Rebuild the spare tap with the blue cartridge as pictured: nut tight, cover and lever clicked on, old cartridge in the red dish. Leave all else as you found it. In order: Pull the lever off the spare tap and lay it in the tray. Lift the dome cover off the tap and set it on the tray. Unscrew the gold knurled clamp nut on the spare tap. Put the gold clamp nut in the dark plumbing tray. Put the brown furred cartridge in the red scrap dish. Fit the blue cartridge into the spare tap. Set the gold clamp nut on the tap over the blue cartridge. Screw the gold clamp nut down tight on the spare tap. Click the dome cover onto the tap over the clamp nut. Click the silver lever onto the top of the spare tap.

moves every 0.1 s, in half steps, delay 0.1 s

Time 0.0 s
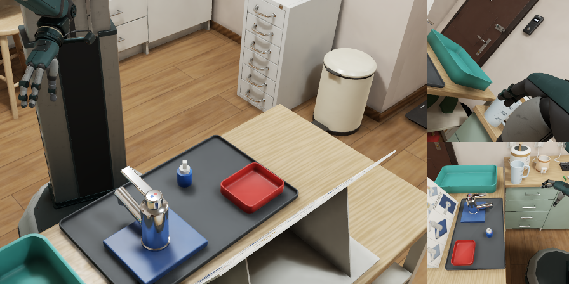C540 R406682506496588453483453414096t515488623i521606624m504606625e401586494

hold
Rm500498500
Ri498500500m500481499
Ri496500500m500456485
Ri495500500m501445462
Rm502460457
Ri498500500m502483469
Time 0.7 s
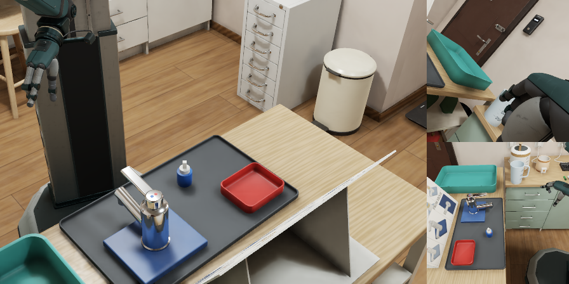C540 R406682506496588453483453414076t515488623i517605624m505552599e401586494

Rm501496487
Rm500499494
Rt500501500i500499500m500500496
R504498496500498500500t500512501i500489501
R512496490500496498500t500514501i500487501
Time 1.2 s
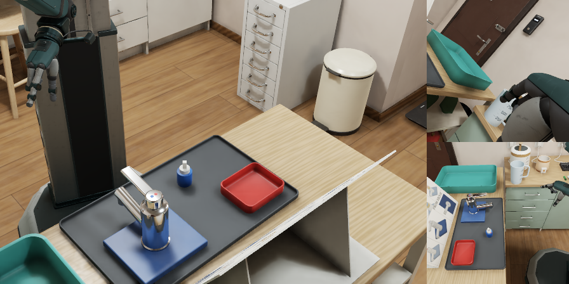C540 R407682506496588453483453414070t515489623i516604624m506544575e401586494

R523494479500492496500t500514501i500485501m500500499
R535490469500488496500t500513500i500486500
R549484456498484494500t500502500i500498500
R564480444498480492500t500516499i500486499m500500498
R574478435500478490500t500505500i500496500m500499500
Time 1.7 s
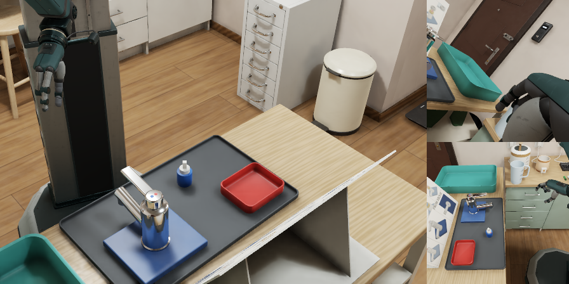C540 R416680498505588452490453413043t515507624i516585625m506544574e409580492

R578476431500480490500t500504500m500500501
R580476431500482490500t500499500m500500501
R580476431500484488500
R580476431500486488500
R582476429500486490500
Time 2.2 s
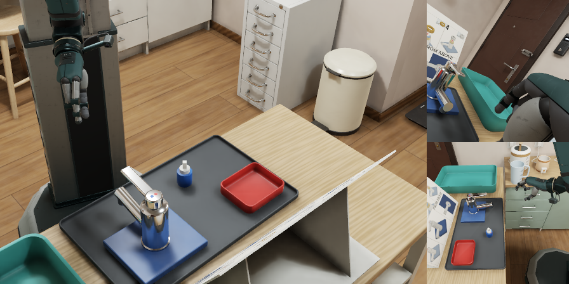C540 R439673478523586454501453412034t515514624i516580625m506543574e430560493

R582476431500488490500
R580476433500490490500
R572478438500492490500
R560482448502494492500
R545488462502496494500
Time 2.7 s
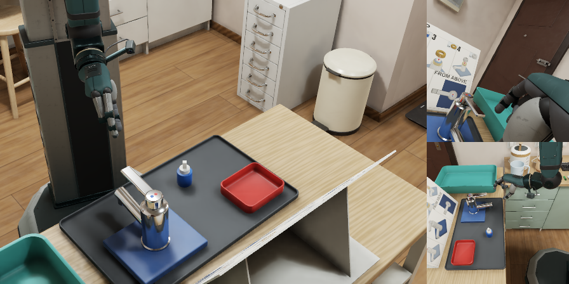C540 R458668463533584457505453412034t515514624i516580625m506543574e439551497

R527490477500498496500
R516494487
R512496490500498498500
R508498494
hold
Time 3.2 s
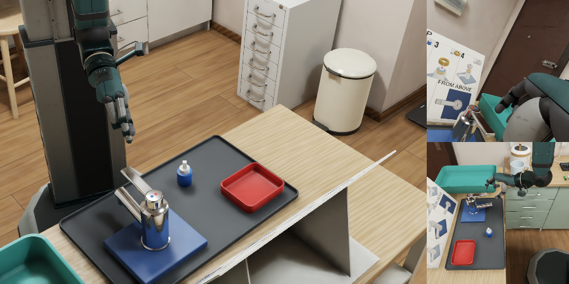C540 R464666458536583458505453412034t515514624i516580625m506543574e442548499

R500500500
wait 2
R502502492504502498500
R505506478512504496500
R511510460522510489500
R516514443529516481500
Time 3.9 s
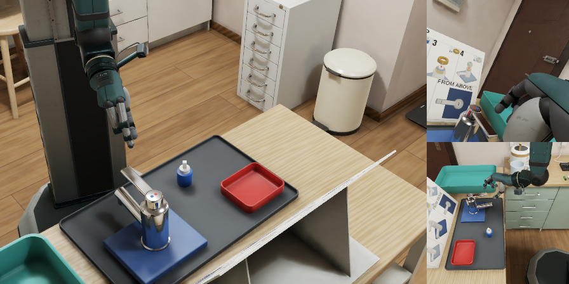C540 R465667455538585462502458409034t515514624i516580625m506543574e442548499

R520518431535522475500
R519520425539526473500
R516520431535528473500
R512516446527526477500
R507510462519518483500
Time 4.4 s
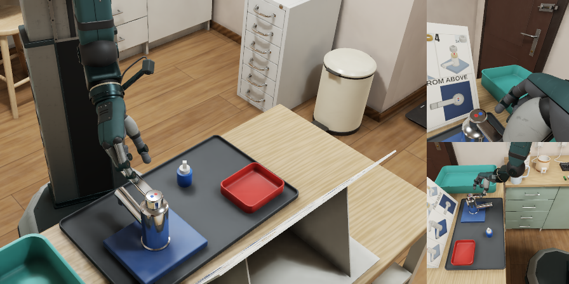C540 R471672438551583479476491403034t515514624i516580625m506544574e441547499

R503506476512512490500
R502504488504506494500
hold
hold
R498502498500500500500
R504510490
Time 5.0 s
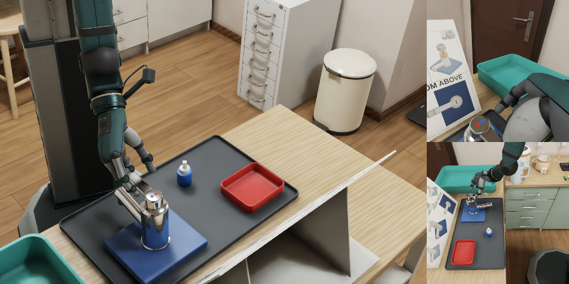C540 R473673433556581481468500405034t515514624i516580625m506543574e441549498

R509520480
R513526480
R515528483500498500500t500501500
R516526489t500511499i500490499m500500499
R514522494500498500500t500503500i499497500m501500500
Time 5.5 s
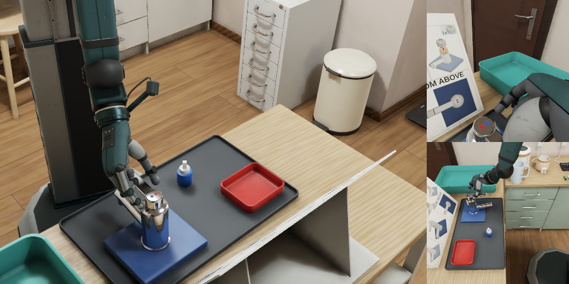C540 R475678429556581482469500405034t515514624i516580625m506544574e442556497

R508514498t501515498i501485498m500500498
Rt500497500i500503500m500500501
hold
Rt500504500i500495500m500500501
Rt502527493i503472492m500500497
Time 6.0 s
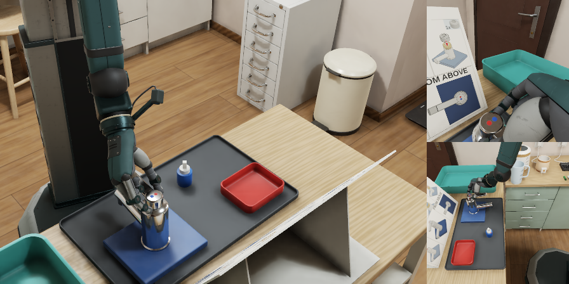C540 R477681429556581482470500405025t515519624i516575625m506543574e442559497

Rt500503500i500498500m500500499
Rt500505500i500497500
Rt502524493i503478493m500500499
Rt505541482i506461481m500500497
Rt506546477i507458476m500500497
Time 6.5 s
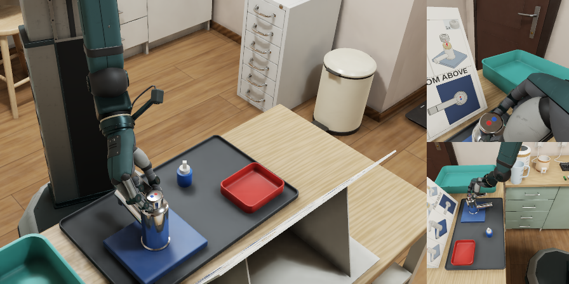C540 R477681429556581482470500405016t515525624i516567625m506543572e442559497

Rt506546477i507457476m500500497
Rm500500497
Rm500500497
Rm500500497
R498498498
R498494498m500500497
R498488498
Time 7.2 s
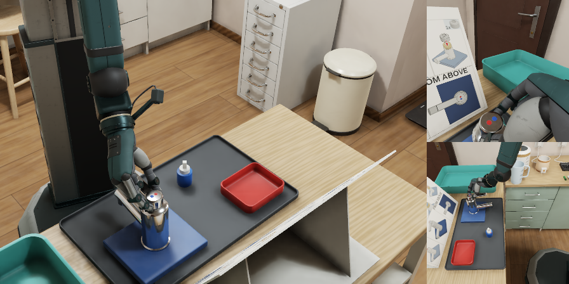C540 R477681429556581482470500405015t515526624i516567625m506544566e442559497

R498482498
R498476498m500501498
R498472498
R498482500
R500492500
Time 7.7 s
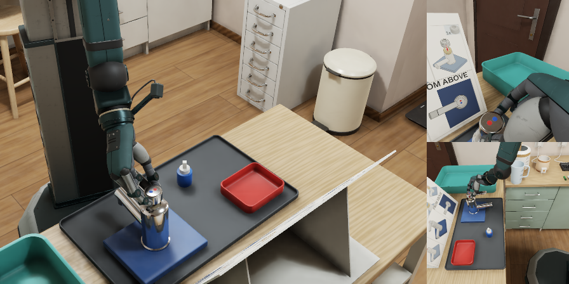C540 R477678429556581482469500405015t514526624i516567625m506544563e442556497

hold
hold
hold
R500498500
R500492500
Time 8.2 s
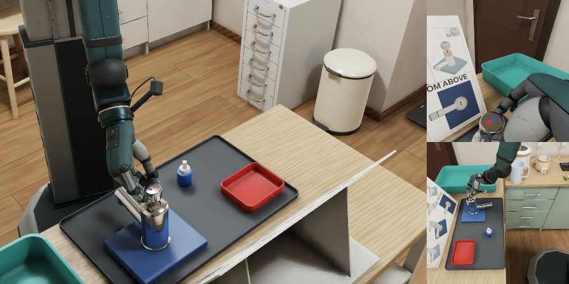C540 R477677429556581482469500405015t514526624i516567625m506545562e442554498

R502480502
R508480510498498500500
R521492519498496498500
R533508535496496494500
R548520548494494490500t508545476
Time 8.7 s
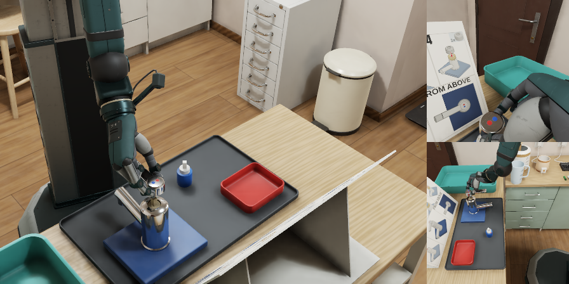C540 R480674431557580482471499404015t514526624i516567625m506545562e445552499

R554534556492492490500
R556550556492492488500
R552568552492492488500
R546580546492494486500
R539582541492494486500
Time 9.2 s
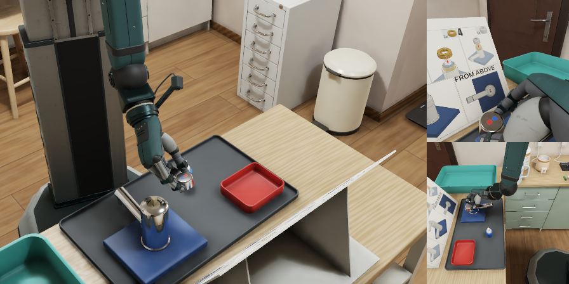C540 R492684444565573481477495403015t516527624i516568625m506545562e452564501

R535578537492494488500
R527570531494496490500
R519558521496496492500
R510546512
R506538506498498498500
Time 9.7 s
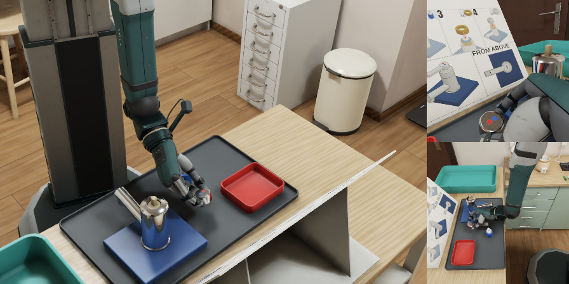C540 R501703453573565480481491402015t516527624i516568625m506545562e457588506

R502534504
R500530502
R500522502t503525492i503475491
Rt501500500i500499500
R498502500t500498500i500502500
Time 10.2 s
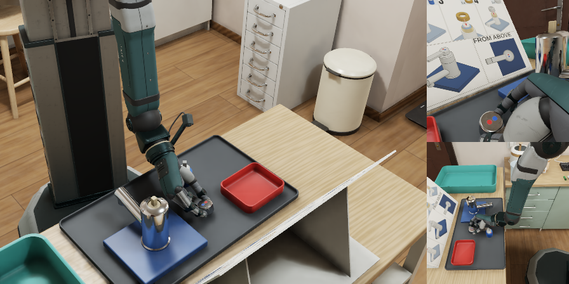C540 R502712454574564480481490402016t516526624i515568625m506545562e456598509

Rt500497499i501504500
Rt499488499i500510500m500499503
Rt499485500i500514500m500499506
Rt499486500i500508500
Rt498490500i499501500m500500506
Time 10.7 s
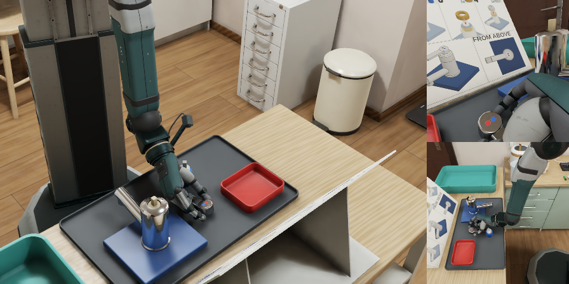C540 R502712454574564480481490402030t516516623i516579625m506544565e456598509

Rt498494500m500500506
Rt498496501
Rt497497501m500500503
Rt497498501
hold
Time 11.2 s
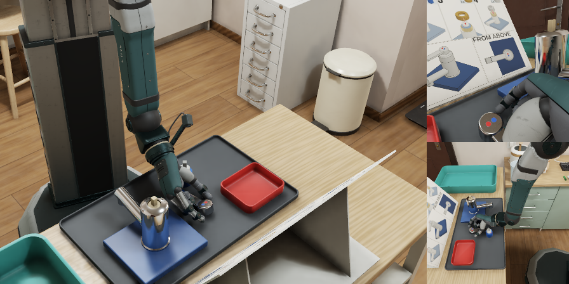C540 R502712454574564480481491402036t516511625i515580625m506543574e456597509

Rt497498500
Rt496499500
R500494498
R500476498
R496458496500500502500t498489499i500511500
R488448492502502504500t502491500
R482438487504502508500t503494500
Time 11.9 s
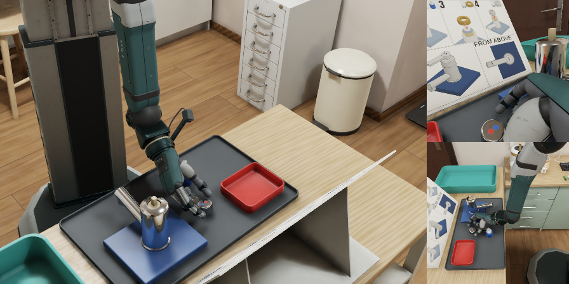C540 R501706453573565480481491402044t512506624i515586625m506543574e457588506

R473426481506502512500t502499500
R467416475506502514500
R463410473506502514500
R459412471509502516500
R453420468511504518500
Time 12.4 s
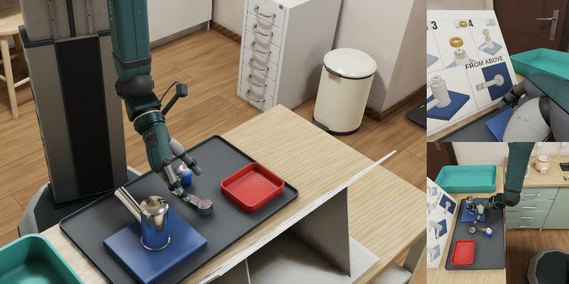C540 R494688448566573481480493402050t515503624i515591625m506543574e454567502

R443436460511504518500
R434458454511504518500
R434482454509504516500
R441498460506504512500
R453508470504504510500
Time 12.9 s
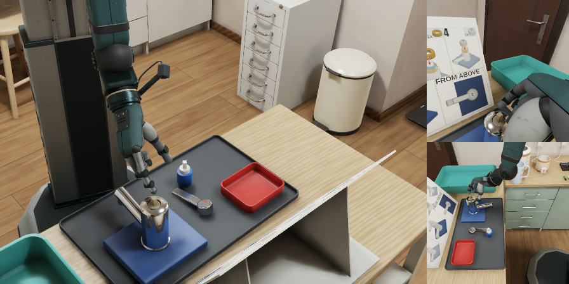C540 R477674437552584486476499403050t515503624i515591625m506543574e443549499

R467508479504502506500
R480506489502502504500
R490502494
hold
hold
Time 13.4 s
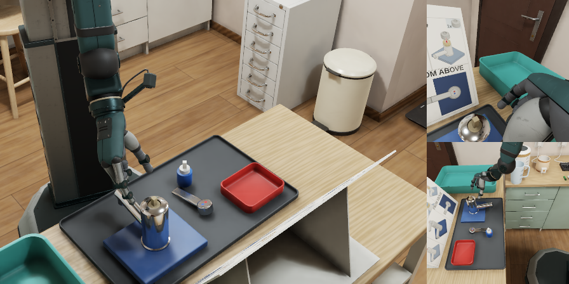C540 R471676433548587487475500403050t515503624i515591625m506543574e440549498

hold
R506512492
R511524484
R515532481500498500500
R515534483
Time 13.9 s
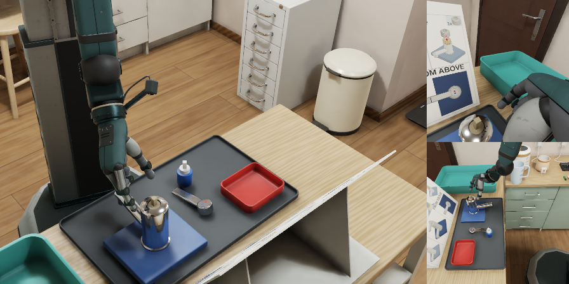C540 R473680431548587488475500403050t515503624i515591625m506543574e441554497

R516532489500498500500
R516530493500498500500i500498500
R514526496500498500500t501508501i501491501m500500499
R512524498500498500500t500503500i500497500m499500500
R508514498t501512500i501489500m500500499
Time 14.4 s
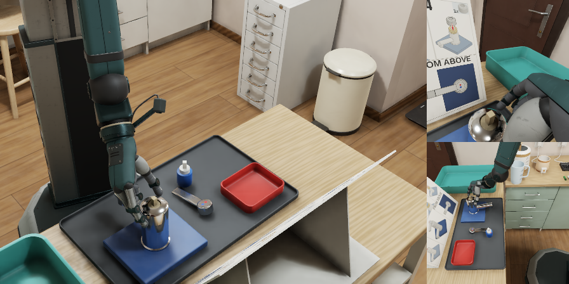C540 R477688429549587489477500403043t515507625i515585626m506543574e443563497

Rt500499500i500503500m500500501
Rt500497500i500504500
Rt500502500i500495500
Rt500502500i500496500
Rt500503500i500496500
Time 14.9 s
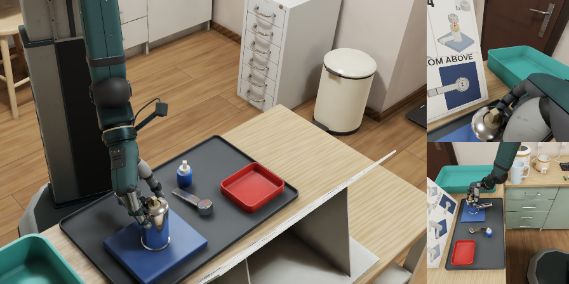C540 R477688429549587489477500403037t515510625i515581626m506543575e443564497

Rt500503500i500495500
hold
Ri500495500
Rt500503499i500495499
Rt501516498i502483497m500500497
Rt502527495i503472493
Rt502531493i504469491m500500497
R500498500t502533492i504467490m500500497
R500492500m500500497
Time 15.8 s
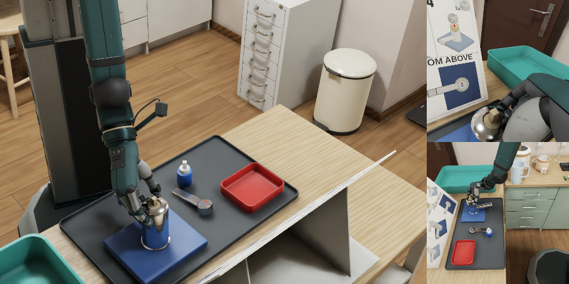C540 R477688429549587489477500403031t516514624i516576625m506543571e443564497

R500488500m500500497
R500482500m500500497
R500476502
R500472502m500500497
R502474500
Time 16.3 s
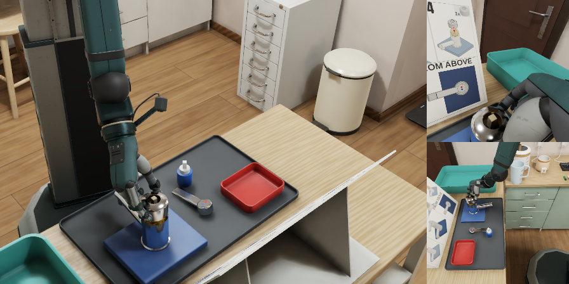C540 R477685429549587489477500403031t515514625i515575625m506543567e443561497

R502466500i504468490m500500497
R500458502
R500460502
R500468500m500501499
R500484500
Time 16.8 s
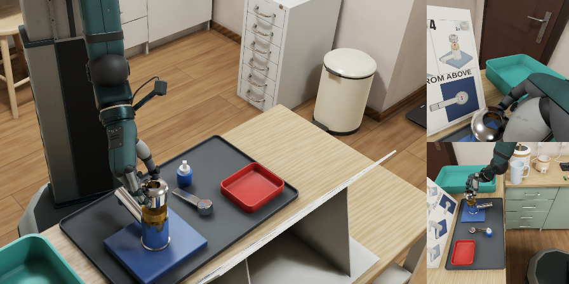C540 R477675429549587489477500403031t515514625i516575625m506544563e442552498

hold
hold
hold
R486498502500502500500
R470496505500504500500
R448494508500508500500
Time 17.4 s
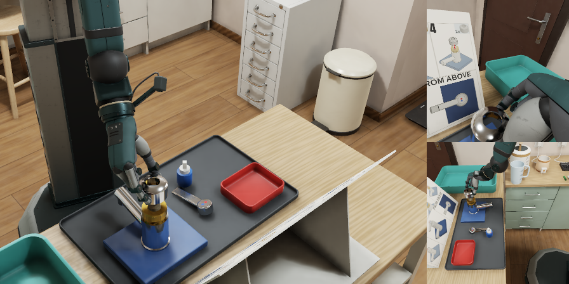C540 R476674429548587488477500403031t515514625i516575625m506544563e442550498

R432494512500512500500
R419500517500514500500
R413510519500516500500
R421530523500514500500
R437552526502510500500t504533492m500501500
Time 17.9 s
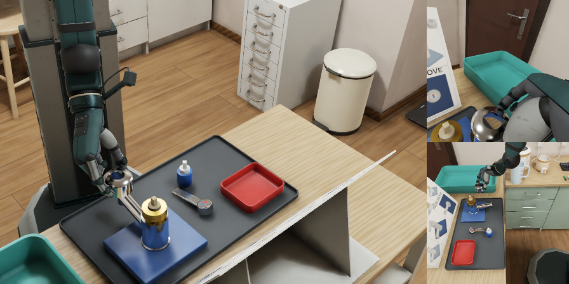C540 R456675432547586483465500406031t515514625i516575625m506544563e431548496

R459572525502506500500
R475586527500504500500
R485592527500502500500
R491586524
R495572518
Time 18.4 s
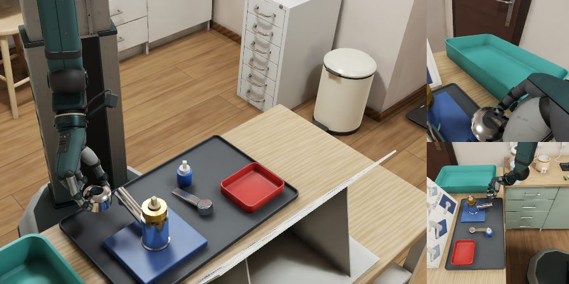C540 R448695439546587481461501408032t516514625i516575625m506545563e429567493

R496556510
R498544506
R498536504
R500532502
R500526500t503525495i502476494
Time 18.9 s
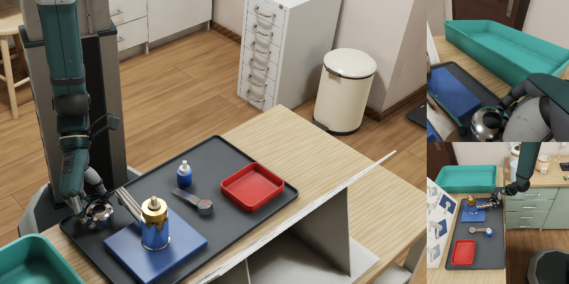C540 R447709442546587481461501408032t516514625i516575625m506545563e429578493

R500516500t501509499i500491499
Rt500499500i500501500
Rt499497500i500503500
Rt500496500i501505500
Rt499488499i500515499m500499505
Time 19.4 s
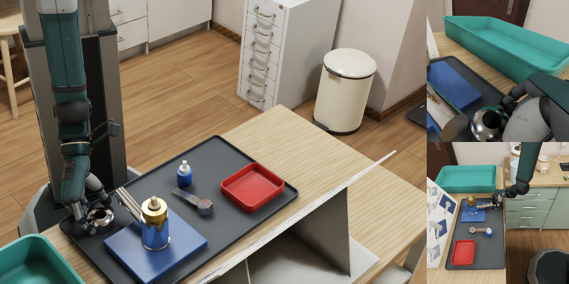C540 R447711442546587481461501408036t516511625i516578626m506545563e429581494

Rt499490500i499513500m500498507
Rt499495500i499508500m500498507
Ri499501500m500500506
Rm500500504
Rt500501500m500500503
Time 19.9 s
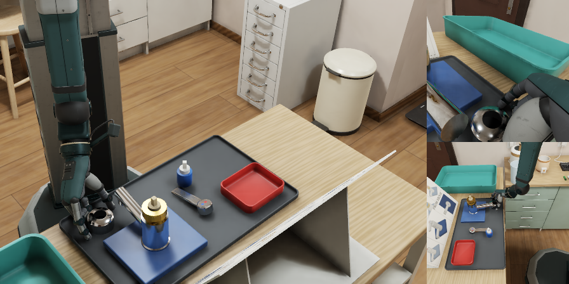C540 R447711442546587481461501408051t515502624i515591626m506543571e429581494

hold
hold
R500482500
R500462498t500505500i500496500
R500452486500502498500t500507500i500493500
R501452470498504496500t500504500i500497500
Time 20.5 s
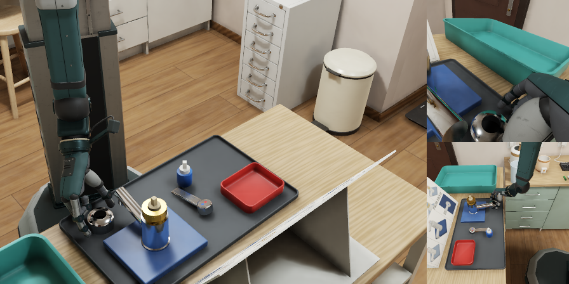C540 R447706441546587481461501408046t515505624i515588625m506543574e429574493

R502450450496506494500t501510500i501489500m500500499
R504446432496508492500t500499500i500501500m500500501
R505442422496510490500
R507442424494510488500m500500501
R514444441492508488500
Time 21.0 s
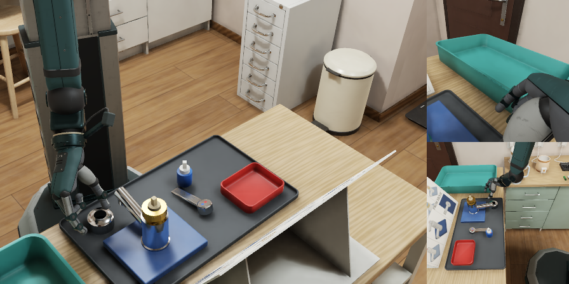C540 R449692425551582475454501411042t515508625i515585625m506543575e428566493

R521448465494506488500
R532452499494504488500
R543458529492500488500
R548468552492496488500
R550476566494494490500
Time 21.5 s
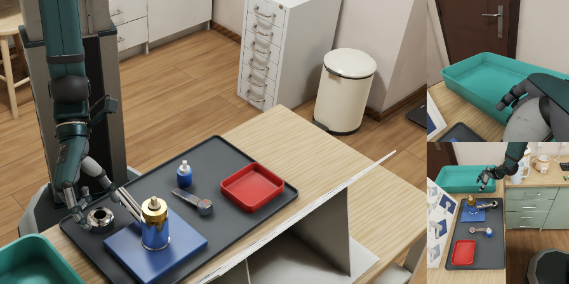C540 R457679423558575468452500412043t515507624i515586625m506543575e432558494

R544484565496494492500
R536488551496496492500
R525492535498496494500
R517496521
R508498510
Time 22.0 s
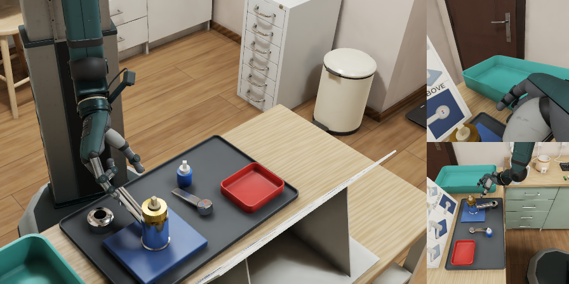C540 R466675436564570468455500411043t515507624i515586625m506543575e438555496

hold
R502500500
hold
R502502498
R508510490
R513520482500498500500
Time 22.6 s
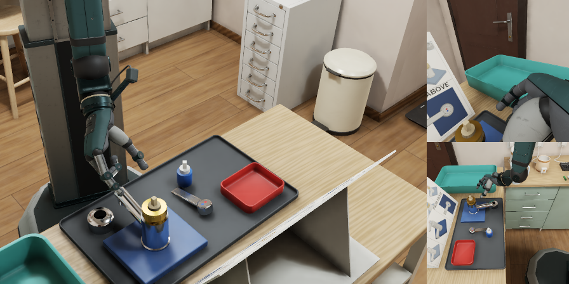C540 R467676436564570468456500410043t515507624i515586625m506543575e438556496

R519526477
R521528477500498500500
R521526481500498500500
R520524487498496500500
R520524489
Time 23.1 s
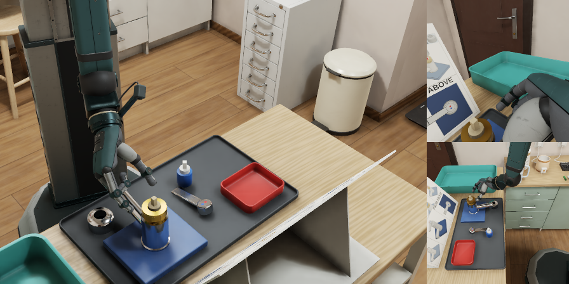C540 R472682431565569470457500410043t515507624i515586625m506543575e440562496

R520522489500498500500t500501500
R520522491500498500500t501509500i501492500m500500499
R516516491500498500500t500505500i500495500
R508510496t500504500i500495500
Rt500503500i500495500
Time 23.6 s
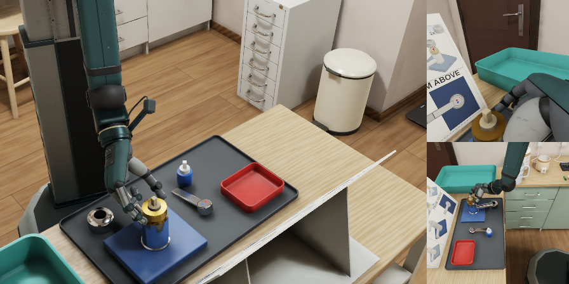C540 R477688429566569471460500408035t515512625i516581625m506543574e442570497

Ri500495500m500500501
Rt500503500i500495500
Rt500504500i500495500
Rt500501500i500499500
Rt501512498i501488498m500500498
Rt502524495i503477494m500500497
Rt503532492i504470491m500500497
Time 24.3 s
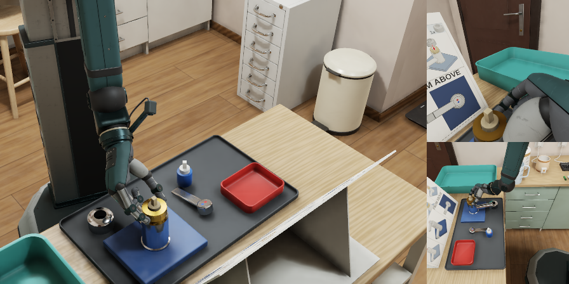C540 R477688429566569471460500408028t515516624i516574625m506543574e442570497

R500500500500498502500m500500497
R502498498504494510500t503532492i503469490m500500497
R504496496509488520500m500500497
R504494496511480532500m500500497
R506494494511472540500
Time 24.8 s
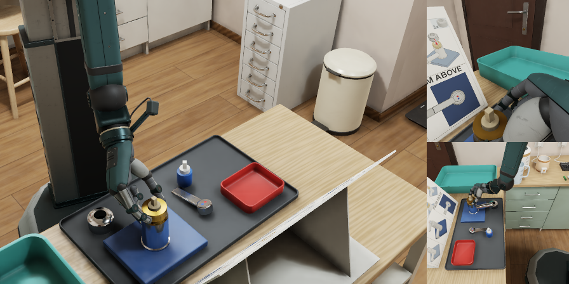C540 R477688429562575476464500407026t515517624i518574625m506543569e442568497

R508494494511466544500t503531491m500500497
R508494494509462542500
R508496494505458542500m500500497
R508496496501458538500
R508496498499462532500
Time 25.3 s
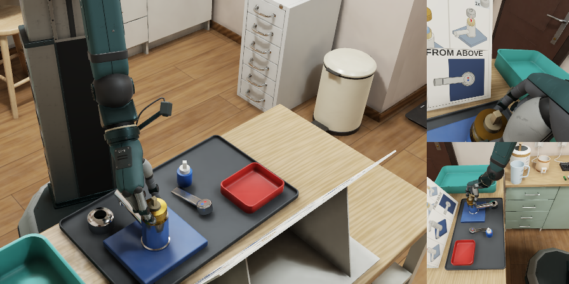C540 R477688428531595499498500400026t516517624i518574625m506543565e444561497

R506498498499468526500m500501499
R504498498499478518500
R504500500498486510500
hold
hold
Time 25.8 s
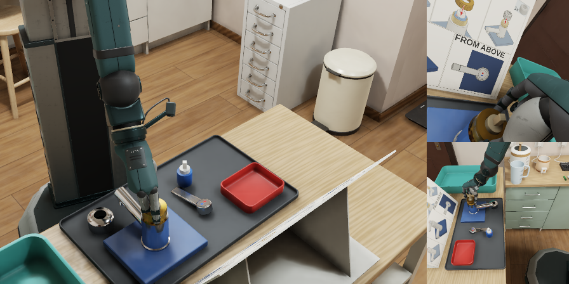C540 R478687428514599502519500402027t516517624i518574625m506544563e444561498

Rt503524494i501476493
Rt501508499i500492499
Rt500499500i500501500
R500500500t500497500i501503500
Rt500496500i501505500
Rt500489500i499513500m500499505
Rt500491500i498510500m500499507
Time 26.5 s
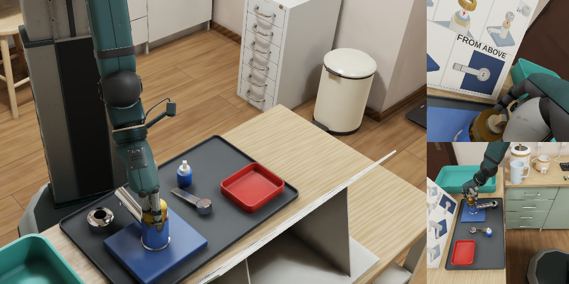C540 R478687428514599502519500402034t515513624i518578626m506544563e444561498

Rt500495500m500499507
R498500498i498500500m500500506
R489498484500502500500t500501500i499500500
R483498471500504500500
R485498460500506500500m500501501
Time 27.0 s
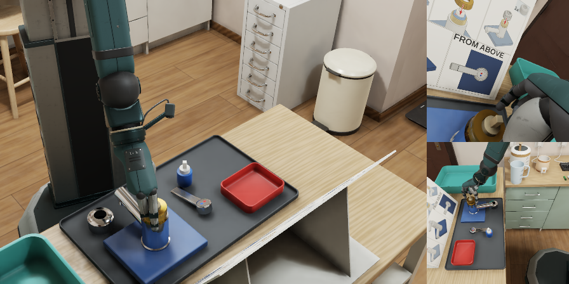C540 R477687426514599502518500402044t515506625i516587626m506543573e444561497

R490500454
R498498454t500506500m500500501
R507498458t503511501
R521498465t508513501
R531500475500498498500t512513502
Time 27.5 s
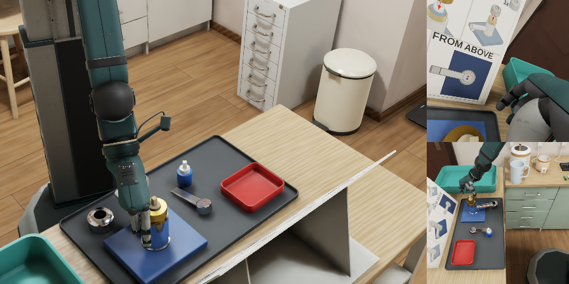C540 R476687416513599502517500401047t503504623i516587626m506543574e442569496

R536500491500496500500t517510502
R536502509500496498500t519504502
R527504523500498498500t517495501
R515504532500498500500t510490500
R499502534500498500500t505487500
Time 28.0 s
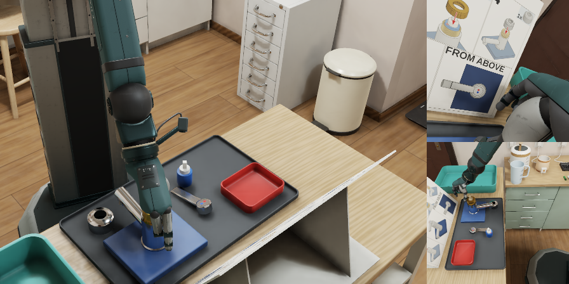C540 R485687417514599503521500402032t524518624i516587626m506543574e446569498

R489502534t499487500
R479502529500502500500t497487500
R469502521500504500500t495488500
R462502505500506500500t492492500
R464500491500506500500t489497500
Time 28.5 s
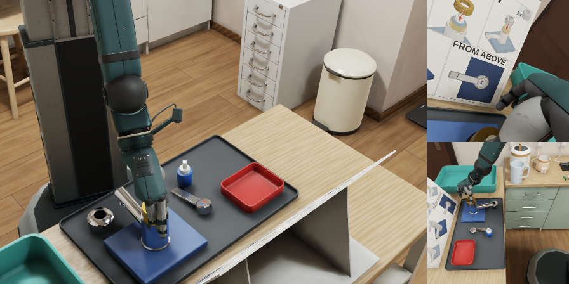C540 R480687423514599502519500402050t530501624i516587626m506543574e445564498

R473500479500504500500t487504500
R483498469500504500500t485509500
R499498462t487514500
R513500458498500500500t493516500
R525500469498498500500t503514500
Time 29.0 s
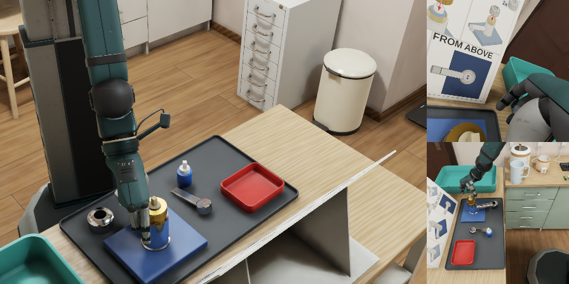C540 R476686416514599503516500401047t503503623i516587626m506543574e442568496

R532502485498496500500t508510501
R536500501500496500500t512506501
R534502513500496500500t513500502
R525502525500496500500t512493502
R511502536500496500500t510488502
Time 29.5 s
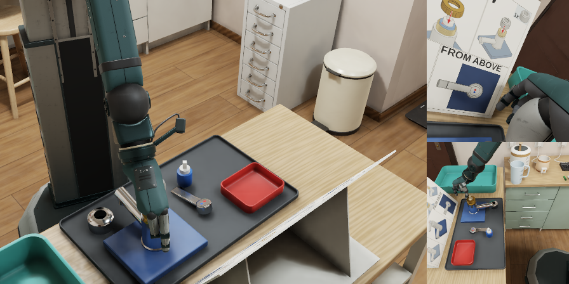C540 R485686416513599503521500402029t513522623i516587626m506543574e445570498

R493504538t508484501
R481504537t502481501
R471504529502504500500t495481500
R465504517500504500500t491485500
R474504507t488493499
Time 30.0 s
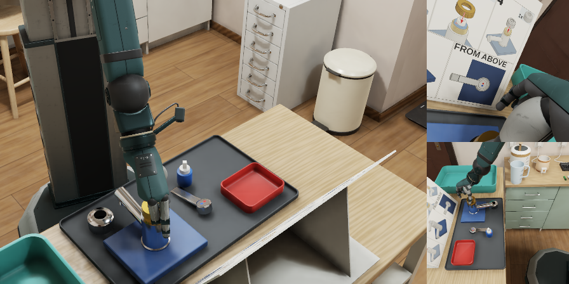C540 R480686423514599503519500402052t526499624i516587626m506543574e445564497

R490500500500500500500
Rt490504500
R504498500t491507500
Rt492509500
Rt494510500
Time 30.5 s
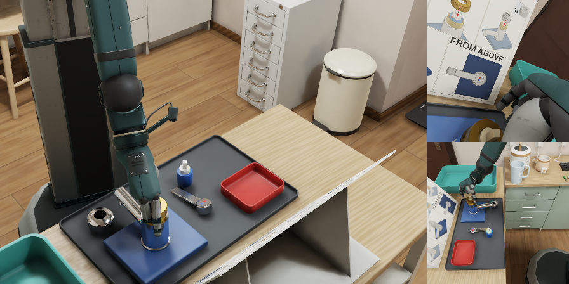C540 R479687424514599503519500402052t515498624i516587626m506543574e444563497

Rt495511500
Rt497512500
Rt498513500
Rt500514500
Rt501515500
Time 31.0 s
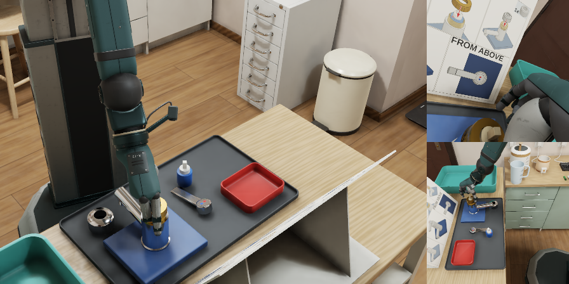C540 R479687424513599503519501402050t512501624i516587626m506543574e444563497

Rt501516500
R496498486498502500500t502517500
R481498479498504500500t502518500
R479496469498506500500t502519500
R487496458t503520500
R503498458t507519500
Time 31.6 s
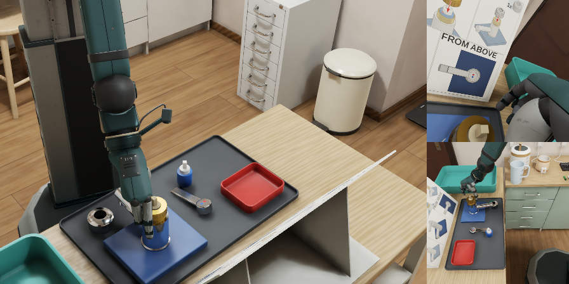C540 R475686420513599503516501401045t506506623i516587626m506543574e442565496

R517498461t511516500
R527498475500498500500t513508500
R534500491500496500500t512501501
R534500507500496498500t508495501
R529502519500496498500t504491501
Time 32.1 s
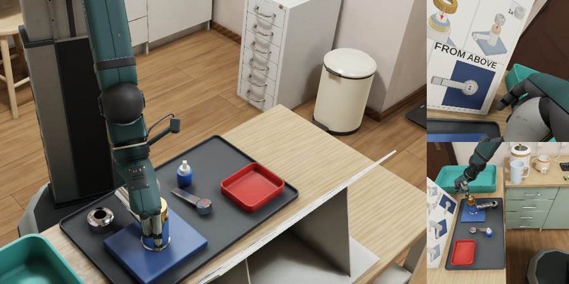C540 R481686414513599503519500402028t518522623i516587626m506543574e443570497

R519502529500496500500t501489501
R505502536500496500500t499486501
R489502536t497483501
R475504533500502500500t492482500
R471504535t490482500
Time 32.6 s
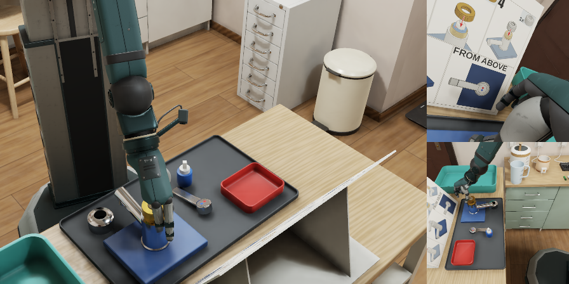C540 R484685421514599503521500402036t528515624i516587626m506543574e446566498

R471502541t490488499
R483502533502506496500t489497499
R493502518502514490500t495504500
R498502506501526480500t498507501
R494502504501538470500t501507501
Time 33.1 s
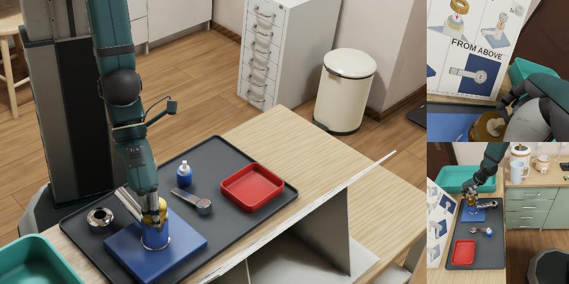C540 R479686428522598502509499400048t514503624i516587626m506543574e444560498

R490504504499546460500
R488504506494550452500
R488504506490546450500
R490504506488538454500
R492506504491526466500
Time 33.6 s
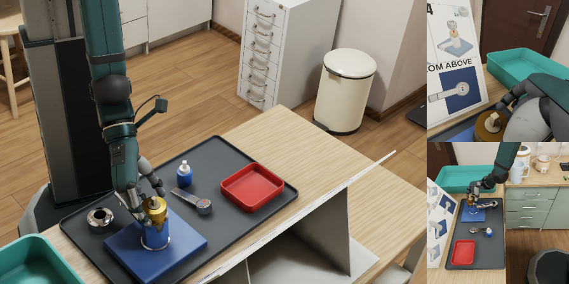C540 R478686429554583484472500404044t515507624i516587626m506543574e443563497

R496504504491516478500
R498502502494508488500t500504500i500496500
hold
Rt500504500i500496500
R500500500500500500500t500504500i500496500
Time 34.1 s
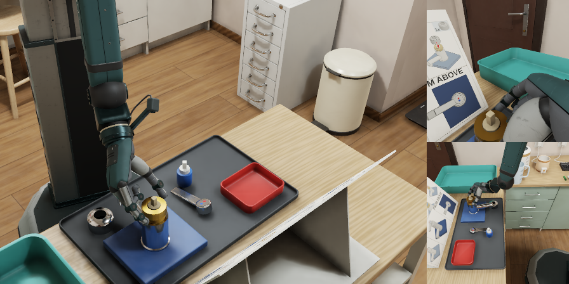C540 R477686429563573474463500407038t515510624i516583626m506543574e442567497

Ri500496500
Rt500503500i499495500
Rt500503500i499495500
Rt500504500i500495500
Rt500504500i500494500
Rt500499500i500499500
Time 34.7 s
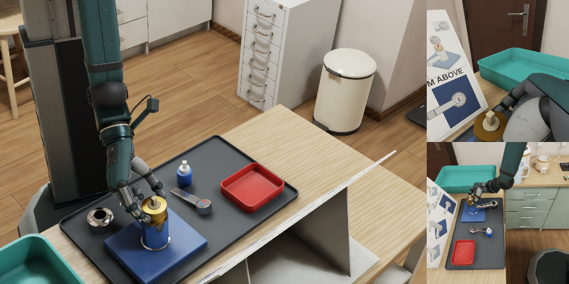C540 R477686429563573474463500407030t515515624i515576626m506543574e443567497

Rt501507499i501491498m500500499
Rt501516497i502484496m500500497
Rt502522496i503478495
Rm500500497
R500498500504494510500t501521496i502478495m500500497
R502496498509486524500m500500497
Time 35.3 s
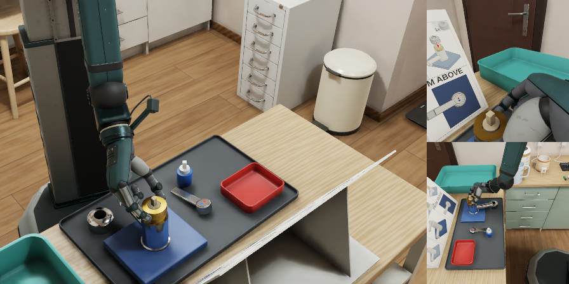C540 R477687429563574475463500407027t515517624i516574625m506543571e443566497

R504494496509482526500m500500497
R502490498507488518500
R500488500504492510500t502521496m500500497
R500488500502494506500
R500490500m500500497
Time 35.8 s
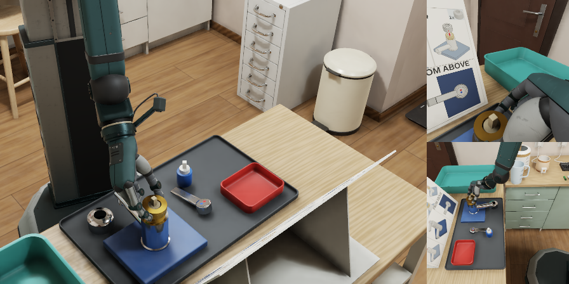C540 R477685429552584486474500404027t515517624i515574625m506544566e443561497

R500494500
R500498500500500500500
Rm500501498
hold
R500486500
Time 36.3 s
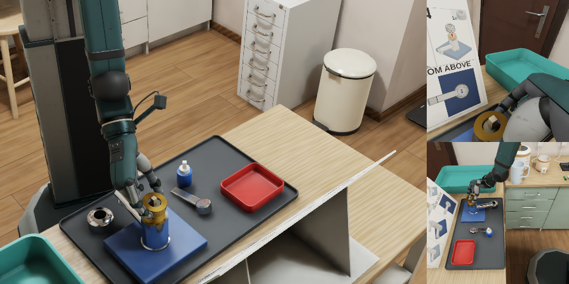C540 R477684429551585486474500403028t515517624i514574625m506544563e443561497

R500466500
R500456508
R501460522
R504474546500498496500
R504488570498498494500
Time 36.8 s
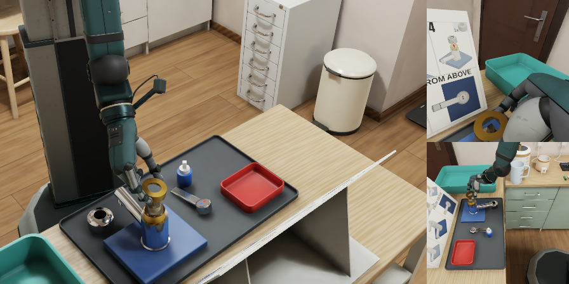C540 R477675433552584486475500403028t515517624i514574625m506545562e443551499

R501508586498500492500
R495528592498500492500
R483554585498502492500
R472574571498506490500
R466588559498508490500
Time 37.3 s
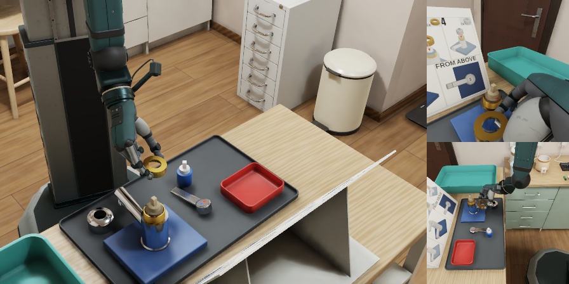C540 R475683453557580484474499404028t515517624i514574625m506544562e446553499

R462592555498510490500
R466582545498508492500t500522496m500501500
R471572537498506494500
R481558523498504496500
R488548512
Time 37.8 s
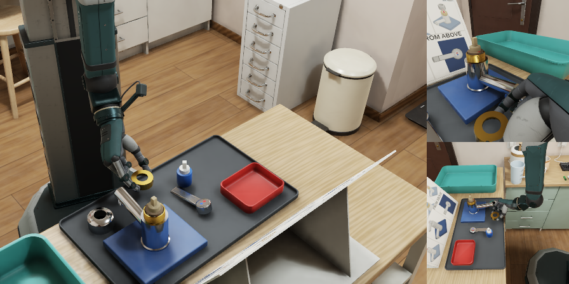C540 R466705465562575478467499406028t513517624i514574625m506545562e444580498

R494538506
R496532502t503521496i503480495
R498524500t501510499i501490499
Rt500499500i500501500
Rt499497500i500502500
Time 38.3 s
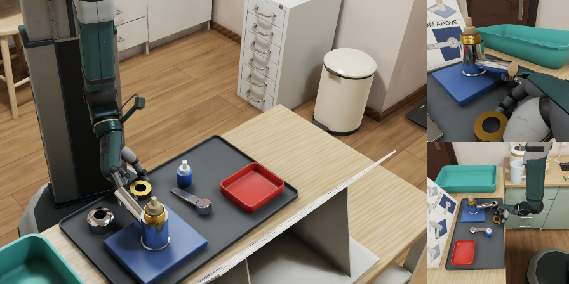C540 R465712466562575477466499406028t515517624i514575626m506545562e443587499

Rt499495500i500503500
Rt499487500i500510500m500499503
Rt500485500i501512499m500498507
Rt500486499i501512499m500498507
Rt499490499i501506499m500499507
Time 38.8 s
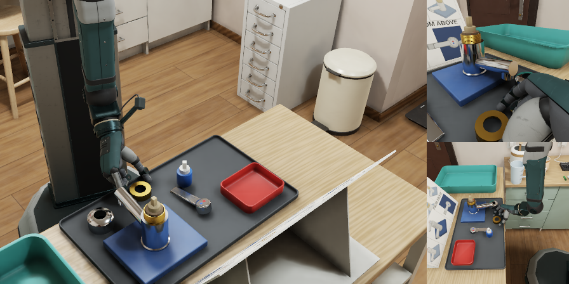C540 R466712466562575477466499406046t516506624i515589625m506543568e443587499

Ri500499500m500500505
Ri500497501
Rt498499500m500501502
Rt498501500i500498500
R500500500500500500500t499506501i500495500
Rt500516501i501487500m500500498
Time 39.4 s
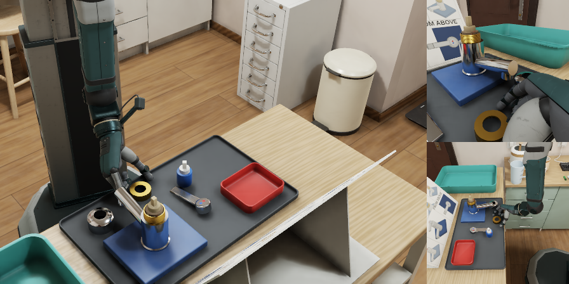C540 R465713466562575477466499406051t516501624i515588626m506544574e443587499

Rt500525499i501480498m500500497
Rt500524498i501482498m500500497
Rt498493500i499512500m500500502
Rt498489500i499516500
Rt498488500i499516500
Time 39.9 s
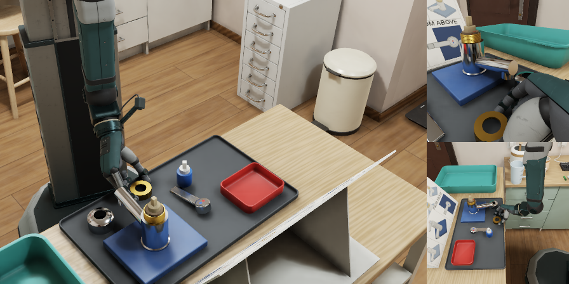C540 R466712466562575477466500406030t516516624i516576625m506544572e443587499

Rt498490499i500504500
Ri500498500
R498490500t497495499
R500470500t498498499
R500444500t500513500i500488500
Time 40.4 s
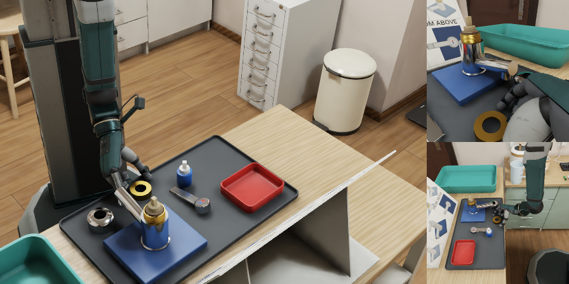C540 R465711466562575477466499406049t514502624i515587625m506544574e443585499

R500422500500498502500t501514501
R500408498t501513501i500495500
R502400498502498502500t500499500i500499500
R504398496502498504500t501506499i501491499m500500499
R506398488t500502500i500497500m500499500
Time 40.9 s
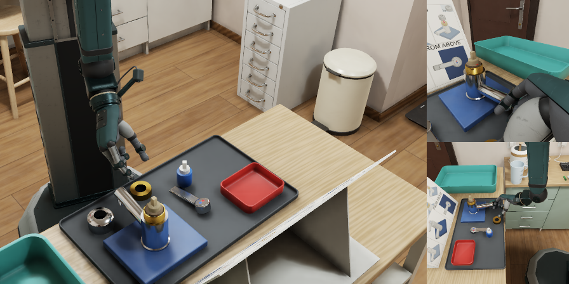C540 R465689466560577478467500406032t515514624i515577625m506544574e443560497

R509412472502498504500t500504500
R512428450t500506499i500495499m500500499
R516452427502500504500t500501500i500502500m500501500
R519474409m500500501
R519490405502500504500i500504501m500500501
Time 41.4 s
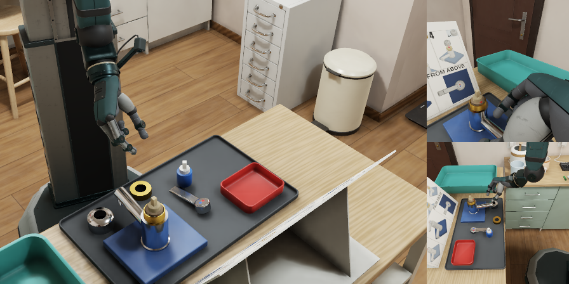C540 R468670453558579480468500405023t515520624i515573625m506544573e441543500

R517496409
R513508426500500502500
R508524448500500502500
R503532470
R500534486
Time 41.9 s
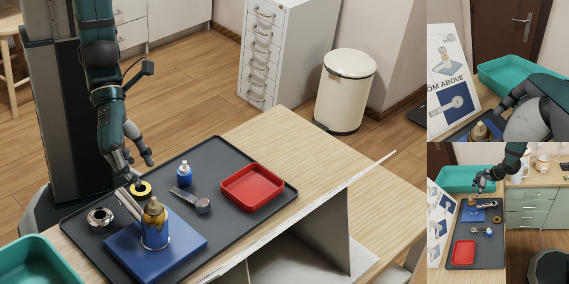C540 R473673434556581481468500405026t515519624i515575626m506543574e441549498

R498524496
R498510500
R498502500
hold
hold
R502506494
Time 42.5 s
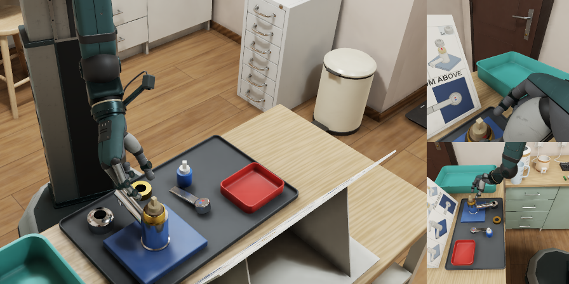C540 R472677433556581481468500405026t515519624i515575626m506543574e441553497

R507518484
R513526480500498502500
R515528481t500501500i500498500
R516526487500498500500t500504500i500496500
R516524493t501508499i501492499m500500498
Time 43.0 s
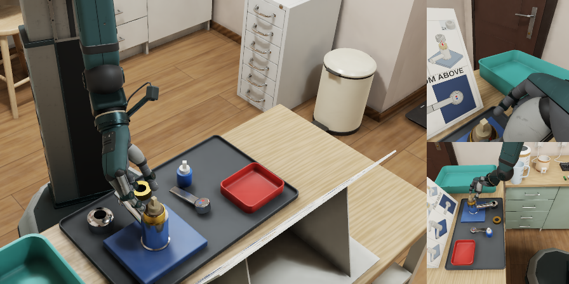C540 R475681430556581482469500405025t515519624i515575626m506543574e442558497

R510518498500498500500t500503500i500497499m499500500
Rt500499500i500501500m500500501
Rm500500501
Rt500499500i499501500
Rt500504500i499496500
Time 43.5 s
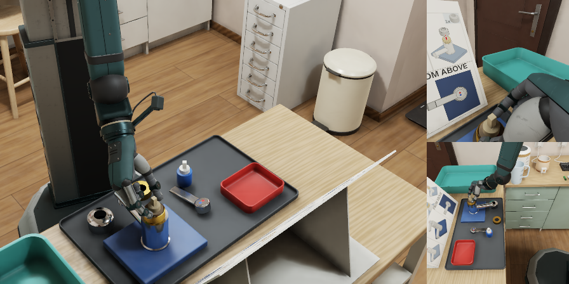C540 R477685429556581482470500405021t515522624i516572625m506543574e443562497

hold
Rt500504500i500495500
Rt500503500i500495500
Rt500503500i500495500
Rt500503500i501495500
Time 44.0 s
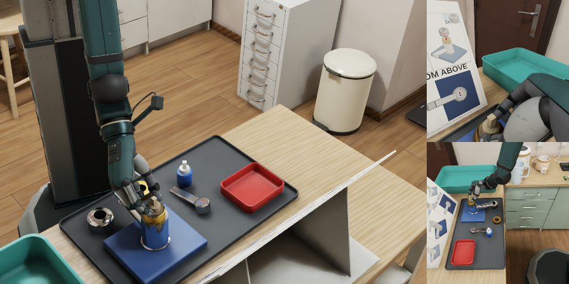C540 R477685429556581482470500405012t515528624i515565626m506543574e443562497

Rt500503500i501494500
Rt500501500i500497499
Rt500505499i500494498m500500499
Rt501509498i501491497m500500497
R500492500
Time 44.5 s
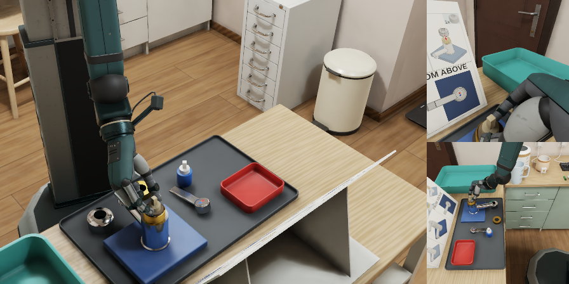C540 R477685429556581482470500405010t515528624i515563625m506544573e443562497

R500476500t500510498i501491498m500500497
R500464498t500508498i501492498m500500497
R500458500t500505499i501495499m500500497
R500462500m500500497
R502466500t501506498i501493498m500500497
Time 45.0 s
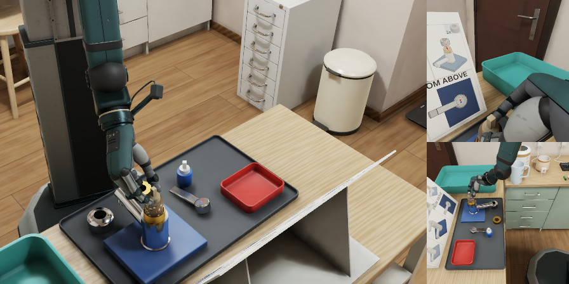C540 R477677429556581482470500405010t515529624i515563626m506544568e442555498

R502476500t501508498i501492498m500500497
Rt501509498i501491498m500500497
Rt501510498i501490497
Rt501511497m500501498
Ri502489496m500501498
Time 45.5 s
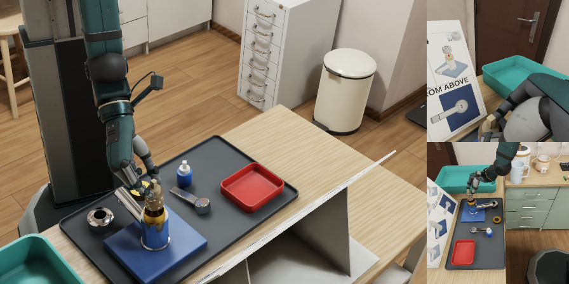C540 R477674429556581482470500405010t515529624i515562626m507544565e442552498

R508498508500498500500
R523496519500496500500i502489497
R543498533500490500500
R562502546500486500500
R574512558500484500500
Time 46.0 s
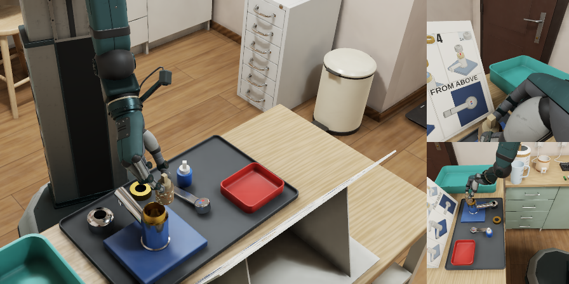C540 R483673434557581485475500403010t515530624i516563626m507545563e445551499

R578522563500482500500t501506499i501492498
R582530565500482500500t500504499i500495498m500500501
R582532565500480500500t501504499m500500502
R584532563498480498500m500499503
R584532565500480498500i501495499
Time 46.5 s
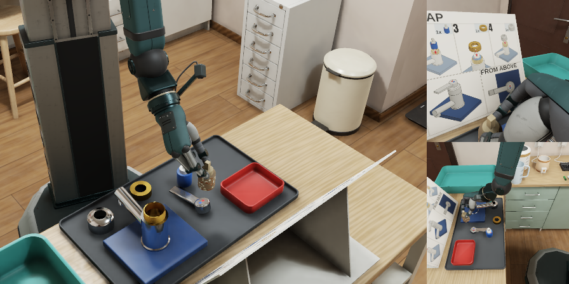C540 R506681452558581495493499400010t516529624i515563625m507544565e460557506

R582532565500480500500
R580530563500482500500t501506499i501494499
R570528558500484498500t500505499i500495499
R560524546500486498500
R541526531500490500500i501493499
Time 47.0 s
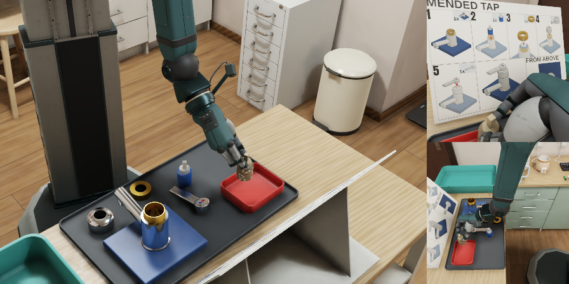C540 R525689468559581504508499400010t516529624i515563626m507544566e471565514

R521530517i501494499
R508524508m500500501
hold
hold
R498502500
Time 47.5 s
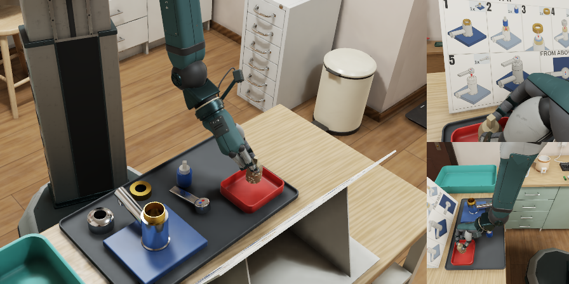C540 R528693470559581506511499401010t515529624i515563626m507544566e472570515

R498512500
R500522500498500498500
R500528498
R500528498498500498500
R500526498
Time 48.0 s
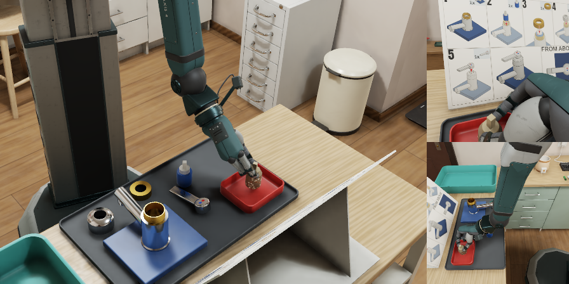C540 R528699470560580505511498401010t515529624i515563626m507544567e472576515

R500522500t500503499i500496498
R500512500t500501500i500499500
Rt500499500i500501500
Rt500497500i500503500
Rt500495500i500505500
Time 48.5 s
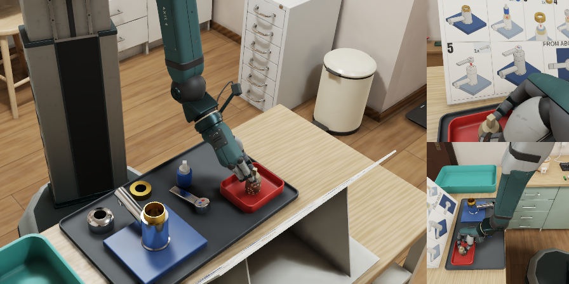C540 R528702470560580504511498401012t516528624i515564626m507544567e472579516

Rt500488500i500513500m500500502
Rt500490500i500512499
Rt500497500i500505499m500500506
hold
Ri500498500m500500504
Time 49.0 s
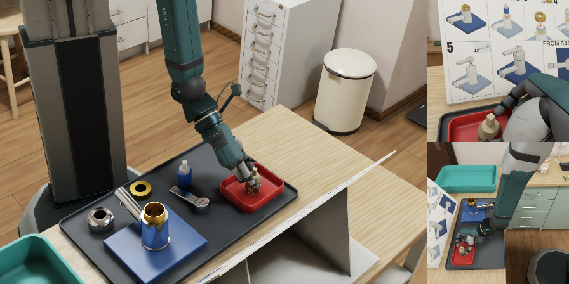C540 R528702470560580505511498401027t516518624i515576625m507543571e472579516

hold
Rm500500501
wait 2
R500480500
R496462500t500499500i500501500
R482460503500502500500
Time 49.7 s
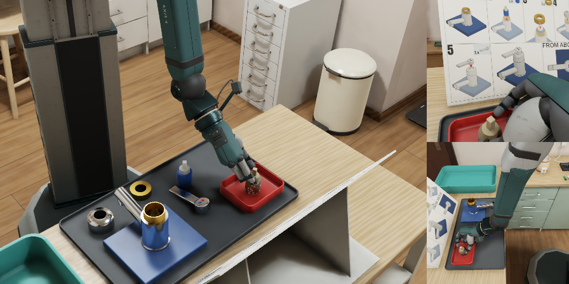C540 R528699470560580504511498401025t516519624i515574625m507543574e472578516

R464470507500504500500
R438484514500506502500
R415494519502508504500
R399500521502512504500
R393502524502512504500
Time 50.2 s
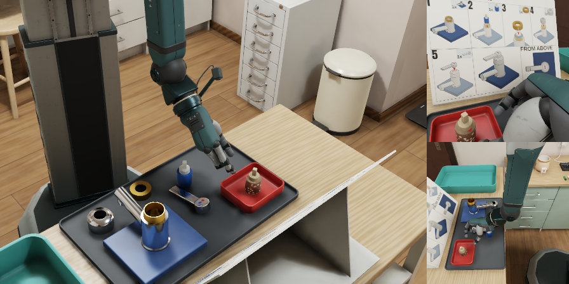C540 R510694473558581501504498400026t516519624i515575625m507544574e467567511

R395502524502512504500
R403502521502514504500
R419502517502512504500
R438502512502508504500
R462500507500506502500
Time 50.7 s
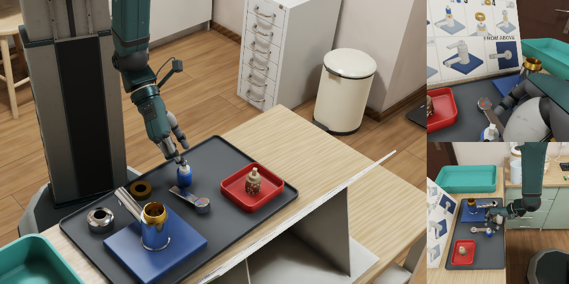C540 R488694478556583496494500400026t516519624i515575625m507544574e460565506

R478500505
R490502502
hold
hold
hold
R508510490
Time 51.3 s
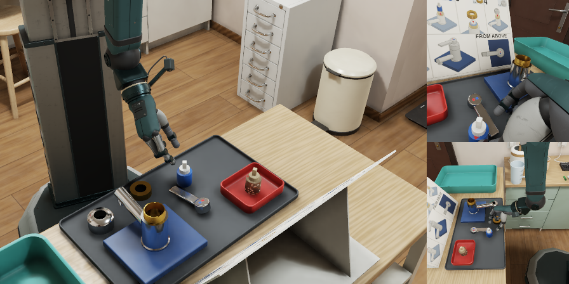C540 R484695479555583495492500400026t516519624i515575625m507544574e458565504

R515522481
R519528481
R520528487500498500500t500503500i500497500
R518526493t500504500
R514522498500498500500t500502500
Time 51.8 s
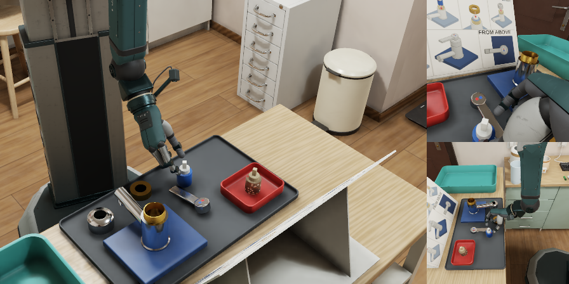C540 R487700475556583496493500400025t516519624i515575625m507544574e459570504

R508514500500498500500t500503500i500498500
Rt499500500i500501500
R500500500t500504500i500497500
Rt500505500i500496500
Rt500505500
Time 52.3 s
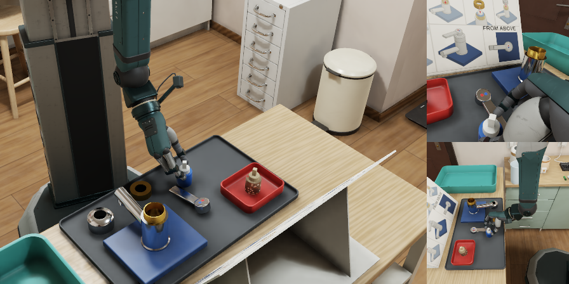C540 R489703475556583497494500400021t515523624i515572625m507544574e459573505

Rt500504500i500496500
Rt500504500i500496500
Rt500504500i500496500
Rt500504500i500496500
Rt499500500i500496500
Rt499503499i500498499
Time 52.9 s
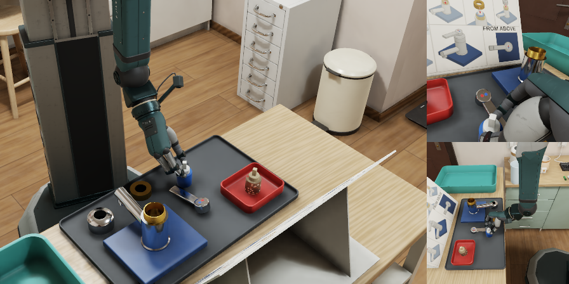C540 R489703475556583496494500400010t516529625i515565626m507544574e459573505

Rt500507498i501495498m500500497
Rt500508498
R500498500i500494499m500500497
R500482498t500505499i500495499m500500497
R498464494t500503499i500496499m500500497
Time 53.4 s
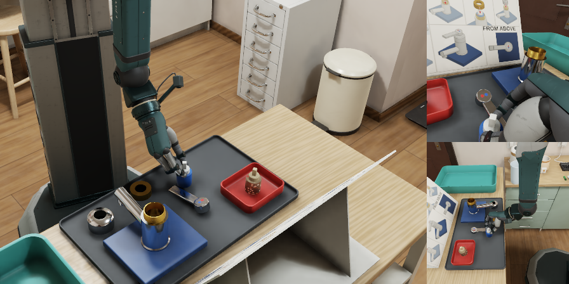C540 R489703475556583497494500400009t515530624i516565625m507544571e459573505

R493454478500504500500m500500497
R489450460500506500500t501504499
R484442441500510500500
R480436431500510500500
R479434425500512500500t501505499
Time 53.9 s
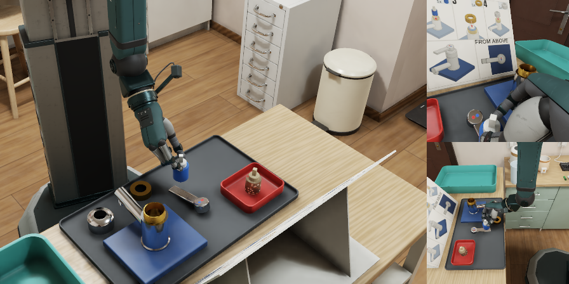C540 R487689465555583493488500401010t515530624i515565625m507544567e454558503

R477438421500512500500t501506499i501496499
R475446415500512500500i501495499
R473456411500512502500t501507499i501494499m500501499
R473464411500512500500m500501498
R475474417500510500500t500506498
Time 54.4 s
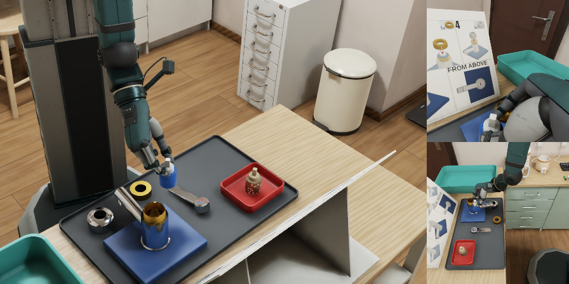C540 R481675443554583488478500402009t516531625i515565625m507544567e446548500

R480482433498508500500
R482490449498506500500t500505499i500494499
R489504470t500504499i500495499
R493514484500502500500t501503499i501496499m500499501
R496512494m500499502
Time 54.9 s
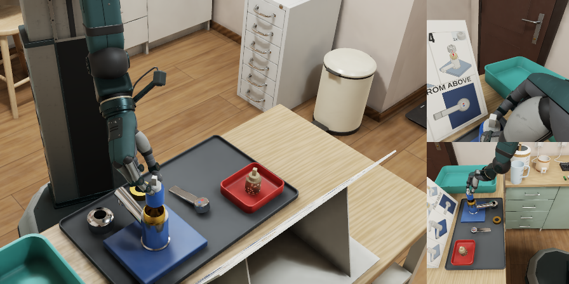C540 R478672430553583485473500404010t515530624i515565626m507545565e442550498

Rt501504499
R498502500i500497499
hold
hold
R500510502500498502500
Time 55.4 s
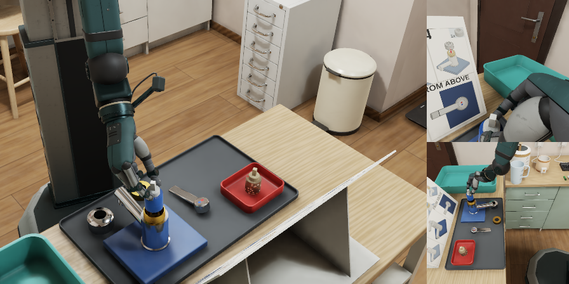C540 R477674429553583485472500404009t516530624i515565625m507544567e442552498

R500522504498498502500
R500528502
R500530500
R500530500
R498526500
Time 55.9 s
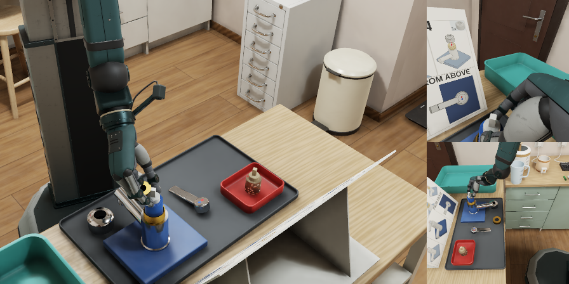C540 R477680429553583484473499404009t516530624i515565625m507544567e443557497

R498516500
hold
hold
hold
R502498500504490512500
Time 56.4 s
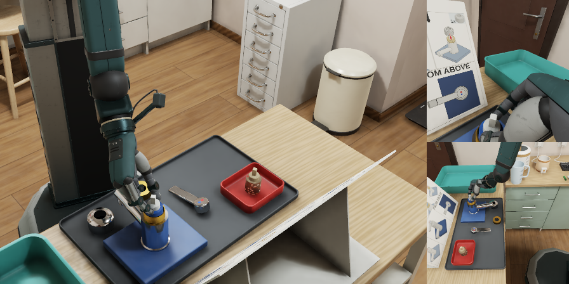C540 R477684429553583484473499404009t516530624i515565625m507544567e443560497

R504496498507480526500
R506494496507470534500
R508496496505462538500
R508496496503458540500
R508496498499456538500
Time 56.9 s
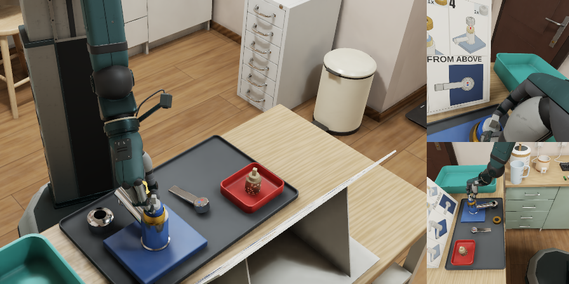C540 R478683429531595499498499400009t516530624i515565625m507544567e444557498

R508496500497454536500
R506498500495454534500
R506498500491456530500
R506500502489458528500
R506502502489464524500
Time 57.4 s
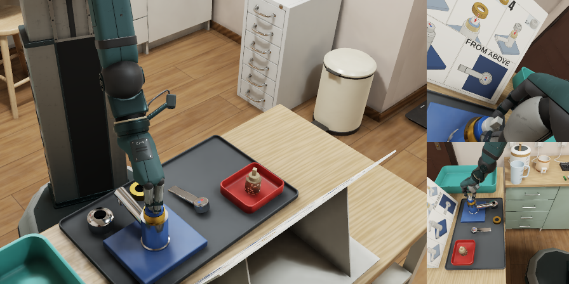C540 R478683429503600501534500406009t516530624i515565625m507544567e445557498

R504506504491468520500
R504506504489468518500
R504504504485466521500
R504504506481462523500
R504506506479462523500t499504499i501496499
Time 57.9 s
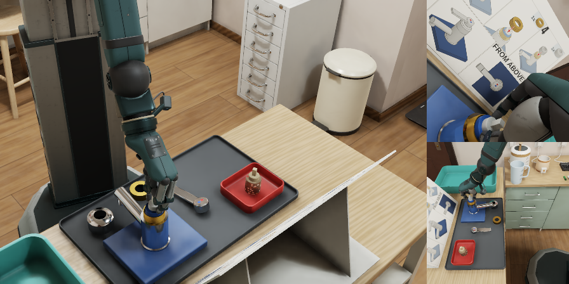C540 R478684429484598487562500422009t517530624i515565625m507544567e447557499

R502504506481468519500
R502502504486478514500t499503500i500497500
R500500502492488506500t500501500i500499500
Rt500499500i500501500
R500500500500500500500t500497500i500503500
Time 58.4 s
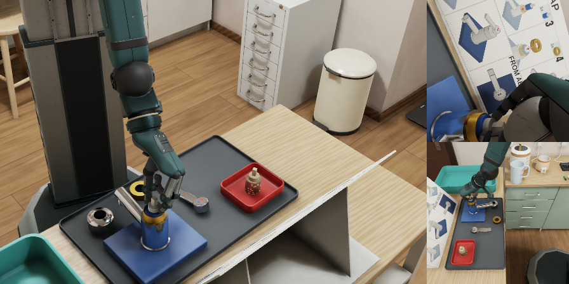C540 R479684429476592468579500439010t516530625i515565626m507544567e448558500

Rt500495500i500505500
Rt499493500i500505500m500500502
Rm499500505
Rm499500506
Ri500501500
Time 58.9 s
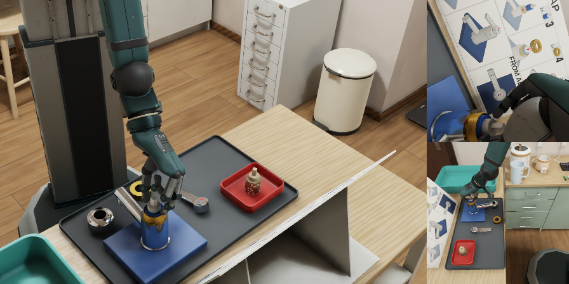C540 R479684429476592468579500439020t516523625i515571625m507543569e448558500

hold
Rm500500501
hold
Rm500500501
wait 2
R500482500
R500464502t500494500i500505500
R498464508504504498500t500485500i500514500
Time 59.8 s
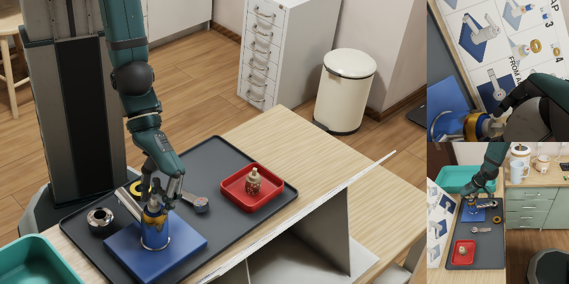C540 R479682429476592468579500439021t516522625i515573625m506543574e448554500

R497476518508510494500
R493492530516522485500
R491506544521532479500
R490512554523540473500
R488516558523544471500
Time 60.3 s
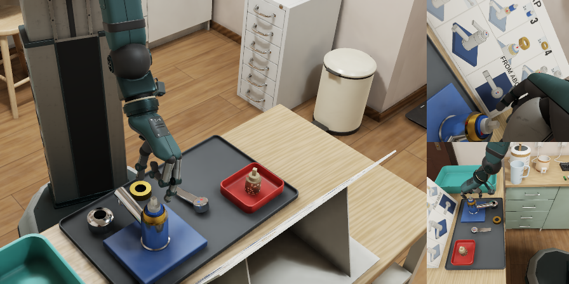C540 R477679438483597484567500426043t516507625i515586625m506543574e448548501

R486516557521546469500
R484520555517548469500
R482524553515548467500
R478528551511548468500
R476532549509548466500
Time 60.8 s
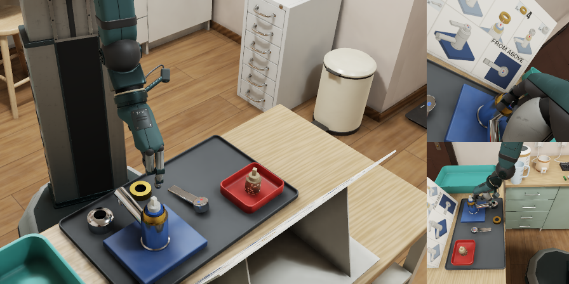C540 R474684453509600502530500405043t516507625i515586625m506543574e447548501

R472538547505548464500
R470544545503546462500
R465550543499544462500
R463556539495542462500
R461558537493540462500
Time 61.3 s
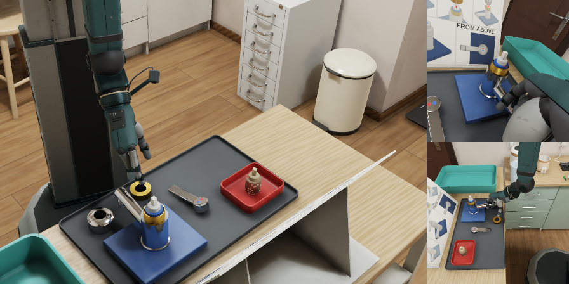C540 R467695465542591495488500401043t516507625i515586625m506543574e445563498

R465552531493532466500
R473542525493524474500
R481528517493516482500
R488516510496508490500
R494508506498504496500
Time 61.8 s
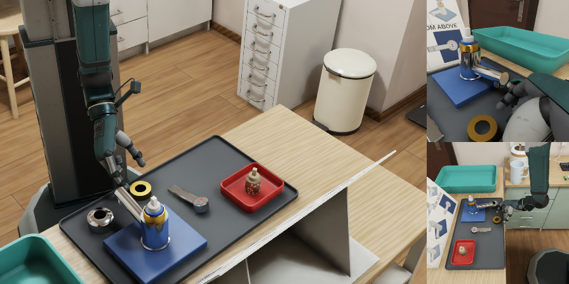C540 R461705471559577478466500406043t516507625i515586625m506543574e442580497

hold
hold
hold
R506506488502494510500
R513512478507486518500
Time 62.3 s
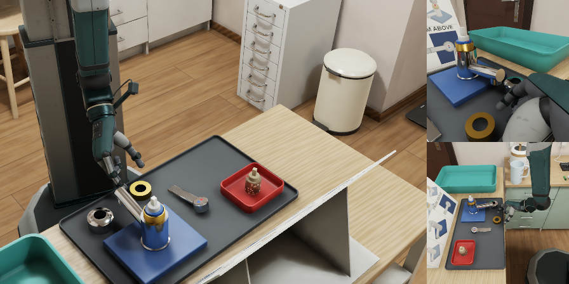C540 R461707470559578479466500406043t516507625i515586625m506543574e442580497

R517514475507484518500
R515514481504486514500
R514518488502492508500t500505500i500496500m500500499
R514522492502494504500t500503500i500497500m500501500
R510516496t500504500i500496500m500500499
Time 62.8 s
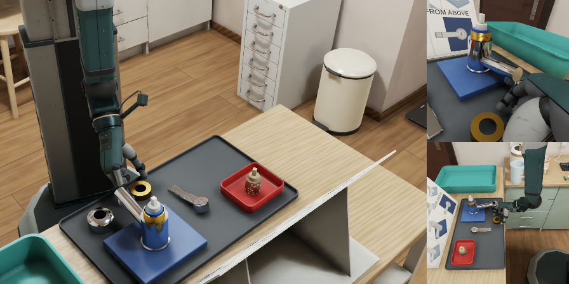C540 R465711466552585487475500403040t516509625i515584625m506543574e443580498

Rt500499500i499500500m500500501
Rt499500500
Rt500504500i500495500
hold
hold
Rt499504500i500495500
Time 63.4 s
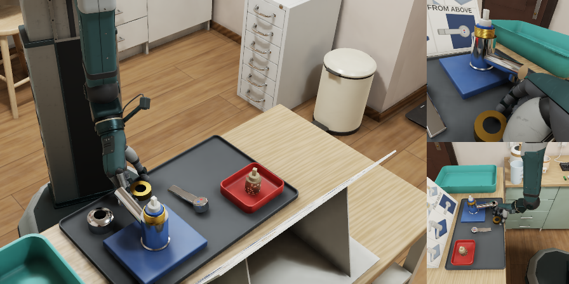C540 R466712466551585488476500403034t516513625i515579626m506544575e444581498

Rt499504500i500495500
Ri500495500
Rt500505500i500498500
Ri500499500
Rt500502499i500496499
Rt500506499i501492499m500500498
Rt500509499i501488498m500500497
Rt500511499m500500497
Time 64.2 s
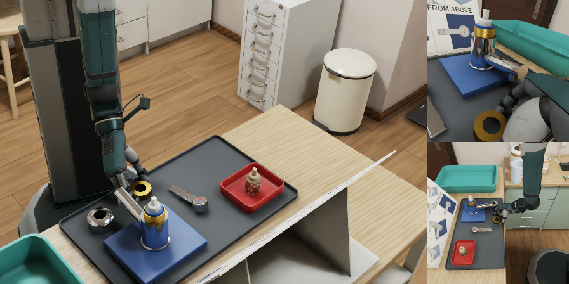C540 R466712466551585488476500403030t516515624i515575625m506544574e444581498

R500498500t500512498i501489498m500500497
R502484506m500500497
R504464512m500500497
R504440506500498500500t501511499m500500497
R506422492
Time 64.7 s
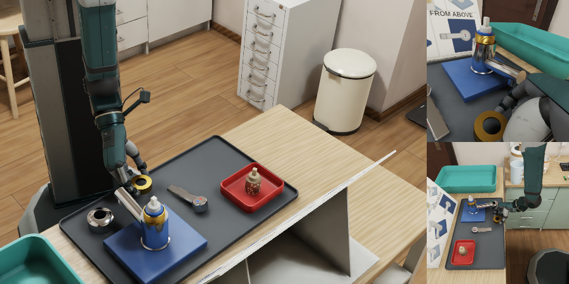C540 R466707468552585488477500403028t515516624i515574625m506544569e444578498

R509408478500500500500m500500497
R511404468
R514410449m500500497
R520424431500502500500
R523444415
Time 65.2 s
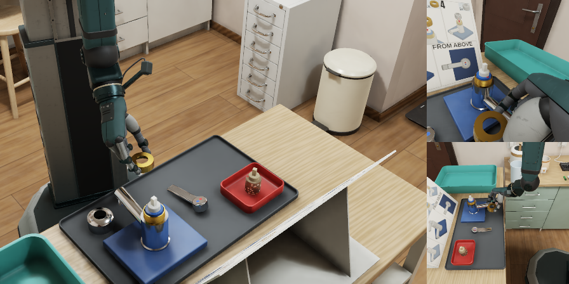C540 R469684459551585488477500403029t515516624i515574625m506544565e444555498

R525462405500502500500m500501499
R525470403
R523474411500502500500
R518480427
R512488446
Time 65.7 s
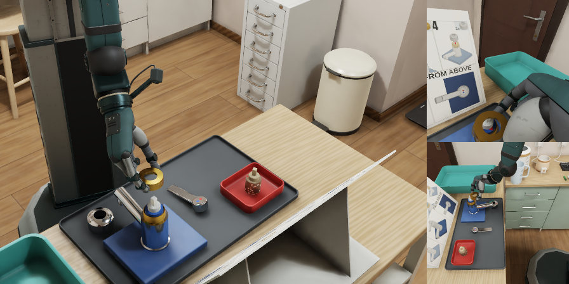C540 R476675435551585487475500403029t515516624i515574625m506545563e443549499

R507502466
R501514482
R500512494
hold
hold
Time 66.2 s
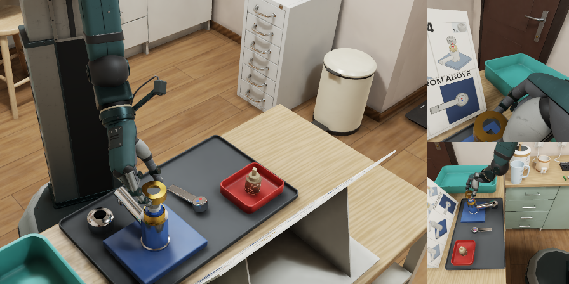C540 R477676429551585487475500403029t515516624i515574625m506545563e442553498

R498500500
R498504500
R500516500
R500530500
R500536500
R498536498
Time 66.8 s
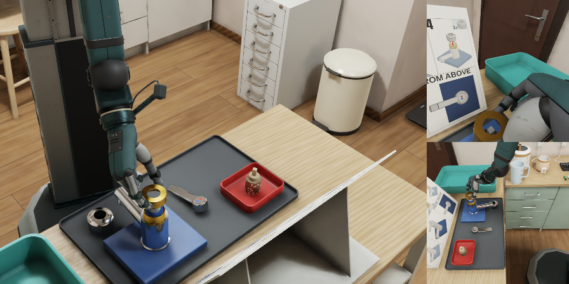C540 R477680429551585487475500403029t515516624i515574625m506545563e443558497

R498530498
R498524500500500500500
Rt502511498
R500504500
hold
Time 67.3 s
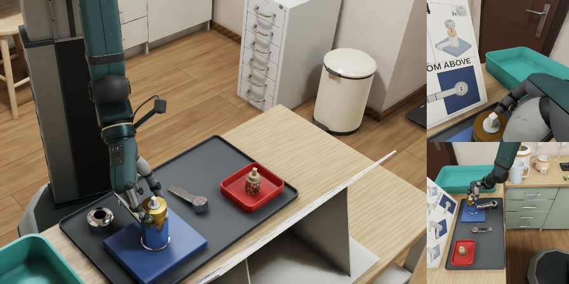C540 R477686428551585487475500403029t516516624i516574625m506545563e443563497

hold
Rt501509500i500492499
Rt500503500i500497500
Rt500499500i500501500
Rt500497500i500503500
R500502500t500495500i500505500
Rt500490500i500512500m500499505
Rt500494500i500509500m500500506
Rm500500506
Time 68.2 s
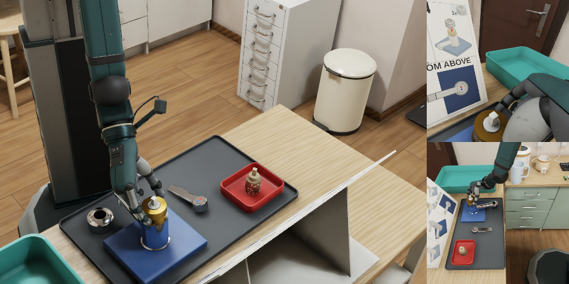C540 R477687428551585487475500403042t516508624i515584626m506544566e443563497

Rm500500506
Rm500499505
R500498500500496504500t499501500
R504496498505478524500
R510494496507458544500
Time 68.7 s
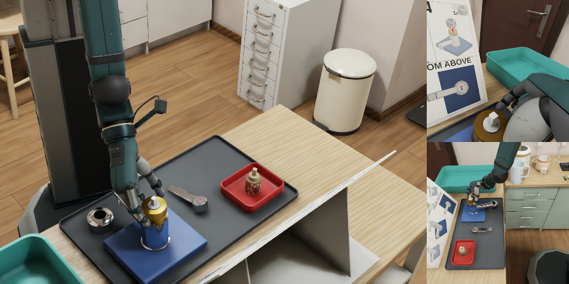C540 R477687429548587489477500403043t515507624i515586625m506543574e443563497

R516494487504442554500
R523496477500438552500
R529498469499456532500
R533500465498482512500
R527498461
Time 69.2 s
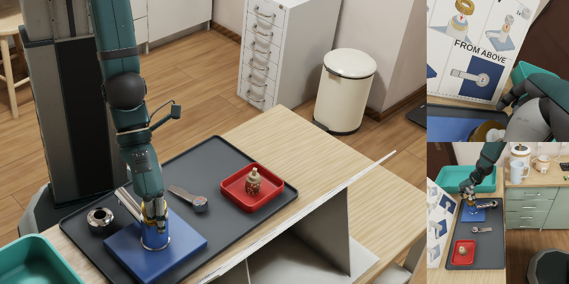C540 R481686424513599504520501402050t514500624i515586625m506543574e445562498

R517498457t500510501
R501500458t496513501
R485500462498504500500t492515501
R469500475500506500500t487513500
R460500487500506500500t485509500
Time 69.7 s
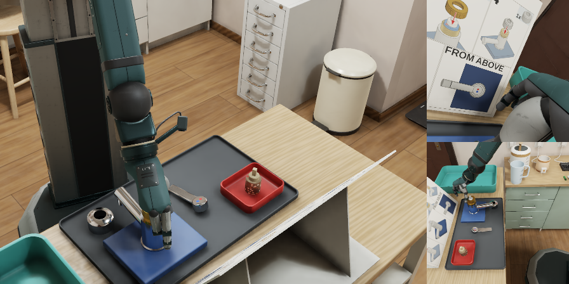C540 R483686415514599503519500402040t530510624i515586625m506543574e445570497

R462504507500504500500t483499499
R473504523t487494499
R485504535t489490500
R495504538t495487500
R511504538500498500500t501486500
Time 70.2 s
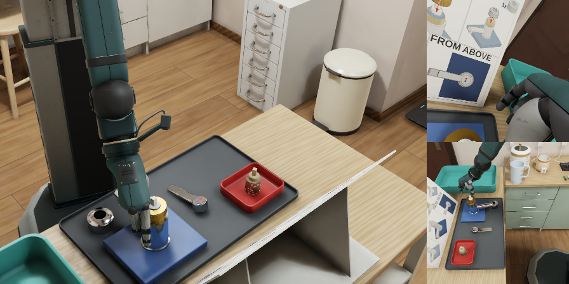C540 R475686418513599502516500401033t505517623i515586625m506543574e441566496

R525504531500496498500t505487501
R537502519500494498500t510491501
R538502503500496500500t514498502
R536500485500498498500t516503502
R525500467t515508502
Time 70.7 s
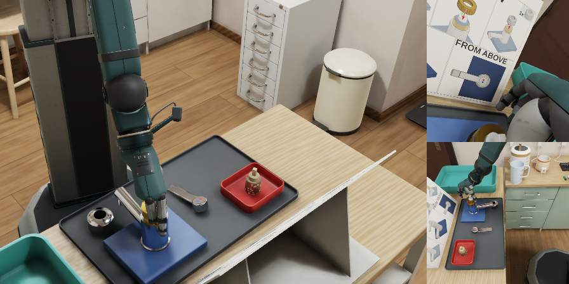C540 R483687423513599503521501402055t513495623i515586625m506543574e446565498

R509500460t509512501
R495498460498504498500t502514501
R477500467498506498500t496514500
R465500477500506500500t495510500
R462502495500506500500t490504500
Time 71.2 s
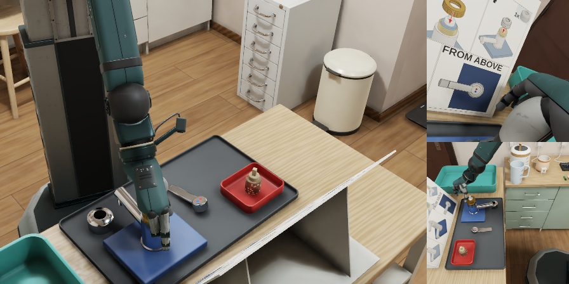C540 R482686415514599502518500402038t531512624i515586625m506543574e444570497

R462502511500504500500t487497501
R473504529t486492501
R485506541t486487501
R501508544t489482500
R515508542500496500500t496478500
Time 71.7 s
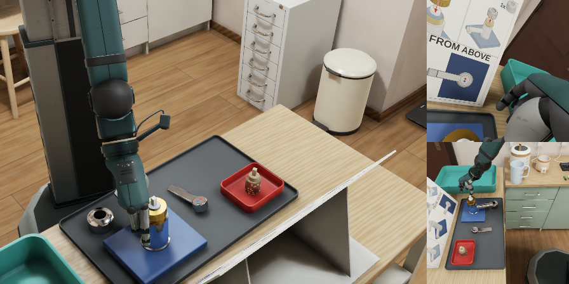C540 R475686418514599502516500401029t509522623i515586625m506543574e441566496

R531506531500494500500t503480500
R541504517500494500500t509486501
R538502497t514495502
R531502481500498498500t516501502
R519500467t513507501
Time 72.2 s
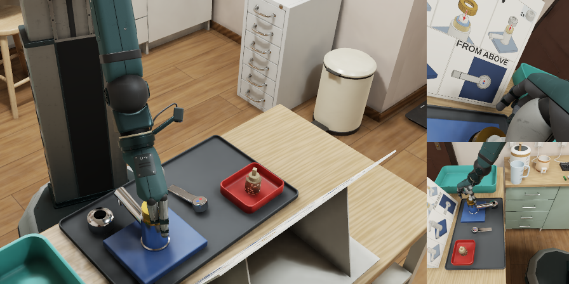C540 R483687423513599503522501402057t510493623i515586625m506543574e445565498

R505500460498504498500t507511501
R489500462498506498500t500513501
R473500469500506498500t496512501
R463502483500506500500t493510500
R460502497500506500500t487505500
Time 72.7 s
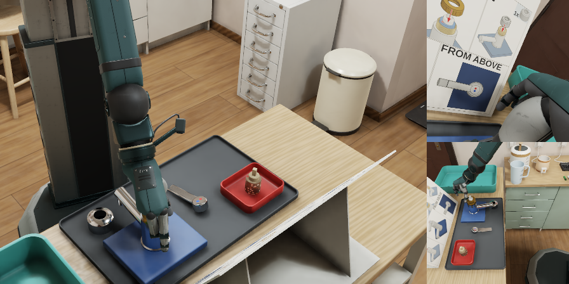C540 R481687414514599503518500402037t533513623i515586625m506543574e443571497

R465504517t485497501
R475504531500502500500t485491501
R489506528t483486500
Rt487480500
R502508510t494480500
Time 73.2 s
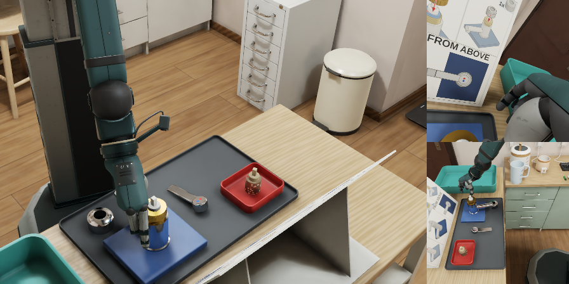C540 R475686417514599502515500401032t509518623i515586625m506543574e441566496

R502506506t500483500
Rt505488500
Rt508492500
R498502502t510495500
Rt511498501
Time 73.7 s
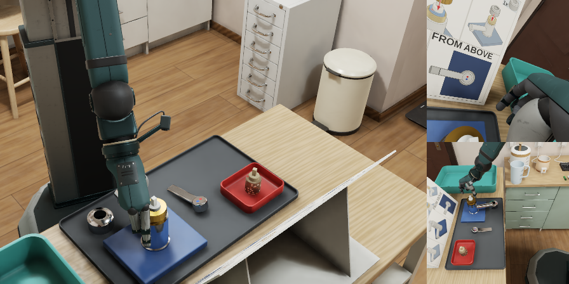C540 R475687417513599502516500401048t505502622i515586625m506543574e441567496

Rt512500501
R502500508t513502501
R505500520500500498500t513503501
R511500528500498498500t513503501
R523502527500498498500t514503501
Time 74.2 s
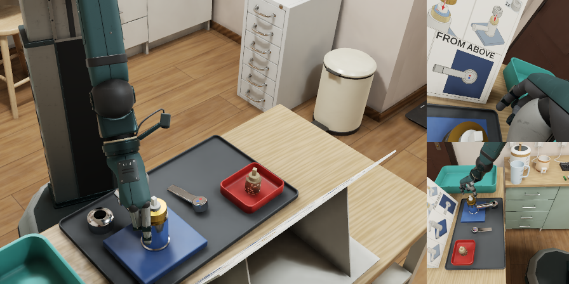C540 R475687420513599502518500402045t505505623i515586625m506543574e442566496

R523502519500498498500t515503501
R514500508t516504502
R508500498t516506502
R502498492t515508501
Rt516510501
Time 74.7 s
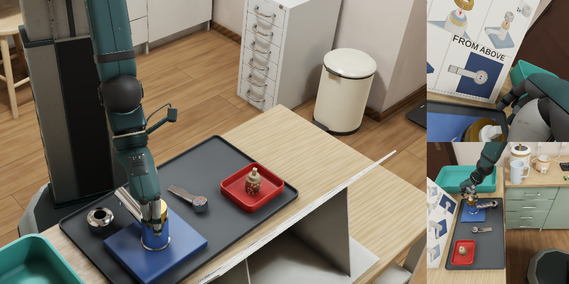C540 R478687424512599503520500402047t503503622i515586625m506543574e444564497

R488498496500506498500t516511501
R462498499500510498500t515512501
R470500509496494506500t511506502i500497500
R511500524493464522500t506503501i500499500
R537500529487442534500t503500501
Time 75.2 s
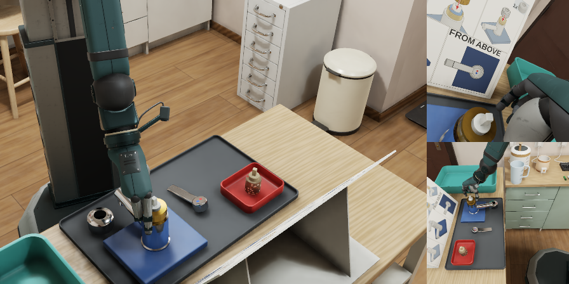C540 R475687426508600502524499403039t516511624i515585625m506543574e442562497

R527500519483438539500t500498500
R510502508485452531500t499504500i500495500
R502504506492476514500t498504500m500500501
Ri500495500
R502506504t499504500i500495500
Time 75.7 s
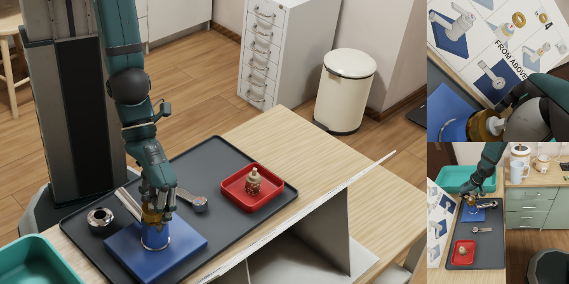C540 R478687428486598489559500420035t516513624i515581625m506543573e447561499

Rt500499500i500495500
Ri500495500
Ri500495500
Ri500495500
Rt500501500i500499500
Rt500511499i501490498m500501500
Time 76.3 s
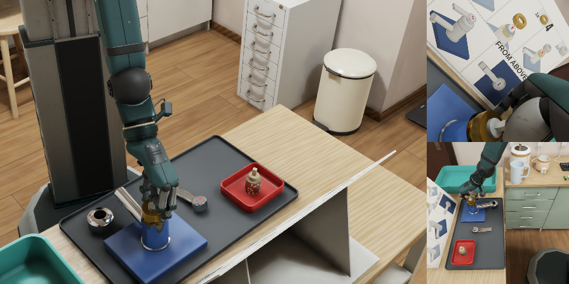C540 R479687428486598489560499420032t515512625i515574626m506543573e447561499

Rt501521497i502481495m500500498
Rt502527494i503474492m500500497
R496504502502504498500t502526495m500500497
R496504502506512492500t502527494i504473492m500500497
R496504500510524486500m500500497
R494504500513536478500m500500497
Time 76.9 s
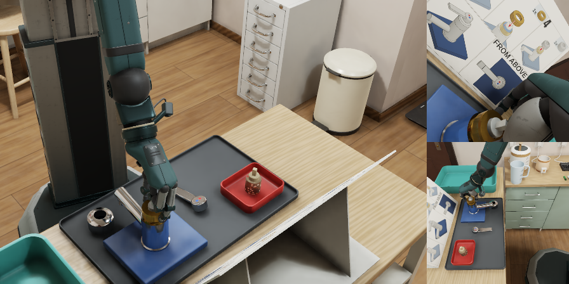C540 R479687428489599492555500417028t515515624i516572625m506544568e447561499

R492504500513544472500
R490504500513548468500t506526495i502474492m500500497
R488504500511550466500
R486504500509552464500t511525495m500501498
R486504502505552460500t513525495
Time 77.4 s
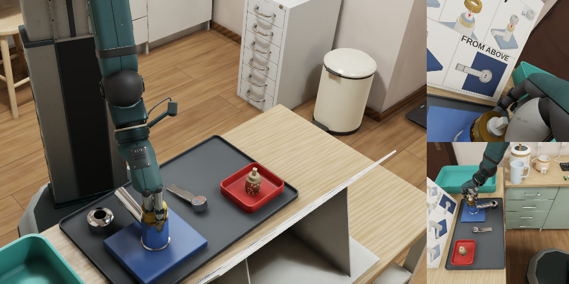C540 R479687428515599502519499402026t508517624i517572625m506544564e445561498

R486506504503550458500
R484506505499548456500t515525495m500501499
R482508505494546454500
R480508507492542454500
R478508509491534458500t504522495
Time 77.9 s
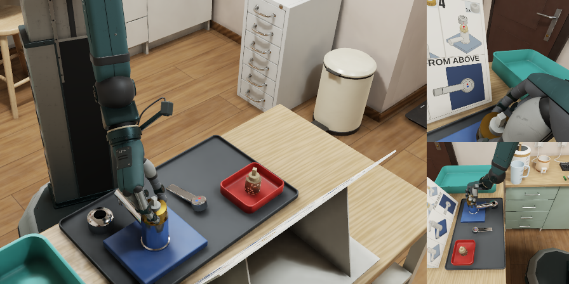C540 R480688428549586488478499402024t518520624i518571625m506545563e444563497

R478506509491526468500
R478504509495516478500t500518495
R478504509498510488500t497520495
hold
hold
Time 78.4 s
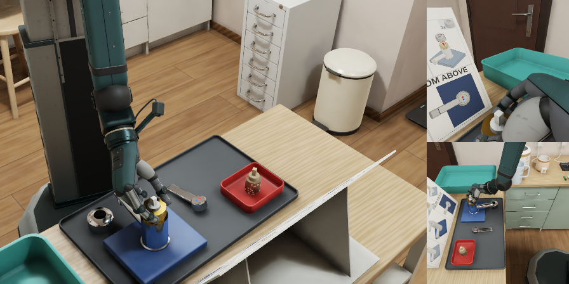C540 R480688428563573475465498407021t520522624i518570625m506546562e443569497

Rt498515497i500481495
R478502507504504498500t500505499i500494499
R480502509t500499500i500501500
Rt500497500i500503500
Rt498496500i500503500
Rt495488500i498512500m500499505
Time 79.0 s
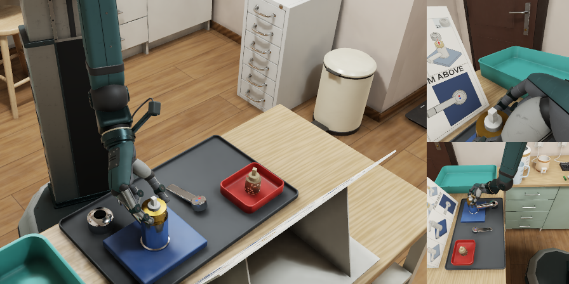C540 R477688429563574475463500407029t522517624i518576626m506546562e443569497

Rt494487500i498513499m500499506
R500500500t495491500i497510499m500500506
Rt497498500i498502500m500500506
Rt499501500i499499500m500499505
R500496500t500502500m500499504
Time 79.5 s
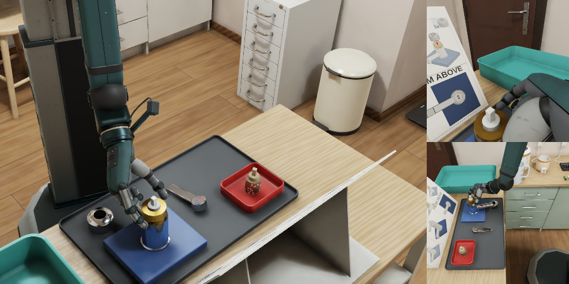C540 R477688429563573475463500407046t515506625i515588626m506544571e443568497

R498482498
R496466498
R494458502
R492460508500500500500t500496500i500504500
R485478519500500502500
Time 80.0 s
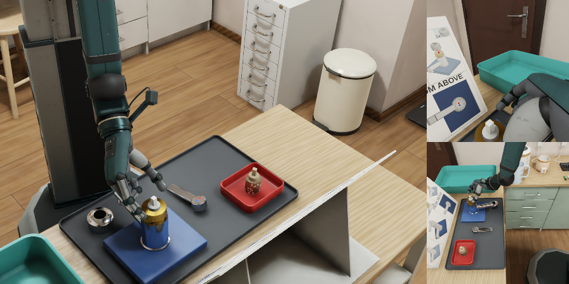C540 R476681429563573474462500407044t515507624i515587625m506544574e442562497

R473500529502500506500
R459522541504500510500
R450534552504500512500
R440546554504500512500
R434552548506502512500
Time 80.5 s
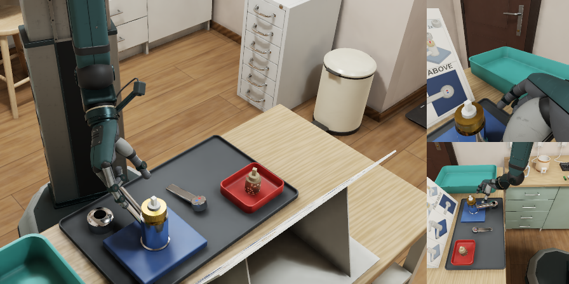C540 R464686441557579477463500407049t515503625i515590626m506544574e438560495

R429556536506502514500
R429556524506502514500
R434552512504504512500
R446542506504504508500
R462530501502504506500
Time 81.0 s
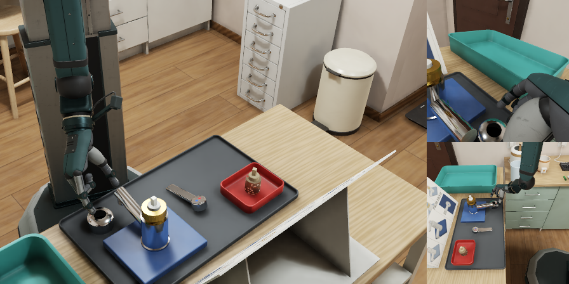C540 R448699446548585479460500408049t515503625i515590626m506544574e431567493

R474518499502502504500
R486510498
hold
R498500500
hold
R500500498
R504510490
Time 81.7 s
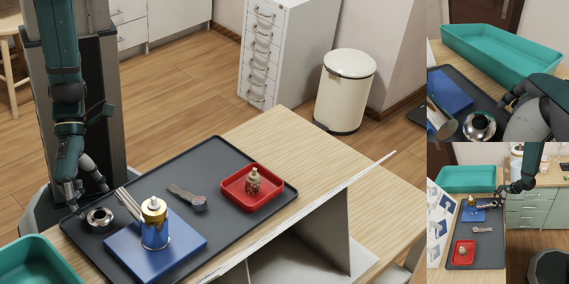C540 R444702446546586480459500409049t515503625i515590626m506544574e427571493

R507522482500498500500
R511528480
R512528486500498500500
R512524490500498500500t500504500i500496500
R510522494500498500500t500503500i500497500
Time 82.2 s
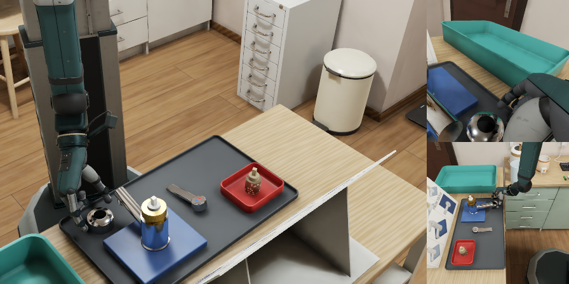C540 R446708443546586480460500408049t515503625i515590626m506544574e428577493

R506514498t500504500i500496500
Rt500499500i499500500
Rt500499500i500501500
Rt500504500i500496500
Rt500504500
Rt500504500
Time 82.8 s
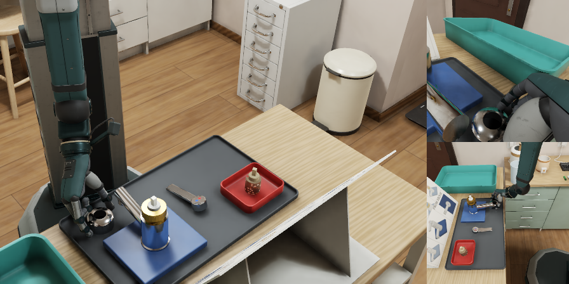C540 R447711442546586481461500408041t515509625i515584626m506544574e429580494

Rt500503500i500495500
Rt500503500i500495500
Rt500503500i500495500
Rt500503500i500495500
Rt500504500i500499500
Rt500503500i500497500
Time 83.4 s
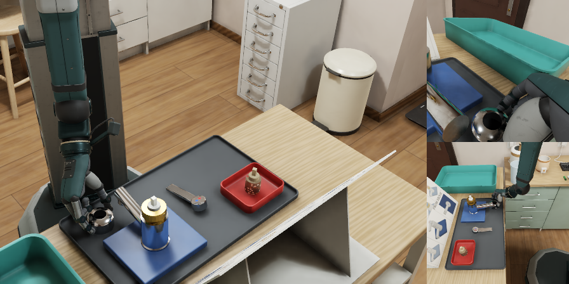C540 R447711442546586480461500408034t515512625i515578626m506544574e429580494

Rt501506499i501493499m500500498
R500496500t501509499i501489498m500500497
R500480500m500500497
R500460500t501512499i501489499m500500497
R500434500m500500497
R500414500m500500497
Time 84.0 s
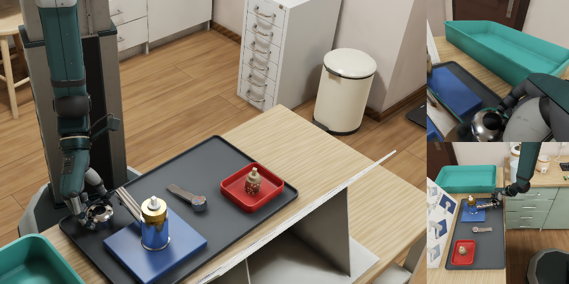C540 R447705442546586480461500408032t515513624i515576625m506544570e429572493

R502402500m500500497
R502398500
R502396500i501489498m500500497
R504394498
R510396496500498500500
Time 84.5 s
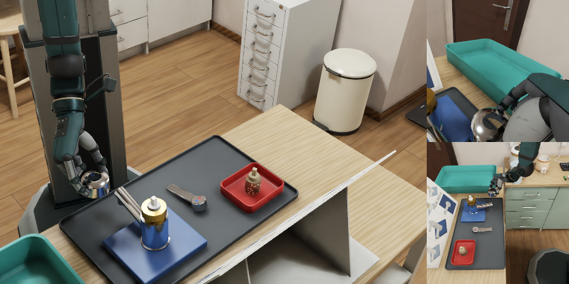C540 R447681442546586480461500408032t515513624i515577626m506544566e429551494

R520404491500496500500m500501498
R539422483500492500500
R559442474500490500500
R577464463500486500500
R589484459502484500500
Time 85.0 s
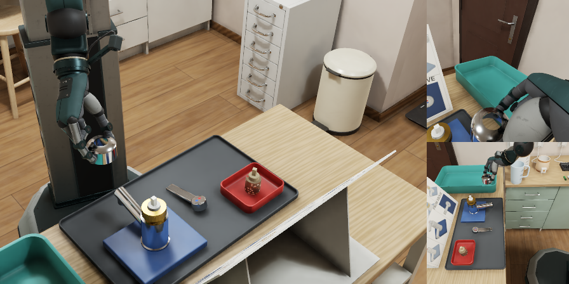C540 R457658438547586483466500406033t515513624i515576625m506545563e433531502

R587498461502486500500
R577508465500488500500
R557526474498492500500
R538546485498494500500
R518562493
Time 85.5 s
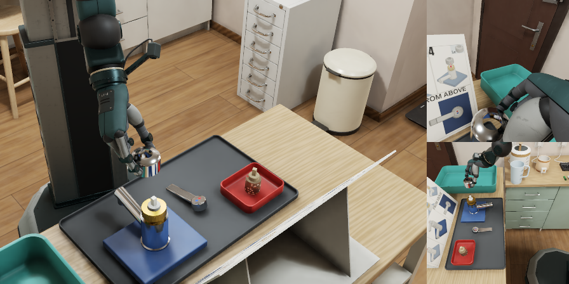C540 R475659429548587488476500403033t515513624i515576625m506545563e440537502

R506566498
R500556500
R498540500
R498520500
R498506500
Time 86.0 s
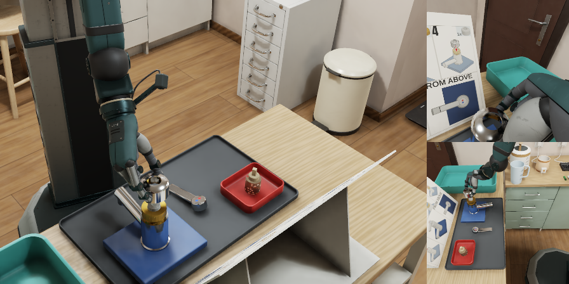C540 R477674429548587489478500403033t515513624i515576625m506545563e442550498

hold
hold
R498516500500502500500
R498530500502502498500
R498538500
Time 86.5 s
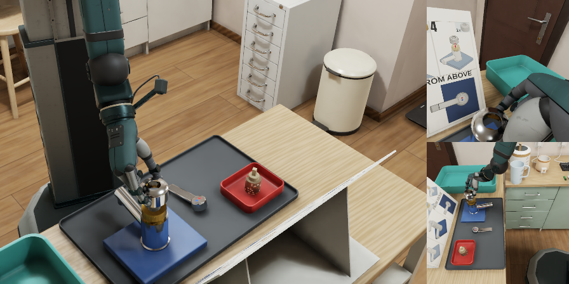C540 R477677429549587489477500403033t515513624i515576625m506545563e442552498

R498534498
R498532500
R498528500
R500524500
R500522500
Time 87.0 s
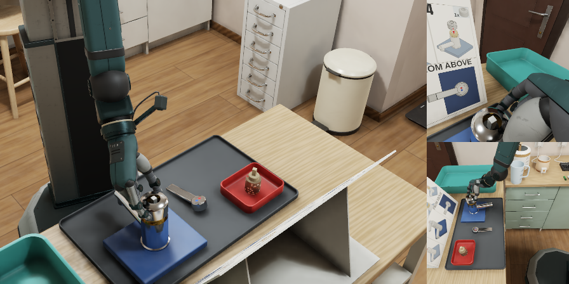C540 R477685429549586489477501403033t515513624i515576625m506545563e443560497

R500514500
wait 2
Rt500508499i500492499
Rt500503500i500497500
Rt500499500i500501500
Rt500497500i500503500
Rt500495500i500505500
Rt500493500i500510500m500499505
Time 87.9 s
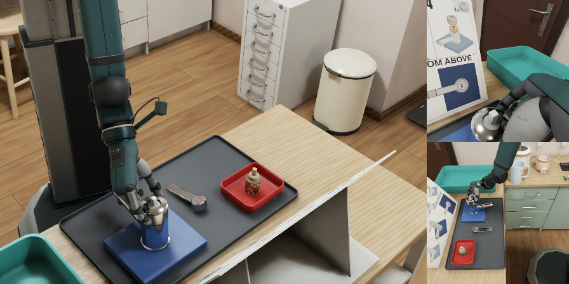C540 R477688429549586489477501403037t515511624i515579625m506545563e443563497

Rt500496500i500507500m500498507
Rt500499500m500498507
R500498500m500500506
R502490498500492508500m500501504
R504480498503484516500m500501503
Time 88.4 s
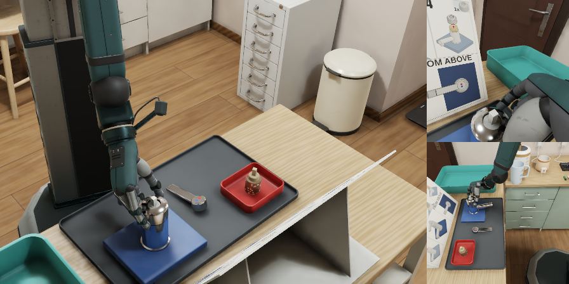C540 R477687429549586489477501403044t515506624i515587625m506543571e443563497

R504476500505482520500
R504476500503480520500t500505500i500494500
R504480498503478522500t500511500i500488500
R506482498503476522500t500511500i500488500
R506484498501474524500t500510500i500488500
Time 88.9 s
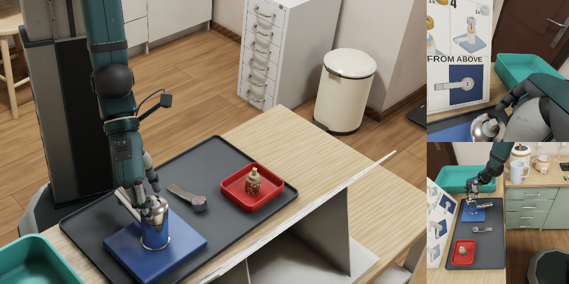C540 R477682428535594497493500400036t515511624i515581626m506544574e443557498

R506486498499472524500t500509500i500494500
R504492500499470522500t500504500
R504498500497470522500t501510498i502487497m500500499
R506500500497470522500t500503500i500498500m500500501
R506502502495470520500t501513497i502487497m500500499
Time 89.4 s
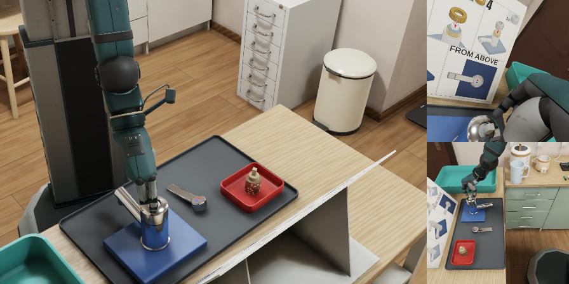C540 R478680428514599502519500402017t515524624i516568625m506544574e444554498

R504502502495476516500t499498501i499503501m500500501
R502502500496482512500i499505501
R502508500498490508500
R500516500t500498500
R500518500
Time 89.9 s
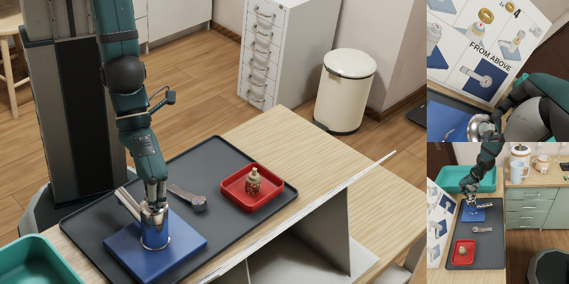C540 R478681428500600500538500408016t515525625i515568625m506544575e445556498

R500516500500500500500
R500522502
R498528502
R498532502t501504500
R498536502
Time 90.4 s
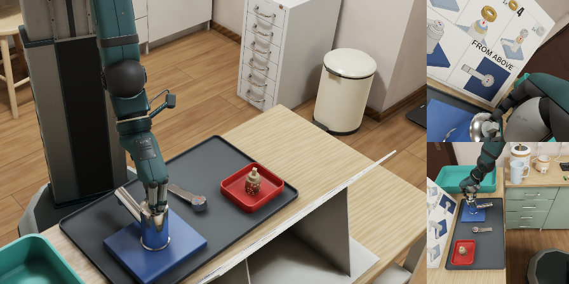C540 R478682428500600499538499408019t514522624i515568625m506544575e445557498

R498538502i500499500
Rt502509499i501494499m500500498
Rm500500497
Rm500500497
R498534504m500500498
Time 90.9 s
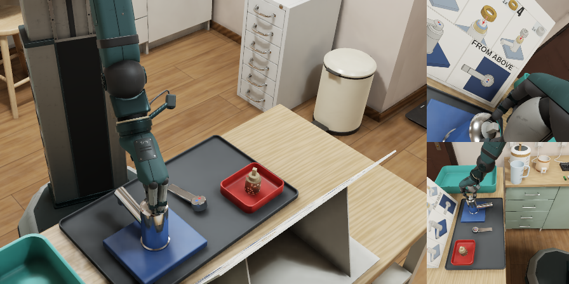C540 R478683428500600500538500408020t514521625i515567625m506544573e445558498

R498518506t501507499i500498500
R498500506t501503499i500502500m500500502
R500484508t501498500i500505500
R502474512500504496500t501494500i500508500
R505476520502514488500t500490500i500511500m500500501
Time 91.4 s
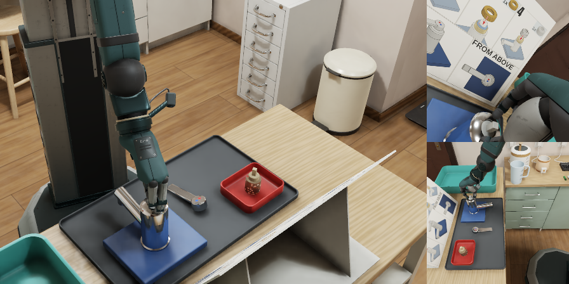C540 R478680429500600500538500408020t515522624i515571625m506544573e445553499

R507490530503524480500t500492500m500500501
R512506546503532470500
R516518559501536464500
R518526569499536458500
R518534571496536454500
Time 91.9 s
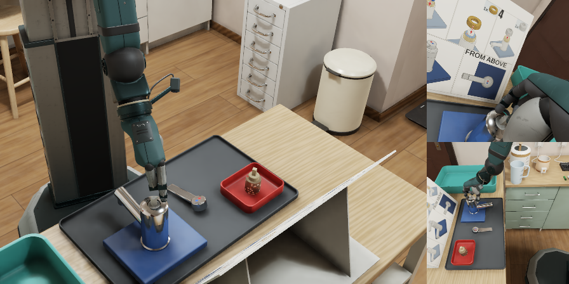C540 R481680438521598500517496401034t515513624i515580625m506544574e447550500

R518548569494532452500
R516560567490526452500
R514570560488522452500
R514574552486518454500
R509566542487512460500
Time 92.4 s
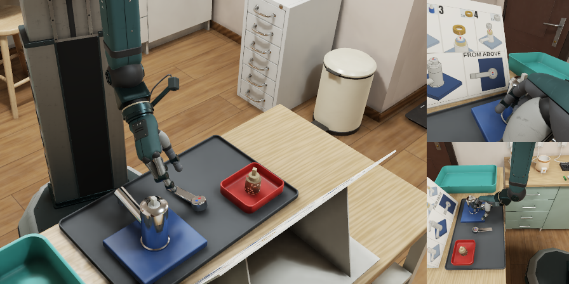C540 R487694457561578483485490402034t515513624i515581625m506544574e454574502

R507552532489508470500
R505536522491504480500
R502522512494502488500
R500510506
hold
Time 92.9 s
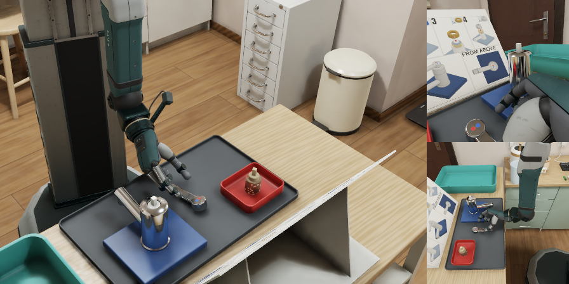C540 R489704463574562474477486404034t515513624i515581625m506544574e454590505

hold
R512510486
R523520473500498500500
R529524473
R529524479500496502500t500502500
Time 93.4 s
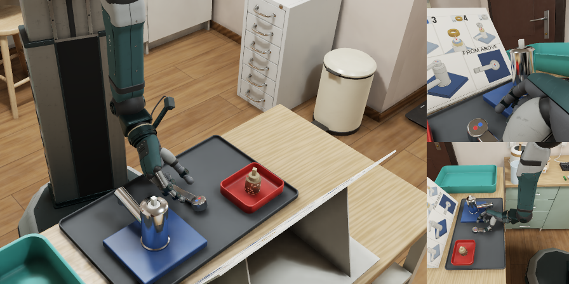C540 R492706460574562474478486403034t515513624i515581625m506544574e454592506

R528524485t500508500i500493500m500500499
R522520489500498500500t500503500i500497500m499500500
R512512496500498500500t500510499i500491499m500500499
R504504498t500498500i500501500m500500501
hold
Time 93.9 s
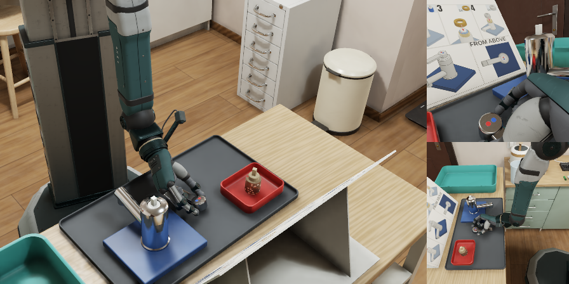C540 R498712457575562476481486403023t516521624i515574625m506544574e455599509

Rt500502501i500497501
Ri500496500
R500500500t499504500i500496500
Rt499505500i500495500
Rt499505500
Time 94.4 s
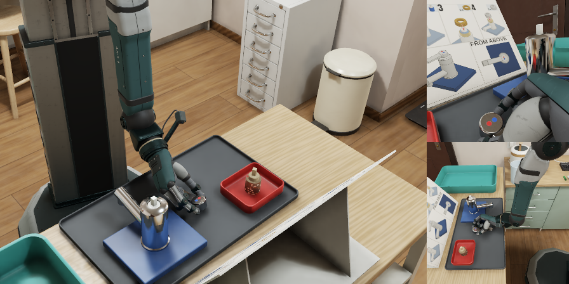C540 R498712457575562476481486403021t516522625i516572625m506544575e455599509

Rt499505500i499495500
Rt499505499i500496499
Rt501514496i502486496m500500497
Rt501519494i503482494
Rt500511497i501489497m500500497
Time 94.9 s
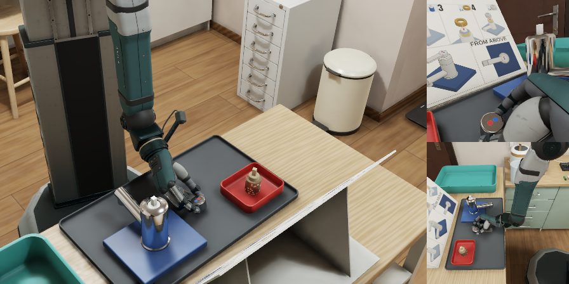C540 R498712457575562476481486403016t516525624i516568625m506544573e455599509

R500496500i501490498m500500497
R498482500m500500497
R498466498m500500497
R496452492502502502500
R489444484506502506500t502512497i502488497m500500497
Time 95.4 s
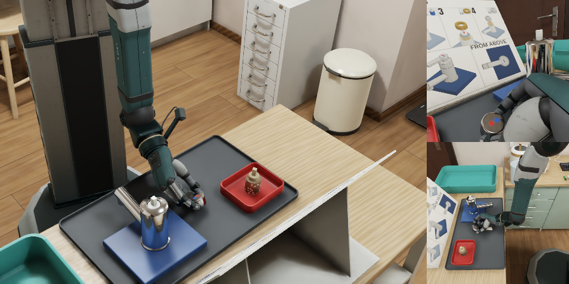C540 R498708457575562476480486403016t515525624i515569625m506544569e455595508

R483428477508502512500t502515496i502485496m500500497
R479416471510502514500t502518495i502483495m500500497
R477410463510504514500t502520494i502480494m500500497
R470412455513504516500t503522493i503478493m500501498
R462424445513506516500t503525492i504476492
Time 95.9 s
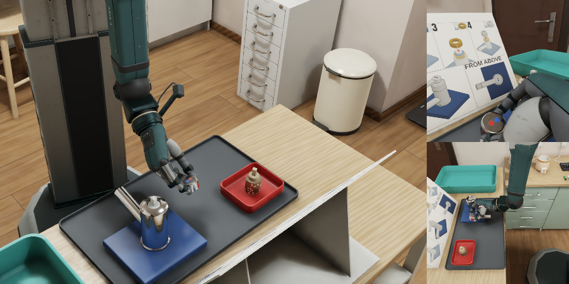C540 R493689450568570479479491403016t515526624i515568625m506544564e454570502

R454436438513506516500m500501499
R452454436513506516500
R454466436510506514500
R460478447508506510500
R471488461506504508500
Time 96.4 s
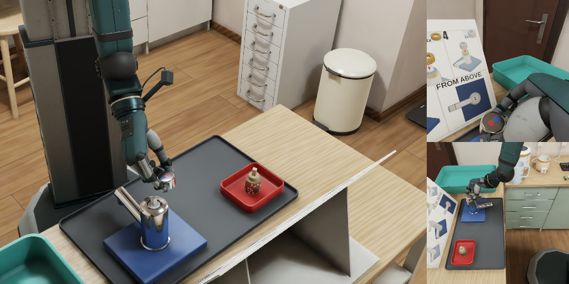C540 R482675435556581484474498403016t515526624i518568625m506545563e445552499

R481504477
R490512488
R494512496
hold
hold
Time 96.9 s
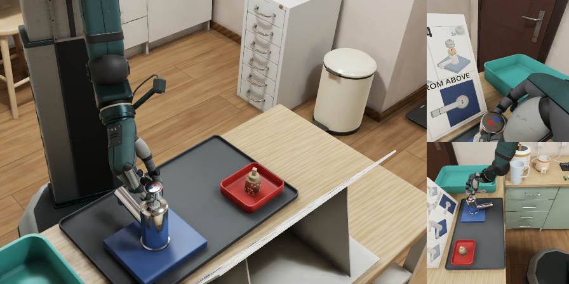C540 R477676429553583485473500404016t515526624i518568625m506545563e442553498

R498500500t504524492
hold
hold
R500506502504502500500
R500514502506502500500
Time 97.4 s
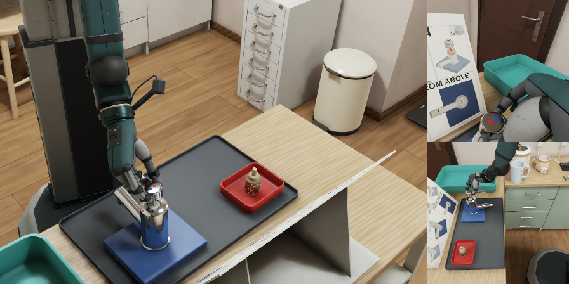C540 R477676429553583485472500404016t516526624i518568625m506545563e442553498

R500518502
R500518500
R500516500
R500514500
R500510500t504524492i501476491
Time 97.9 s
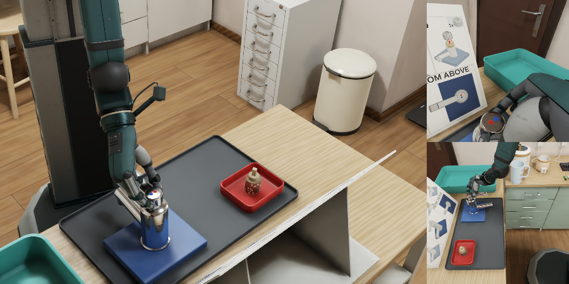C540 R477680429553584487472503404016t516526624i518568625m506545563e443557497

hold
hold
Rt502519495i502482495
Rt500507499i501494499
Rt500499500i501501500
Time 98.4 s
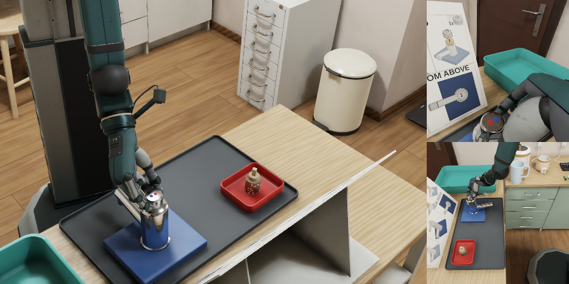C540 R477681429553584486472502404016t517526624i515568625m506545563e443557497

Rt500497500i501503500
Rt500496500i501505500
Rt499490499i500510500m500499505
Rt498492500i499508500m500499506
Ri499504500m500500506
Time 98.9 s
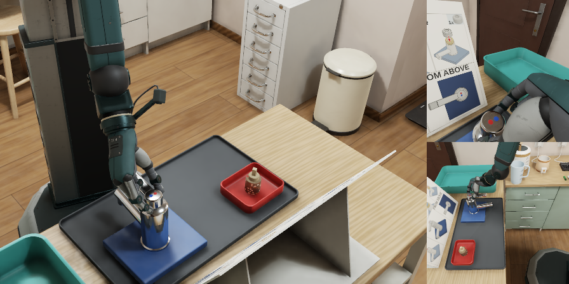C540 R477681429553584487472503404025t517520624i516575625m506545564e443558497

Rm500500506
R500500500m500500505
R500498500m500499504
R500484500
R498468498t500506500i500494500m500500501
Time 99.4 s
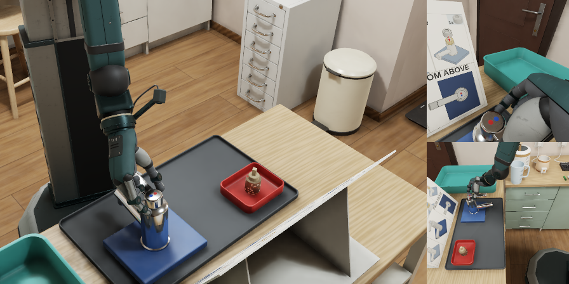C540 R477681429553584487472503404032t515514624i515579625m506543574e443556497

R500470498502494506500t500512500i500488500
R502478498502488514500t500512500i500489500
R504486498503482520500t500511500i500489500
R504490496503478522500t500510500i501489500
R504492498503476524500t500504499i500495499
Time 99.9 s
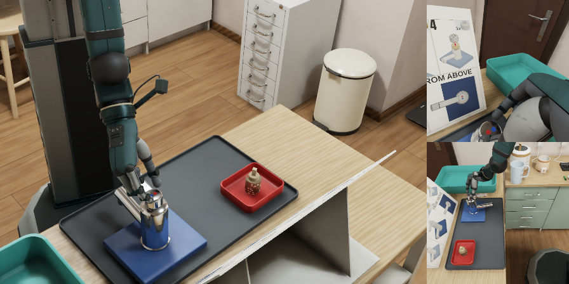C540 R477675429547588491479502402013t515527625i515566625m506544574e442551498

R504490498501476522500t502520493i503481493m500500498
R504492498501476522500t500504499i500495499m499500500
R504496498501476522500t501518493i503482493m500500498
R504500498499474520500t502521491i504480490m500500497
R504500500499474520500t499493502i499507502m500500501
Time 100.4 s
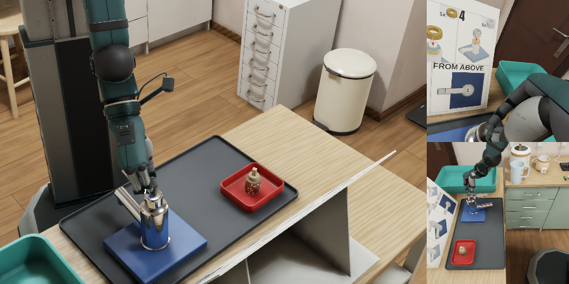C540 R478674428526596501503500400000t516541622i517551622m506544573e443549499

R504500500499474520500t500495502i499506502m500500501
R506500500497474520500t500494502i499507503m500500502
R504502500497476516500t501505499i501497499m500500499
R504504502496480514500t502519492i503483492m500500497
R502510502t500504499i500497499m500500501
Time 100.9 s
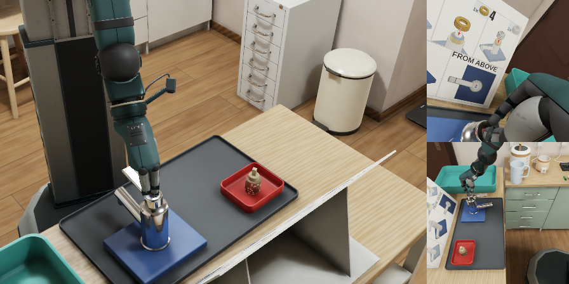C540 R478674428509600502526500403000t516539623i517554624m506544573e444549499

R500516500500496502500t500502499i500499500m500500497
R500518500t499496501i499504502m500500497
R500518500t500496501
R500524502t500504499i500498499m500500498
R498530502t501512496i502491496m500500497
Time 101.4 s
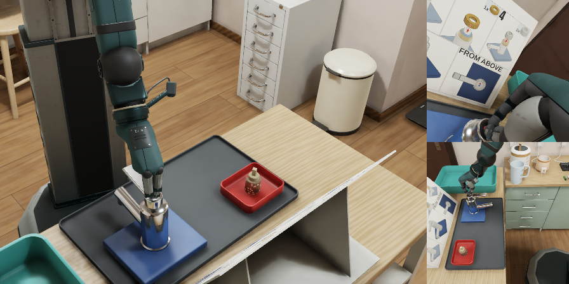C540 R478676428507600501529499404000t516540622i517552623m506544569e445551499

R498536502t502515494i503488494
R498540500t502518493i503485493m500500497
R500540498t502518493i502484492m500500497
Rt502520492i502482491
Rt503519492i503483492m500501498
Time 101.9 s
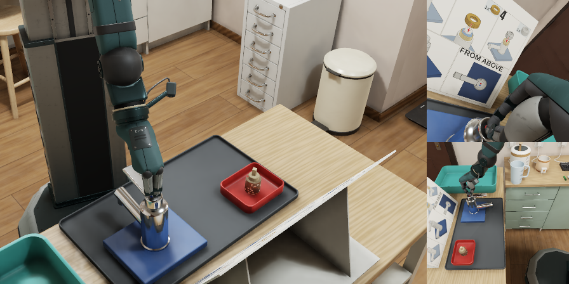C540 R478676429507600501529499404000t515541621i517550622m506544565e445552499

Rt503518493i503485493
R498538498t502517494i502486493
R498522498t502511496i501492496m500500502
R498502498t501499501i499503501m500497505
R496482500t500491502i496511502m500499507
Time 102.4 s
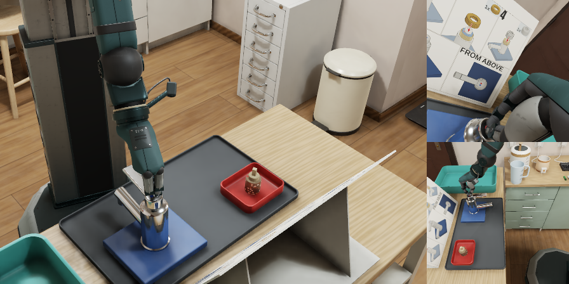C540 R478676429507600502529500404000t514541622i518551623m506544566e445551499

R494466504498500500500t501488502i498513502
R492456514492498498500t500478502i498522502m500500503
R489462524486498496500t500471501i499529501m500500502
R483462539478496495500t500474500i500525500m500500502
R476460557470494495500m500500503
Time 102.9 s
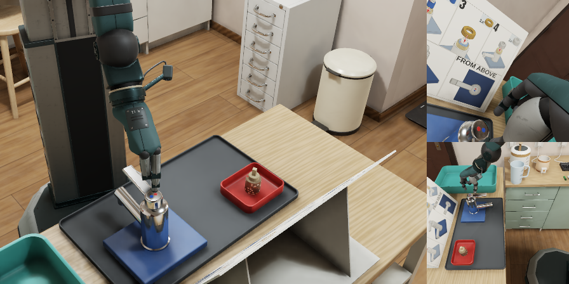C540 R476668432508600495530493405034t515514625i515581626m506543571e444543501

R469462579462494493500
R463470595458494491500i500502500
R461480597458496489500
R463486591462498489500
R469490575468498491500
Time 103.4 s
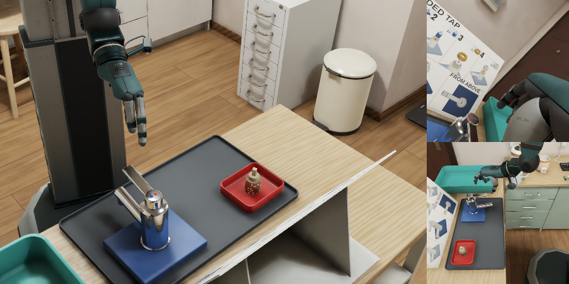C540 R467658454518589459532455417050t515503624i515591626m506543574e443536503

R476494559476498493500
R485498541484500495500
R491500524490500496500
R496500510
R498500502498500500500
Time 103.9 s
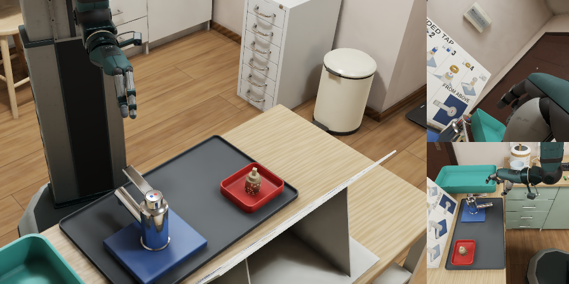C540 R463657464522582447530443424050t515503624i515591626m506543574e444542501

hold
hold
hold
hold
hold
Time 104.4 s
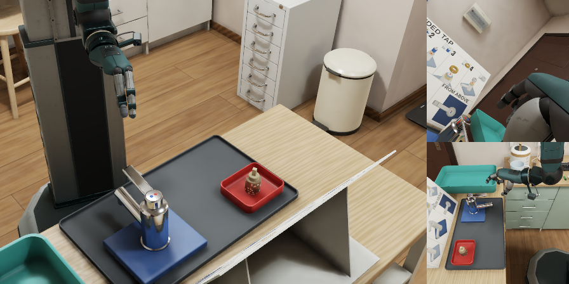C540 R463657463522582447530443424050t515503624i515591626m506543574e444543501

hold
hold
hold
hold
hold
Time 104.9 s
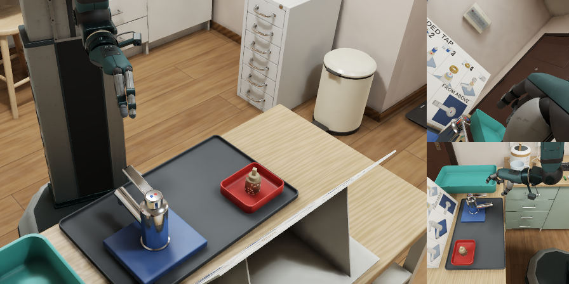C540 R463657463522582447530443424050t515503624i515591626m506543574e444543501

done
